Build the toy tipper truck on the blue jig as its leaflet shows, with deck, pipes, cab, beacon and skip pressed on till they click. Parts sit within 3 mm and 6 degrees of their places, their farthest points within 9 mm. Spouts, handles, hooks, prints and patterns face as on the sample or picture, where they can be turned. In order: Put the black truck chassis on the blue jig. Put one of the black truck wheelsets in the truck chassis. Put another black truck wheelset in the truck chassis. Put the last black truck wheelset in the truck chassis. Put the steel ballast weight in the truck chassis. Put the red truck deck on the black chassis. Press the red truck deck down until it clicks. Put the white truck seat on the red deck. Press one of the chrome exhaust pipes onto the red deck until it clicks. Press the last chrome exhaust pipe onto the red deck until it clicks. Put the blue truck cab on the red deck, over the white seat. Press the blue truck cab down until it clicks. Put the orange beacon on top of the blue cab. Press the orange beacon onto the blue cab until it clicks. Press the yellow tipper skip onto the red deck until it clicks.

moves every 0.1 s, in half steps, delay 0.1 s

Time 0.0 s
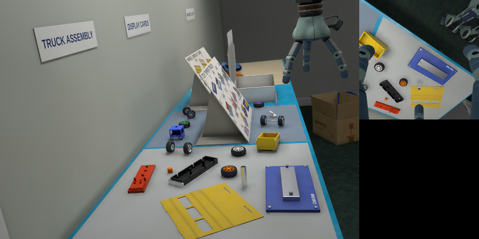C516 R583552494500600500486500401142t500418647i571541647m429541647e620448427

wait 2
B500498500
B500495501
B501493501
B501491502
B501488502
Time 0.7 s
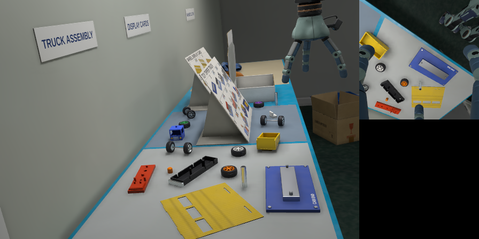C516 R583552496500600500486500401142t500418647i571541647m429541647e620448428

B501486502
B502484502
B502482503
B502480504
B502478504
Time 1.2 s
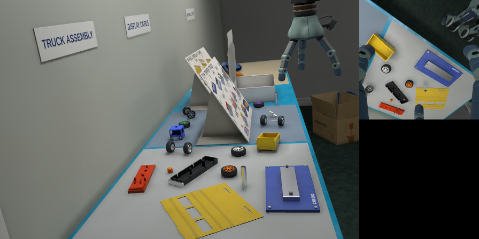C516 R582552505500600500487500401142t500418647i571541647m429541647e620448439

B502476504
B502475504
B502473504
B503471505
B503470505
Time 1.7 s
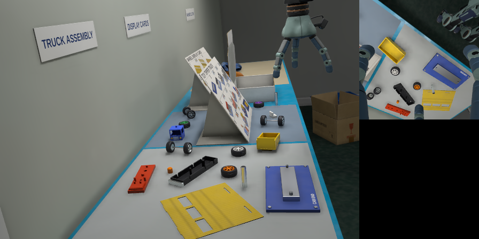C516 R581552518500600500489500401142t500418647i571541647m429541647e620448453

B503468505
B503467505
B503466506
B503465506
B504464506
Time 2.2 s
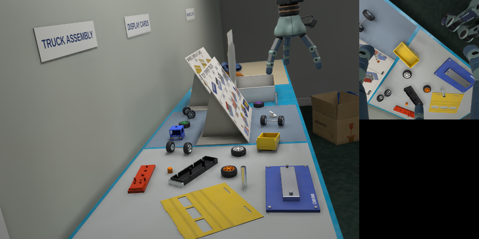C516 R580552536500600500491500400142t500418647i571541647m429541647e620448471

B504463506
B504462506
B503461507
B503461507
B504460506
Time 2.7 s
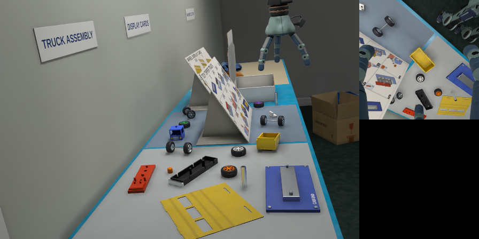C516 R577552555500600500494500400142t500418647i571541647m429541647e619448492

B504460506
B504461507
B504461507
B504461506
B503461506
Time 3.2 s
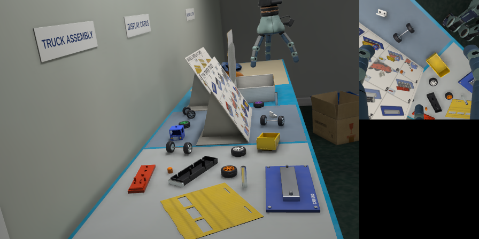C516 R574552576500600500496500400142t500418647i571541647m429541647e618448513

B503461507
B504462507
B504462506
B503464506
B503465506
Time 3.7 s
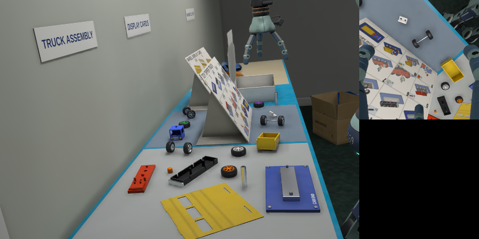C516 R571552596500600500499500400142t500418647i571541647m429541647e616448534

B503465506
B503467505
B503468505
B503469505
B503471505
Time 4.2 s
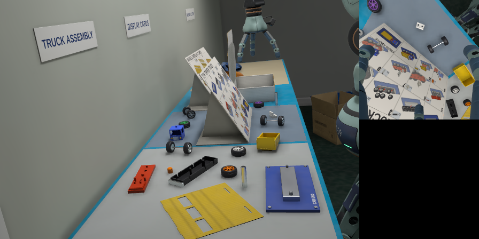C516 R568552612500600500501500400142t500418647i571541647m429541647e614448552

B503473505
B502474504
B502476504
B502478504
B502480503
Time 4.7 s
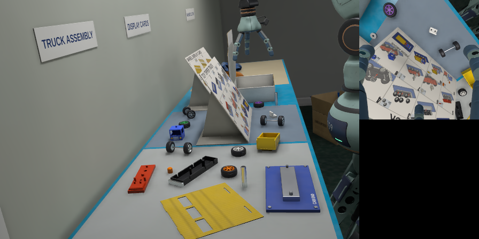C516 R565552625500600500502500400142t500418647i571541647m429541647e613448565

B502482503
B501484503
B501486502
B501488501
B501491501
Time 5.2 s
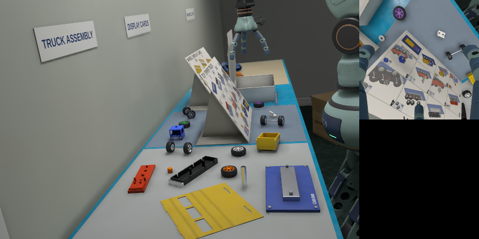C516 R564552633500600500503500400142t500418647i571541647m429541647e611448574

B501493502
B501495501
hold
hold
hold
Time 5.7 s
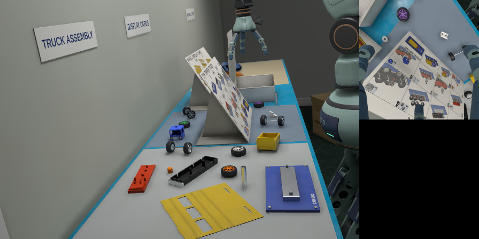C516 R563552635500600500503500400142t500418647i571541647m429541647e611448576

hold
hold
R498498480502508501500t500504500i496498500m504498500
R495498454503518500500t500512500i490494500m510494500
R491508427504528501500i490494500m510494500
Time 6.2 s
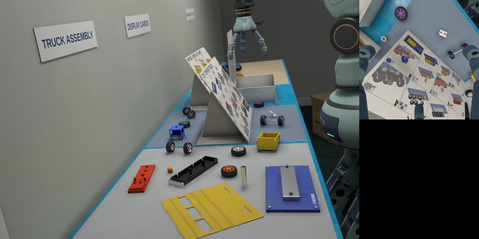C516 R563552630500600501497501400137t500423647i566538647m434538647e613447572

R488520406506538502500t500510499i491495499m509495499
R487528392507544504500t500506500i491495500m509495500
R487530389506544505500t500505500i490495500m510495500
R487530386503546505500t500505500i490494500m510494500
R484532386503546505500t500507500i490494500m510494500
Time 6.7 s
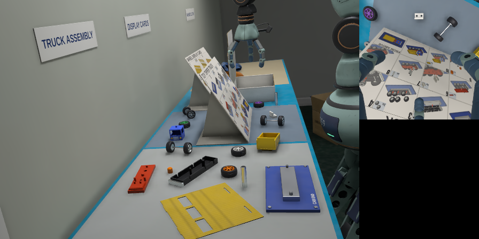C516 R559559601498600508458506410105t500436647i551529647m449529647e619444561

R481532387503548505500t500508500i492495500m508495500
R478532387499548507500t500508500i496498500m504498500
R476530387496548507500t500508500i497498500m503498500
R474530389495550506500t500504500i499500500m501500500
R469530389490550505500t500503500i490494499m510494499
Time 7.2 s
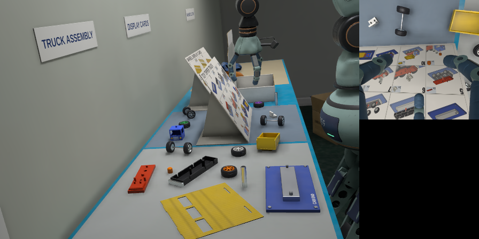C516 R553568571497599510422504438086t500447647i543525647m457525647e617445557

R463530392488550505500t500502500i499499500m501499500
R458530396486550504500t500507499i492495499m508495499
R452532399485552503500t500503500i504502500m496502500
R443534404486552501500
R436538409489550501500
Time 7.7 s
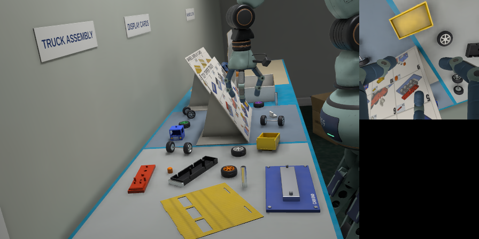C516 R542576542497600501402497481078t500452647i540523646m460523646e601450552

R428540415492550501500
R420542421493550499500
R414546429496548499500
R408548435496548499500
R406548438498546499500
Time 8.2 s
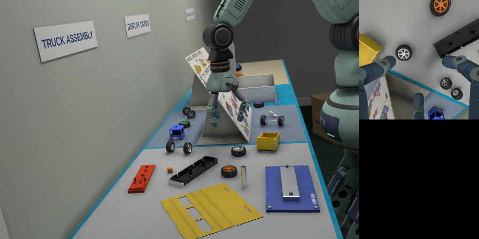C516 R523586523498600499403498522081t500451647i542524646m458524646e584461544

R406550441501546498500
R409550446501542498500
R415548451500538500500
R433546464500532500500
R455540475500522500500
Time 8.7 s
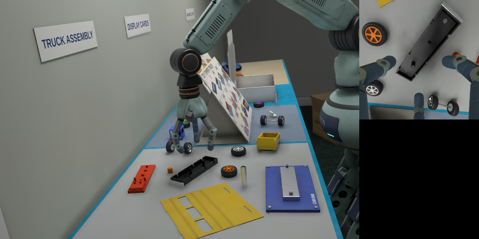C516 R498600506501600500420500560081t500451647i542524646m458524646e563487532

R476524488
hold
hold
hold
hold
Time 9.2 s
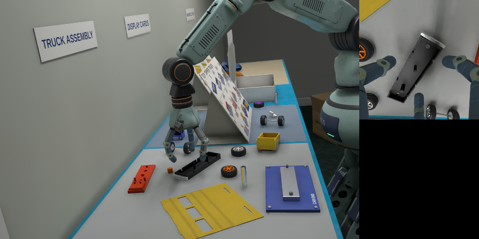C516 R495603505500600500423500564081t500451647i542524646m458524646e561491531

R508492518
R515486534
R517494541
R516510537502500501500
R510510522
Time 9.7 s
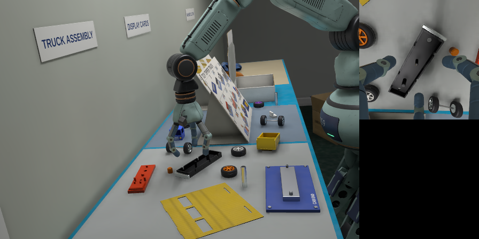C516 R499603513500600500423500564081t500451647i542524646m458524646e562486535

hold
R500500500
hold
R500502503
R503508508
R505518515
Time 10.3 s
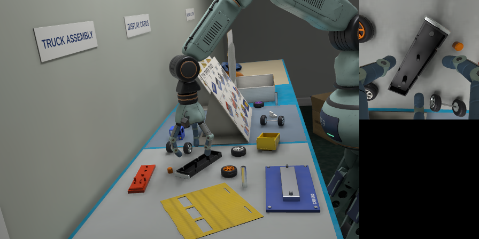C516 R499604514500600500423499564081t500451647i542524646m458524646e562486536

R504526511
R502530504
R500536500
R500538500
R500530500
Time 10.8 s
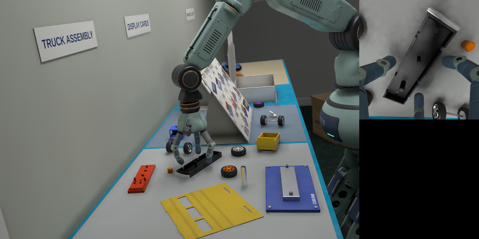C516 R500613516500600501423499564081t500451647i542524646m458524646e560491535

R500520500
R501510498
R501504498
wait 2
R500500500t500510500i491495500m509495500
R502498501t500504500i495497500m505497500
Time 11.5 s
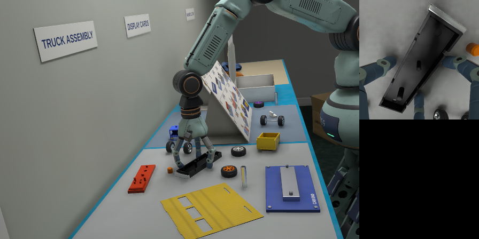C516 R500615516499600500423499564078t500454647i541524646m459524646e559492535

Rt500507499i490494499m509495499
R500498500t500509498i489493498m511494498
Ri490494498m510494498
Rt500509499i492495499m508494499
Rt500511498i495494499
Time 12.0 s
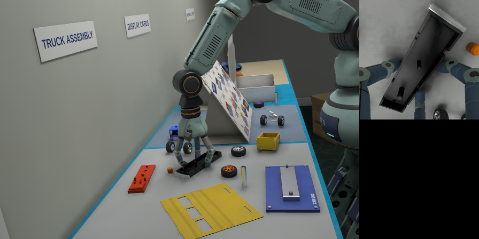C516 R500615516500600500423499564057t500460646i529519645m471519645e559492535

R500500500498500499500t500509498i497494499m503495499
Rt500508499i500495500m500495500
Rt500506499i502496500m498496500
Rt500505499i503497500m496497500
Rt500504499i504498500m496498500
R500494500m496499500
R500486500t500505499i501497500m499497500
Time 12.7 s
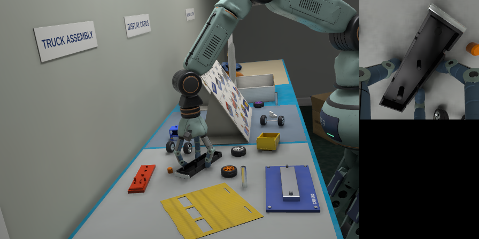C516 R500615516500600500423500564060t500459647i531519646m468519646e559492535

R500474500t500509498i496494499m504494499
R500462500t500510498i494493498m506493498
R500456500t500511498m505493498
R500458500t500509499i497494499
R500474500i498494499m502494499
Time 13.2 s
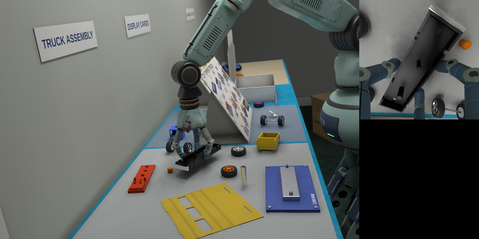C516 R500605516500600500423500564058t500459646i530518646m470518646e562486536

Rt500508499i499495500m501495500
Ri500495500m499496500
Rt500507499i501496500
R501496498t500506499i501497500m499497500
R511480491500498500500t500505499m498498500
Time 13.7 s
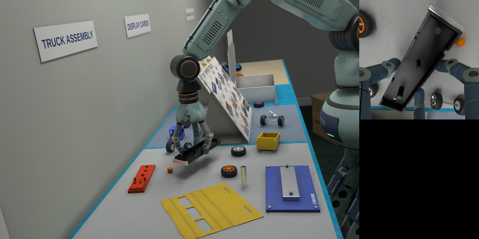C516 R500603516500600500423500564060t500459647i531518646m469519646e563485537

R525464477500494500500i501498500
R547466454500488500500
R571478432500482500500m499497500
R584490420500478500500t500506499i500497500m500496500
R588496415500476497500
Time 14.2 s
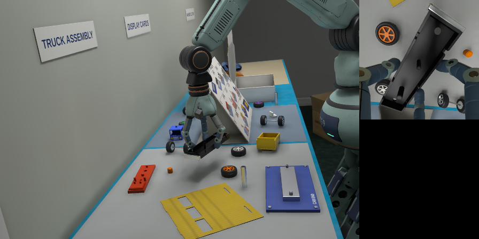C516 R510597506500600500417500556061t500459647i531519646m468519646e570477533

R590498414500476497500i500496500
R588500415498478499500
R590500414498478499500m499497500
R590502414498476499500t500505499i501497500
R586506418498478499500i501498500m499498500
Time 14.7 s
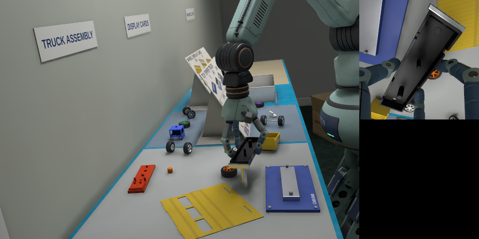C516 R537596480500600500406500535060t500459647i531519647m468519646e583471519

R581512424498480499500
R558524444498486499500i502498500
R536534467498490499500
R515524486
Ri500497499
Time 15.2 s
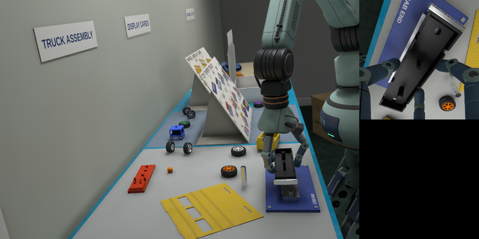C516 R554602465501600500402501521061t500459647i532519647m468519646e587474510

Ri498498499m502498499
hold
R500500500t500506499i497497499m503497499
R504500498
R508502499m503497499
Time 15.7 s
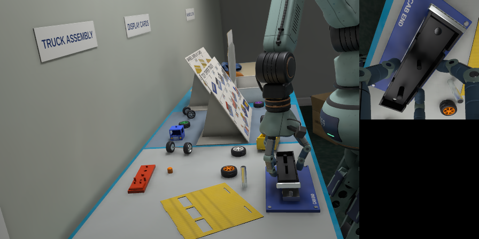C516 R554602464501600499402501521060t500459647i531519646m469519646e587474510

R506508500
R502516501
R500520500
R500520500
R500518500
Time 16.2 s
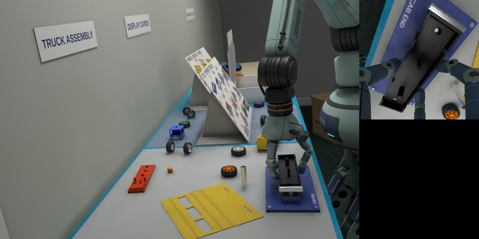C516 R555606464501600499402501521060t500459647i531519646m469519646e586476508

R500516500m501497500
R500512500
R500510500
hold
Ri499498500
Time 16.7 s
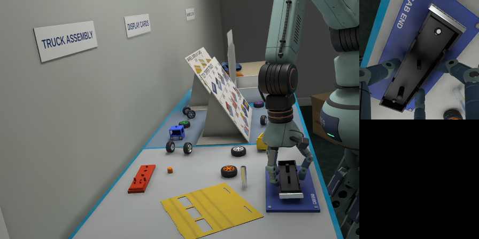C516 R555609464501600499402501521059t500459647i530519646m469519646e585478507

Rt500505499i500498500m500497500
hold
Rt500504499i500498500m500498500
Rt500501500i500499500m500499500
R500500500t500499500i501501500m499501500
R500498500t500497500i503502500m497502500
R500494500t500495500i505503500m495503500
R500472500t500484499i516508500m484508500
R500450506t500477500i523512501m477512501
R505434528504506498500t500483500i520510500m480510500
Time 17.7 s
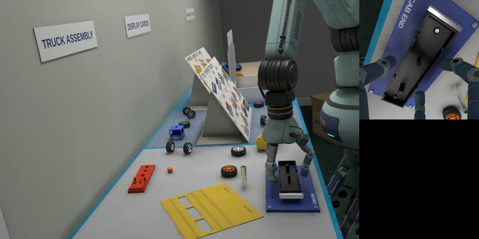C516 R555603465501600499402501521092t500443647i545527647m455527647e587474509

R509432557508512497500
R512452584510516495500
R515476605512520495500
R518490615515520495500i501500500m499500500
R520496615515520495500
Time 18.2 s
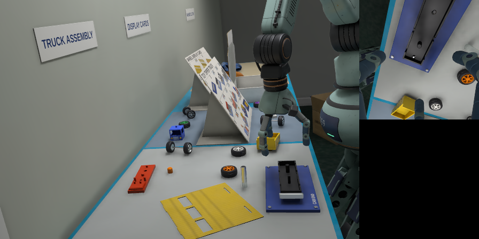C516 R559593489505600508407502536114t500435647i556533646m444533646e591462523

R521500618515522495500
R521502618517522496500
R519502616517522496500
R518500615515522497500
R519500616517520499500
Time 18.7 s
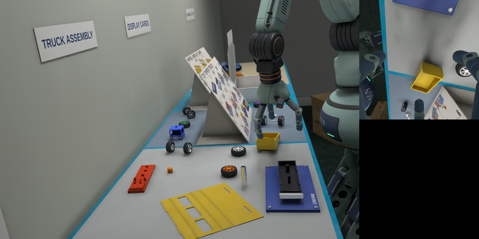C516 R564593521512597519416499555115t500435647i556533646m443533647e593457536

R519500616517520499500
R519500616517520499500
R519502619518520500500
R519502619518520500500
R518500618518520500500
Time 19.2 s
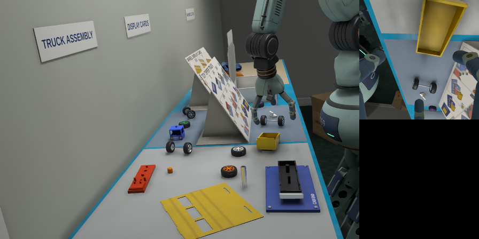C516 R570593554517594530428491569115t500435647i556533646m443533647e592455547

R519500616520520501500
R518502615520520501500
R517504609517518501500
R517508604517516501500
R513520577514512502500
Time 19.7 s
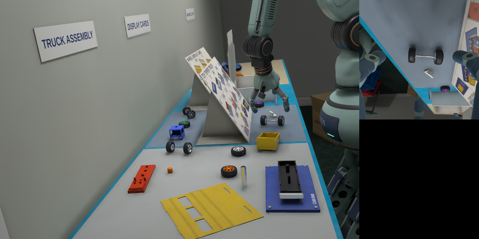C516 R576593585523588541442479579115t500435647i556533646m443533647e589456558

R507528548510508501500
R502520523
hold
hold
R500500500
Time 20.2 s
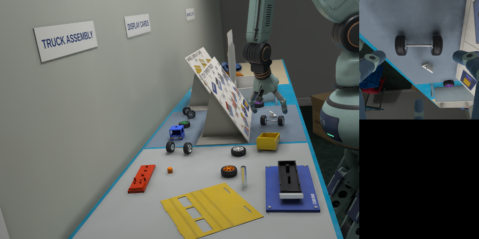C516 R577597591525587543445476580115t500435647i556533646m443533647e584460561

R500504503
R503518505
R508534509502498501500
R508542512
R508542512
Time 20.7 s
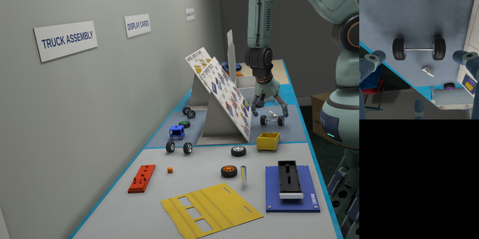C516 R578604593524586544444475579115t500435647i556533646m443533647e578464562

R507534511
R503522508
hold
R500502500
hold
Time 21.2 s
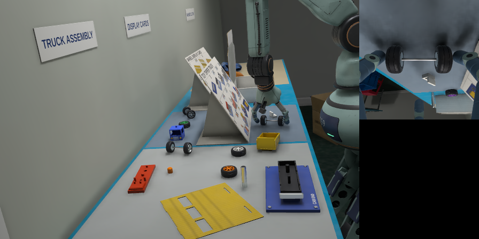C516 R579609595524586544444475579115t500435647i556533646m443533647e574469564

hold
Rt500505500i495497500m504497500
hold
Ri495497500m505497500
Rt500502500i495497500m505498500
Rm505498500
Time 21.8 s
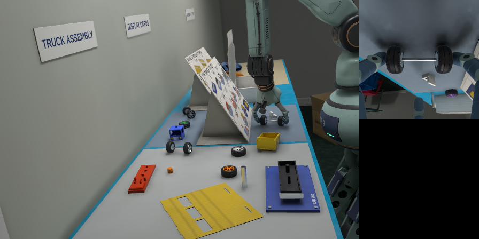C516 R579609595524586544444475579103t500440647i551529646m448530646e574469564

Rt500502500m503498500
Rt500503500i500500501
Rt500499500i499499500m501499500
Rt500500499i497498500m503499500
Rm502499500
R500498500t500502500i497498500m503499500
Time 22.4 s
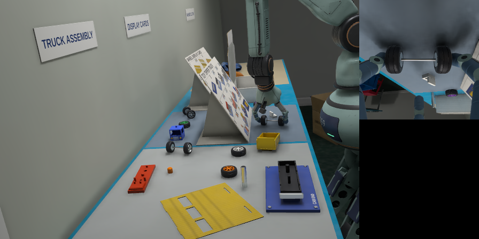C516 R579609595524586544444475579098t500441647i549528647m452528646e574469564

R500494500i497498500m502499500
R500486500t500503501m502499500
R500474500t500502500
R500462500
R500456500
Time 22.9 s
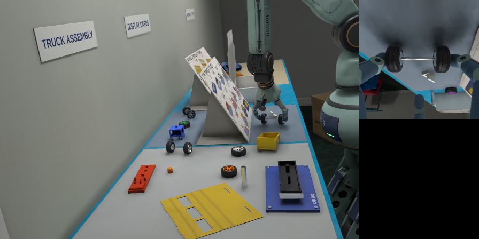C516 R579606595524587544444475579094t500442647i547528646m455526646e577466564

R500458500
R500474500i499498500
Rt500501500m499500500
hold
Ri499499500
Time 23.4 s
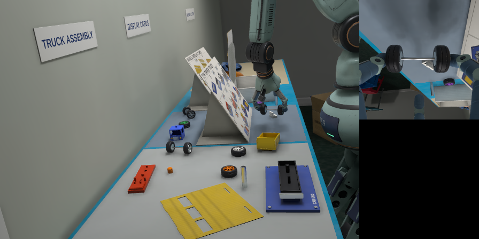C516 R579597595524587544444475579094t500442646i547527646m455526646e585459563

R500496497
R498478487t500502500i501501500m498501500
R495462472m497502500
R489464438500496500500
R486476406498494499500i501501500
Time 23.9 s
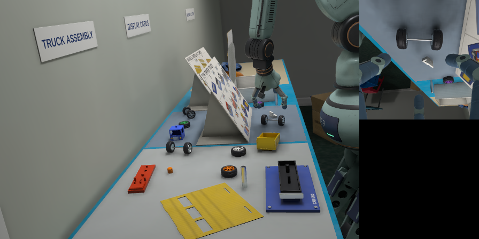C516 R578593592523587544444474579094t500443646i547527647m453527646e589456560

R481488387498494499500
R479498380497494500500
R479502377497492500500
R479502377497492500500
R479502377497494500500
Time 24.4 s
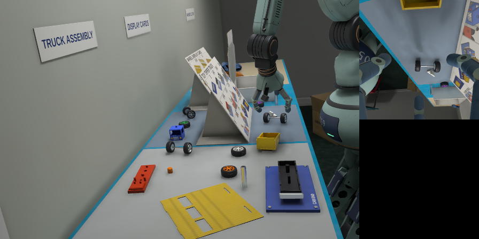C516 R573590559520587546438475575096t500444646i548528647m452528646e592456542

R480502378497494500500
R478502378497494500500
R479502377497494500500
R479502377498492499500
R479502377498492499500
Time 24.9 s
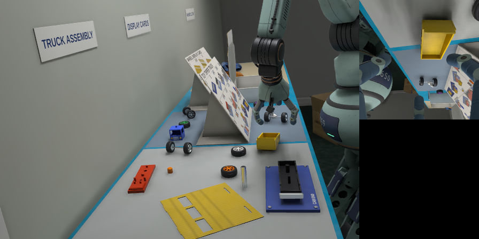C516 R567589525517587546434476571096t500444646i548528647m452528646e590462526

R478502378497494500500
R479502380497494500500
R480502378497492500500
R479502377499492502500
R478502378499492502500
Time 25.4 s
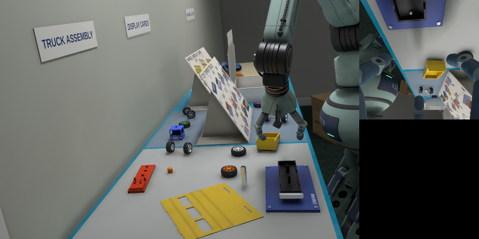C516 R562589494514588546429477566096t500444646i548528647m452528646e588471512

R479504380497492500500
R480508385497494500500
R482516395500494500500
R486528425
R492536454499498502500
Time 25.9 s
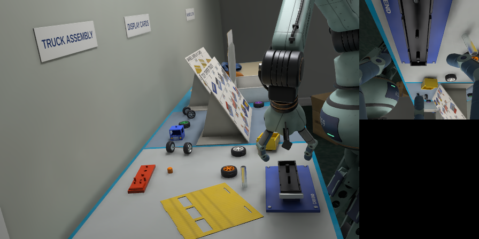C516 R556592460511588547424477561096t500444646i548528647m452528646e587492492

R496526480499498502500
hold
hold
hold
R503494521500502500500t500491500i509505500m492505500
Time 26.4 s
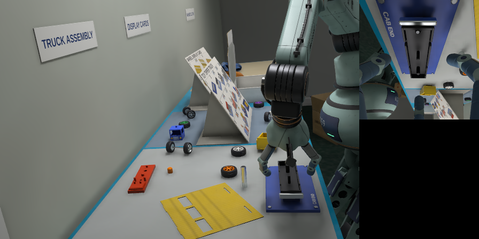C516 R555596456510588546424477560096t500444646i548528647m452528646e587495490

R508488546501504498500
R512490576503506497500
R516496598504506498500
R520498612505508497500
R521498618505508497500
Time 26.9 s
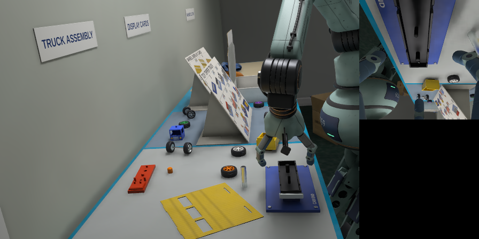C516 R559594475513587548426476563114t500435646i557533647m444533647e586482501

R520498622505508497500
R520500622507508498500
R521500620507510498500
R521498620508510497500
R521498620508508497500
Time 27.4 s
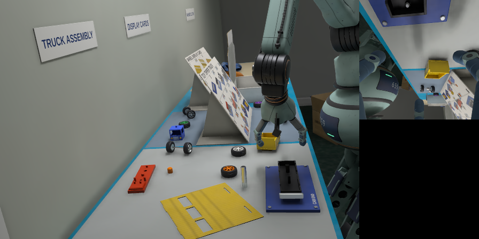C516 R565594508519584551432475568115t500435646i557533647m444533646e585470517

R519500619507508498500
R521500620507508498500
R521500620507508498500
R519500619507508498500
R518500621508506497500
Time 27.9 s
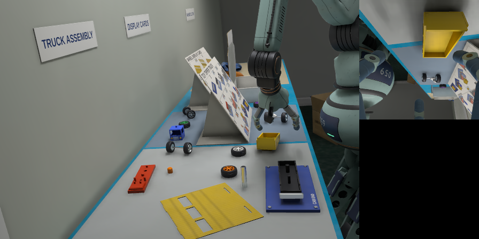C516 R571594542526581553437472572115t500435646i557533647m444533646e583465532

R518500621508506497500
R520500622507508498500
R520498622508508499500
R520498622508506499500
R518502615508506499500
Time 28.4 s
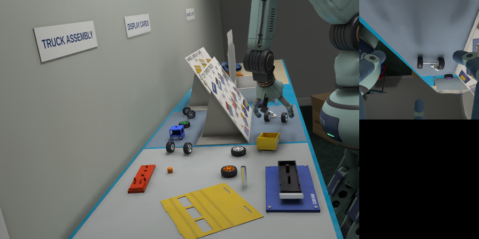C516 R577594575532577556441469575115t500435646i557533647m444533646e581463549

R517504606508506499500
R512510584507504498500
R507516556
R502512528503500500500
hold
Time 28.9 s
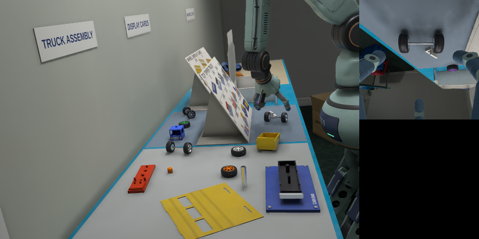C516 R581596598535574558444467576115t500435646i557533647m444533646e577466560

hold
hold
hold
hold
R503516508
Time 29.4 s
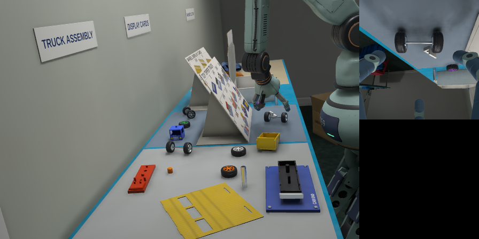C516 R581596598535573558444466576115t500435646i557533647m444533646e577466560

R508534515
R511542518
R511542518
R510532513
R505522510
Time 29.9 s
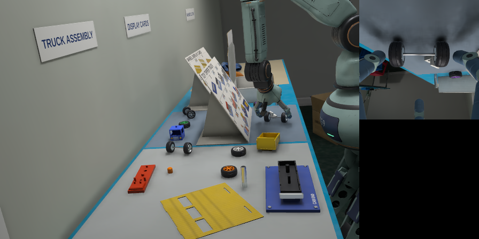C516 R584606602535573558444466576115t500435646i557533647m444533646e569474564

hold
hold
R500500500
hold
Rt500507500i495497500m504497500
Ri491495500
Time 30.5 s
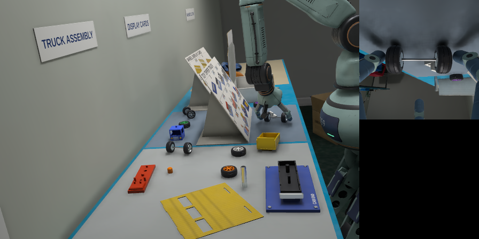C516 R584608603535573558444466576113t500436646i556532647m444532646e568475564

Ri496497500m505497500
Ri496497500m505497500
Ri497498500m505497500
Rt500501500
Rt500503500
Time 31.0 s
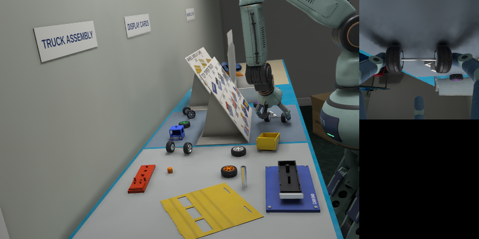C516 R584608603535573558444466576098t500441646i549528646m452528646e568475564

Rt500501500i498499500m502499500
Ri497498500m502499500
Rt500501500i496497500m503498500
R500498500t500502500
R500494500t500503500m503499500
R500486500
R500474500t500502500i498498500m501500500
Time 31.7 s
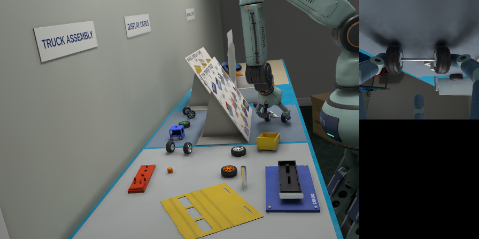C516 R584607603535573558444466576093t500442646i547527646m456526646e569474564

R500462500
R501456498i499498500m499500500
R501458498t500501500
R500474500i499499500
hold
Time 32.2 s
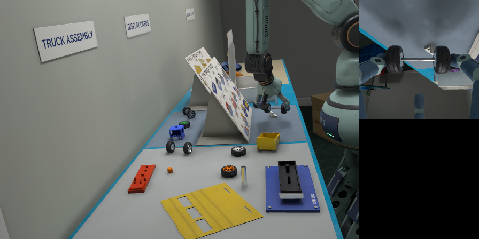C516 R584597603535574558444466576093t500442646i547527646m456526646e578465563

hold
hold
R500496497t500504500i495498500m502499500
R498488493t500504500i495497500m503498500
R496476489i500501500m498501500
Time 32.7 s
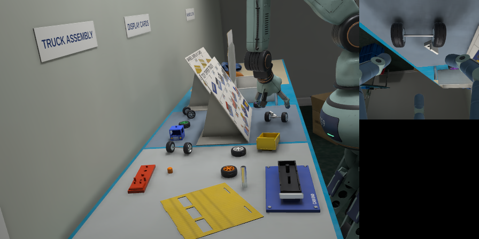C516 R584596602535573558444466576089t500445646i545526646m456525646e579464562

R491466479500498500500i502501500
R482468448497496500500
R475476421496496502500
R481488445
hold
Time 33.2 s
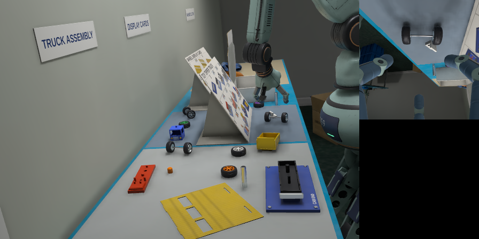C516 R580588590532575558443467575090t500447646i545526646m454526646e585459555

R499502502498500499500
hold
hold
R503500508t500497500i503502500m497502500
R504504520503502500500t500488500i511507500m489506500
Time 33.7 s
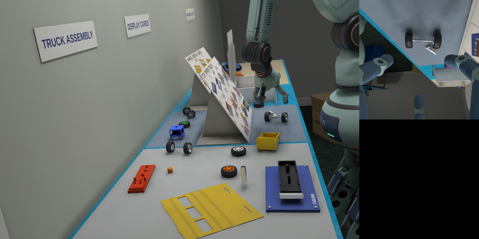C516 R579588590533575558442468575090t500447646i545526646m454526646e585459555

R505518531503504500500i511506500
R509532536503506500500
R507534529503504500500t500497500
R504530517
R503518508
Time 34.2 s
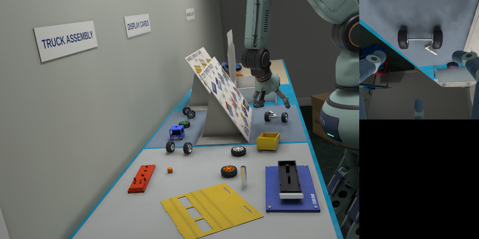C516 R581595597535573558445466576114t500435646i556532647m444532646e577465560

hold
R500500500500500500500
hold
R500504500
R505518507
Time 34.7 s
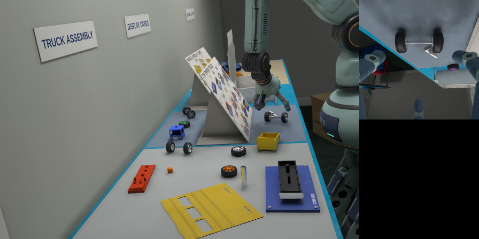C516 R581596598535573558445466576114t500435647i556532647m444532646e577466560

R508532515
R511540518
R511542518
R510534513
R505522510
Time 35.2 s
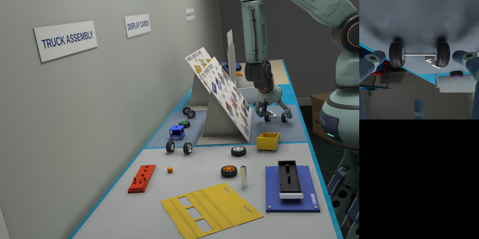C516 R584607602536573558445466576114t500435647i556532647m443532646e568474564

R502510504
hold
hold
Rt500508500i495497500m506497500
Ri490494500m510494500
Rt500506500
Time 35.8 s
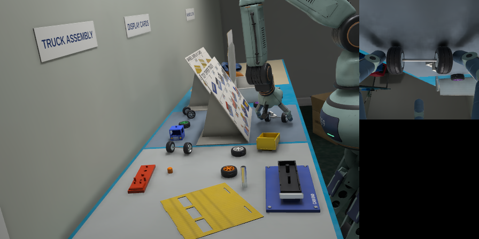C516 R584608603535573558445466576108t500439647i554531647m446531646e567476564

Rt500506500i495498500m505497500
Rt500497500i498499500
Rt500499500i496497500m503499500
Ri497497500
Rt500505500i493496500m506497500
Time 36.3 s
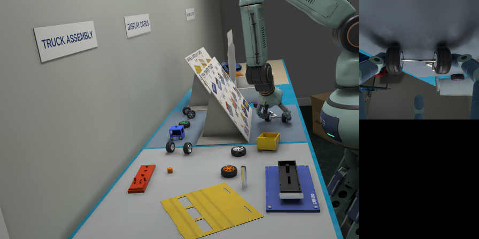C516 R584608603535573558445466576096t500440647i547528646m454527646e567476564

R500498500t500506500i494496500m506497500
R500494500t500506500i494496500m505497500
R500486500i495495500
R500474500t500504500i496495500m501499500
R500462500t500503500i498496500m499500500
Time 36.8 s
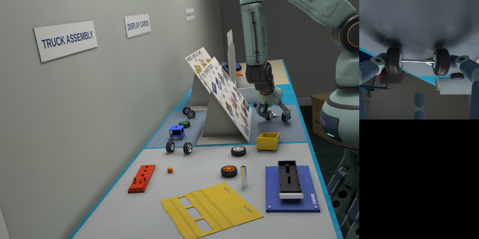C516 R584606603535573558445466576088t500443646i544527647m460523646e570472564

R500456500t500502500m498501500
R500458500i499497500
R500474500t500501500m498501500
Ri499498500m498501500
Ri499499500
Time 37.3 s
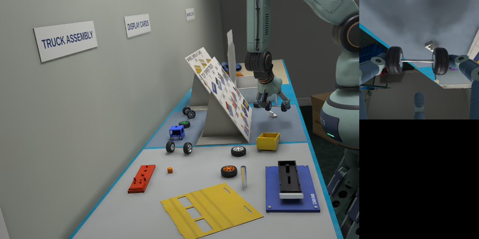C516 R584596603535573558445466576089t500443646i545526647m458524646e577465563

hold
R500496497
R496480486
R491464471500498500500
R481466442497496500500t500502500i501500500m497502500
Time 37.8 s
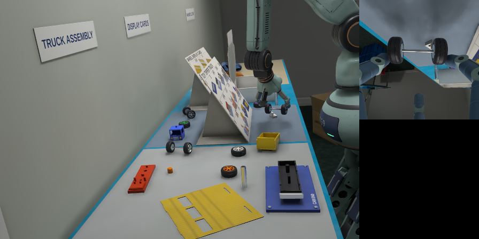C516 R584593601535573558445466576089t500443646i544526647m457525646e581462560

R471478414494494500500t500503500i502501500m496502500
R463490395493494502500m497502500
R460498387493494502500
R461500382493492502500
R462500384492492501500
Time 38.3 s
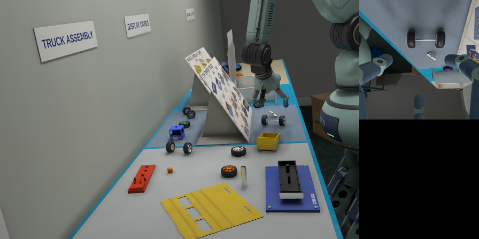C516 R575589575530576557440469574091t500446646i546526647m454527646e585460546

R464502385492494501500
R465502384493494502500
R469502382493492502500
R471502380493492502500
R472502382493492502500
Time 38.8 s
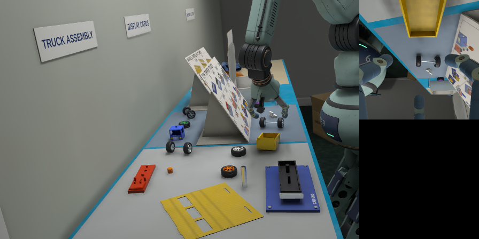C516 R565589543525580554435472571091t500446646i546526647m454527646e585464531

R474502380493492502500
R478502381493492502500
R481502381493492502500
R485502379493492502500
R486502380493492502500
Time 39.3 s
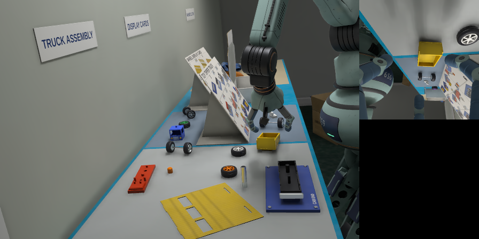C516 R559589510519583552430475567091t500446646i546526647m454527646e585471516

R488500379493492502500
R491500382493492502500
R492502380495492503500
R492504380495492503500
R492510386495492503500
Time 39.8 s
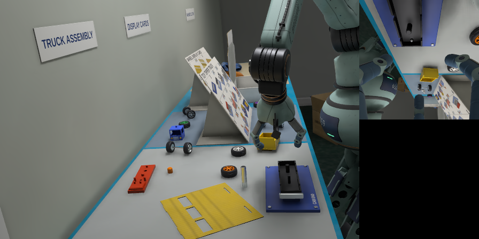C516 R557589479514586549426476563091t500446646i546526647m454527646e586480503

R494518400495492503500
R496532428496494502500
R497540461
R496528483
hold
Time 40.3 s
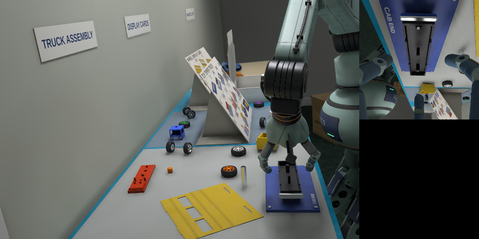C516 R555596456510588547423477559091t500446646i546526647m454527646e587496489

hold
hold
R503494521t500495500i505503500m495503500
R507488548500502500500t500488500i511506500m489506500
R510488577500506500500
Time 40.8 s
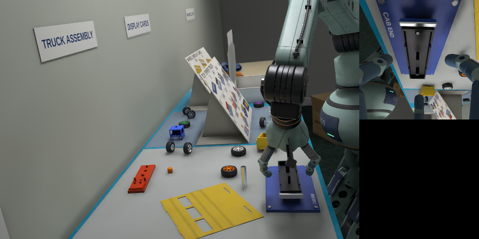C516 R555596459510588546423477559096t500444646i548528647m452528647e587492492

R515496600500508500500
R516498614500508500500t500498500
R518498621500508500500
R518500623501508498500
R517500622503508500500
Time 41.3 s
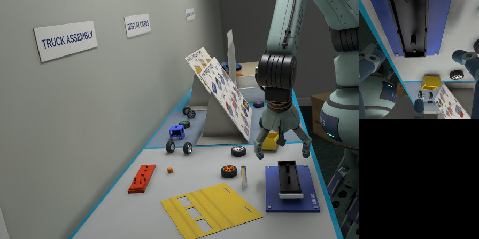C516 R559595484512588545427477564115t500434647i557532647m444532647e586477505

R517500622503508500500
R518498621503508500500
R518498621503508500500
R518500621503508500500
R517500622501508498500
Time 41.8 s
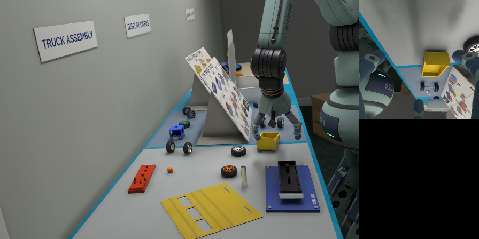C516 R565595522517588545433477570115t500434647i557532647m443533646e586465526

R517500622500508500500
R517500622502508501500
R517498622504508501500
R516498619503508500500
R516500619503506500500
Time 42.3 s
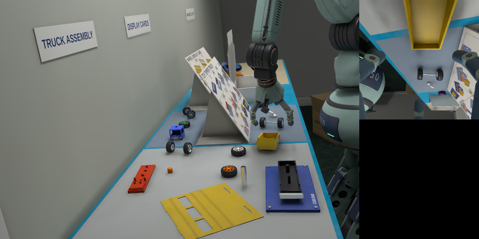C516 R570595555520588544439476575115t500434647i557532647m443533646e586459543

R515502618503506500500
R514504610503506500500
R511510583504506501500
R506514555
R499510528
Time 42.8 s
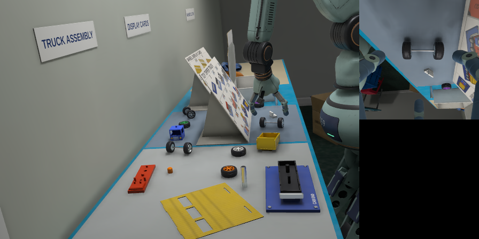C516 R575597583523587544443475579115t500434647i557532647m443533646e584459556

R499504510
hold
hold
R503516505
R508534512
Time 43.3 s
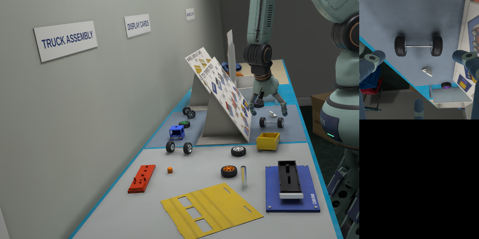C516 R575598585523587544443475578115t500434647i557532647m443533646e582461557

R508542515
R507542514
R505532510500500500500
R503520505
R503510503
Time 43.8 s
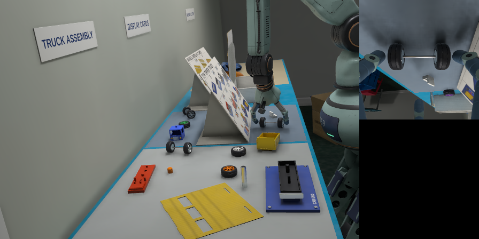C516 R577608589523587544443475578115t500434647i557532647m443533646e574468560

hold
R500500500
hold
Rt500504500i497499500
hold
Rt500504500i497499500
Rt500504500i497498500
Rt500504500i497498500
Rt500504500i497498500
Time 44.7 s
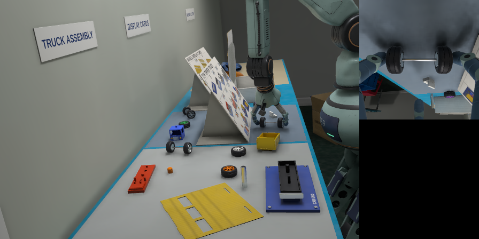C516 R577609589523587544443475578108t500441647i553530647m443533646e573469560

Rt500504500i497498500
Rt500504500i497498500
Rt500504500i497498500
Rt500504500
Rt500504500i497498500
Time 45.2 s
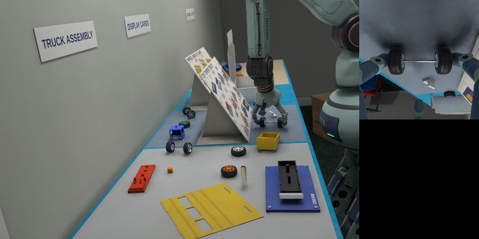C516 R577609589523587544443475578103t500445647i550529647m443533646e573469560

Rt500504500
Rt500504500
Rt500504500
R500494500t500504500
R500486500
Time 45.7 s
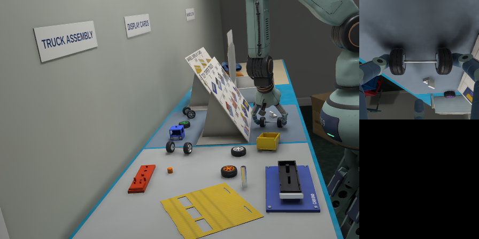C516 R577608589523587544443475578102t500447647i550530647m443533646e574468560

R500474500
R500462500
R500456500
R500458500
R500474500
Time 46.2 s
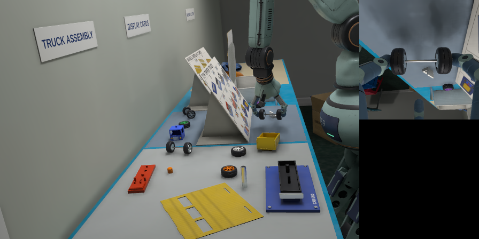C516 R577600589523587544443475578101t500448647i550529647m443533646e581462559

hold
hold
hold
R498484496
R498468490
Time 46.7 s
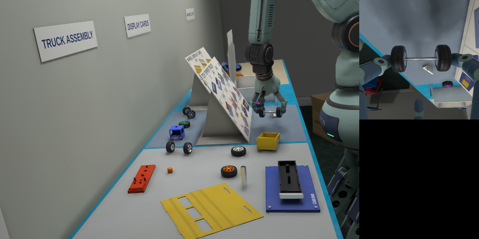C516 R577597589523587544443475578100t500448647i549529647m443533646e584460559

R496466468
R491472445500498500500
R487480423500496500500
R486488406498494499500t500502500
R486496399498494499500t500503500
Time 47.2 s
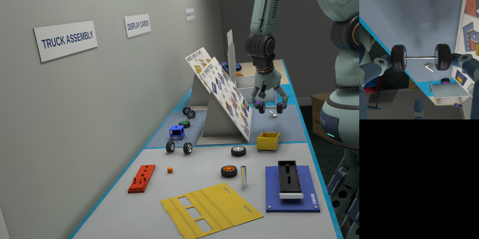C516 R574589572521587545441475577100t500449647i549529647m443533646e592455550

R485500395497494500500
R485502395497496500500t500503500
R485502395497496500500t500503500
R483502394497494500500
R483500394497494500500
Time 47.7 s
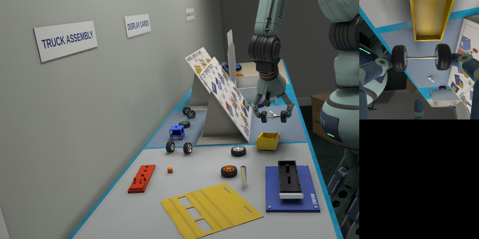C516 R570589546519587545437475574099t500450647i549529647m443533646e591457539

R484502392500496500500
R483502394500496500500
R483502394497494500500
R485500395497494500500
R485500395497494500500
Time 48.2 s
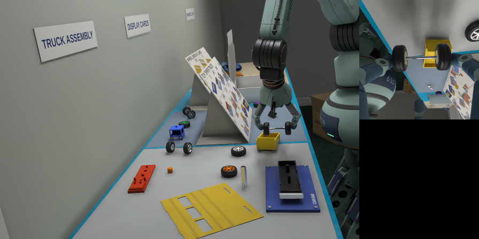C516 R566589516516587546433475570099t500451647i549529647m443533646e590463525

R485502395499494502500
R485502395499494502500
R485502395497494500500
R485500395497494500500
R483500394500494500500
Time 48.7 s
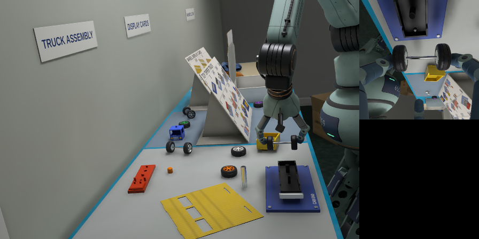C516 R561589484513588546429476566099t500451647i549529647m443533646e589475506

R485504398500496500500
R485506400499496502500
R486510415499494502500
R489516430
R492526451497498500500
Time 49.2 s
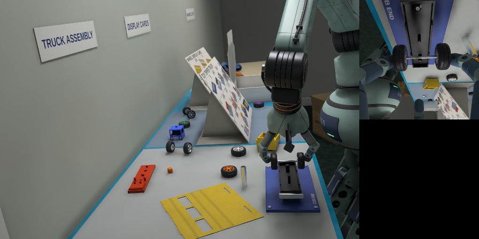C516 R557591458511588547426475563098t500451647i549529647m443533646e588491492

R496530473
R498518490
R498506499
hold
R500500500
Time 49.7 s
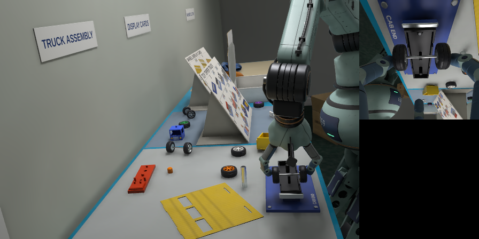C516 R556596455510588546426476563098t500451647i549529647m443533646e587495490

Rt500499500
R502502501
R503504503500502503500
R502506501t500499500
R502506501
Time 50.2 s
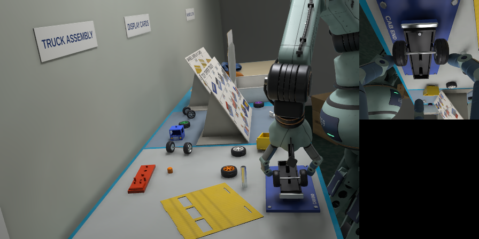C516 R557596455510588546427475563099t500450647i549528647m443533646e588495489

hold
Ri498499500
hold
hold
R500506500i498498500
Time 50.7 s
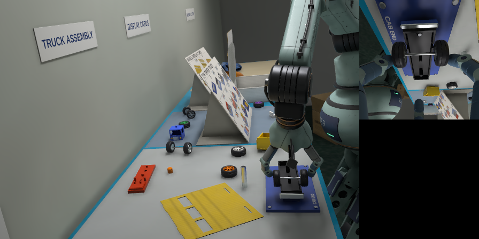C516 R557597455510588546427475563099t500449647i548528646m443533646e588495489

R499510502t500501500
R497514500
R500520500i498499500
R500522500
R500518500
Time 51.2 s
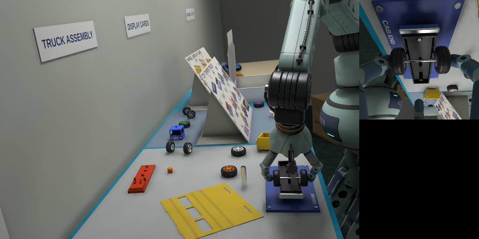C516 R557601455510588546427475563098t500449647i547528646m443533646e587498489

R500514500t500502500
R500512500
R500508500
hold
hold
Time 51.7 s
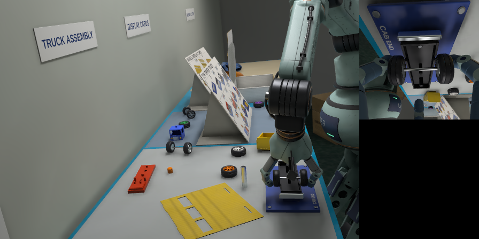C516 R557604455510588546427475563098t500449647i546529646m443533646e586499488

hold
Rt500497500i499500500
Ri500501500
Rt500497500i500499500
Rt500498500i500499500
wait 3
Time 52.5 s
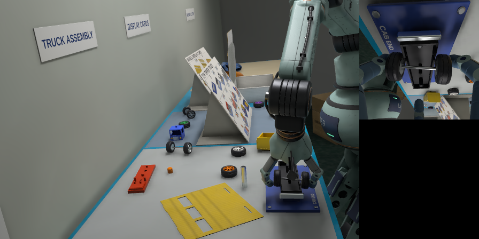C516 R556604455510588546427475563101t500445647i547528646m443533646e586499488

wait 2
Ri502501500
hold
Ri502501500
Ri502501500
hold
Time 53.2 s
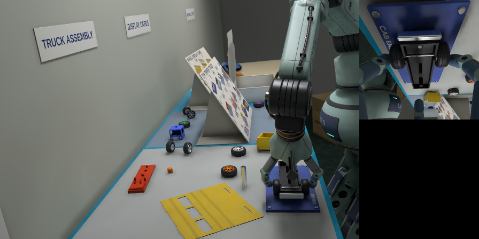C516 R557604455510588546427475563102t500445647i549530646m443533646e586499488

Rt500501500
hold
hold
hold
Rt500489499i506502500m501500500
R500498500t500487499
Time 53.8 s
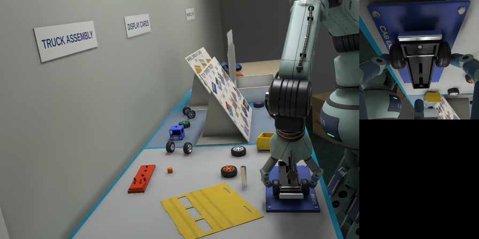C516 R557604455510588546427475563105t500443647i551531647m443533646e586499488

Rt500490499
R500492500t500498500
R500472500
R495454506
R476454535500502500500t500501500
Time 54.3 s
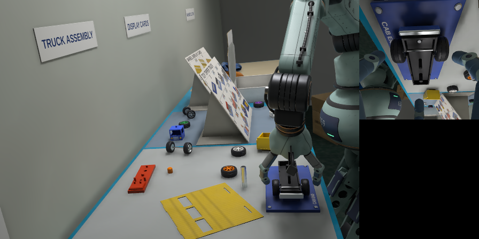C516 R556599455510588546427475563114t500434646i555532646m444533646e587498489

R454464563497504500500
R439478584497506500500
R431492593497506500500
R429498595496506502500
R431498596496508502500
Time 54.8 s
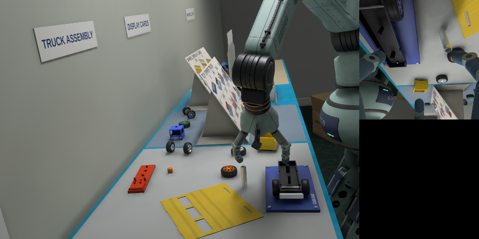C516 R540593478511590542430477568113t500435646i555532646m444533646e579486504

R431500596496508502500
R429500595497506503500
R429498595497506503500
R432500595497506500500
R431500596497506500500
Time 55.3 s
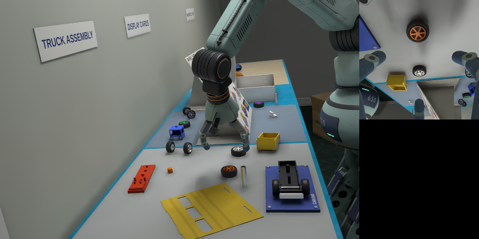C516 R521593504513592538436479573113t500435646i555532646m444533646e570484519

R429500595496506502500
R431500593496506502500
R431500596497506503500
R432500595497508503500
R432502595497508500500
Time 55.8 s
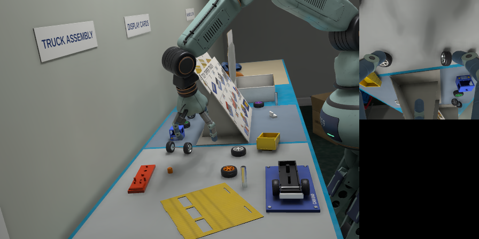C516 R501593531515593533441481579113t500435646i555532646m444533646e561488534

R435506589497506500500
R441512581499504502500
R458522559499504502500
R474530536
R489522517
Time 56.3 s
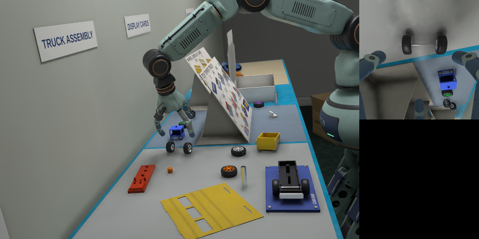C516 R488597549516594531445483582113t500435646i555532646m444533646e553499544

R497508503
hold
hold
R502516501
R502534504
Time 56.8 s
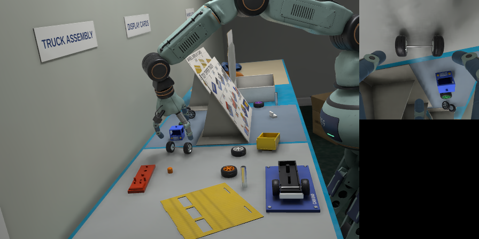C516 R488599550516594531445483581113t500435646i555532646m444533646e553500544

R502542507
R503540508
R503534508499498502500
R503522505
R502510501500500500500
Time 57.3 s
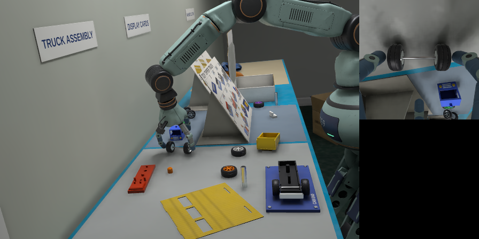C516 R488609552515594530444483581113t500435646i555532646m444533646e551504545

hold
R500500500
hold
Rt500510500i492495500
Rt500512500i490494500
hold
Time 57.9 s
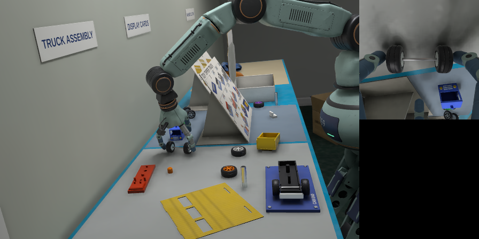C516 R488609552516594531444483581107t500441646i552530646m444533646e551505545

Rt500507500i494496500
Rt500512499i492494500
Rt500515499i489491500
Rt500517498i487488500
Rt500517497i488485499
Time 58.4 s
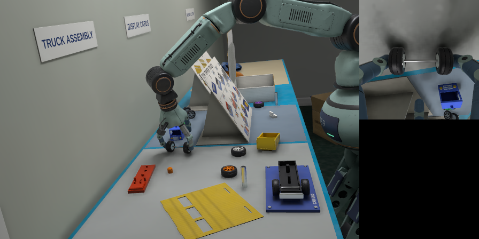C516 R488609552516594531444483581098t500450646i547530646m444533646e551505545

Ri489482499
Rt500511498i490480498
hold
hold
R500494500
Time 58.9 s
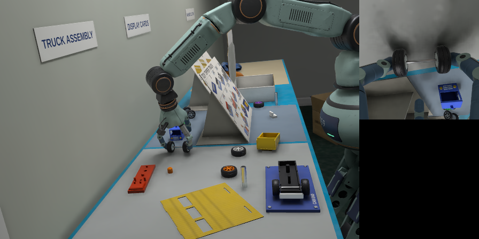C516 R488609552516594531444483581094t500454645i548524646m444533646e551505545

R500486500
R500474500
R500462500
R500456500
R500458500
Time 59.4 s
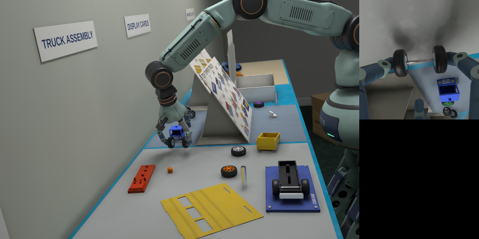C516 R488603552515594531444483581091t500455645i546520646m444533646e553500545

R500476500
R500490500
hold
hold
R503486497t500491501i502507500
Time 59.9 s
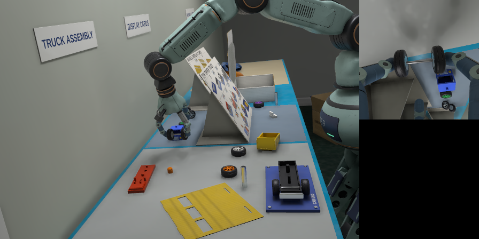C516 R488598552516594531444483581089t500457645i545519646m444533646e554498545

R506472492t500489501i504508500
R519470477t500489500i504508500
R535474462499498502500t500494501i501505500
R550480445499496502500t500499501i498501500
R559488434500496500500t500502501
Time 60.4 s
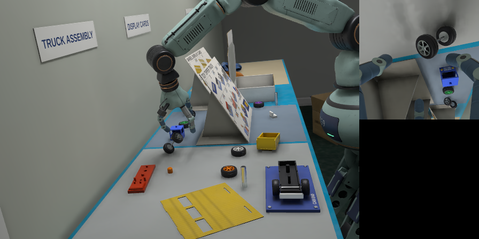C516 R494592546514594530443483581101t500444646i547528646m444533646e560488541

R565494430500496500500t500503500
R568498427500496500500i499499500
R571500424500496500500
R571500424500496500500
R569500425499496502500
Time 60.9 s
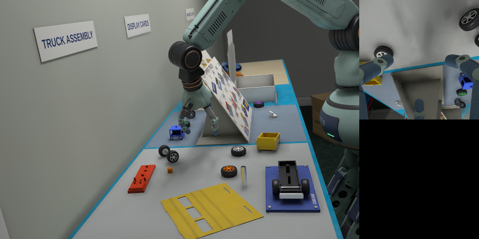C516 R513591525512594531440482578098t500447647i546527646m444533646e569478532

R571500424499496502500
R571500424500496500500
R568500424500496500500
R569500422498496499500
R569500425498496499500
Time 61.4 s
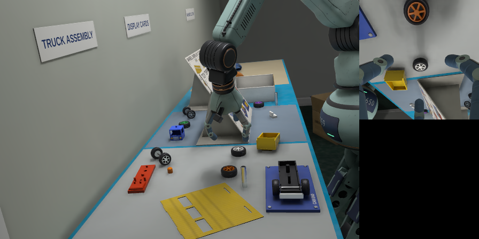C516 R532591504509594532437480575098t500447647i546527646m444533646e579473521

R569500425499494502500
R569500425
R568502427500496500500
R565506430500496500500
R556510437500496500500
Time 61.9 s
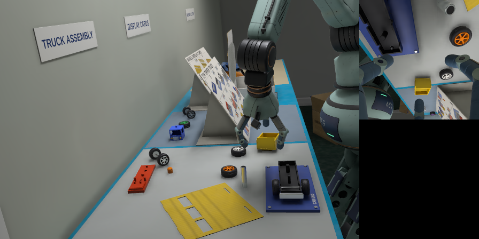C516 R551591484507594533434480572098t500447647i546527646m444533646e587472511

R547516448
R531526466498498499500
R514530483
R505520494
hold
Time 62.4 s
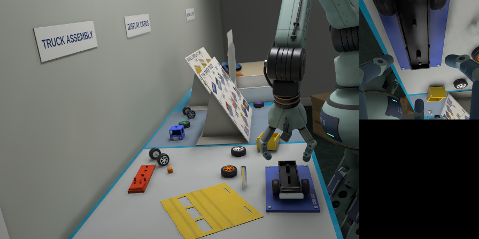C516 R560596474506594533432480571098t500447647i546527646m444533646e589476504

hold
hold
R481494513499504502500t500489500i510505500
R460488529497510503500
R434492546495516503500t500491500
R414498561495522503500i503502500
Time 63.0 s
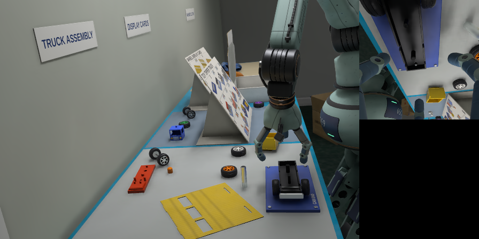C516 R555595478506595531436480575110t500438647i554531647m444533646e586475509

R403502570495526503500
R399502572493526505500
R398502573495526506500
R398502573496526505500
R396502572495526503500
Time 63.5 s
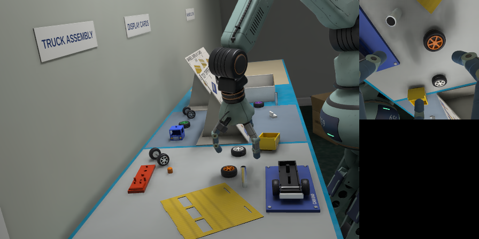C516 R527596497510597523457483589112t500436647i555532647m444533646e573479522

R396502572495526503500
R399502572495526503500
R399502572496526505500
R396502572497526503500
R399502572496526502500
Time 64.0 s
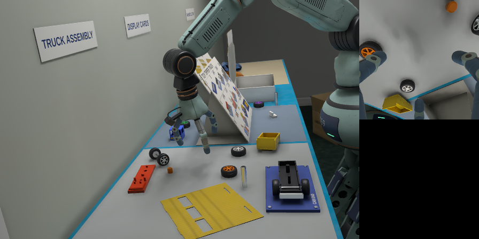C516 R499596517513598515482487598112t500436647i555532647m444533646e559493534

R405504568496526502500
R409506564496524502500
R429514550497518500500
R451518532499512502500
R476512516
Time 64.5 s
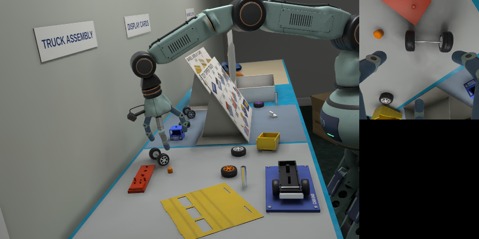C516 R476599533516598508503491600112t500436647i555532647m444533646e548517543

R492502503
hold
R500500497500500500500
R500500500
R500502500
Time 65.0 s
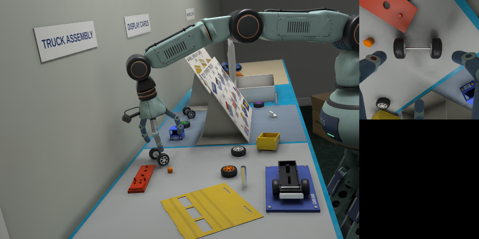C516 R474600534516598508504491600112t500436647i555532647m444533646e547519543

R503514500
R505530497
R506540500
R506542502
R504534501
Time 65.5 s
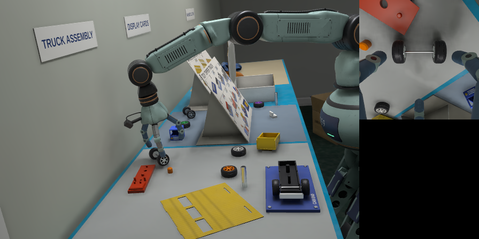C516 R475606534516598508504491600112t500436647i555532647m444533646e547521543

R503522500
R500510500
hold
hold
hold
Rt500504500i497498500
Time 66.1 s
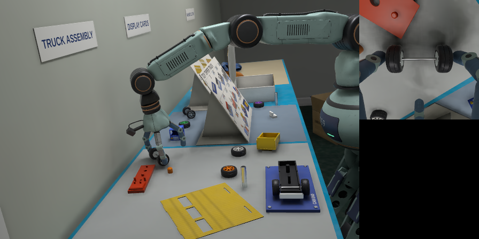C516 R475610534515598508504491600108t500440647i553530647m444533646e547523543

hold
Rt500504500i497498500
Rt500504500i497498500
Rt500504500i497498500
Rt500504500i497498500
Rt500504500i497498500
Rt500504500
Rt500504500i497499500
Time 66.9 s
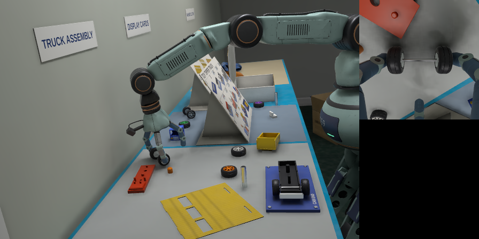C516 R475610534515598508504491600103t500444647i550529646m444533646e547523543

Rt500504500
Rt500504500
Rt500504500
Rt500504500
hold
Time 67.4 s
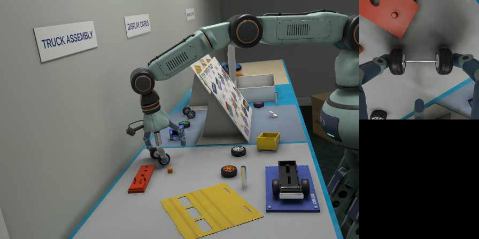C516 R475610534515598508504491600101t500447647i550530646m444533646e547523543

R500498500
R500494500
R500488500
R500476500
R500462500
R500456500
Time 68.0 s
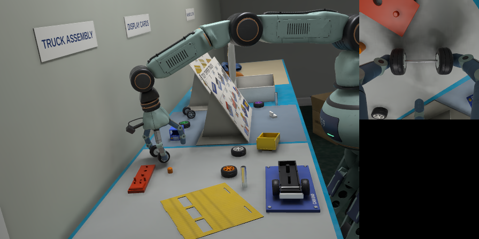C516 R475608534515598508504491600100t500448647i549530646m444533646e547521543

R500456500
R500472500
hold
hold
R503486497
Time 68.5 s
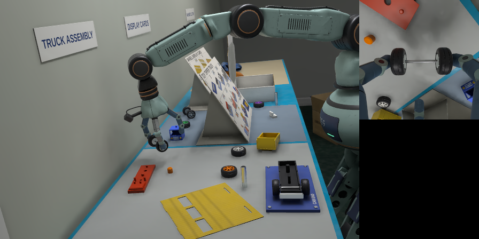C516 R475599534515598508504491600100t500449647i549530646m444533646e548516543

R508472494500498500500
R526470482500494500500
R543474471500488500500
R559478458502482501500
R570486449503478500500t500502500
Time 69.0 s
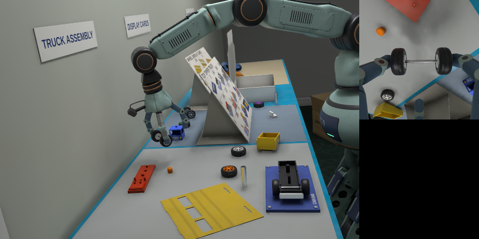C516 R482593529514599509498491600100t500449647i549530646m444533646e554499540

R576494444503478500500
R581498443501476498500
R582498441501476498500t500502500
R583498442503476497500
R582500441503476497500
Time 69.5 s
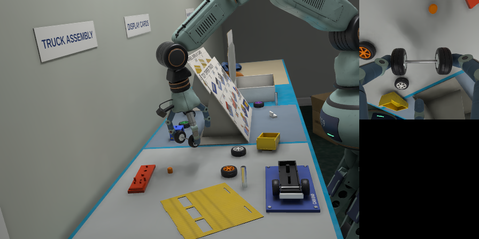C516 R504592514512598515475488596099t500449647i549530646m444533646e566483531

R582500441503476497500
R583500442503476497500
R582500441503476497500
R582498441503476497500
R582500441503476497500
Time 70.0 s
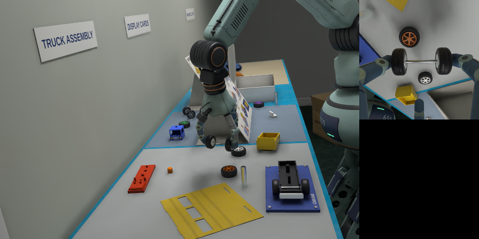C516 R527592498509598520453486587099t500450647i549530646m444533646e577475522

R582500441503476497500
R582500441504478495500
R581500443504478495500
R577504447504478495500
R567510452503480497500
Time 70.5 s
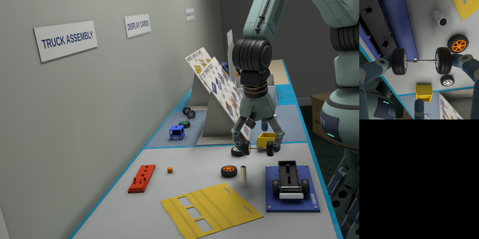C516 R550592482507596526434485574099t500450647i549530646m444533646e587472512

R555516460501484496500
R536522473501490496500
R520528486
R508518494500498500500
R501506498
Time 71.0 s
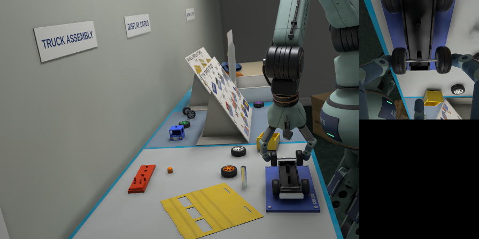C516 R560597474506596528427485566099t500450647i549529646m444533646e589474506

R500500500498500499500
hold
hold
R500504500502502501500
R502508501
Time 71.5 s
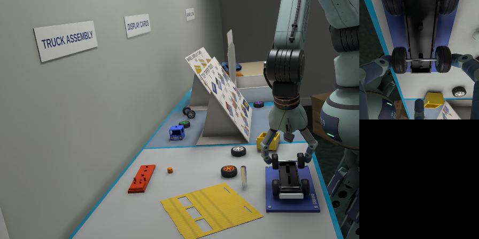C516 R561598474506596528426486566099t500450647i549529646m444533646e589475506

R502510501503500500500
R500510500
R498506499500500500500
hold
hold
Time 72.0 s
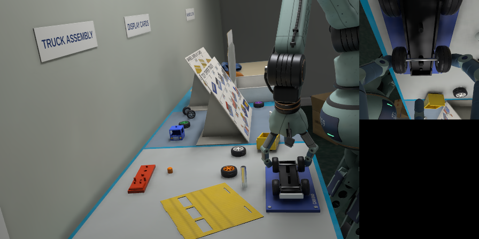C516 R561600474506595529427484566099t500450647i549529646m444533646e589476505

Rt500497500i502501500
Rt500496500i503502500
Rt500495500
Rt500499500i501500500
Rt500501500
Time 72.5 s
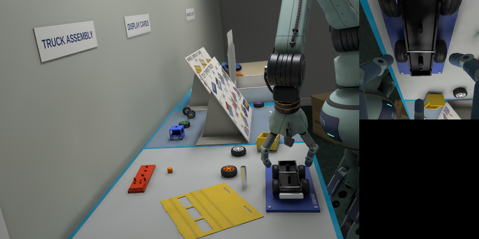C516 R561600474506595529427484566103t500446647i551531646m444533646e589476505

hold
Rt500502500i500499500
hold
hold
hold
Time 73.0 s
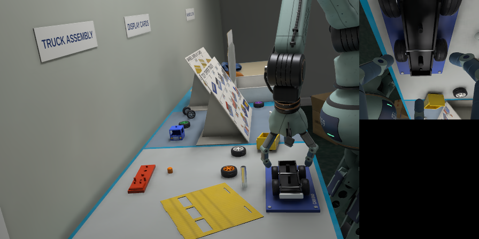C516 R561600474506595529427484566102t500448647i552530646m444533646e589476505

R498482514t500488500i504502500
R494460532500502500500
R490446558499504502500
R486442578499506502500
R482438592500506500500
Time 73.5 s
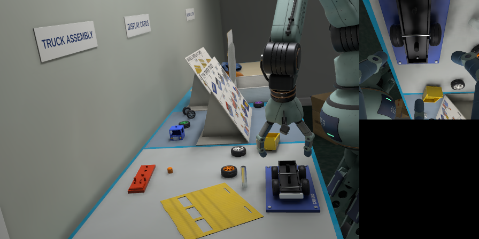C516 R559591483506596528428485568112t500437647i555532647m444533646e591466516

R481436599502506501500
R482436601502506501500
R481436602500506500500
R481436602500506500500
R481436602502506501500
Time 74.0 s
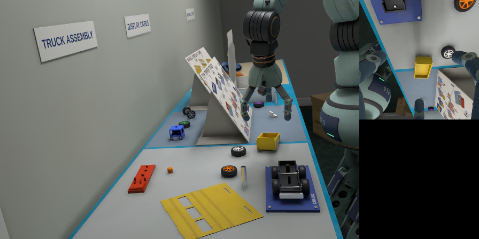C516 R555575508507596527432485572112t500436647i555532646m444533646e597455533

R480438601502508501500
R478438602502508501500
R475440603500508500500
R474442604501510498500
R471442604501512498500
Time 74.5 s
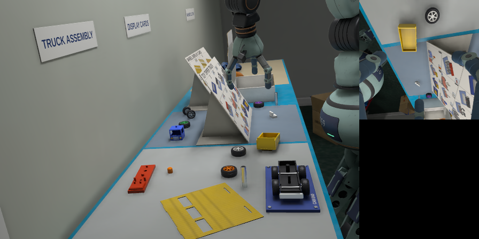C516 R548556539508597525438485577112t500436647i555532646m444533646e610447551

R467444603500514500500
R463448605500516500500
R459454604500518497500
R451462603500522494500
R443470604498526493500
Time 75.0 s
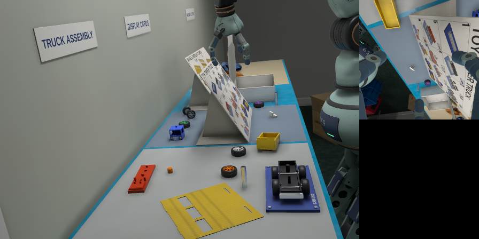C516 R539542568513597521451488586112t500436647i555532646m444533646e608447557

R442480605498528496500
R443488607500528497500
R445496608500530500500
R448504611502530501500
R452508612502528501500
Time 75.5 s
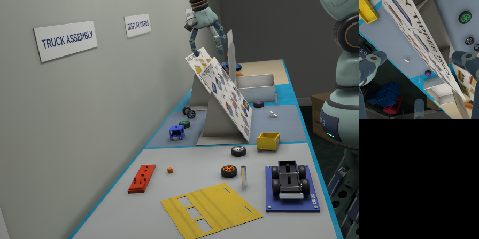C516 R524538597521597514476492597112t500436647i555532646m444533646e589457568

R455510611502526504500
R456514613502526507500
R459520612502526507500
R462532609502526507500
R463546605502524507500
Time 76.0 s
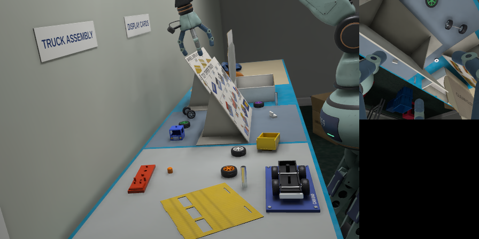C516 R512542628520598508502491600112t500436647i555532646m444533646e575474586

R466564592503520505500
R471584580502518504500
R477598564502514504500
R481608553502512504500
R486612535502508504500
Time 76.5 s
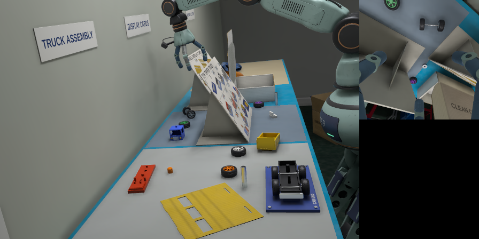C516 R504563650518598505520491598112t500436647i555532646m444533646e565499602

R489616525500506503500
R493616518
R494608510502502501500
R497586503
R500564500
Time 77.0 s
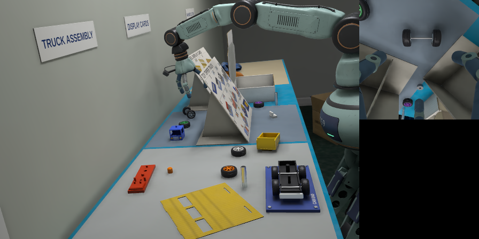C516 R502593656517598505525491597112t500436647i555532646m444533646e562515606

R500534500
hold
hold
hold
R499516504
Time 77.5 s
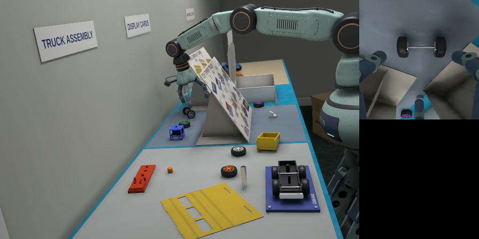C516 R502600656517598505524491597112t500436647i555532646m444533646e561517606

R499532507
R502542507
R505540504
R504532501
R502522501
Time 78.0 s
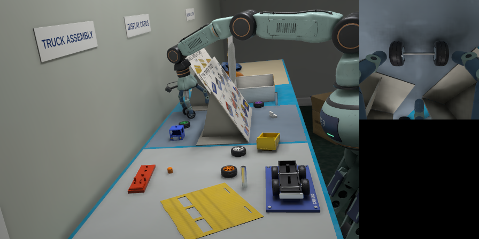C516 R503609657517598505524491597112t500436647i555532646m444533646e561523607

R500510500
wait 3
Rt500504500i497498500
hold
Rt500504500
Rt500504500i497498500
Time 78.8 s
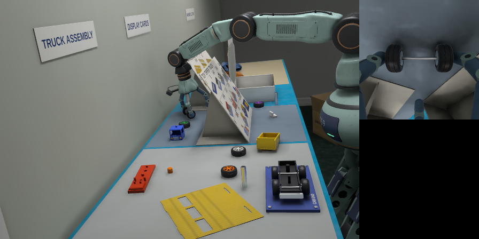C516 R503611657517598505524491597108t500439647i553530646m444533646e561524607

Rt500504500i497498500
Rt500504500i497498500
Rt500504500i497498500
Rt500504500i497498500
Rt500504500
Rt500504500
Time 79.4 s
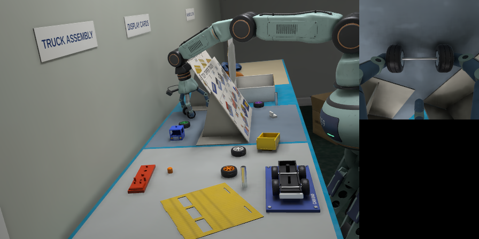C516 R503611657517598505524491597103t500445647i550529646m444533646e561524607

Rt500504500
Rt500504500
Rt500504500
hold
R500498500
R500494500
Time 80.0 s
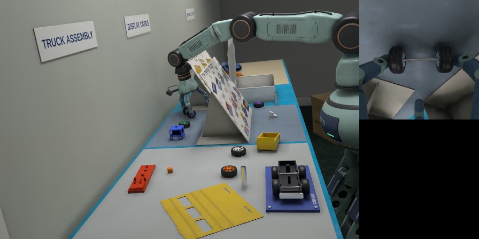C516 R503611657517598505524491597101t500447647i550529646m444533646e561524607

R500488500
R500476500
R500462500
R500456500
R500458500
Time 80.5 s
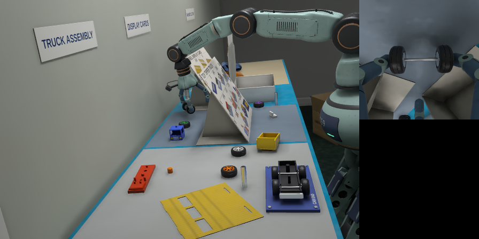C516 R503603657517598505524491597100t500448647i550529646m444533646e561519607

R500472500
hold
hold
hold
R500482497
R498464490
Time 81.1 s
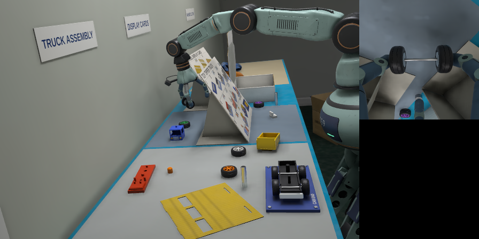C516 R503599657517598505524491597100t500448647i549529646m444533646e562516606

R495460466500496500500
R490464441500492500500t500502500
R484472418500488500500t500503500
R481484402500484500500
R481492397502484501500
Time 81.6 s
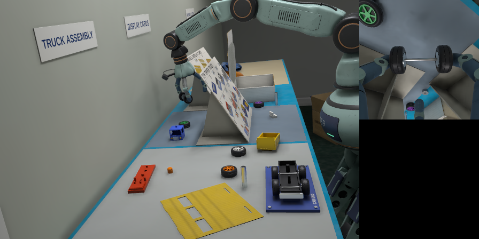C516 R500590642516598506517491598099t500449647i549529646m444533646e561500596

R480494394502484501500
R480494394500484500500
R480496394500484500500
R480496394500486500500
R479496392500486500500
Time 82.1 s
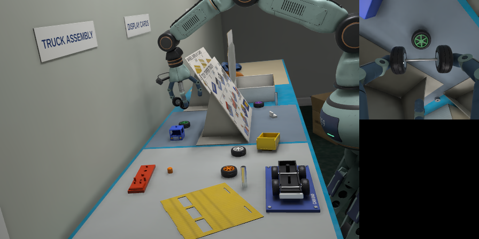C516 R494589613514598510502489599099t500450647i549529646m444533646e560491579

R480496394500484500500
R482496392501484498500
R480496394501484498500
R479496392500484500500
R482496392500484500500
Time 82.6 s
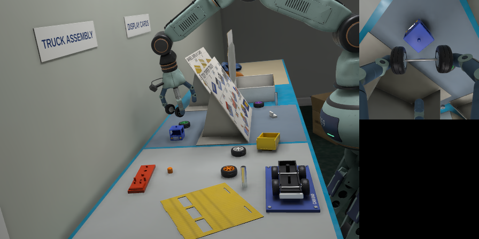C516 R489588583513598514487488598099t500450647i549529646m444533646e558489564

R487496392501484498500
R499498394501484498500
R509498394501482498500
R520496396501482498500
R532496398501482498500
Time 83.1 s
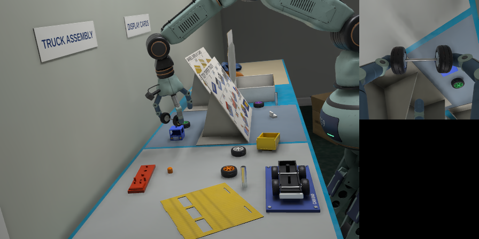C516 R488587554512598518471486595099t500450647i549529646m444533646e559487549

R545498404501482498500
R555500411501482498500
R567500418500484497500
R576500423500484497500
R583500431501486498500
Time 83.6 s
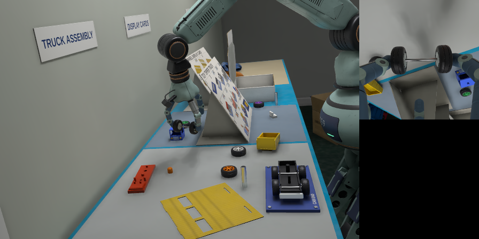C516 R503587529510597521455485588098t500450647i549529646m444533646e568478537

R587500435501486498500
R587498438501486496500
R589500439501484496500
R590502438503484497500
R590500438503486497500
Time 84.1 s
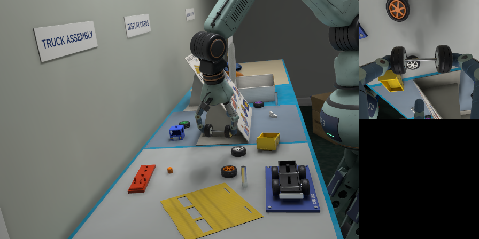C516 R527587511508597524442484580098t500450647i549529646m444533646e580469528

R589500436501486496500
R589500439501486496500
R588504441501486496500
R586510439501486496500
R574522447501488496500
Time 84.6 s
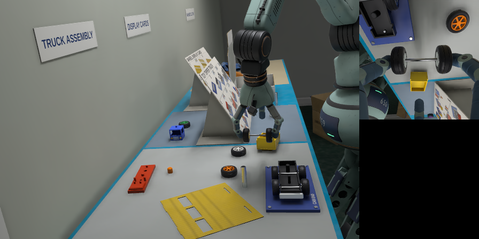C516 R552588494506596528431484571098t500450647i549529646m444533646e590465519

R559534458503492497500
R534540476501496498500
R515540489498498499500
R504526498
hold
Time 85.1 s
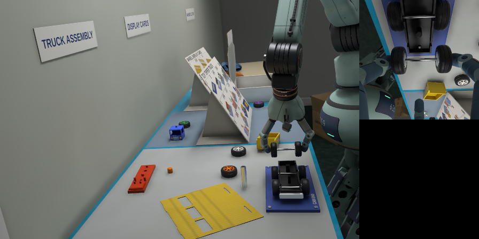C516 R563597486506595529427484567098t500450647i549528646m444533646e590469512

hold
hold
R500508500
R501516498499502502500
R501516498
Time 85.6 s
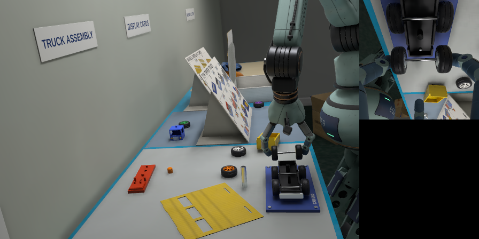C516 R563598486506596529427485567098t500450647i549528646m444533646e589470511

R500512500
hold
R500502500
hold
hold
Rt500495500i500500501
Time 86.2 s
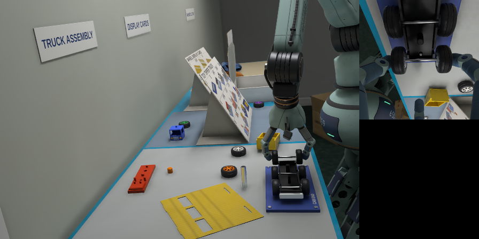C516 R563601486506596528428485567098t500450647i549528646m444533646e589471511

Ri500500501
Ri500500499
Ri500500499
Rt500501500
hold
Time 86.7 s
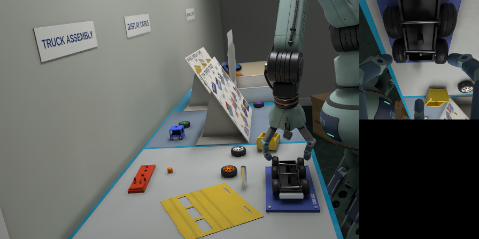C516 R563601486506596528428485567101t500445647i549529646m444533646e589471511

hold
Rt500501500
hold
hold
Rt500501500
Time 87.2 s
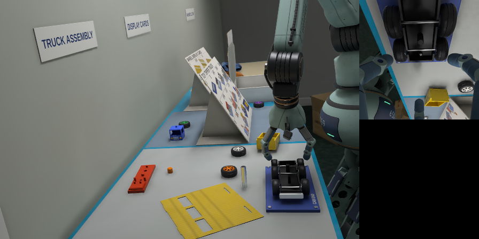C516 R563601486506596528428485567101t500447647i549529646m444533646e589471511

hold
hold
hold
hold
hold
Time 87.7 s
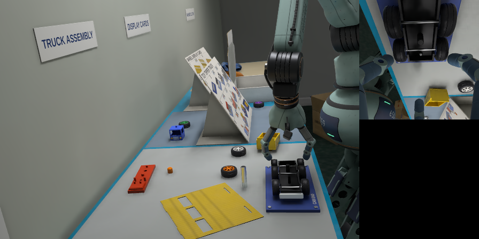C516 R563601486506596528428485567100t500448647i549529646m444533646e589471511

R500484500i496497500m509495500
R499468502m511494500
R502454507m509494500
R504446511
R504452517
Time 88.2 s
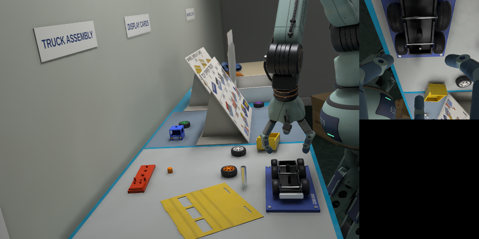C516 R564593487506596528428485567090t500448647i546526646m454527646e593465515

R503462518t500498499i496498500m503498500
R501480511t500504500i490494500m510495500
R502494504t500499500i497499501m503499500
Rt500501500i503502500m498502500
R500500500t500499500m495503500
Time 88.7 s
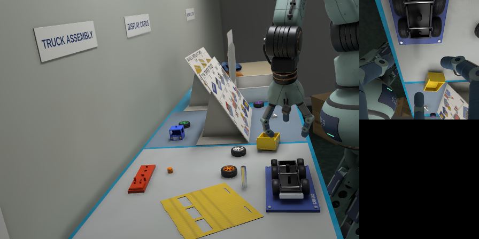C516 R564586490506596528428485567080t500448647i540523647m460523647e595462519

Ri504502500
B501503500
B501508500
B502514500
B503519500
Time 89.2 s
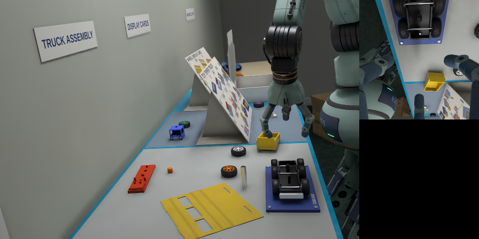C516 R564586489506596528428485567088t500448647i545526647m456526647e595462518

B505524500
B505527501
B506531501
B506533500
B506535500
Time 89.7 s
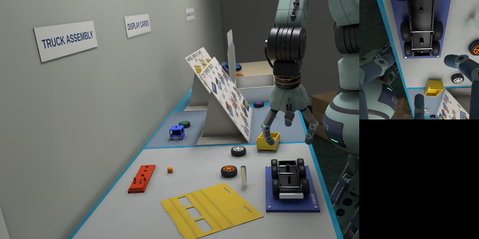C516 R562586473506596528428485567088t500448647i545526647m456526647e592462500

B506535500
B506535501
B506534501
B506532500
B505528500
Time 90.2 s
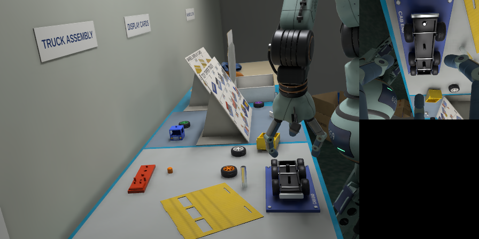C516 R559586453506596528427485567088t500448647i545526647m456526647e590462481

B505524500
B504520500
B503515500
B502510500
hold
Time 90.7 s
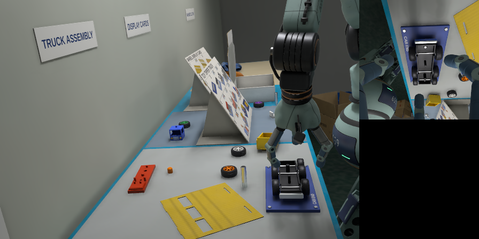C516 R557586442506596528427485567088t500448647i545526647m456526647e588462472

hold
hold
hold
hold
R502500525t500503500i497498500m503498500
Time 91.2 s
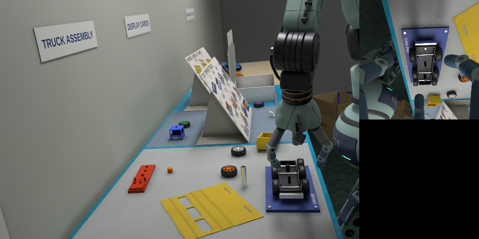C516 R557586442506596528427485567088t500448647i545526647m456526647e588462471

R503500558498498499500t500512500i490494500m510494500
R504496588497490497500t500512500i490494500m510494500
R505494605495484496500t500512500i489494500m510494500
R505494617494480495500t500512500i489494500m510494500
R505494623494476495500t500512500i489494500m510494500
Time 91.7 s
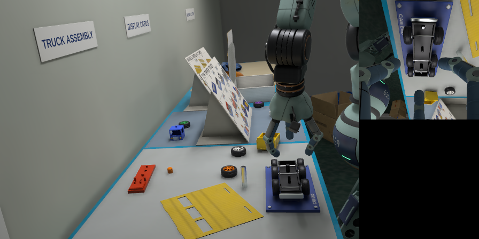C516 R558585462506596526422488561061t500462647i534519647m466520647e591455485

R506494626494474495500t500507498i492495498m508495498
R504492625492474494500t500504500i496498500m503498500
R504492625494472495500t500508498i491495497m509495497
R504494625495472496500t500515495i483490493m517490493
R504494625495472496500t500502500i497498500m503498500
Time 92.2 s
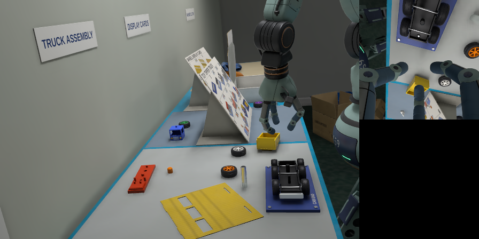C516 R560584496505598519408496540033t500476645i521512645m478513645e599448502

R504494625495470496500t500493502i507504503m494503503
R506494626497468497500
R507496624499468502500
R508496626499468502500
R508496626502468501500m499501500
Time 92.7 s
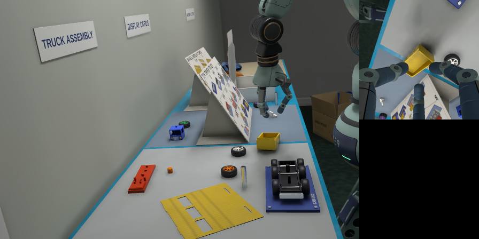C516 R561583530501599515401499512039t500472646i524514647m476513646e604446512

R507496627503466503500
R508496626502466504500
R511496625502468504500
R513496627503470505500
R513496627503470508500
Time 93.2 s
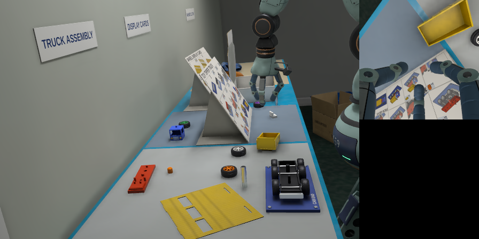C516 R564582564493599514402496481041t500472646i525514647m476514646e603448524

R514498625503470508500
R516498626503472508500
R514498628503472508500
R514496625502474510500
R516496626504474511500
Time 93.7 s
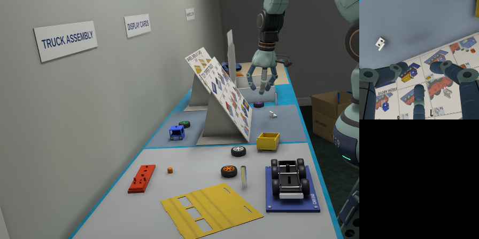C516 R568581599481597512411489455041t500472646i525514647m476514646e602454543

R517498622504474511500
R517498622504474511500
R515500624507476511500
R514502622507476511500
R511506623505476512500
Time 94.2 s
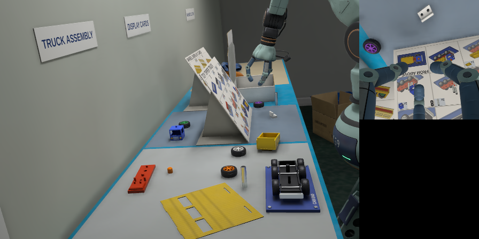C516 R572580633469595509427482435041t500472646i525514647m476514646e606466566

R504514622507478514500
R492532614507480511500
R475550600506484508500
R454570566505490507500
R439582532
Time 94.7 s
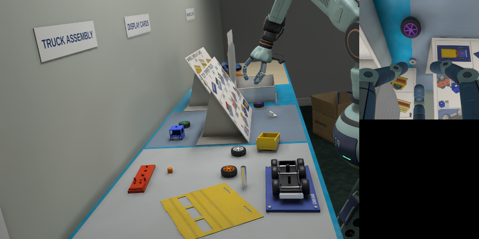C516 R570588663459591505442479421041t500472646i525514647m476514646e607491587

R441570513
R451554505
R473528501
R490508499
hold
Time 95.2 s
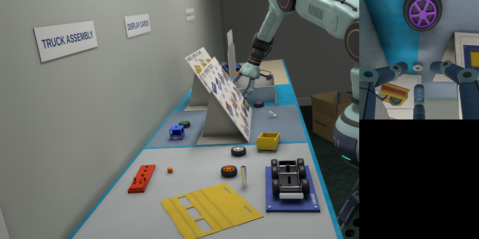C516 R558602666458591506443479421041t500472646i525514647m476514646e602501591

hold
R489512504
R478524507
R474530509
R474528509
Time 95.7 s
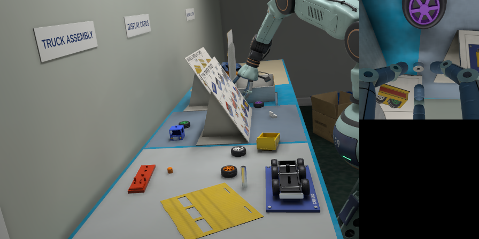C516 R555606667458591506443479421041t500472646i525514647m476514646e600506592

R472526511
R471524509
R469520505
R470514501
R474512499
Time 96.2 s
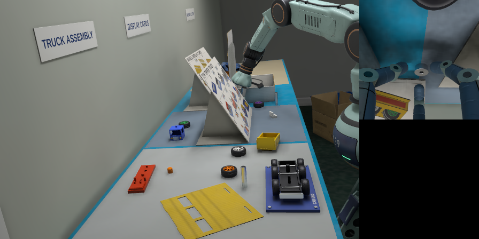C516 R547612669458591506443478421041t500472646i525514647m476514646e596515593

R480508496
R488506495
hold
R500502500
hold
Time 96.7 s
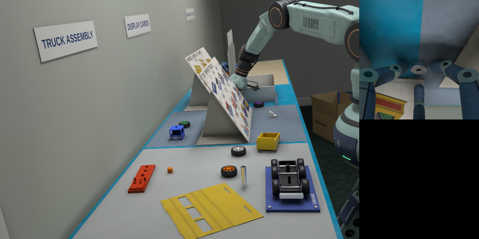C516 R544613669458591506443479421040t500472646i525514647m476514646e595516593

Rt500504500i496498500m504498500
hold
Rt500504500i496498500m504498500
Rt500504500i496497500m504498500
Rt500504500i496498500m504498500
Rt500499500i499500500m500499500
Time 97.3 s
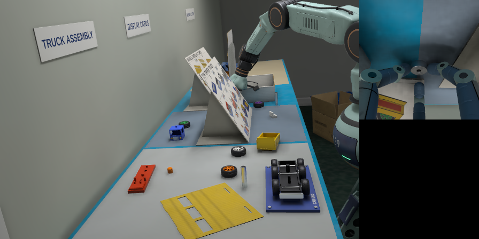C516 R544614669458591506443479421029t500477646i520511647m481511647e595516593

Rt500502499i496497498m503498498
Rt500505497i492494495m507496496
Rt500507497i491494495m508496496
Rt500505499i496496498m503498499
R500498500t500502500i500497500m498501502
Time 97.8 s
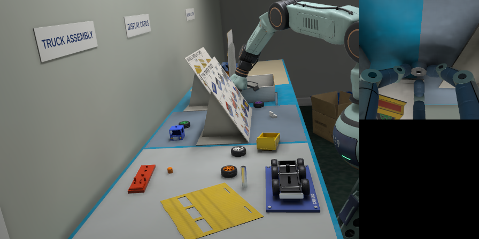C516 R544614669458590506443479421021t500478646i516512645m488507643e595516593

R509494502i501496500
R517490504
R523488504i498496499
R528486501
R531482495
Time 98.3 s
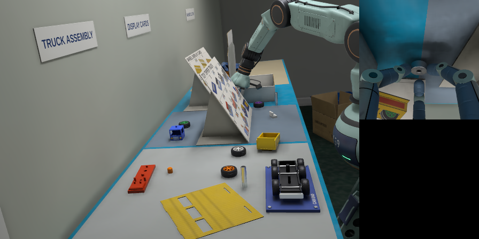C516 R549611669458590506443479421025t500478646i519511646m485509645e597513593

R531478492
R528474492
R526472491
R526470491
R523472491
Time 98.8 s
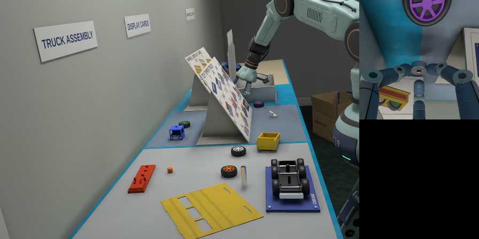C516 R556604667458590506443479421025t500478646i519511646m485509645e601503591

R515484495
hold
hold
hold
R515480497
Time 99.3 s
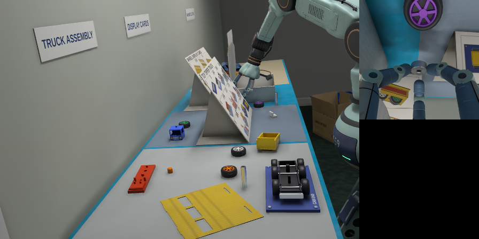C516 R558602666458590506443479421025t500478646i519511646m485509645e602501591

R535458493
R550436488
R558424478498504499500
R550428451494514495500t500504498i497496498m501500499
R533442421487528491500i496495498m502499499
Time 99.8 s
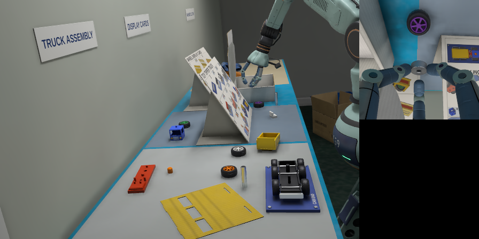C516 R571586660459591507439478424025t500478646i519511646m485509645e608483583

R518462399482538490500t500505498i495495497m502499498
R504480390479544490500t500505498i494494497m503498498
R497490387479548487500t500506498i493494497
R493496389480550486500t500507498i493493497m503498499
R491498387482550487500
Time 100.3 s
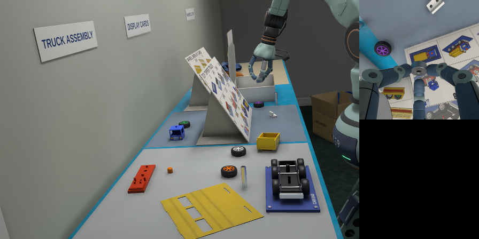C516 R573580631471596506411476461021t500478646i517511646m489507643e605464563

R490500389482550487500
R490500389485552487500
R487500389486552485500
R487502389488552487500
R489502390489552488500
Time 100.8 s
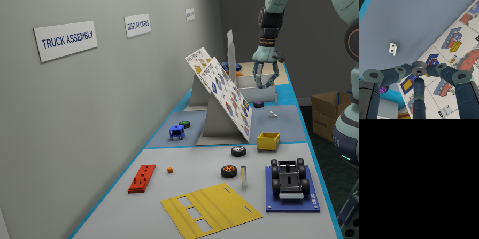C516 R571580600485599505402485510020t500479646i517511646m490506642e602454544

R487502389490552487500t500507497i494491496
R487502389492552485500
R487502392493552486500
R487502392495554488500
R486502390496554486500
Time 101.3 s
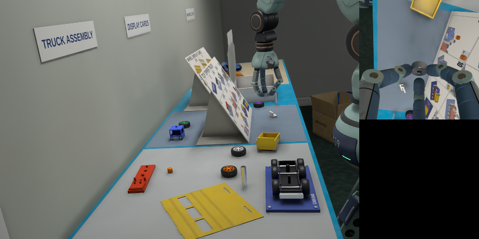C516 R568581569499600503418498557019t500479646i517511646m490506642e601449527

R486502390497554485500
R486502390499554486500
R484504389500552487500
R485504388502552486500
R487504389502552486500
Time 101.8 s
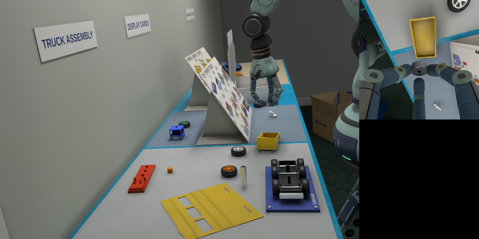C516 R565582539514599501456505590019t500479646i517511646m490506642e600448517

R487506389502552486500
R485506388503552487500
R487506386505552485500
R487506386505552485500
R487506386506550487500
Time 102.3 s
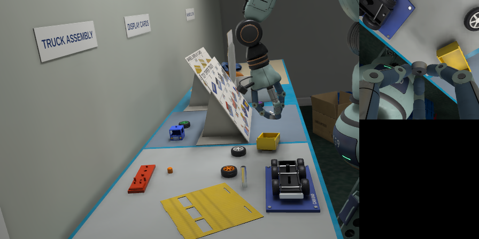C516 R562583508527596497504502600019t500479646i517511646m490506642e593450509

R487506386507548485500
R490508386507548485500
R489512383507550485500
R488514385509548484500i495490496
R488520387510546482500
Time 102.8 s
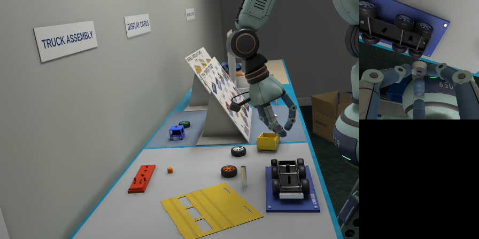C516 R560585477537592492546489588019t500479646i518511646m490506642e583456497

R489534399510542485500
R491548416508536488500
R493556449504522493500
R496556483
R498536499
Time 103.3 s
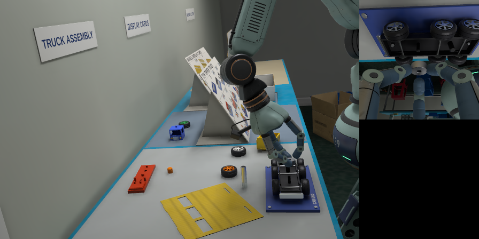C516 R558596459544589489564478573020t500479646i519510646m490506642e573466488

hold
R500502500t500505498i495493497m499501501
Rt500503499i497496498m496502502
R497502500i498496499m495503502
R497506500t500503499
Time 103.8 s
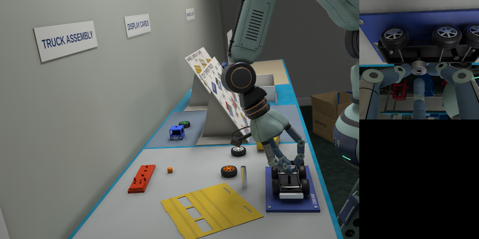C516 R558599459543589488565478573023t500478646i519511647m488507644e570469487

R496510499503500500500
R498514499
R498518499
R500522500500500503500
R500522500500500506500
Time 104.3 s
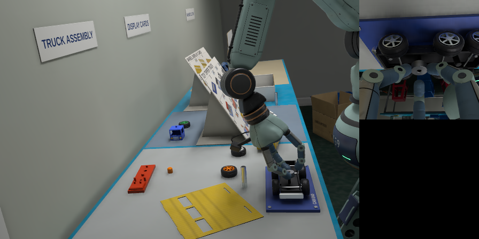C516 R558604459543590489565478573025t500478646i520511647m485508644e567472485

R501520498502500507500i496497498
R503516500502500507500
hold
R500502500
hold
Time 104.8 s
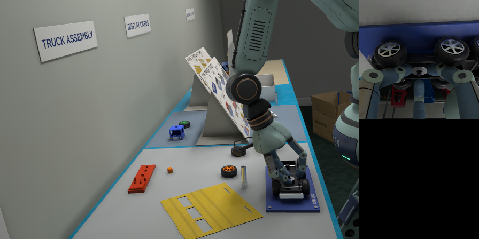C516 R558607459539591490566480573024t500478646i519511647m485508644e567473484

hold
Rt500502499i498497499
Rt500501500i499499500
Rt500499500i501501500m499501500
Rt500497500i503502500m497502500
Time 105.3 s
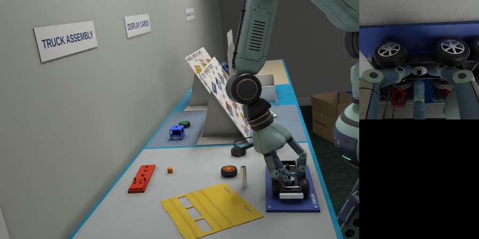C516 R558607459539592490566480573025t500478646i519512647m485509644e567473484

Rt500496500m497502500
Rt500497500
Ri502500500
Rt500499500
Rt500499500
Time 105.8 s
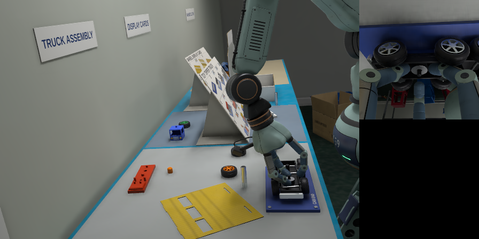C516 R558607459539592490566480573032t500475646i521513647m482510645e567472484

R500494500i502500500
R500486500
R500478500m499500500
R500472500m497501501
R500474500m496502502
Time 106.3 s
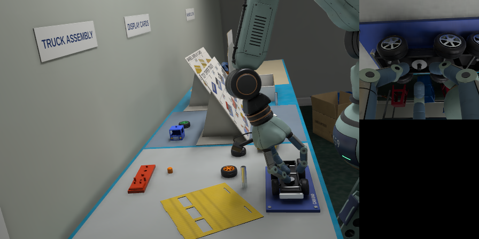C516 R558603459539592490566480573034t500474646i523513647m481511645e570469485

R500480500
R500488500
Rm499501500
Rm499501500
hold
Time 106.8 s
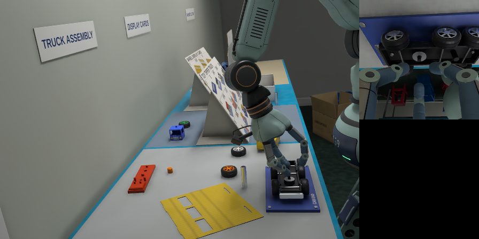C516 R558600459539591490566480573036t500474646i523513647m478513646e571468486

R499496502t500494500i505503500m494504500
R489478504497494503500t500491500i508504500m492505500
R478460507493484505500i507504500
R454462516485466508500
R431474522478450513500m498501500
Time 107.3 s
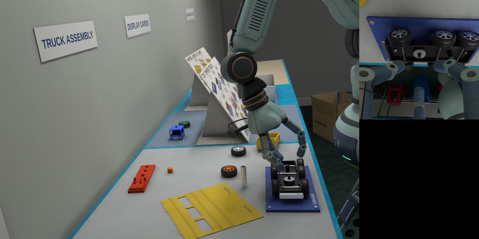C516 R552593461537592489556487582054t500465646i530517647m470517646e574465489

R418486528479442516500
R413494531477438517500
R413498531477436517500
R412500530479434519500
R412500530480434520500
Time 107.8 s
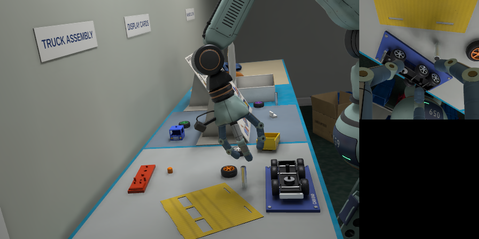C516 R528591469528595489500512599055t500465646i531518647m470518646e568469494

R413500531480434520500
R412500530483432520500
R412500530484432518500
R412500530486432520500
R413502531487432521500
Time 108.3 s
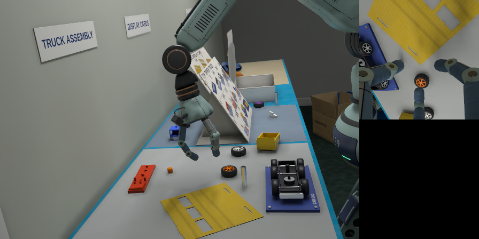C516 R506591476520597488444521580055t500465646i531518647m470518646e561475497

R413502531487434521500
R412500530489432519500
R412500530490432521500
R412502530492432522500
R413502531495432522500
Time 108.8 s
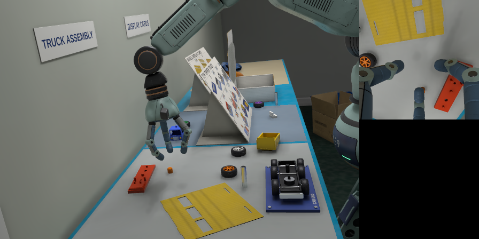C516 R478591486508599487403511520055t500465646i531518647m470518646e550490502

R414506529496432520500
R417516529496434520500
R424528527497440519500
R448540518500460513500
R471546509501478508500
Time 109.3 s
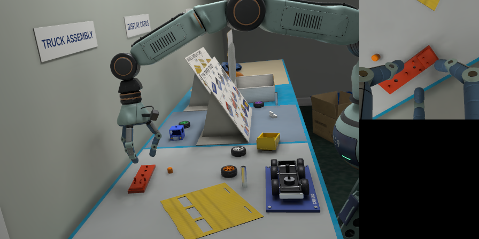C516 R459596492501599486405496468055t500465646i531518647m470518646e542507505

R487530502500490506500
hold
hold
hold
R501518496
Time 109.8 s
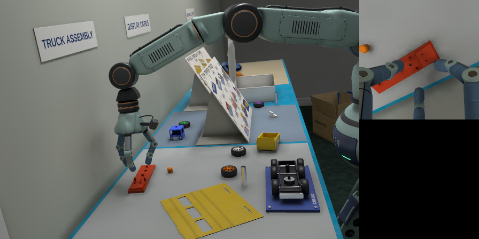C516 R456601493498599486408493461055t500465646i531518647m470518646e540514505

R501534493
R501542493
R500542494
R500534497
R498520499
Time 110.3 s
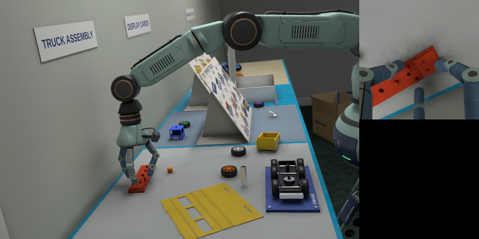C516 R456611492499599486408493461055t500465646i531518647m470518646e539521505

R498510499
hold
R500500500
hold
Rt500505500i495498500m505497500
Rt500510500m508495500
Rt500504500i495497500m504498500
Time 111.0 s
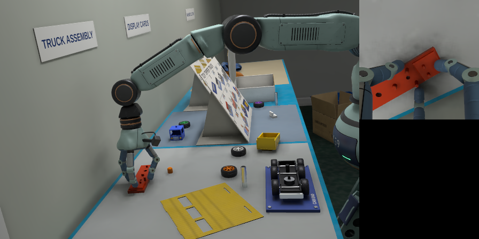C516 R456612491498599486408493461050t500468646i529517647m472517646e539521505

Rt500504500i495497500m504498500
Rt500499500i496497500m499500500
Rt500501500i499499500m501499500
Rt500504499i496497498m506496498
Rt500508497i492495496m510494496
Rt500509497i489494496m512492495
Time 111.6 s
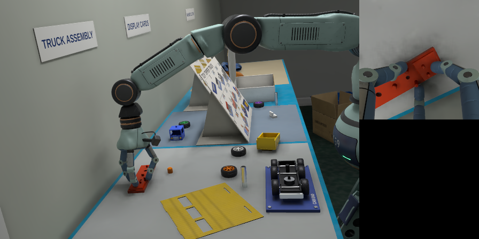C516 R456612491498599486408493461043t500471647i525514647m474516647e539521505

Ri493496497
Rt500508498i495497499m510492496
R500494500t500508498i498499500
R500486500
R500472500t500505498i502502501m505493498
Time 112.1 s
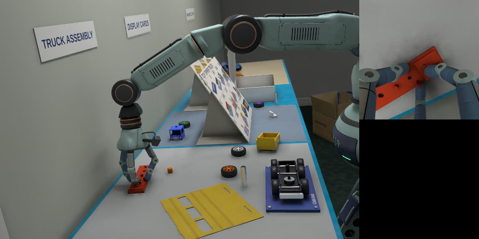C516 R456612491499599486408493461032t500473646i516509643m478516646e539521505

R500462500m504492498
R500456500i501501500
R500458500
R500474500
hold
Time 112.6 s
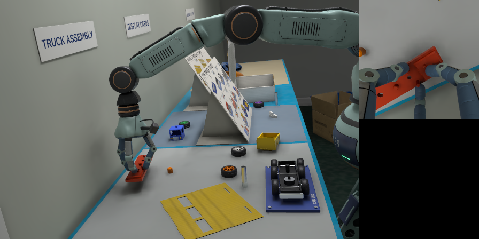C516 R456601491498599486408493462034t500473646i517510644m477515646e540514505

hold
R500500500t500507498i499499500m507491497
R503496500t500509497i497498499m508490496
R515478495
R532462488500502500500
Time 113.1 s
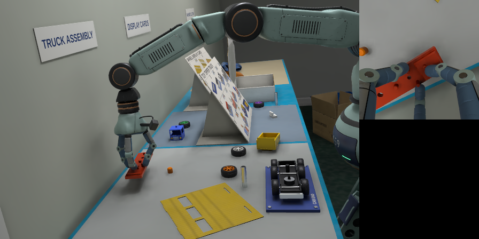C516 R458599491499599486408493461032t500473646i516509643m477515646e541511504

R563464475
R594478464500502500500t500507498i501500500m506491497
R612486459500504500500t500506498m505491497
R619496457t500507498m506490497
R620500455500502497500t500508497i499499499m507490496
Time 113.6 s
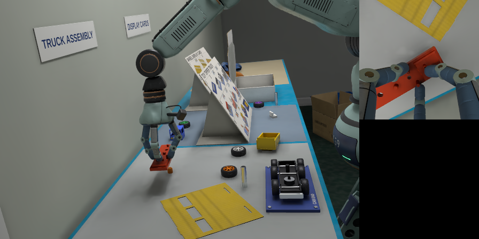C516 R483594481497599486407492464033t500473646i516509643m477515646e555482500

R620500455501504496500t500509497m508490496
R620500455i499499500
R620500455500502497500
R621500456500504497500m508489496
R621500456501504498500
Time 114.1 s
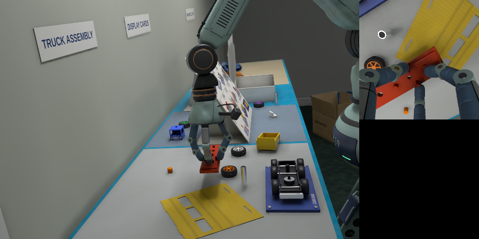C516 R516594469497599487406493467032t500473646i516509643m477515646e571466494

R620500455501504498500
R617500455
R613502457500502497500
R605504461500504497500
R583510471
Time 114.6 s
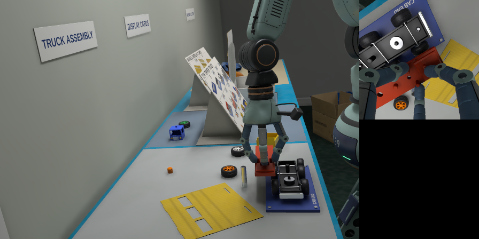C516 R548594457497599488405493471032t500473646i516509643m477514646e585457489

R554518480
R528514489498500499500t500507498i502501501m506490497
Rt500506498i504501501m504492498
hold
Rt500507498
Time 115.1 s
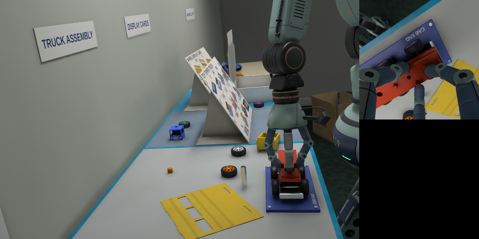C516 R555597455497599487405494471034t500473646i518510644m476514647e586457487

Ri501500500m505493497
R500504500500498500500
R500510500
R500516500500498500500
R500516500
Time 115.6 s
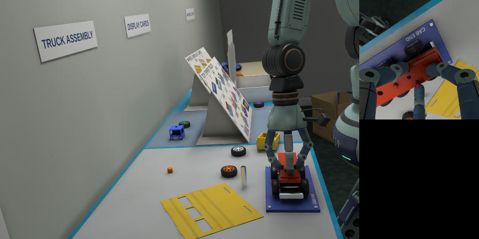C516 R555598455497599487405494470035t500473647i519510644m476514646e585457486

R500514500
R502512501
R502510501i498500500m506493498
R500508500t500504498i501501501m504495499
hold
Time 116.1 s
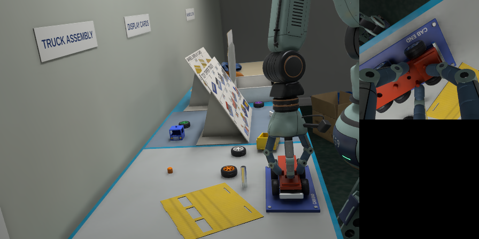C516 R556602455498599487405494470035t500473647i518510644m476515647e583460484

R500502500m504495498
hold
R500500500
Rt500504499m503496499
Rt500501500m501499500
Rt500499500m499501500
Rt500497500i503502500m497502500
Rt500495500i505503500m495502500
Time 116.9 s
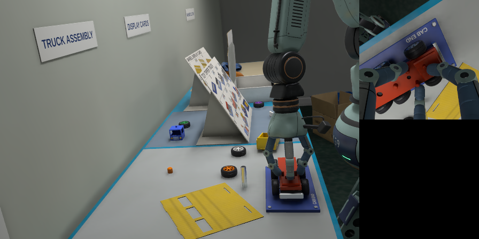C516 R556602455497599487405494470039t500471646i520511645m475516647e582460484

hold
Rt500498500i504502500
Ri504502501
Ri504502501
R500494500i503502501
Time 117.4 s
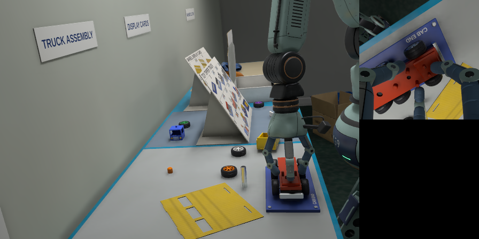C516 R556602455497599487405494470048t500467647i526515645m471517647e582460484

R500486500
R500482500t500499500
R500484500i501501501m500499500
R500490500
hold
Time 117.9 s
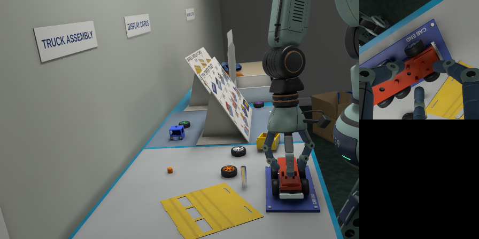C516 R556598455497599487405494470051t500466647i529517647m471517647e585458486

hold
hold
R502500510504500498500t500512500i489494500m511494500
R503500521507500498500
R505500531510500498500t500512500i489493500m511494500
R507500535513500498500t500503499i495497498m504498498
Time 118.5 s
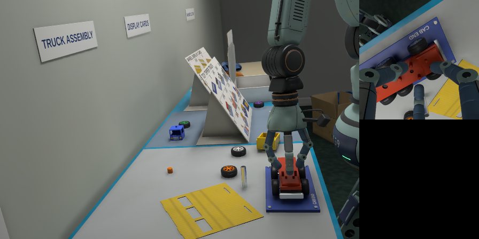C516 R556598458499600490405496469031t500477647i521512647m479512647e585457487

R508504533513500498500t500511496i486492493m514492493
R508510531511500499500t500503499i496498498m504498498
R505516522508500499500t500510496i487493494m513493494
R502520513t500499503i503502504m497502504
R500520506t500503499i497498499m503498499
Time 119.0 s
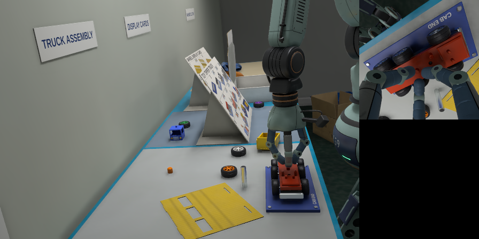C516 R558601466500600500405500469006t500487643i508505642m492505642e583459486

R502518501t500496503i507504504m494503504
R500516500
R498518499
R498524499t500495503i505503503m496502503
R498528499i506503503m495503503
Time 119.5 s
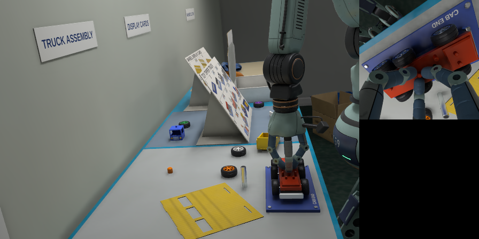C516 R558604466500600500405500469009t500487644i511507644m489506644e581460485

Rt500493504i507503504m494503504
Rm493503504
Rt500496502i502501501m498501501
Rt500501500i497498499m503498499
R498526499
R498512499t500496502i502501501m498501501
R497494500t500486503i512506503m488506503
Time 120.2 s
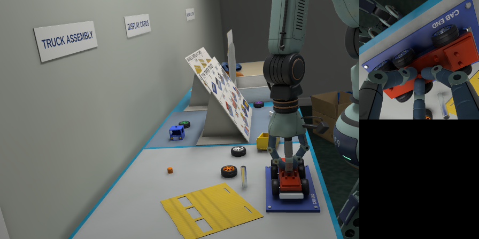C516 R558604466500600500405500469007t500488643i510506643m491506643e581460485

R497470503t500480503i518510503m482510503
R497452516500498500500t500483502i516509502m484509502
R493464554502492501500
R486482590500486503500
R483496612500482503500
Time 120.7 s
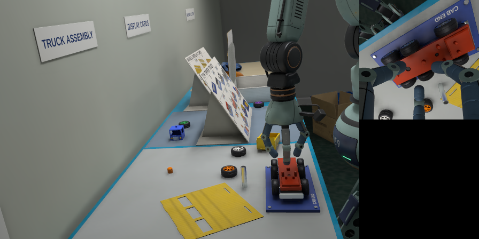C516 R557597474499600500406499465049t500467647i528516646m472516646e587454494

R483500622500480503500
R481502623500478503500
R483504625502478504500
R487504626502480504500
R493504625502480504500
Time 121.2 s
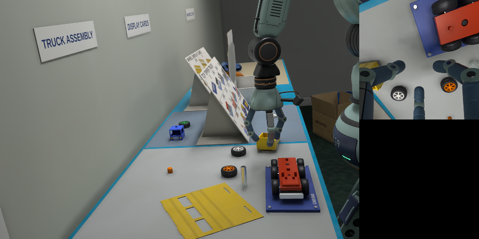C516 R552597507496600499415496448050t500467647i529517646m472517646e586454510

R497504626502480504500
R503504626503478503500
R510504627503478503500
R517506625503480503500
R523506624505480504500
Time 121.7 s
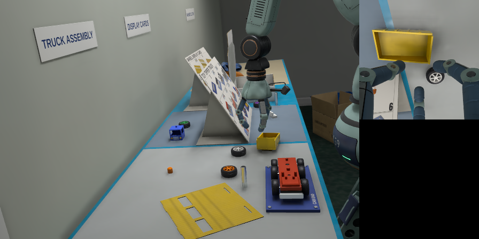C516 R552597542493600498427494432050t500467647i529517646m472517646e586456527

R527506623503478505500
R532504622502478504500
R541504619503480503500
R545504617505480504500
R549506615505480504500
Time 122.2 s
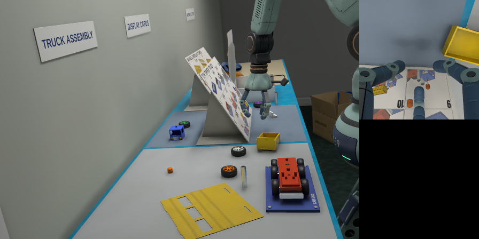C516 R561598575490599498442492419050t500467647i529517646m472517646e590460545

R552506615503480503500
R551504612503480503500
R550506608503480503500
R547508598503482503500
R537516577504486501500
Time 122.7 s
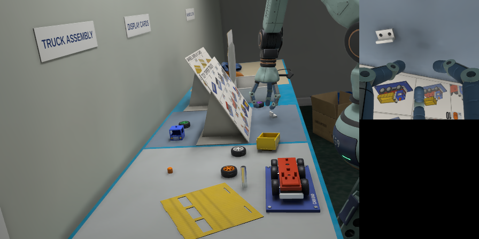C516 R575600605487599497459492409050t500467647i529517646m472517646e598467562

R524522552504492501500
R509514523
R502504507
hold
R501500498500500500500
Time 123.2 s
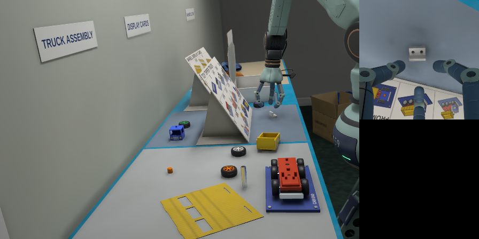C516 R579603615486599498464493407050t500467647i529517646m472517646e599470568

hold
hold
R496518502500496500500
R492534506500494500500
R493542505
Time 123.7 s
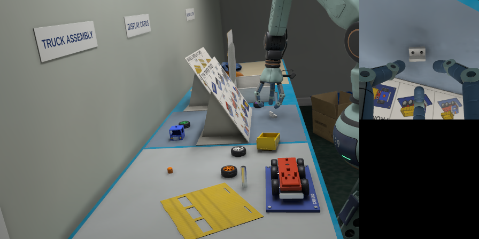C516 R579605615486599497466493406050t500467647i529517646m472517646e598473570

R496542502
R497534500
R497522500
R498510499
hold
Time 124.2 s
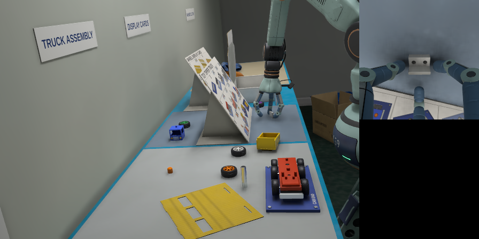C516 R578614616486599497467493406050t500467647i529517646m472517646e596478574

hold
R500500500
Rt500505500i496497500m504498500
hold
Rt500505500m504498500
Rt500505500i496498500m504497500
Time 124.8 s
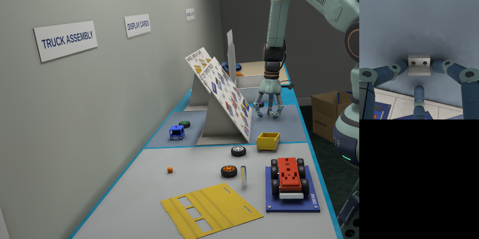C516 R578614616486599498467493406044t500470647i526515646m474515646e596478574

Rt500501500i499500500m501499500
Rt500503499i496498499m504498499
hold
Rt500503499i496497499m503498499
hold
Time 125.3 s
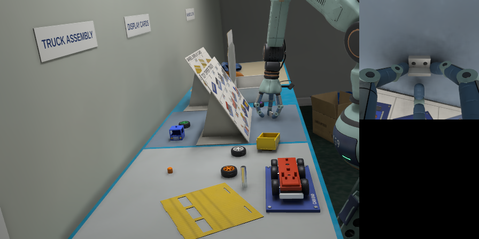C516 R578614616486599498467493406035t500474646i523514646m479512646e596478574

R500494500
R500486500t500503499
R500474500
R500464500
R500456500
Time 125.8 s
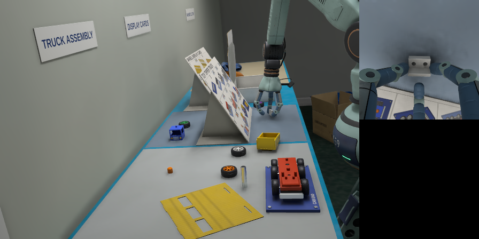C516 R578610616486599498467493406034t500474646i522514646m480512645e597474571

R500458500
R502474501
hold
R500500500
hold
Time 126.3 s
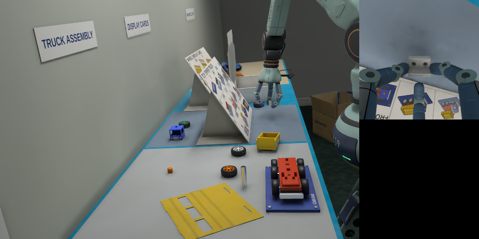C516 R578603616486599498467493406034t500474646i522514646m480512645e599471568

R497498497
R493486484498506499500
R484476463498514499500
R471480436498522499500i498496499
R461488414497530497500
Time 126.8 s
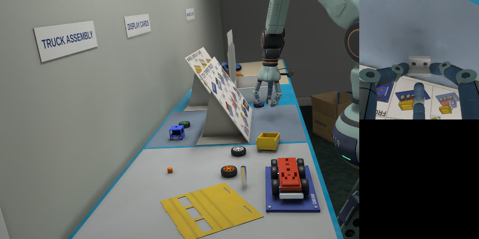C516 R576600612487599498462493408034t500474646i522514646m480512645e598468564

R455492399495536496500
R453494392495538496500
R452496390495540496500
R453496392495540496500
R457494390497540497500
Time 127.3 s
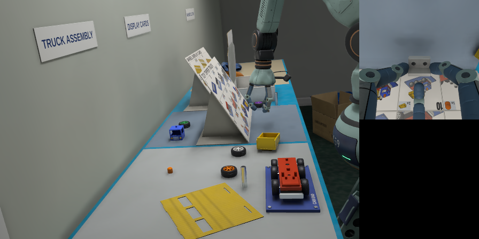C516 R563598581490599499430492429034t500474646i522513646m480512645e590459544

R459494388497540497500
R463496387496540499500
R467496385496540499500
R471494386495542496500
R477494383495542496500
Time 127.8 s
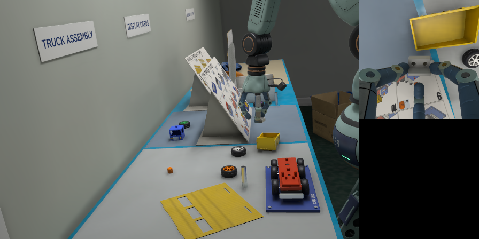C516 R553597550492600501409493460034t500474646i522513646m480512645e587455526

R482494382497542497500
R487494383498542499500
R491494382497542497500
R495496380497540497500
R499496381498540499500
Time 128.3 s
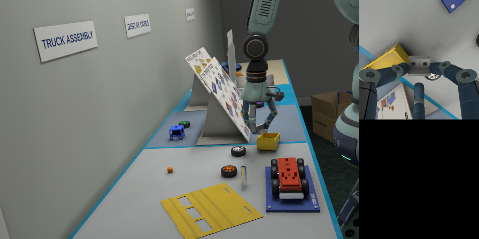C516 R549595518495600502400495498034t500474646i522513646m480512645e587453510

R505496380498540499500
R509496382497540497500
R513496380497542497500
R515496381498540499500
R515498384498540499500
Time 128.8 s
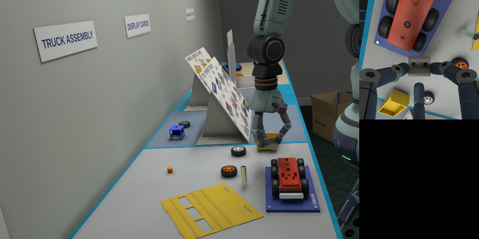C516 R552594485497600503407496536034t500474646i522513646m480512645e588454496

R515498387498538499500
R513500395498536499500
R509508418498528499500
R506514444498520499500
R502510473
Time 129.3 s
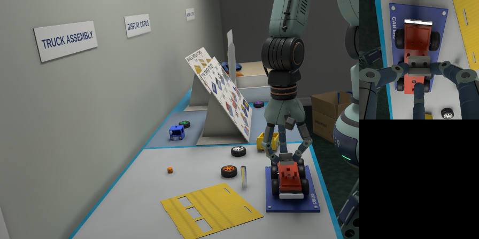C516 R555594459499600504421497561034t500474646i522513646m480512645e588456485

hold
hold
hold
R500502500
hold
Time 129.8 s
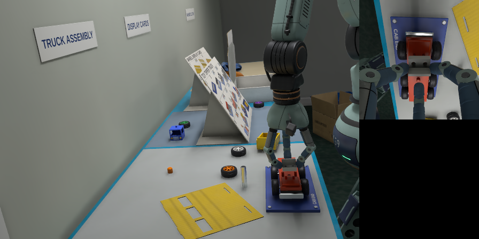C516 R556595456500600504424497565034t500474646i522513646m480512645e587457483

R500508500503502500500
R500516500506502500500
R500518500504502501500
R500516500
R500512500
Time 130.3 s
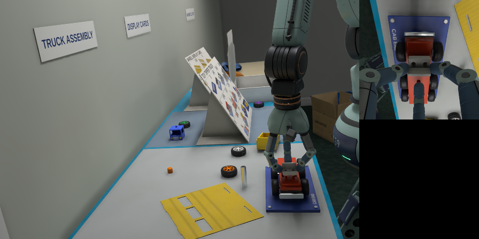C516 R556599456499600506425495566034t500474646i522513646m480512645e584460480

R500512500
R500512500
R500510500
hold
hold
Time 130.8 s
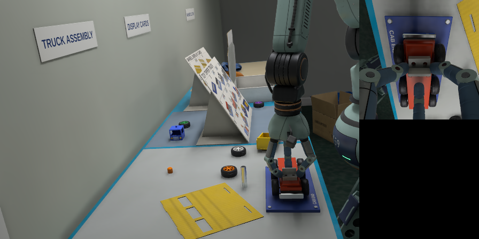C516 R556601456499600506425495566034t500474646i522513646m480512645e583461479

hold
Rt500501500i499498499
Rt500501500i499500500
Rt500498500i502501500m498501500
Rt500496500i504502500m496502500
Rt500489500i510505500m490506501
Rm490506501
Ri506503500
Ri502501500
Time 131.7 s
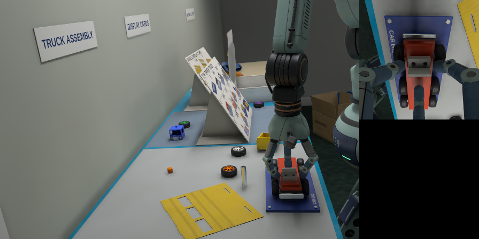C516 R556602456499600506425495566055t500464646i531518647m471517646e583461479

hold
Rm499501500
R500496500
R500490500
R500484500
R500478500
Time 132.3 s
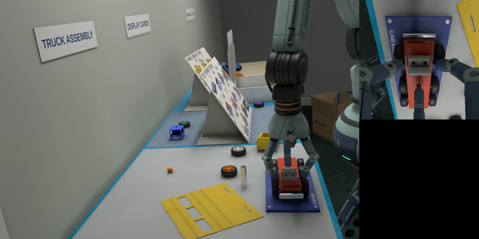C516 R556600456499600506425495566058t500463646i532519647m468519646e584460480

R500478500
R500480500
R500486500
hold
hold
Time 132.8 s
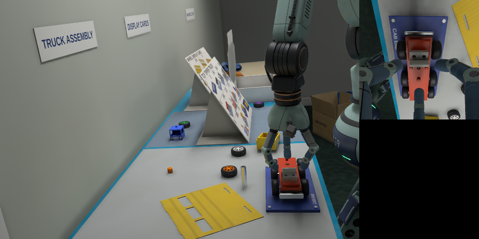C516 R556595456499600506425495566058t500463646i532519647m468519646e587458482

hold
R492492519498504499500t500511500i490494500m510494500
R481484541497508500500
R464484564497512500500t500512500i490494500m510494500
R445490574496516499500t500503499i495497499m504498499
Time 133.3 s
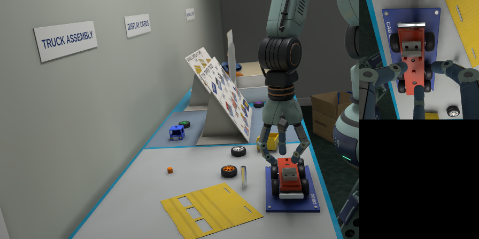C516 R551593464500600504429497570037t500474646i523514647m477513646e587456488

R421492559494520500500t500511496i486492494m514492494
R408496534496520502500t500503499i496497498m504498498
R423506513497514500500t500510497i488493495m512493495
R448514503497508500500t500498502i502501502m498501502
R472510499499504502500t500505498i493496497m507496497
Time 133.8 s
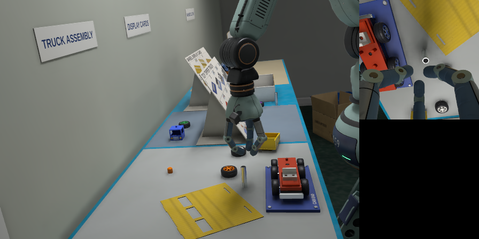C516 R532593473501600500440501580014t500483644i512507643m488507642e578461493

Rt500495503i507504504m493504504
hold
hold
R501516498
R500534497
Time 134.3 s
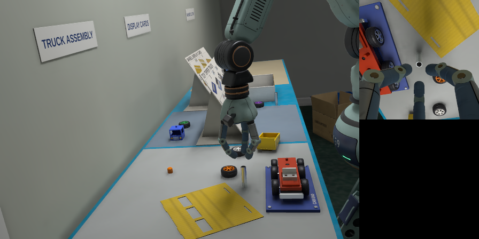C516 R530595473500600500440500580027t500478647i518510646m482511646e576462492

R500542497
R500542500
R500532500
R500522500
R500510500
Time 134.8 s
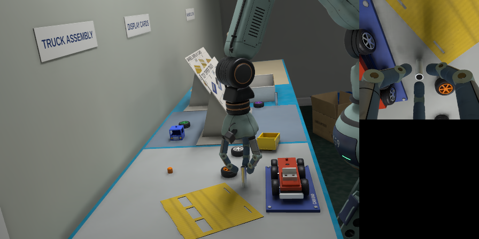C516 R530604472500600500440500580027t500478647i519511647m481511646e570467490

hold
R500500500
hold
Rt500506500i496498500m504498500
hold
Rt500506500i496498500m504498500
Rt500506500i495497500m504497500
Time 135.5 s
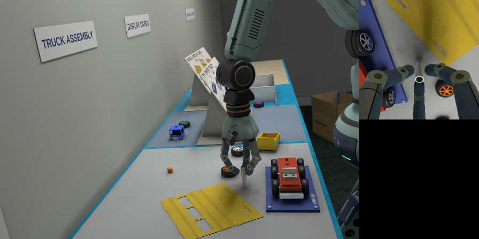C516 R530605472500600500440500580019t500484647i515509647m485509646e570467490

Rt500506500m504497500
Rt500506500i495497500m504497500
Ri495497500m504497500
Rt500509495i488493493m511494494
Rt500518488i477487483m522487484
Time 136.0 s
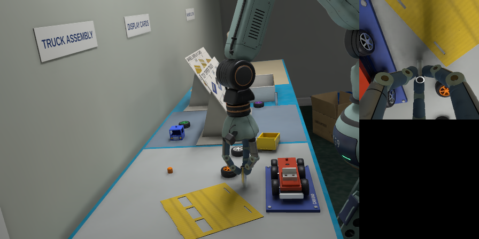C516 R530605472500600500440500580010t500489648i511507648m488507647e570467490

Rt500525482i470482473m530483474
Rt500524484i471483476m530484476
Rt500523485
R500498500
R500494500
R500486500
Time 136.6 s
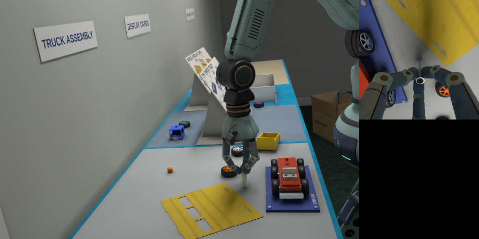C516 R530604472500600500440500580007t500491646i510506646m489506646e571467490

R500474500
R500464500
R500458500
R502458501
R500474500
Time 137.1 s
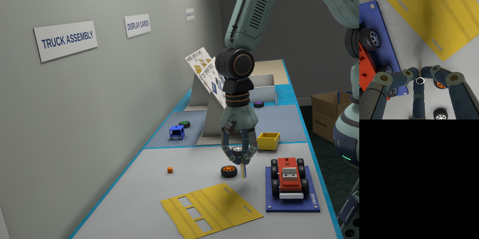C516 R530596472500600500440500580007t500491646i510506646m489506646e577462492

hold
hold
R500500500
R503498500
R512486492500506500500
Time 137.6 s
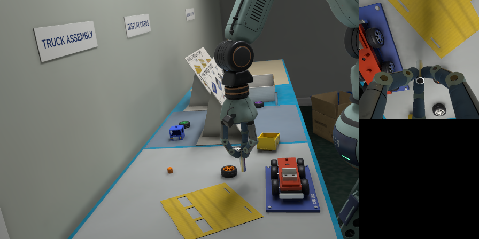C516 R530593472500600500440500580007t500491646i510506646m489506646e578461492

R526474482500512500500
R544468470500518500500
R561470460500526500500
R569472453500530500500
R569476453501528498500
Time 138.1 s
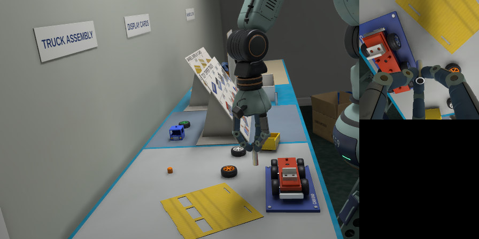C516 R542586465500600500455500589007t500491646i510506646m489506646e589454491

R555490463501522498500
R536504476500516500500
R516506487498510499500
hold
hold
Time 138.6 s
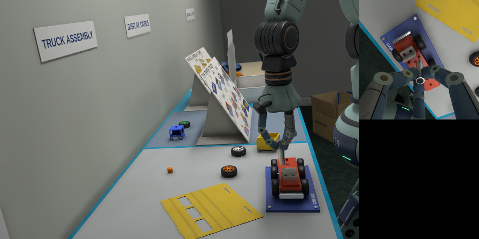C516 R552585457500600500470500595007t500491646i510506646m489506646e593453490

hold
Rt500522486m530485476
R500504500502498501500
R501514498504498501500
R501522498506500500500
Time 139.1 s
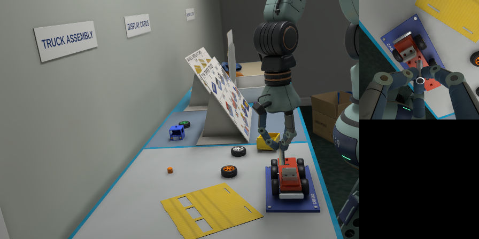C516 R552586458500600501469499595007t500491646i510506646m489506646e592453489

R500524500
R500522500
R500520500
R500518500
R500514500
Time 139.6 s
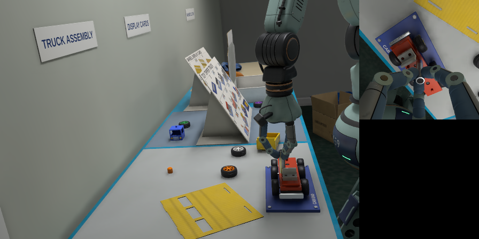C516 R552592458500600503469497595007t500491646i510506646m489506646e587456485

R500510500
hold
hold
R500508500
R500514500
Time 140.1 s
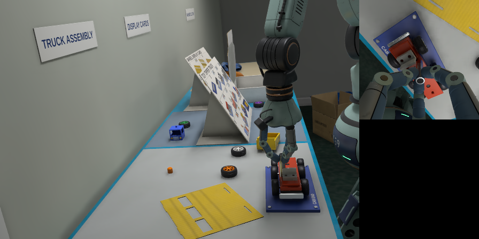C516 R552593457500600503469497595007t500491646i510506646m489506646e587457485

R502518501
R502522501t500523485m528484478
R502526501
R500528500
hold
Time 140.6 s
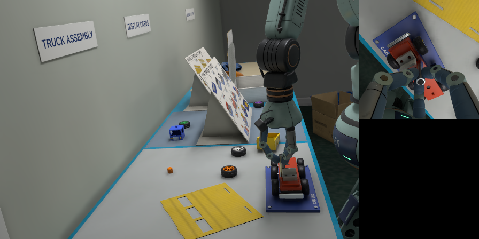C516 R552594457499600503469497595007t500492645i510507645m488507645e586457484

hold
R502518501
R502512501
R502506501
R502502501
R499500502
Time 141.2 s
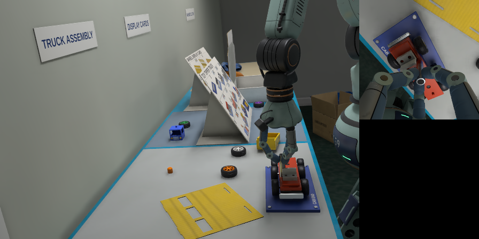C516 R552594457500600503469497595007t500491645i510507645m488507645e587457485

R500498500
hold
hold
R500498500
R500496500
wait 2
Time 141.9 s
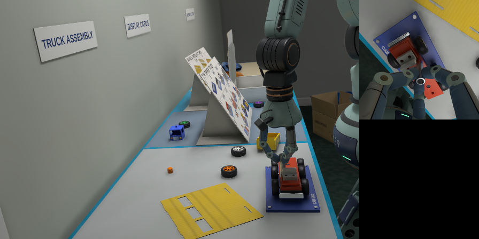C516 R552593457500600503469497595007t500491645i510507646m488507645e587457485

hold
R500500500t500512493i484491490m516491490
Rt500499500i499500500m501500500
R500502500t500498500i502501500m498501500
Rt500496500i503502500m497502500
R502500501t500491500i507504500m493504500
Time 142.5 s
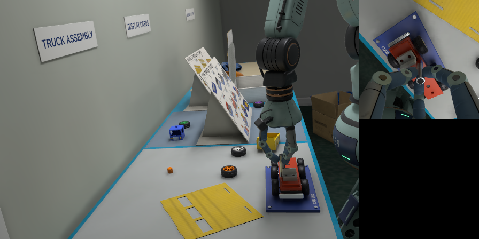C516 R552593457500600503469497595013t500488646i513508646m486508646e587457485

R502494501t500489500i508504500m492505500
R500472500t500493501i505502501m496502501
R499450507m500500501
R505454544500498500500
R511468583498496499500m501500500
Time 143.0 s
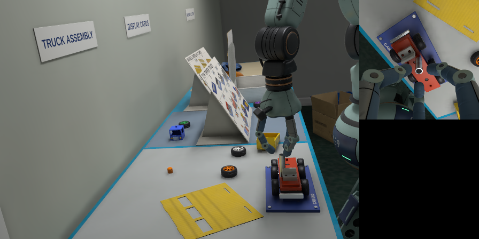C516 R553585461500600503468497595028t500478647i519511647m481511647e593452491

R513484608498496499500
R514498620500494500500
R514504622502494501500
R515506624503494500500
R517506625501494498500
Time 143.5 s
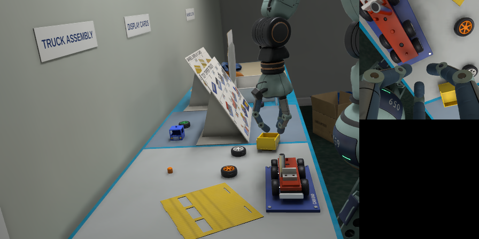C516 R557584493500600502463498593028t500479647i519511647m481511647e601447504

R514506625501494498500
R515506624503494500500
R517506622502496501500
R518504626502496501500
R521506626501494498500
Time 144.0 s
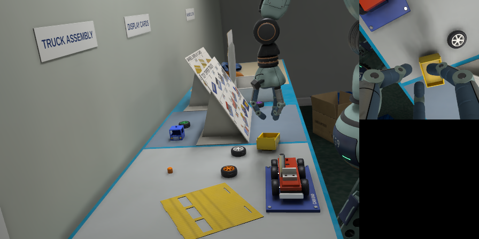C516 R561585527499600501459499591028t500479647i519511647m481511647e602447513

R523506624501494498500
R524506626503494500500
R524506623503494500500
R525506624503494500500
R527508626503494500500
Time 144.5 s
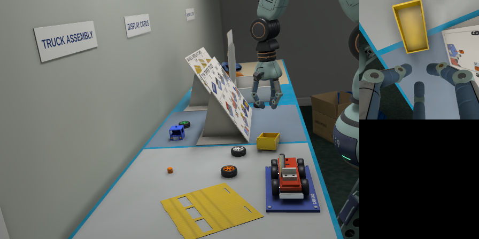C516 R568587561499600500454499589028t500479647i519511647m481511647e599450527

R528508624501494498500
R529506623501494498500
R532506622501494498500
R535508622503494500500
R534508621503494500500
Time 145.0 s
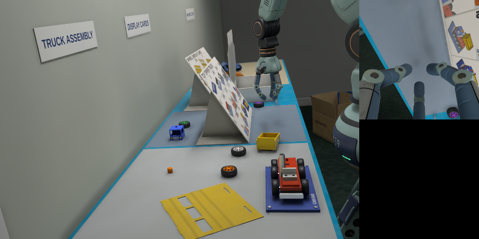C516 R577588594499600500449500586028t500479647i519511647m481511647e598457546

R534506621501496498500
R536508621501496498500
R538508619503494500500
R538506619503494500500
R539506618501494498500
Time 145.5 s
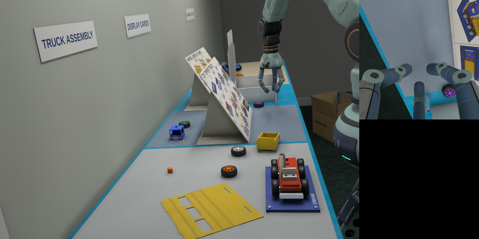C516 R587590627500600500444500583028t500479647i519511647m481511647e602468566

R538506616501494498500
R537508613500494500500
R537510605
R526516580503496500500
R517518554
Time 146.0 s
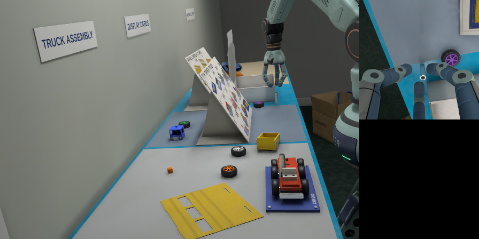C516 R596592656500600499440501580028t500479647i519511647m481511647e608484583

R508512525
R502504507
hold
hold
R498504509
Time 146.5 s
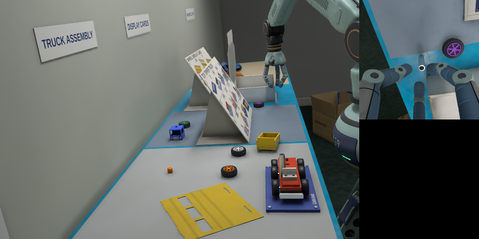C516 R597594659500600500440500580028t500479647i519511647m481511647e609487585

R497510516
R498522512
R499528504
R500536500
R500538500
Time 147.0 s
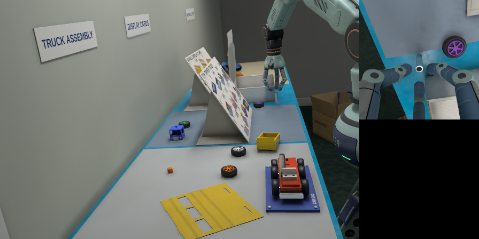C516 R597600661500600500440500580028t500479647i519511647m481511647e608492588

R500530500
R498520499
R498510499
hold
hold
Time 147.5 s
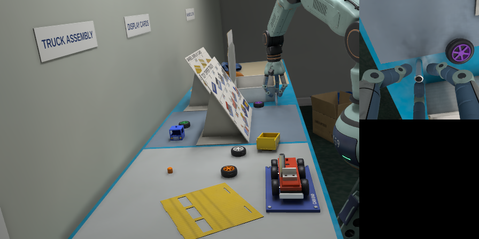C516 R597605661500600500440500580028t500479647i519511647m481511647e608495590

hold
Rt500505500i495497500m504497500
hold
Rt500505500i495497500m505497500
Rt500505500i494497500m505497500
Rt500505500i495497500m505497500
Rt500505500i494497499m505497500
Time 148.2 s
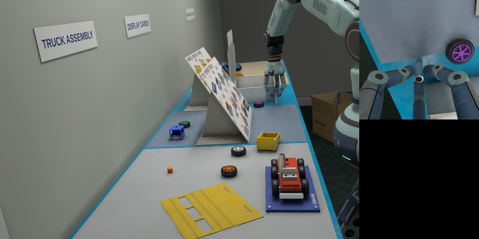C516 R597605661500600500440500580016t500485647i514508647m486508647e608495590

Rt500501500i498499499m501499500
Rt500510495i487492492m513493492
Rt500519488i476486482m524487482
Rt500525483i469482474m531483474
Rt500524484m529483476
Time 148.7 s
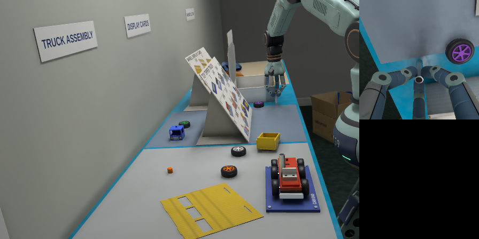C516 R597605661500600500440500580008t500489646i510506646m489506646e608495590

Rt500523485
R500496500
R500490500
R500480500
R500468500
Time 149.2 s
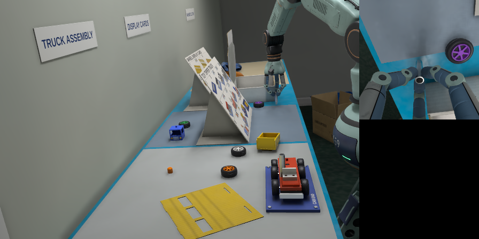C516 R597603661500600500440500580007t500489646i510506646m490506646e608493589

R500460500
R500456500
R500464500
R500484500
hold
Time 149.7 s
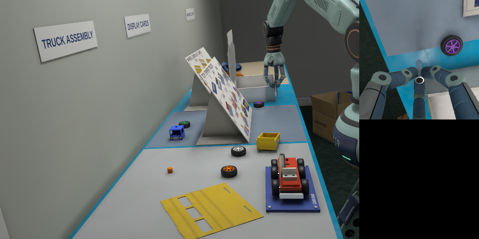C516 R597594661500600501440500580007t500489646i510506646m490506646e609488586

hold
hold
R492490482500498500500
R483480459500496500500
R472480431500492500500
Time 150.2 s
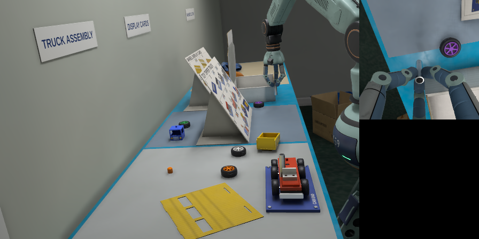C516 R595591657500600500439500579007t500489646i510506646m490506646e607484583

R462488409500490500500
R455492396499490502500
R453494389497488500500
R456494386498488499500
R454494387498488499500
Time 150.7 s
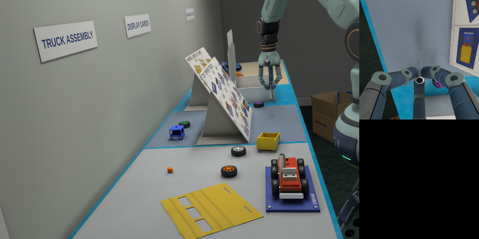C516 R583589628500600501431499572007t500489646i510506646m490506646e601468566

R454494387497488500500
R456496389499488502500
R457496387499488502500
R458494386497488500500
R462494384497488500500
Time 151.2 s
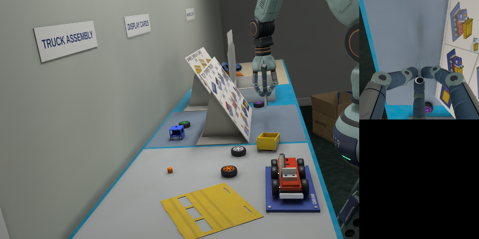C516 R571588597500600501423500564007t500489646i510506646m490506646e596458547

R465496384499488502500
R467496382499488502500
R469494382498488499500
R474494380498488499500
R478494381497488500500
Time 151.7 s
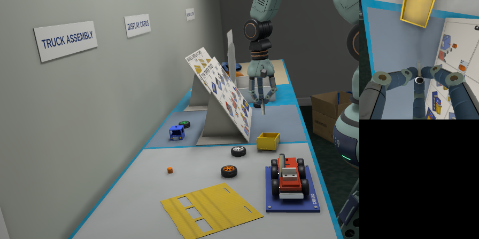C516 R563587564500600501416500555007t500489646i510506646m490506646e596452529

R480494378499488502500
R484496381499488502500
R485496379497488500500
R487494376497488500500
R492494377497488500500
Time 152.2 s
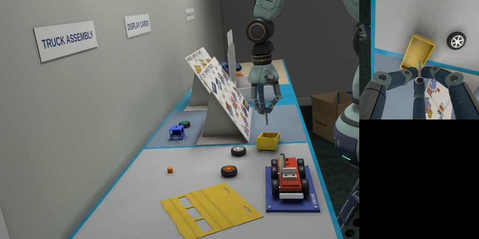C516 R559585530500600501410499544007t500489646i510506646m490506646e600448514

R495494377497488500500
R497496377497488500500
R499496378497488500500
R500494377497488500500t500522486i471481475
R500494374497488500500
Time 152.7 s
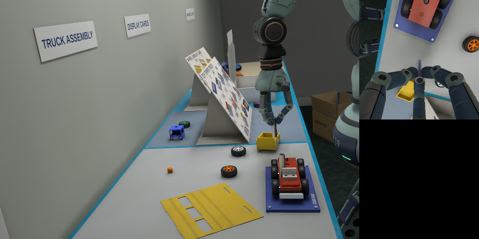C516 R559584500499600501406499535007t500489646i510506646m490506646e602447507

R502496375497488500500
R502496378497488500500
R502498381497488500500
R501500388498490499500
R500508411498492499500
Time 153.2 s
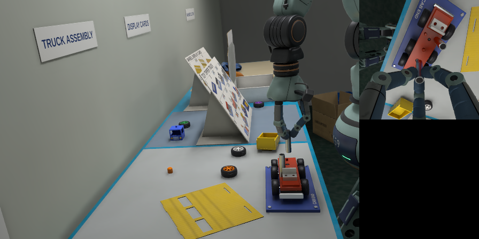C516 R560583464499600501403499523007t500489646i510506646m490506646e599449494

R500514442497494500500
R498510472
hold
R498500499
hold
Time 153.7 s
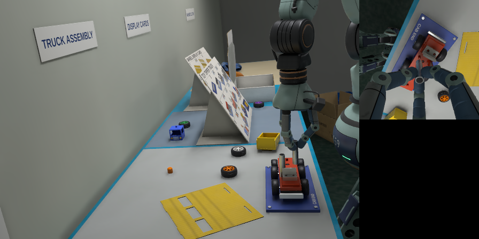C516 R560585456499600500402499520007t500489646i510506646m490506646e596451490

hold
R498510499
R497518500500502500500
R499522502
R500524500
R500522500
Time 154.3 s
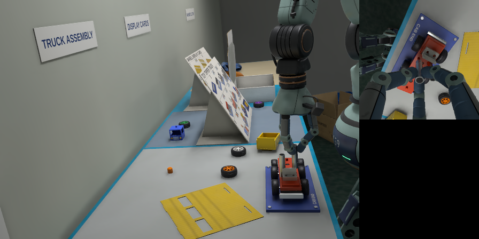C516 R560589456499600500402499521007t500489646i510506646m490506646e593453488

R500520500
R500516500
R500514500
hold
R500502500
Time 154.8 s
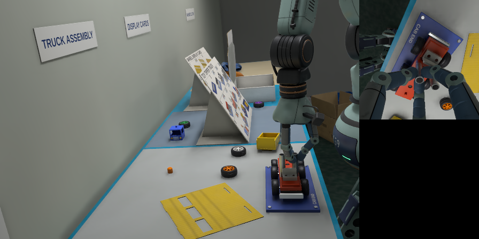C516 R560593456499600500402499521007t500489646i510506646m490506646e590455486

hold
hold
R500508500
R500514500
R500518500
R500522500t500523485i470483476
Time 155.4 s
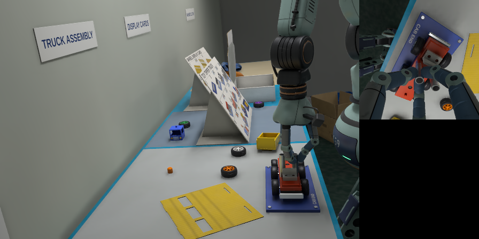C516 R560594456499600499402499521007t500489646i510506646m490506645e590455485

R500524500
R500528500
hold
hold
R500518500t500517490i477486484m522487485
R500512500t500506497i492495496m508495496
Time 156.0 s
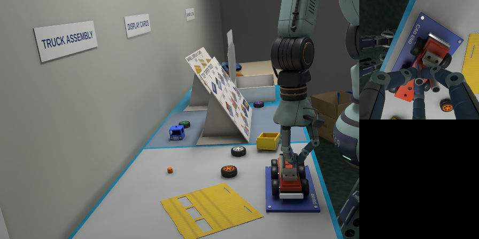C516 R560594456498600499402499521007t500489645i509506645m489506645e590455485

R500506500t500499500i501500500m500501500
R500502500t500497500i502502500m498502500
R500502500t500496500i504502500m497502500
R500494500t500482500i517509500m485509500
R500470500t500473501i525514500m473515500
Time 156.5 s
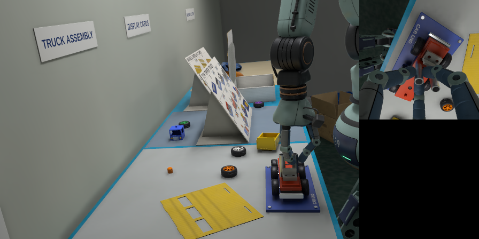C516 R560594456499600500402499521016t500484645i513508646m486508645e590455486

R496450505i521512501m479512501
R470456529500496500500m489507501
R438474555500492500500i504502500
R416494570500490500500
R410508578503488500500
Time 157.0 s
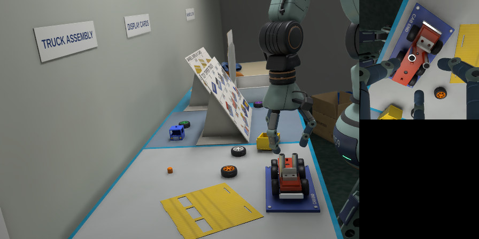C516 R550585464499600499402499517067t500458646i536521647m464521647e592452494

R409512582503488500500
R409514582502488501500
R410514584502488501500
R412514588502488501500
R416516592502488501500
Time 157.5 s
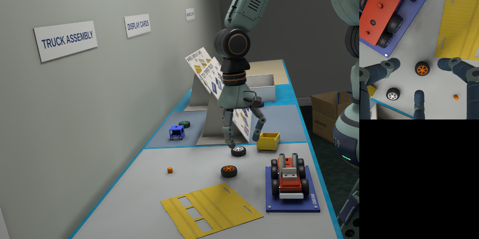C516 R526588487500600499400500506067t500458646i536521646m464521647e578459501

R421516596502488501500
R427516601502488501500
R434514602502488501500
R437514604502488501500
R442514608502488501500
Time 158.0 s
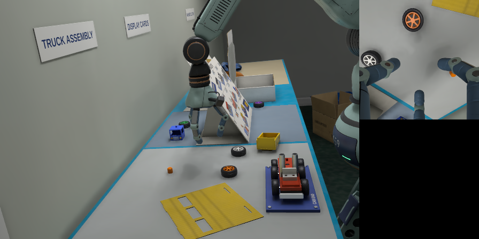C516 R505592514500600499400500494067t500458646i536521646m464521647e566469513

R448516613500488500500
R454516613500488500500
R461514614502488501500
R465514615502488501500
R468514617502488501500
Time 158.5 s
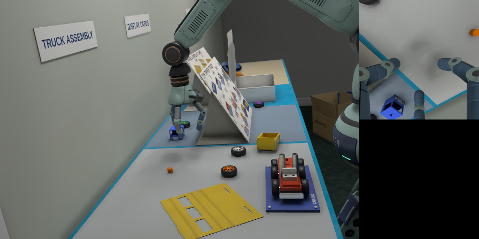C516 R492595546500600499402500482067t500458646i536521646m464521647e557482528

R470514619503490500500
R470514612503490500500
R473516603502490501500
R479520580502492501500
R487522555502494501500
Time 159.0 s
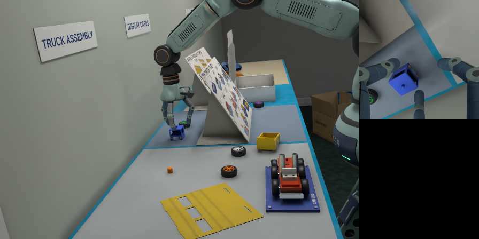C516 R484599574500600499404500473067t500458646i536521646m464521647e553496541

R494514526
hold
R500500500
hold
R500502500
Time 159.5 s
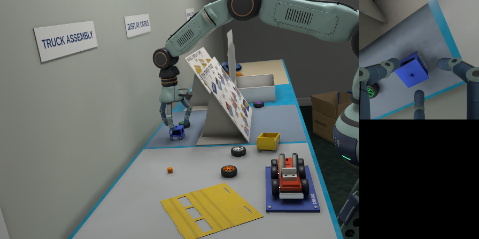C516 R483602581500600500404500471067t500458646i536521646m464521647e552502545

R497516500
R496534502500498500500
R497542503
R499542502
R500534500
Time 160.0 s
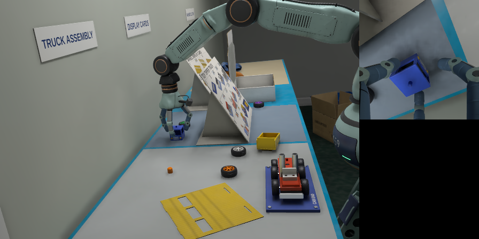C516 R482610582500600500405500470067t500458646i536521646m464521647e550508546

R500522500
R500510500
hold
hold
Rt500505500i496498500m504497500
Rt500510500
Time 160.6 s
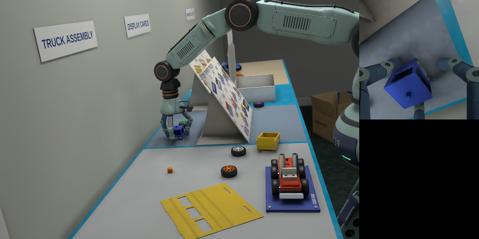C516 R482613582500600500405500470066t500459646i535520646m465521647e550510547

Rt500504500i496498500m504497500
Rt500504500i496498500m504497500
Rt500503500i496498500m504497500
Rt500501500i499499500m501499500
Rt500503499i497498499m505497498
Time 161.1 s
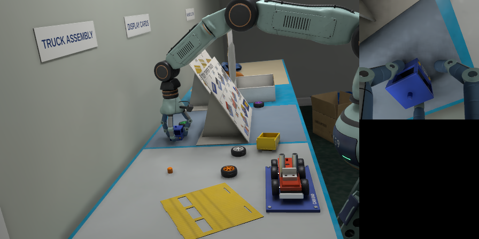C516 R482613582500600500405500470054t500466647i529517646m469518647e550509547

hold
Rt500505499i496498499m506496498
Rm504496499
R500498500
R500494500m503495499
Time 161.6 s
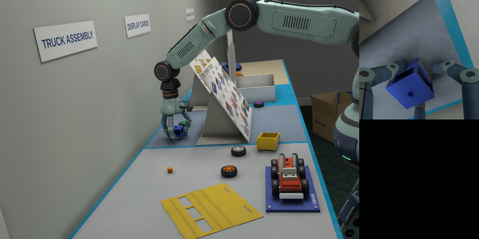C516 R482613582500600500405500470049t500467646i526515645m471519646e550509547

R500486500
R500474500
R500464500
R501458498
R500458500
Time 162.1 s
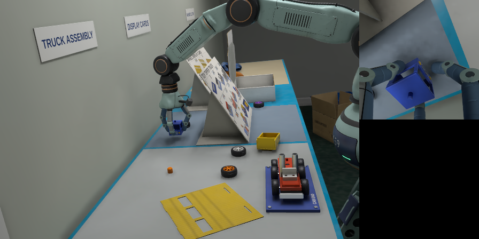C516 R482605581500600500405500470049t500467646i526515645m471519646e551504546

R500474500
hold
R500500500
R500500500m503494499
R500496497
R504484480
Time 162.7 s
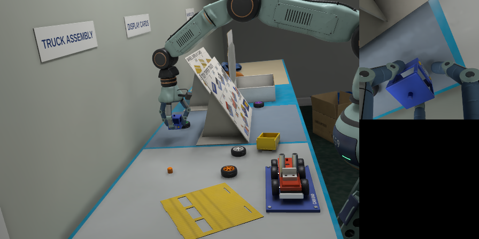C516 R482602581500600500405500470049t500467646i526515645m470518646e552502545

R509474458
R515472426
R522476398
R528478384
R533480381
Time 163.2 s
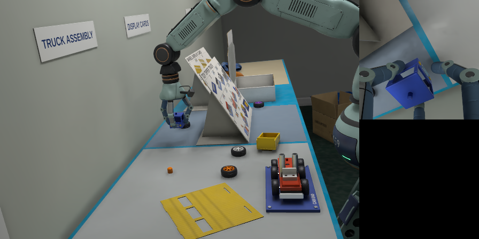C516 R486596563499600500405500470050t500466646i526515645m470518646e556486533

R540482382
R549482384500502497500
R555482386
R558484389
R564484389
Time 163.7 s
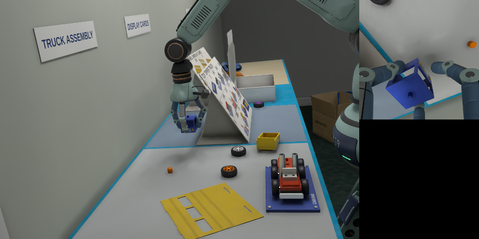C516 R499591530500600501404500471050t500466646i526515645m470518646e565470517

R564484391
R565484393
R567486394
R568486393
R565484393
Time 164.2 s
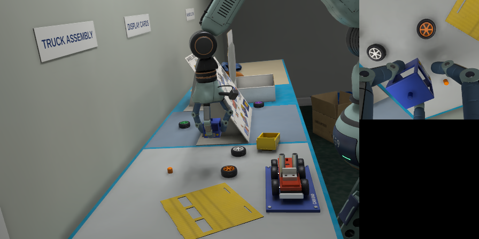C516 R518587501500600501404500471050t500466646i526515645m470518646e577460504

R565484393
R568484393
R567484391
R567486391
R567486391500502497500
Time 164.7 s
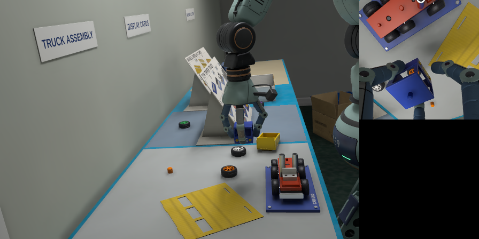C516 R536583471500600501404500471050t500466646i526515645m470518646e588454494

R565488393
R560506402
R551528415
R530548447
R510556479
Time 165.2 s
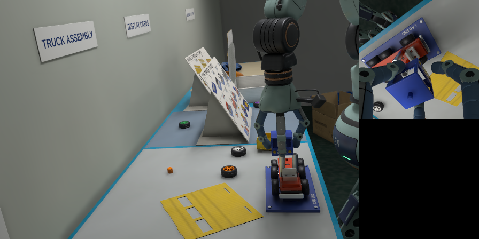C516 R553585445501600502404501472050t500466646i526515645m470518646e590456482

R501538496
hold
hold
hold
R502502507499498502500
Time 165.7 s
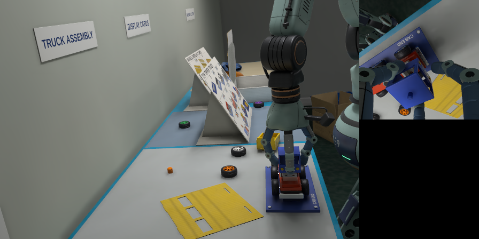C516 R553591444501600501404501472050t500466646i526515645m470518646e587458480

R504504511497496503500
R503510508499496502500
R502518504
R500526500
R498528499
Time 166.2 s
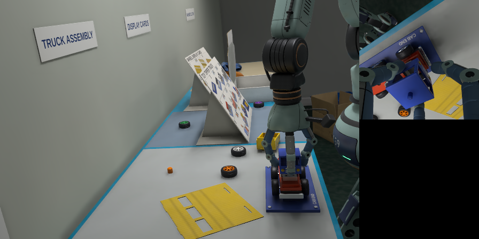C516 R554594446500600500405500469050t500466646i526515645m470518646e587459480

R500526500
R500524500
R500518500
R500514500
R500508500
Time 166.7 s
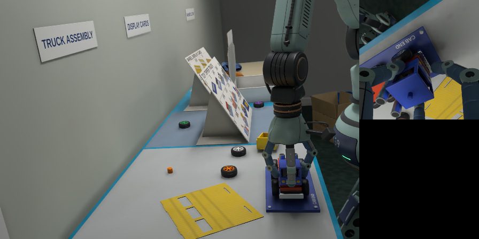C516 R554601446500600500405500469050t500466646i526515645m470518646e582463476

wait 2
Rt500502500m502497500
Rt500499500m501500500
Rt500498500i502501500m498501500
Rt500496500i504502500m496502500
Rt500494500i508504501m494503500
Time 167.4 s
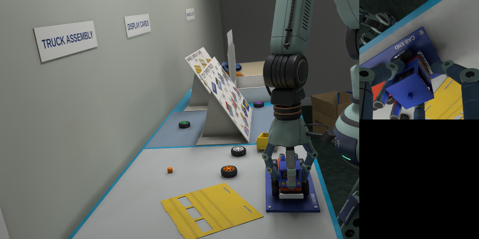C516 R554601446500600500405500470051t500465647i526515645m469519647e582463476

Ri508504501m495502500
Rm498501500
hold
R500494500i502501500
R500484500
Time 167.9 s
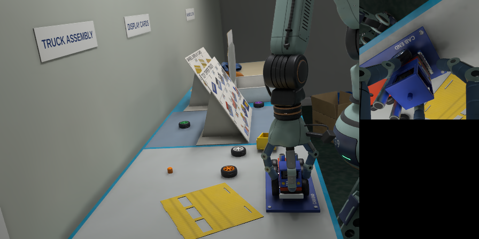C516 R554601446500600500405500470065t500459647i534520646m464521647e582463476

R500472500
R500460500
R500458500
R500468500
R500480500
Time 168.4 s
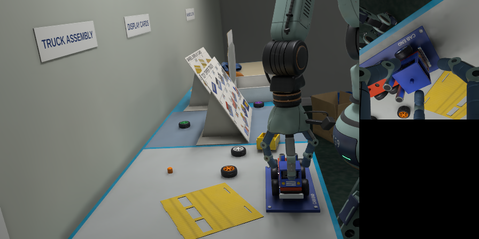C516 R554593446500600500405500469066t500459647i535520646m464521647e587458480

hold
hold
hold
R500500503t500512500i490494500m510494500
R499498504
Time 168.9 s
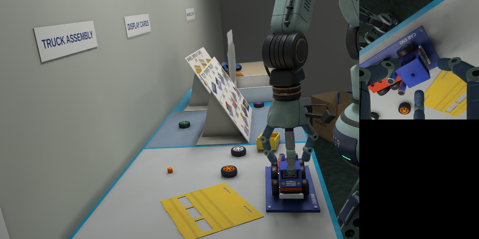C516 R554591446500600500405500469062t500462647i534519646m466520647e588457481

R500498506t500512500i490494500m510494500
R500500506t500512500i490494500m511494500
R500500506t500512500i490495500m510494500
R502498507t500505500i490495500m510494500
R502498507t500505500i496498500m505497500
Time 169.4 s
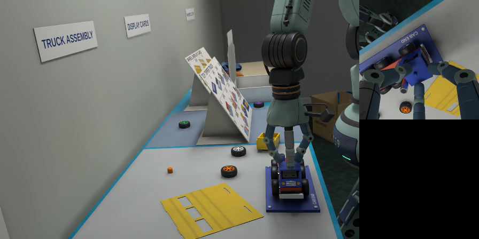C516 R554590447500600500405500469027t500480647i519511647m481511647e589457482

R500500506t500501500
R500500506t500506498i495497498m505497497
R500502506t500501500i498499500m502499500
Rt500504499i496497498m505497498
R502506501t500506497i492495496m508495496
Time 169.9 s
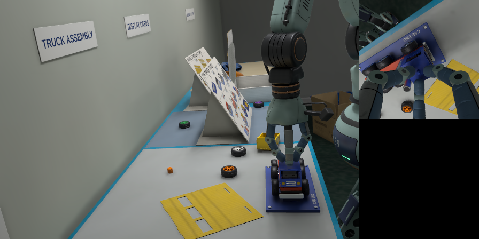C516 R554591449500600500405500470015t500485646i514508646m487508646e589456483

R500510500t500499501i501500501m499501501
R500514500m496502502
R500516500
R500522500t500496502
R500528500t500495502i504502502m496502502
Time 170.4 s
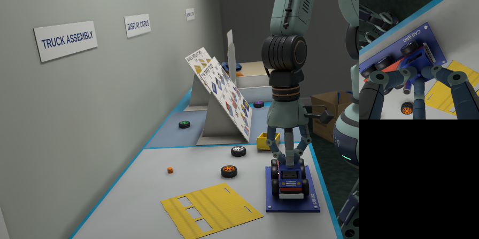C516 R554592449500600500405500469010t500487645i511507645m489507645e588457482

R500532500t500494503m495502503
R500532500t500493503i505503503m494503503
Rt500494503i504502503m496502503
Rt500499501i499499500m501499500
Rt500503500i495497498m505497498
R500528500t500504499i493496497m506496497
R500512500t500500501i498498499m502498499
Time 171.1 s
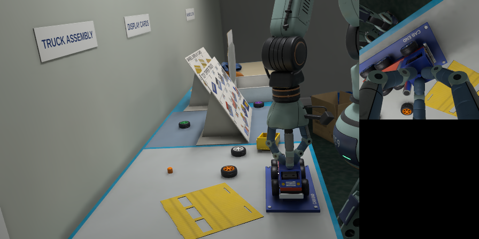C516 R555593449500600500405500469005t500489643i509506643m492506643e587458482

R496492499t500493503i506503502m494503502
R494470500t500489504i511506504m489506504
R486454507t500490502i510506503
R455470525500498503500t500494501m493504502
R418494540
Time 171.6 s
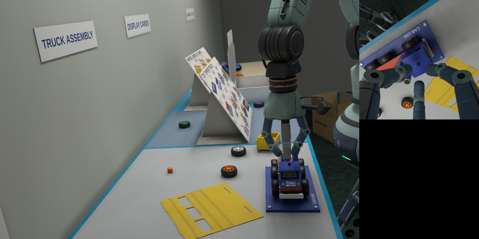C516 R550586452499600500405499469028t500478646i519511646m482511647e590455486

R397510549500498500500
R392518555
R395520558500498500500
R397520562502496501500
R399520569
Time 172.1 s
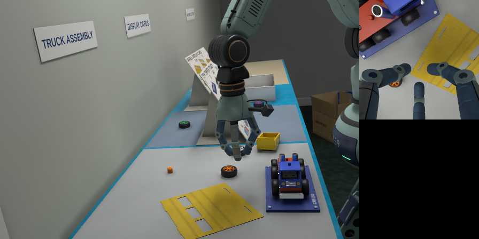C516 R521590467500600500406500467030t500477647i520512646m480512647e574464490

R402520572502498501500
R408518577
R411518582499498502500
R415520588500496503500
R419520589
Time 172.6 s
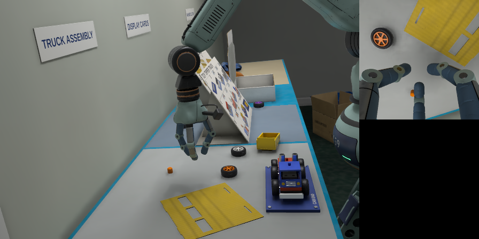C516 R496595489500600500407500464030t500477647i520512646m480512647e560476499

R426520587502498501500
R433522582
R448524561
R465524541
R483514520
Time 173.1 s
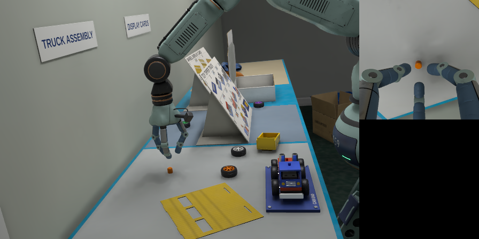C516 R479601508500600500407500464030t500477647i520512646m480512647e550489508

hold
R500500500500498500500
R501502498
hold
hold
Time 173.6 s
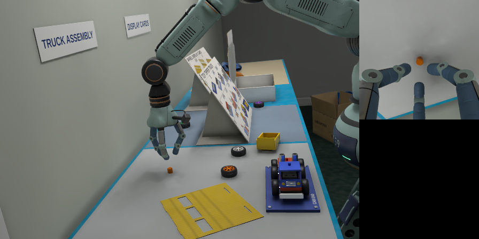C516 R479602508500600500407500463030t500477647i520512646m480512647e550490509

hold
R498516499
R498532499
R498542499
R500542500
R500534500
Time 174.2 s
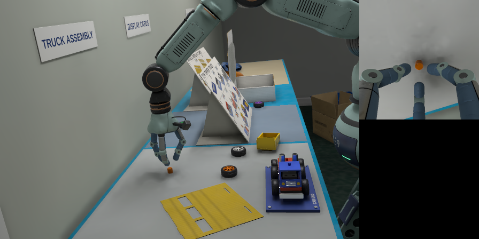C516 R478609508500600500407500463030t500477647i520512646m480512647e547495509

R500520500
R500510500
hold
R500500500
hold
Rt500505500i496498500m504497500
hold
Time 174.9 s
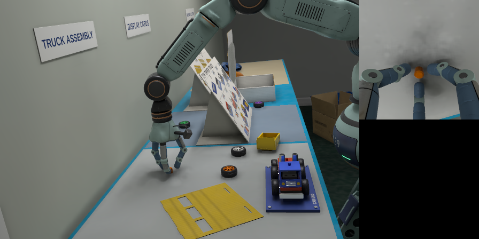C516 R478613508500600500407500463030t500477647i520512646m480512647e546497509

Rt500505500i496498500m504497500
Rt500505500i496497500m505497500
Rt500505500i496497500m505498500
Rt500505500i496497500m505498500
Rt500505500i496498500m505497500
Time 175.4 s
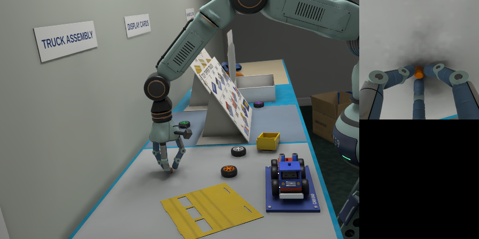C516 R478613508500600500407500463014t500485647i514508647m487508647e546497509

Rt500501499i498499499m502498499
Rt500504497i494497496m506496496
Rt500507496i490494494m510494493
Rt500509496i489494494m511494493
Rt500507497i492495496m509496495
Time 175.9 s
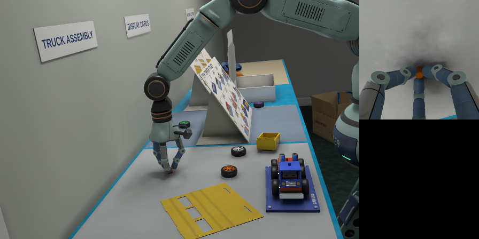C516 R478613508500600500407500463010t500487646i512507646m489506646e546497509

R500500500t500504498i495497497m505498497
R500498500m503499499
R500490500
R500476500i497498499
R500462500i497499499m503498499
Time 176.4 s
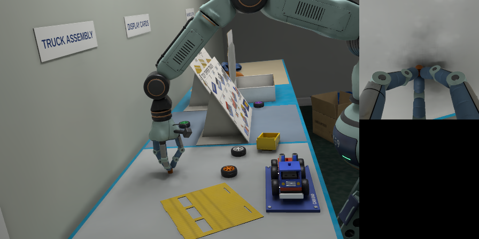C516 R478611508500600500407500463002t500491644i508504644m493504644e547495509

R500456500t500502499i497498499m503498498
R500458500t500500503i501501503m499500503
R500476500i501501503m500500503
R500492500t500502502i499500502
Rt500505500i497498500m504498500
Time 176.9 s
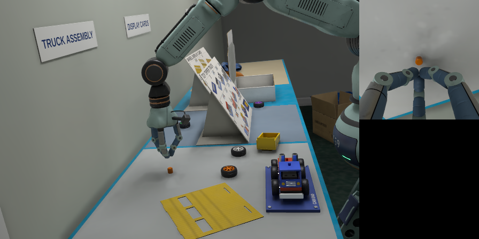C516 R478602508500600500407500463003t500491647i509505646m492504646e550490509

Ri496498500
Rt500502499i498499499m502498499
Rt500506497i494497497m506496496
hold
R500506500t500501498i498499498m502498498
R500512500t500492499i506503499m494503499
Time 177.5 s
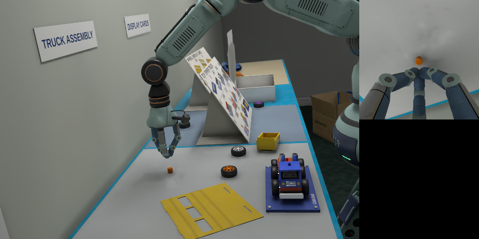C516 R478602508500600500407500463000t500493647i507504647m494504647e550490509

R500518500t500487500i511506500m488506500
R500522500t500487500i511506500m488507500
R500526500
R500528500
R500530500
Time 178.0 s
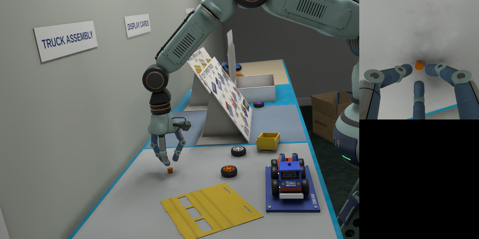C516 R478609508500600500407500463027t500478646i518510646m481511646e547494509

R500528500
R502522501
R500516500
hold
hold
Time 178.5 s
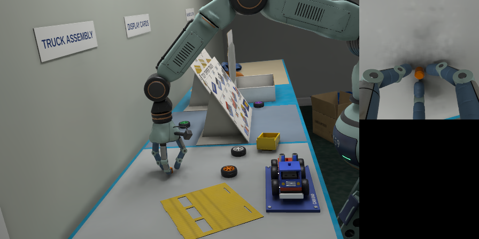C516 R479614508500600500407500463028t500478646i519511646m481511647e546497509

R500500500
hold
Rt500504500i497498500m504498500
Rt500505500
Rt500505500i496498500m504498500
Rt500505500i496498500m504497500
Rt500505500i496498500m504497500
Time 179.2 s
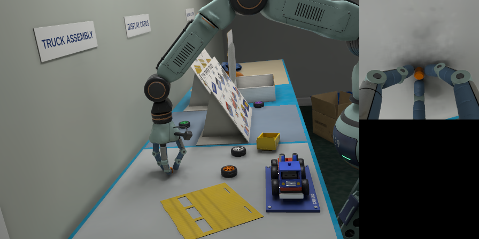C516 R478614508500600500407500463019t500483646i515509646m485509647e546497509

Rt500505500i496498500m504497500
Rt500501500i501500500m505498500
Rt500502498i497498498m503498498
Rt500506497i493496496m507496496
Rt500507497i491495496m507496495
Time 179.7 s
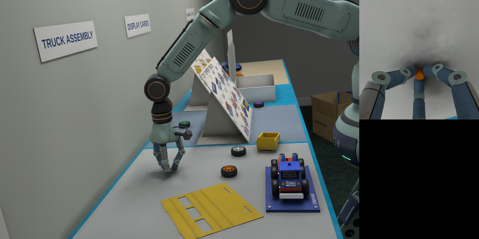C516 R478614508500600500407500463013t500486646i514508646m488507647e546497509

hold
hold
hold
R500494500
R500488500
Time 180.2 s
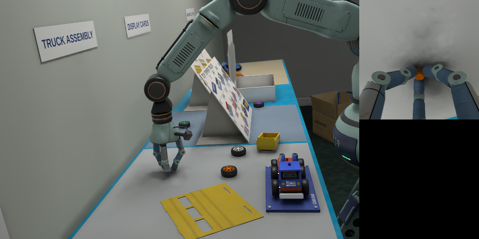C516 R478614508500600500407500463012t500487646i513508646m488507646e546497509

R500476500t500506497i492495496m508496496
R500464500
R500456500
R500456500i491494495m508495496
R500474500t500507497
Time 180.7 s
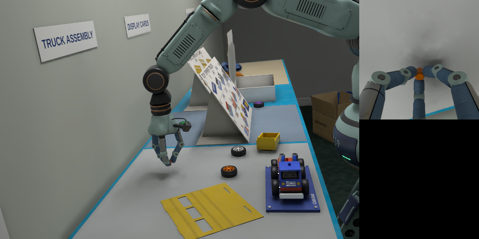C516 R478606508500600500407500463012t500487646i513508646m488507646e548493509

R500492500
Rm509495495
R500500500
R503498500t500507496i490494495
R513486490t500508496m510495495
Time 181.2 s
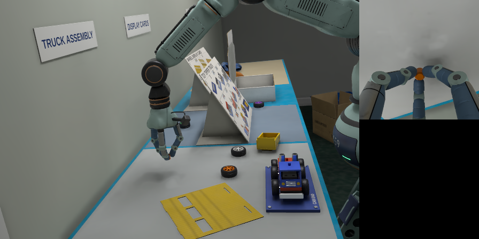C516 R479603508500600500407500463011t500487646i513507646m488507646e550490509

R527474478i490493494
R549472461500502500500
R571474445
R583476434500502500500
R588478431
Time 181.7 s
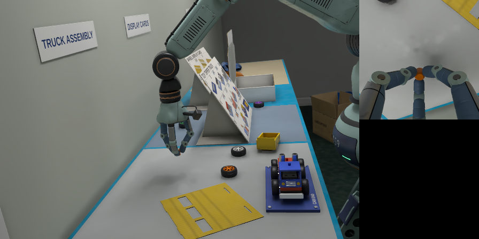C516 R491596498499600500407500464011t500487646i513507646m488507646e559476503

R591478430500502497500
R591478430500504497500
R592478429
R591478428500502500500
R589480429
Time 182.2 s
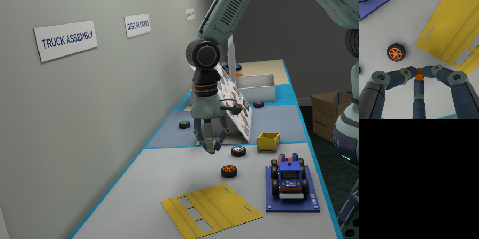C516 R517590479499600500406500466011t500487646i513507646m488507646e575463495

R589480429498502499500
R591478428498504499500
R589478429
R587482432500502497500
R581484435
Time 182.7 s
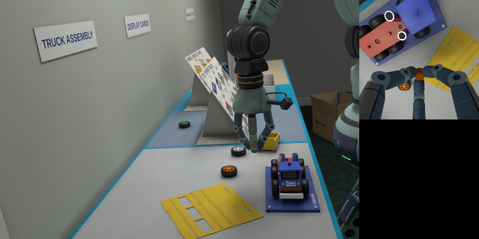C516 R542585459499600500405499468011t500487646i513507646m488507646e589455489

R563494451
R544506464498502499500
R521506481
hold
R500500500
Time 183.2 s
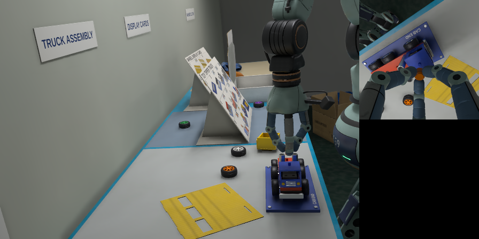C516 R555584449499600500405500470011t500487646i513507646m488507646e593453486

hold
hold
R498508499
R498516499
R500518500
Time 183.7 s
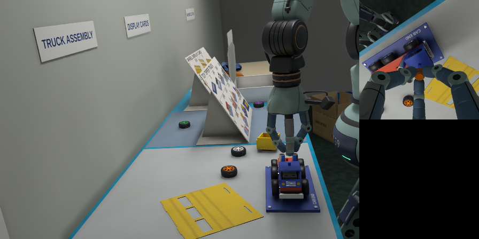C516 R555585449500600500405500470011t500487646i513507646m488507646e592454485

R500518500
R500518500
R500516500
R500512500
R500508500
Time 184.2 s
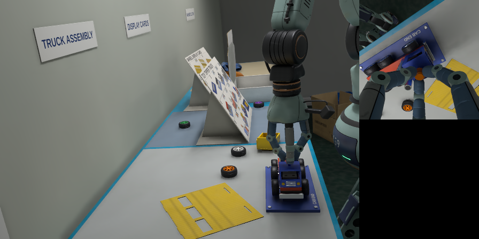C516 R555590449500600500405500470011t500487646i512507646m488507646e589456483

R500506500
R500502500
hold
hold
R500502500
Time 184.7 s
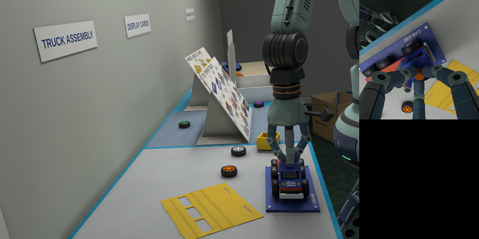C516 R555591449500600500405500470011t500487646i512507646m488507646e589456483

R500504500t500514493i482489489m517490490
R500508500t500522487i473484480m526485481
R500512500t500523485i471483477m528484478
R500518500
R500522500
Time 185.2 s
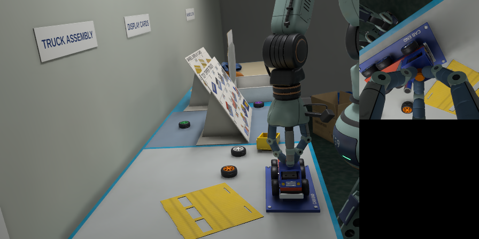C516 R555592449500600500405500470009t500489645i512506645m489506645e588457482

R500526500i472484479m528484478
R500528500
hold
hold
R500528500
R500530500
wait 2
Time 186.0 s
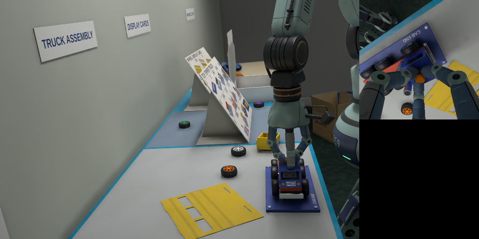C516 R555592449499600499405499470009t500489644i512506645m489506644e588457482

R500522500
R500512500
R500506500
R500500500
R500496500
R500494500
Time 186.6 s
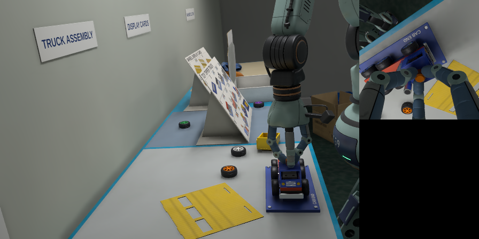C516 R555592449500600500405500470009t500489644i512506645m489506645e588457483

hold
hold
hold
R498494499
R500486500
R500482500
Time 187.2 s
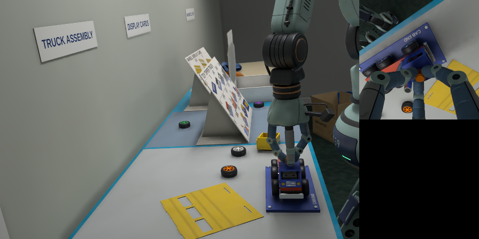C516 R554590449500600500405500470009t500489644i512506645m488506645e590456484

R500482500
R500490500
hold
hold
R501508498
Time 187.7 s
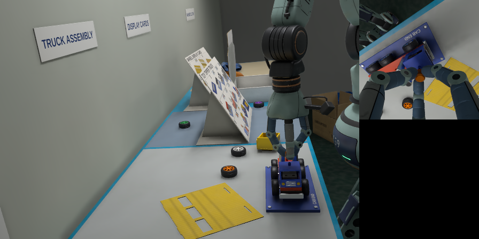C516 R555587449500600500405500470009t500489644i512506645m488506645e591455485

R503516500
R502516501
R500514500
R500512500
R500508500
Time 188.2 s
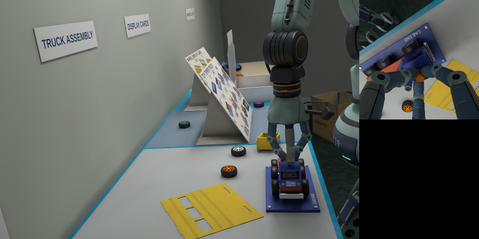C516 R555591449500600500405500470009t500489644i512506645m488506645e589456483

hold
hold
hold
Rt500511495i484491491m516492491
Rt500499500i499500500m501500500
Rt500498500i502501500m498501500
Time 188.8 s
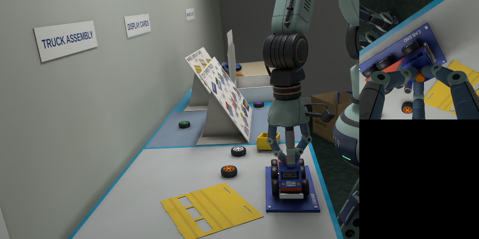C516 R555591449500600500405500470010t500488645i513506646m488506645e589456483

Rt500497499i503502499m497502499
Ri502501499m498501499
hold
Rt500498501m499501501
Rt500497501i502501501m498502501
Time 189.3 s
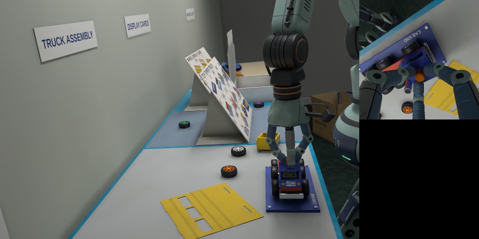C516 R555591449500600500405500470019t500484645i516508645m484508646e589456483

R500498500t500496502i502502501m498502501
R498494499
R497486500t500498501m499501501
R499478502
R499480502t500499500
R500490500
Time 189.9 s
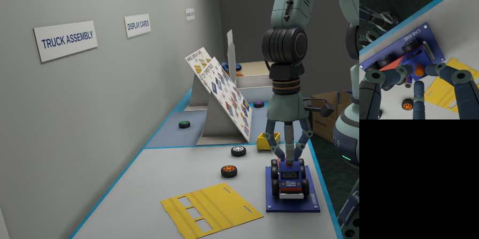C516 R554587449500600500405500470024t500480646i517510646m483510647e591455485

Rt500499500
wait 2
R500502500t500505500i497498501m505498500
hold
R500502500i496498500m505497500
R500502500t500505500i495497500m505497500
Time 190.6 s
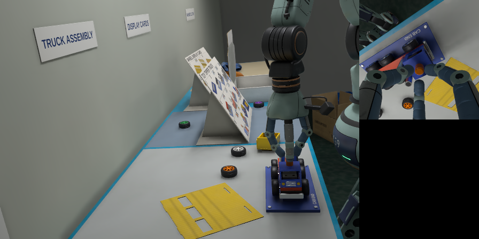C516 R554587449500600500405500470017t500484646i515508647m486508647e591455485

R500502500i495497500m505497500
R500504500t500505500i495498500m505497500
R500506500t500505500i495497499m505497499
R500510500t500505500i495497499m505497499
R500516500t500505500i499500500m501499500
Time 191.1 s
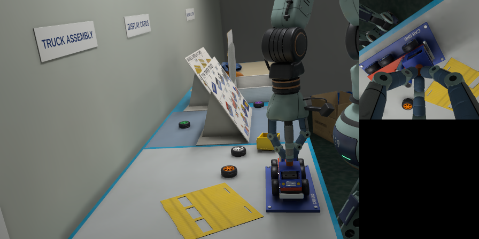C516 R554588449500600500405500470003t500490647i509505647m492505647e590455484

R500520500t500504497i493496496m507496496
R500526500t500504497i492496496
R500530500501498498500t500504497m508495496
R502528501
hold
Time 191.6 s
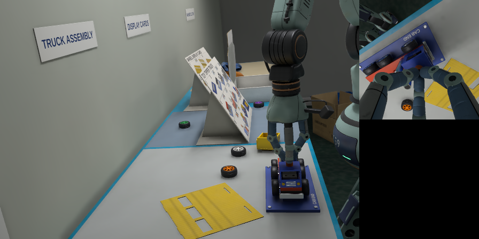C516 R554589449499600500405499469003t500491646i509505646m492504646e590456484

hold
R500518500t500503499i494497497m506497497
R500510500t500497500i500500499m500500499
R500500500t500491501i507504500m493504500
R500494500t500489501i509505500m490506500
R500490500t500490501i509506501m490507501
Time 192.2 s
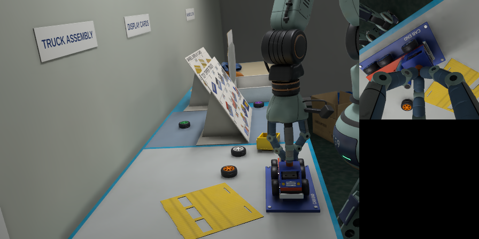C516 R554589449500600500405500469006t500488646i510505646m491505646e590456484

R502488501t500496501i505503501m494504501
Rt500499500m498501500
hold
hold
R501510498
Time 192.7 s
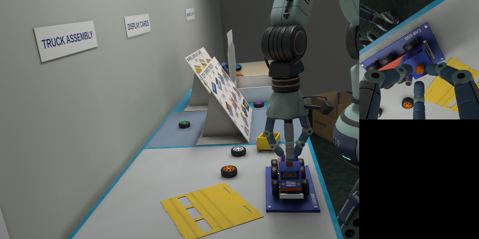C516 R554587449500600500405500469025t500480646i518510647m482510646e591455485

R501518498
R501518498
R500514500
R500508500
hold
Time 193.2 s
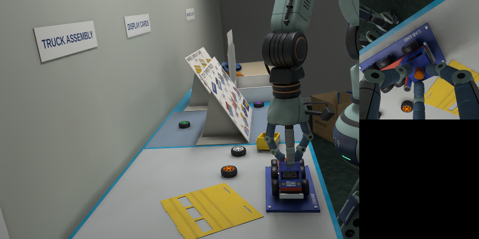C516 R555591449500600500405500469025t500480646i518510647m482510646e589456483

hold
Rt500505500i495497500m503498500
hold
Rt500505500m503498500
Rt500504500i496498499m504498500
Ri497499500
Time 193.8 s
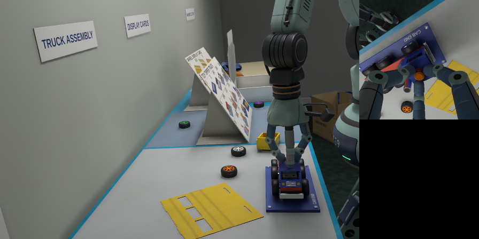C516 R555591449500600500405500469017t500484646i514508647m485509646e589456483

Rt500502499i497498498m502499499
Rt500502498i495497497m503498498
hold
Ri496498499
Ri497498499m502499499
hold
R500498500
hold
R500498500
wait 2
Rt500501500i498499499m501499499
R500500500t500501500i500500501m501500500
Rt500498500i502501500m498501500
R500498500t500496500i504502500m496502500
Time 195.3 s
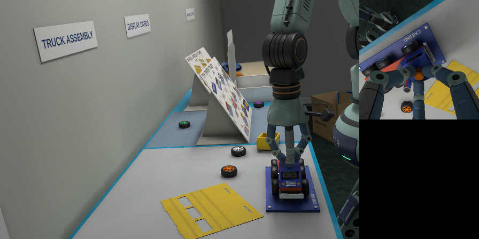C516 R555591449500600500405500469015t500485646i513507647m486508646e589456483

R500496500t500488500i511506499m490506500
R500492500t500478500i520512499m481511500
R500472503t500471500i526515500m475515500
R502454513500498500500t500478500i520512500m481512500
R504466551500488500500
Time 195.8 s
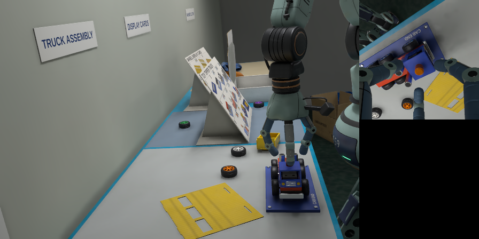C516 R555585450500600500405500468072t500455646i538521647m462522646e593453486

R507490590500476500500
R508504614500470500500
R510512621500468500500
R511514623501466498500
R511514620501468498500
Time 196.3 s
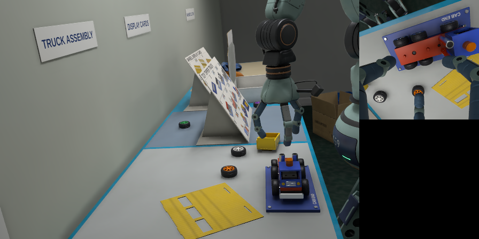C516 R557585479500600499417500444081t500451646i542524646m458525646e598449499

R510514624502468501500
R510514624502468501500
R510514624503466500500
R510516624503466500500
R511516623503468500500
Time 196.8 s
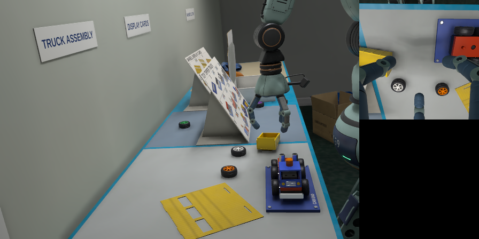C516 R560589513500600499439499421081t500451646i542524646m458525646e597449510

R511518623503468500500
R509524616503470500500
R510532606503472500500
R506542576503480500500
R503546542503490500500
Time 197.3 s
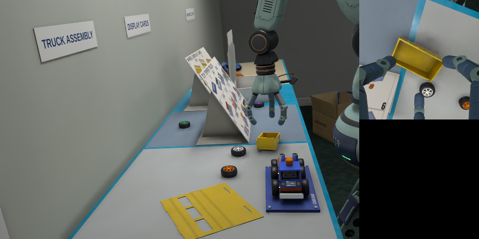C516 R562597541500600499461499408081t500451646i542524646m458525646e589454524

R501532517503496500500
hold
hold
R500500500
R499504502
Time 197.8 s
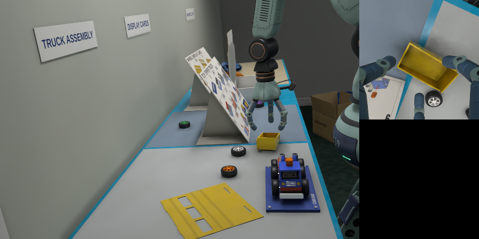C516 R563601543500600500463500407081t500451646i542524646m458525646e585456526

R500516503
R502532501
R500542500
R500542500
R500532500
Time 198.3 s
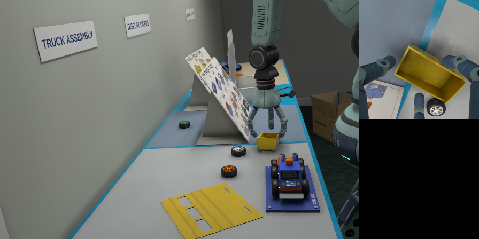C516 R563609544500600500463500407081t500451646i542524646m458525646e578462531

R500522500
hold
hold
R500500500
hold
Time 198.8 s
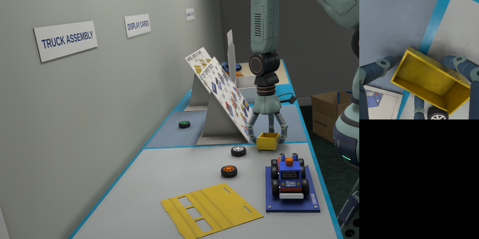C516 R563612544500600500463500407081t500451646i542524646m458525646e575464532

hold
Rt500506500i495497500m505497500
Rt500503500i496498500m504498500
Rt500512499i485492498m514491498
Rt500505500i496498500m504497500
Rt500501500i499500500m501500500
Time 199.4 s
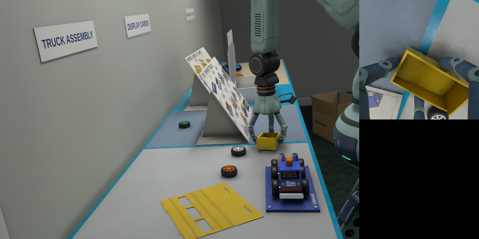C516 R563612544500600500463500407068t500457646i537521646m464521646e575464532

Rt500510498i487492497m514493497
Rt500521494i473485491m526485491
Rt500527492i466481486m533481486
Rt500524492i468482487m531483487
Rt500522494i471484489m529485489
Rt500519495i474486491m526486491
R502494501t500517496i475487492m525487492
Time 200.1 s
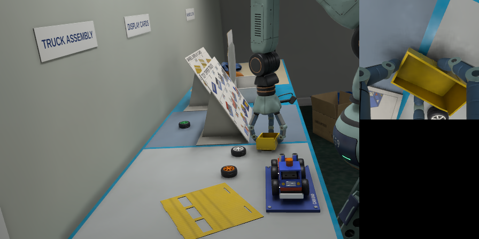C516 R563612544500600500463500407064t500460646i535520646m465520646e575464532

R502486501t500516496i477488493m523488493
R500474500m523489493
R498462499t500515496i478488493m522489493
R500456500i478489493
R503458500
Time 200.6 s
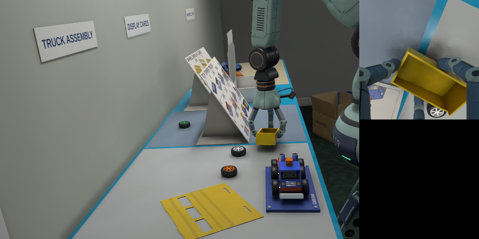C516 R563605544500600500463500407065t500460646i536520646m465520646e582458528

R502474501
R500490500
hold
hold
R493492478500498500500
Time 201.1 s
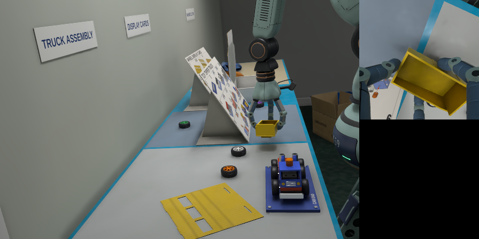C516 R563600544500600500463500407065t500460646i536520646m465520646e586456527

R483482452500496500500
R473482421500494500500
R466484398500492500500
R469484382498492499500i478490493m522490493
R477484376497490500500
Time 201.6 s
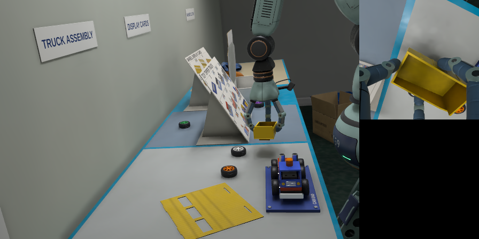C516 R557597525501600501468501405065t500460646i536520646m465520646e588453514

R494484371497490500500
R507484372497490500500
R520486375497490500500
R526490386498492499500
R524500410498494499500
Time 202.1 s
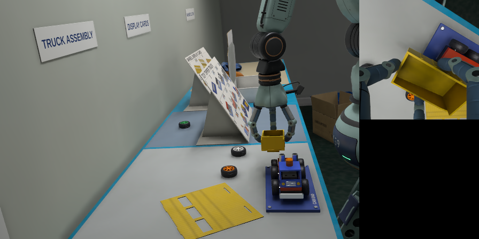C516 R557593494500600501476501403065t500460646i536520646m465520646e591451502

R516508438497496500500
R509508468
hold
Rt500514497i477490493m523491493
R500500500498500499500
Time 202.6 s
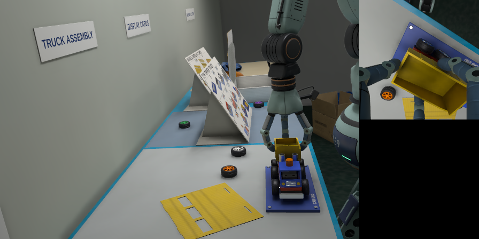C516 R561593479501600500479501402065t500460646i536520646m465520646e592452496

hold
hold
R498506496
R497512492
R498516493
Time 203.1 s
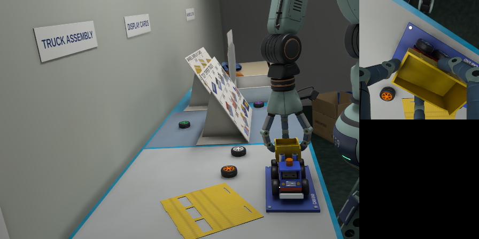C516 R561595479501600500479500402065t500460646i536520646m465521646e590453495

R500520497
R500518500i477491493
R500514500
R502510501
R500508500i477491493
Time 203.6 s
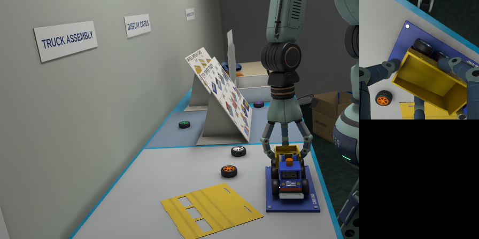C516 R560599478501600500479500402065t500460646i536521646m465521646e586455493

R500504500m522492494
hold
hold
R500508500503500500500t500516496i474489491m526489491
R500514500t500522493i466485486m533485486
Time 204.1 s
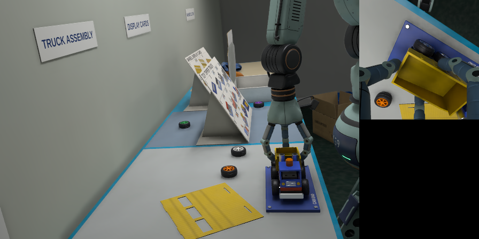C516 R560600478501600501479501402065t500461646i536521646m465521646e585456493

R501518498504500498500t500523493i465484486m534484486
R500524500
R498526499504500498500t500524492i468482487m531481487
R500528497506500500500
Rt500522493i469484488m531484488
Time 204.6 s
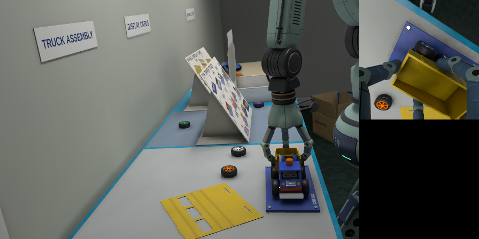C516 R561603478501600504479504402060t500463645i535516645m465515644e583458491

Ri470487489m531487489
Rt500520494i471488490m530489490
hold
R498516496t500519495i472489491m528489491
R498522496
R498530496i473490491
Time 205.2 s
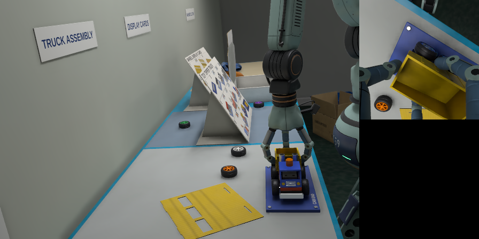C516 R561604479501600505479505402058t500463645i534513644m464513644e582459490

R497524495498500499500t500518495m529492492
Rt500516495i481490493m520490493
R498504499t500512497i485495496m515495496
Rt500508498i489498498m511497498
Rt500506499i491499499m509499499
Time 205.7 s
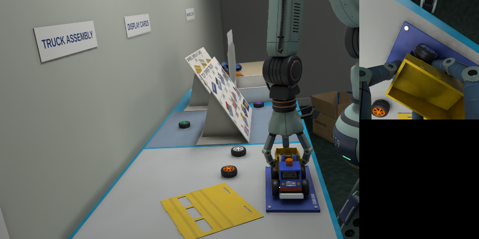C516 R561606478502600503479504402051t500464645i529513644m471513644e579460489

Rt500504499i494501500m506500500
R498514499t500503499i495501500m505501500
R498526499
R498526499t500502500i497502500m503501500
R498518499t500501500
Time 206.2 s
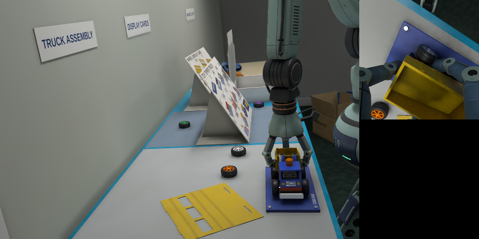C516 R561608478501600503479503402051t500465645i530513644m470513644e578462489

hold
R500508497i496500500
Rt500507499i492498499m508499500
hold
Ri493500499m508500500
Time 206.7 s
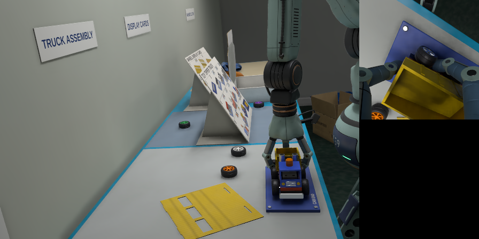C516 R561609478501600503479503402050t500465645i529512645m470513644e577463488

Rt500504500i494501500m507501500
Rt500502500i497502500m505503500
R498512496t500500501i499504501m503504501
R498524496t500499500m502505501
R498530496i500505501m500505501
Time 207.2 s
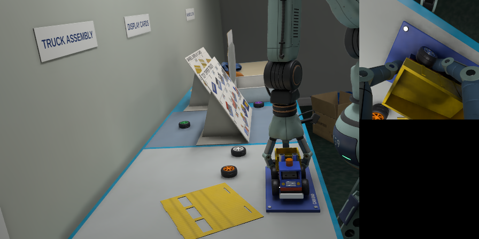C516 R561610479501600503478503402050t500465646i530512646m470512645e576463488

Rt500499500i500506500
Ri501504500m499504501
Ri498507500m503509501
Ri497508501m503511502
Ri496509501m504512502
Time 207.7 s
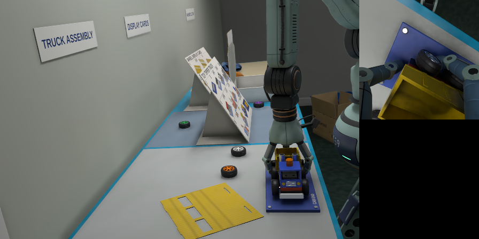C516 R561613479502600503478504403057t500464646i535512646m466510645e573465487

Ri495510501m504513502
Rm504514501
Ri493511500m505514501
Rm505515501
Ri493509500m506515501
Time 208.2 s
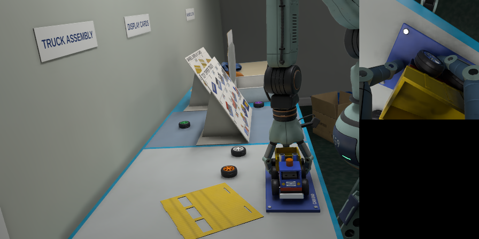C516 R561613479502600503478504403058t500464646i535514647m465512646e574465487

Ri493509500m507516501
R495506488503498500500i492510500m508516501
Ri491510500m508517501
Ri491511500m509517501
Ri490511500m510518501
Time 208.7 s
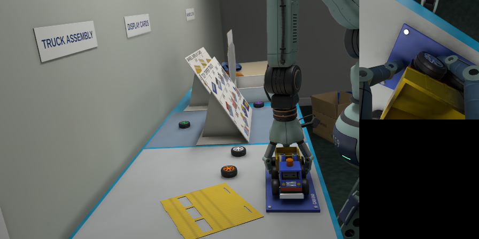C516 R561613480502600504478504403059t500464646i535515647m465513646e574465487

Rm509516501
R493504489t500491500i497517499m501522500
R495502496t500479500i510525499m488530499
R497502500t500472500i523533497m475538496
R497500500t500478500i524531495m473537494
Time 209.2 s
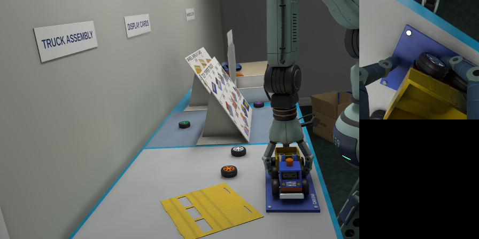C516 R561612481501600504478504403096t500445647i547533647m454530647e574465488

R497500500t500487500i517521494m478529492
R500498503i506499499m493498499
Ri498489503m502483504
Ri495487504m506481505
Ri498489502m505487503
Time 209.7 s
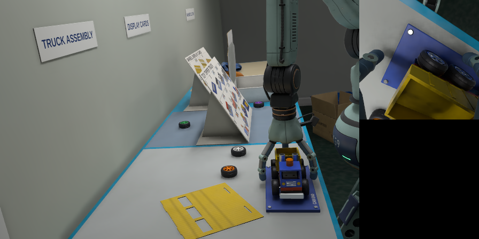C516 R561612481502600504479505402127t500432647i560541646m438540645e574465488

hold
Ri500496500
hold
hold
hold
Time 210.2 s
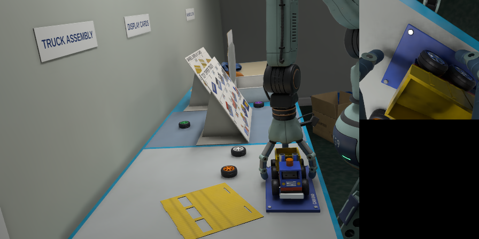C516 R561612481502600504479505402120t500432647i559534646m441534647e574465488

hold
hold
hold
R500486500t500504500i497498500m503498500
R500470500497500500500
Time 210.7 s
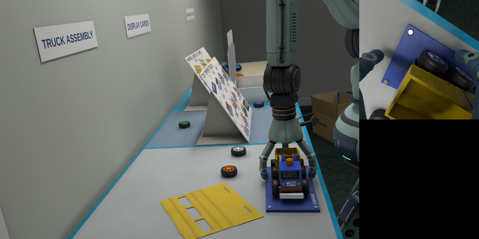C516 R561611481502600505479505402119t500433647i558534646m442534647e575464489

R501454498496500502500t500501500i498499500m501499500
R500442500496500502500t500504500i492495501m508495501
R500436497t500501500i499499500m501499500
R500438494497498500500t500504501i493496501m507496501
R500452494496498502500t500499500i503502500m497502500
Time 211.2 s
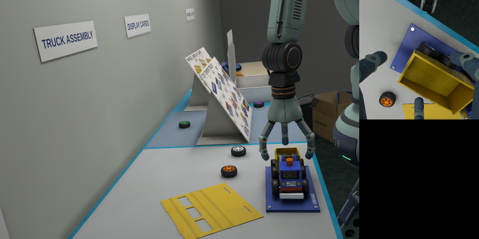C516 R561595480500600501479501402107t500437647i553530647m447530647e590453495

R498468496
R498484499
hold
R500500500
hold
Rt500506500i496498500m503498500
R498500499500502500500
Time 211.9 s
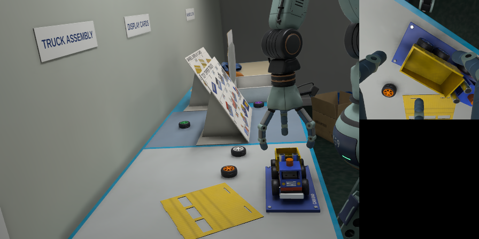C516 R561591479500600500480500402112t500436647i555532647m444532647e594450497

R498500499500506500500i496498500m503498500
R498500499500510500500i496498500m503498500
R500500497500514500500i496498500m503498500
R500500497500518500500t500501500i496498500m503498500
R501502496500522500500t500502500i496497500m504498500
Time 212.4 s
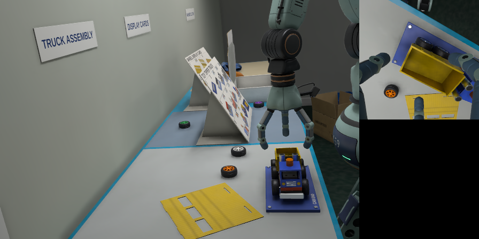C516 R561591479500600500471500404100t500442647i549529647m449529647e594451497

R501502496500524500500t500503500i496497500
R500500494500526500500t500503500i496497500m504498500
R500500494500530500500t500503500i496498500m504498500
R500500494500532500500t500503500i496498500m504498500
R500500494500532500500t500503500i496498500m504498500
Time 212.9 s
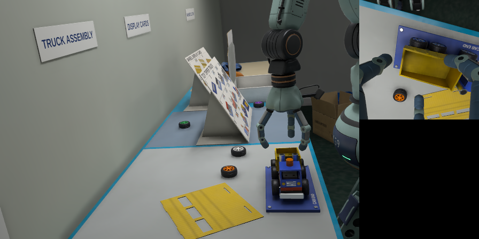C516 R561591478500600500447500415089t500446647i544525647m454526647e594451496

R500502494500532500500t500498500i496498500m504498500
R500502494500534500500i496497500m504498500
R500502494500534500500i496497500m504497500
R500502494500532500500i496497500m504497500
R500502494500532500500t500499500i495498500m504497500
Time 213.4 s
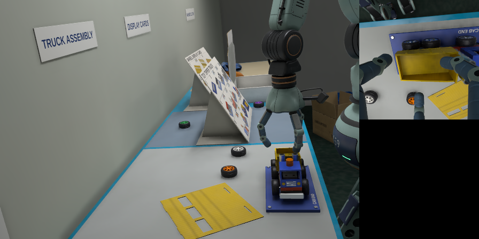C516 R560592476500600500423500436081t500445647i538522647m460523647e593451495

R500502494500530500500i495498500m505498500
R500504494500526500500i495498500m505498500
R501504496500524500500i495497500m505497500
R501504496500522500500i495497500m505497500
R501504496499520502500i495497500m505497500
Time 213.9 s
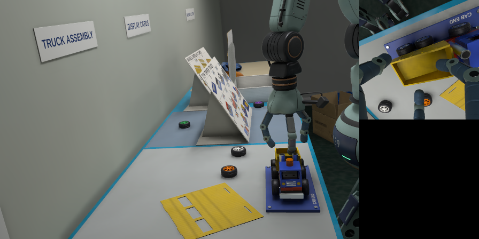C516 R560592475500600500409500458071t500444647i531518647m466520647e592452494

R500504497499516502500i495497500m505497500
R498504499500510500500i495497500m505497500
R498506499500506500500i495497500m505497500
R500512500i495497500m505497500
R502520501i495497500m505497500
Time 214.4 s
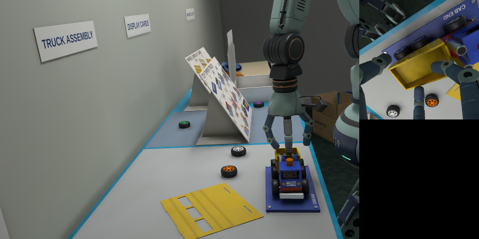C516 R560594474500600500405500469060t500444647i524514647m474515647e591453493

R500522500i495497500m505497500
R500522500i495497500m505498500
R500520500i495497500m505498500
R500516500i495497500m504498500
R498514499i495497500m504498500
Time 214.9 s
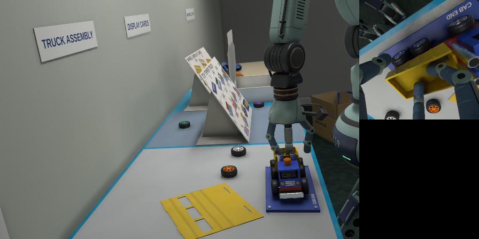C516 R560599474500600500405500469048t500444647i517510647m482510646e586456491

R501516498i495497500m504498500
R503522500i495497500m504500501
R499526502i494498500m504502501
R497528503m504503502
R499530504m504503502
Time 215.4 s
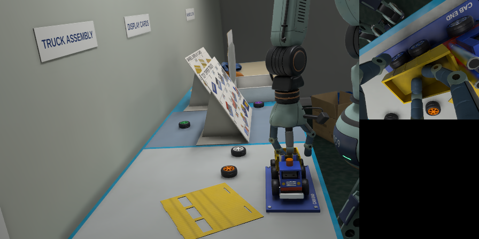C516 R560601473498600499405498469037t500444647i511504645m488501645e585457490

Ri498501502
Ri504504503m501504503
R503526503503500497500m500504504
hold
R503524503i506506505
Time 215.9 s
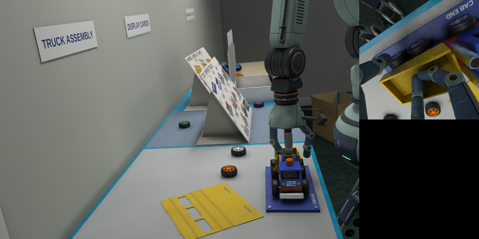C516 R560601474498600499405498469029t500444647i507502642m496499642e584457490

Ri507506505m498504505
Ri507506505
Rt500501500m494506505
Rt500507500i501502502m499502502
Rt500517498i492497496m507497495
Rt500525496i483491489m517492487
Rt500526494i478489485m522490483
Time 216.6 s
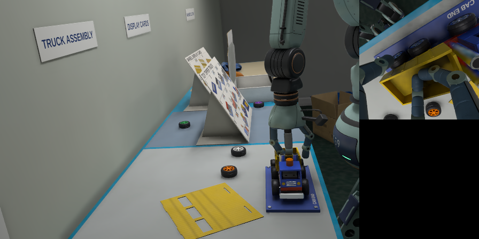C516 R560602474499600499405498469021t500456646i507502640m497497640e583458490

Rt500519494i478489486m522491485
Rt500516495i482488489m515499494
Rt500516495i483488489m514500495
Rt500517494i482488488m514500494
R500516503t500518494m515500493
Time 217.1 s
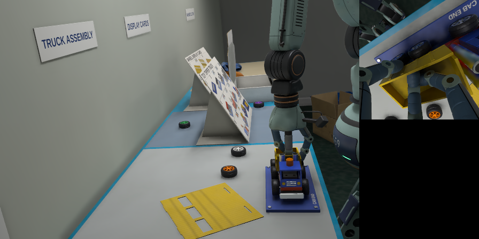C516 R560603474500600500405500469022t500464645i496500637m509486633e583458490

R500518503i484488488
R500520503m514501491
hold
Rm515501490
hold
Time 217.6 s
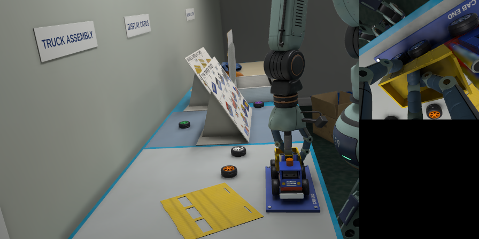C516 R560603474500600500405500470025t500463646i494499637m510485634e583458489

hold
hold
Rt500515495i491493493m506501497
Rt500485501i503501503m488510511
Rt500481500i506501504m489512511
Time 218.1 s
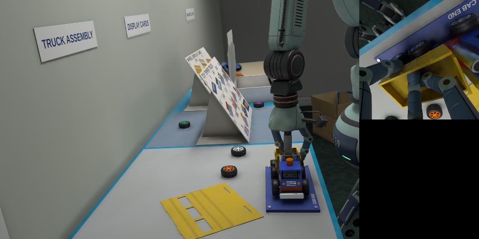C516 R560603474500600500405500470026t500462646i494499637m510485634e583458489

Rt500478499i507502505m490514511
Rt500487500i508502507m490511510
Rt500499502i507501506m491508508
Rt500505503i506500506m492507508
Ri506499505m492507507
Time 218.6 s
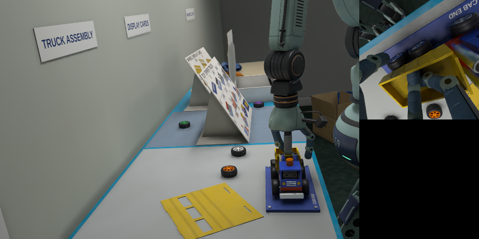C516 R560603474500600500405500469038t500443647i495500637m510485634e583458489

Rt500504501i505499505
Ri504499504
Rt500500501i504499504
R503518503t500498501i503499504m493507508
Rt500497501
R500514503t500497501
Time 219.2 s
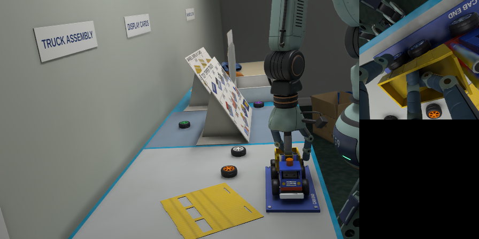C516 R560603474499600501405500469036t500447649i495499636m510484633e582458489

R497508503
R495502503t500498500i503500504
R495498503i503502504
R495498503t500496499m493509506
R497502500t500490498i502500500m496510503
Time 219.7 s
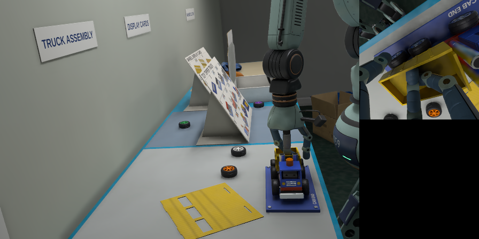C516 R559602474500600500405500469037t500443650i496500640m508485636e583458490

Rt500488498i501499499m497510502
Rt500490498m497511503
R498500499t500494498i502497498m495511504
R500490500t500496499i501496499
R500478500
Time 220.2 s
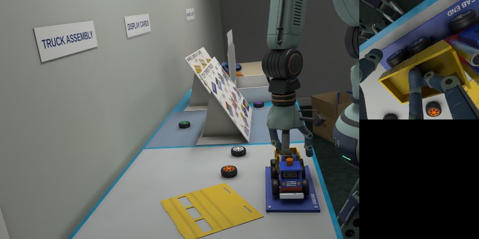C516 R559602474500600500405500469042t500429647i498504641m507491633e584457491

R503468503500498500500
R503462505500494500500i499494497m496507505
R505466510500488500500
R505474510500486500500
R503488505
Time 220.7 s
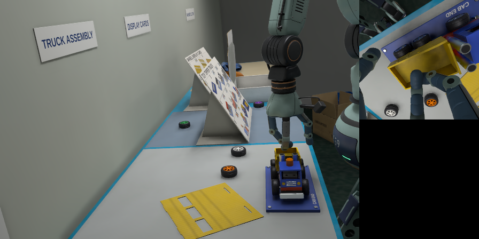C516 R560593476499600500407499463043t500427647i500505642m506492634e593452495

R502498504501498498500
hold
R500500500
R500500500500498500500t500518502i514504503m480515511
R500500503500482500500t500523500i541520505m452531513
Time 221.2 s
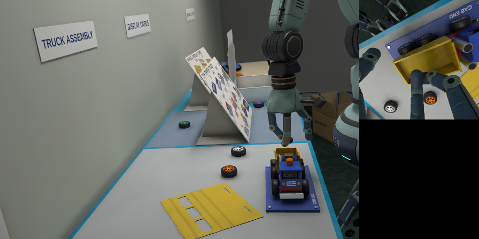C516 R560592476500600500408500461042t500428647i500505642m506493634e593451496

R499500504500464500500t500519499
R500500506498448499500i529514501m468521503
R500502506498436499500
R502502504500432500500
R502502504500430500500
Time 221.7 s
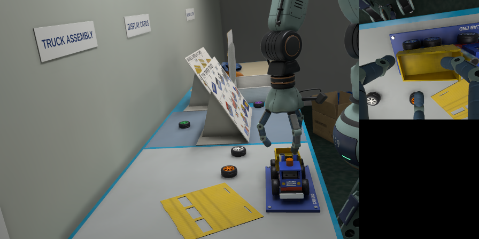C516 R560592478500600500434500425082t500450647i542524647m458524647e593451496

R502502501500434500500i501501500m499500500
R500502500500446500500
R500500500500468500500
hold
hold
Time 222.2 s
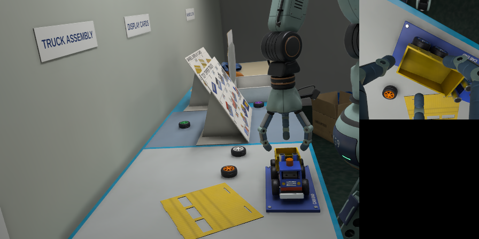C516 R560592478500600500475500403083t500450647i543525646m457525647e593451496

R500510500500494500500
R500520500500488500500
R500526500
R500530500
R500526500
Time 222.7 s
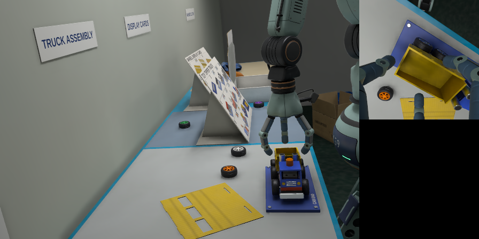C516 R560597478500600500480500402084t500450647i543525646m457525647e588454494

R500518500
R500508500
hold
hold
Rt500511500i491495500m509495500
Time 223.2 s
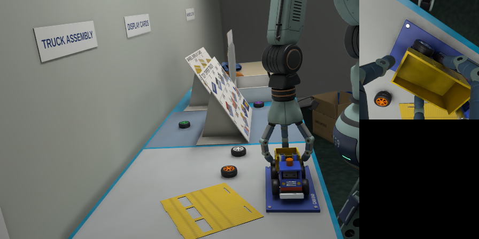C516 R560600478500600500480500402084t500450647i543525646m457525647e585456493

Rt500504500i495497500m505497500
Rt500503500i497498500m503498500
Rt500504500i500499500m504498500
Rt500505499i495497499m505497499
R500502500t500508498i491495498m509495498
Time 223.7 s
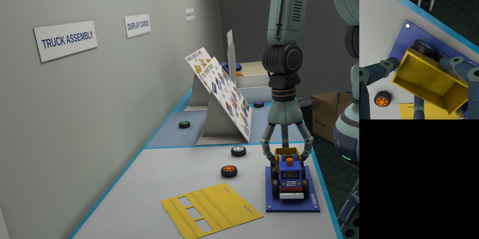C516 R560600478500600500480500402069t500458647i538522646m463521647e585456493

hold
Rt500507499i491495499m509495499
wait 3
R500498500
hold
hold
R500498500
hold
R500498500
hold
hold
R500498500
hold
R500498500
hold
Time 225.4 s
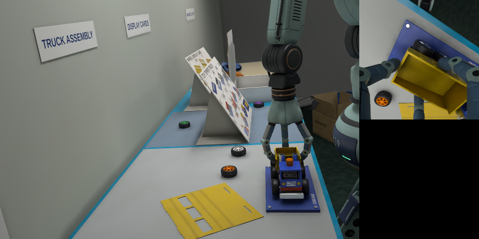C516 R560600478500600500480500402067t500459646i537521647m464520647e586455493

hold
R500500500t500503499i495498499m504498499
R500502500t500499500i499500500m500500501
Rt500498500i502501500m498501500
Rt500496500i504502500m497502500
R500498500t500490500i509505500m491506499
R500492500t500485500i513508500m487508499
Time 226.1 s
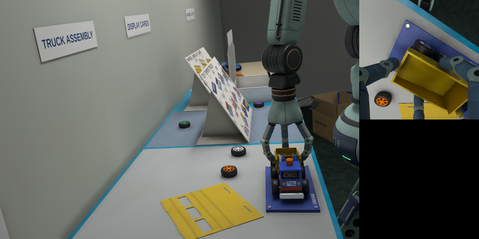C516 R560600478500600500480500402077t500454647i541523647m460523647e586456493

R500474500i510506500
R499452502500498500500t500494500m494504500
R492434509500486500500i501501500
R485428521500472500500
R474436536500456500500
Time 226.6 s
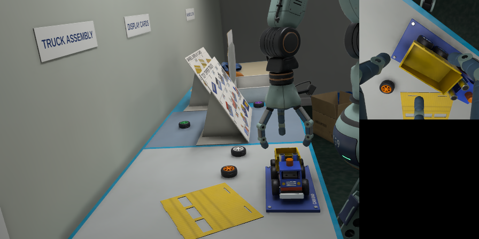C516 R559586480500600499490499400100t500442647i550529647m450529647e598449500

R464448545501440498500
R460458550501434498500
R461462551500434500500
R463466550502436501500
R467472545502440501500
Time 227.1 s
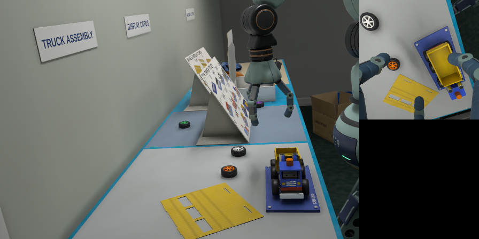C516 R548574494500600499548499412100t500442647i550529647m450529647e604446505

R474486533500454500500
R481498523500470500500
R491502511503484500500
hold
hold
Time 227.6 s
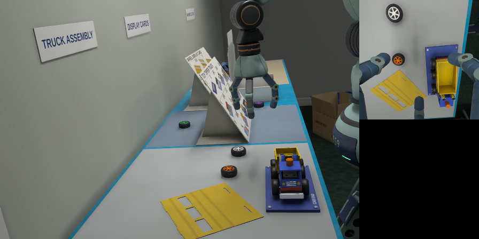C516 R544572499500600500568500427100t500442647i550529647m450529647e603446506

hold
hold
hold
hold
hold
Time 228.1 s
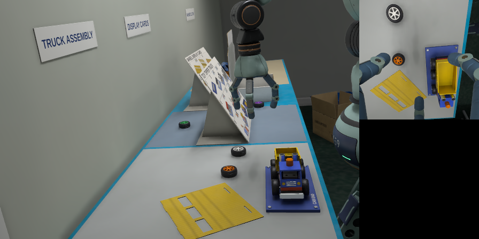C516 R544572499500600500568500427100t500442647i550529647m450529647e603446506

hold
hold
hold
hold
hold
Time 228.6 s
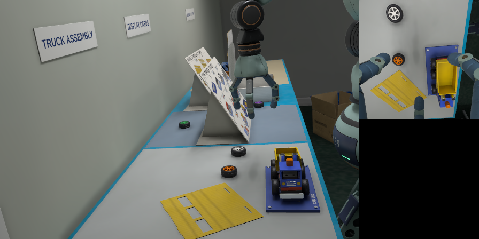C516 R544572499500600500568500427100t500442647i550529647m450529647e603446506

done
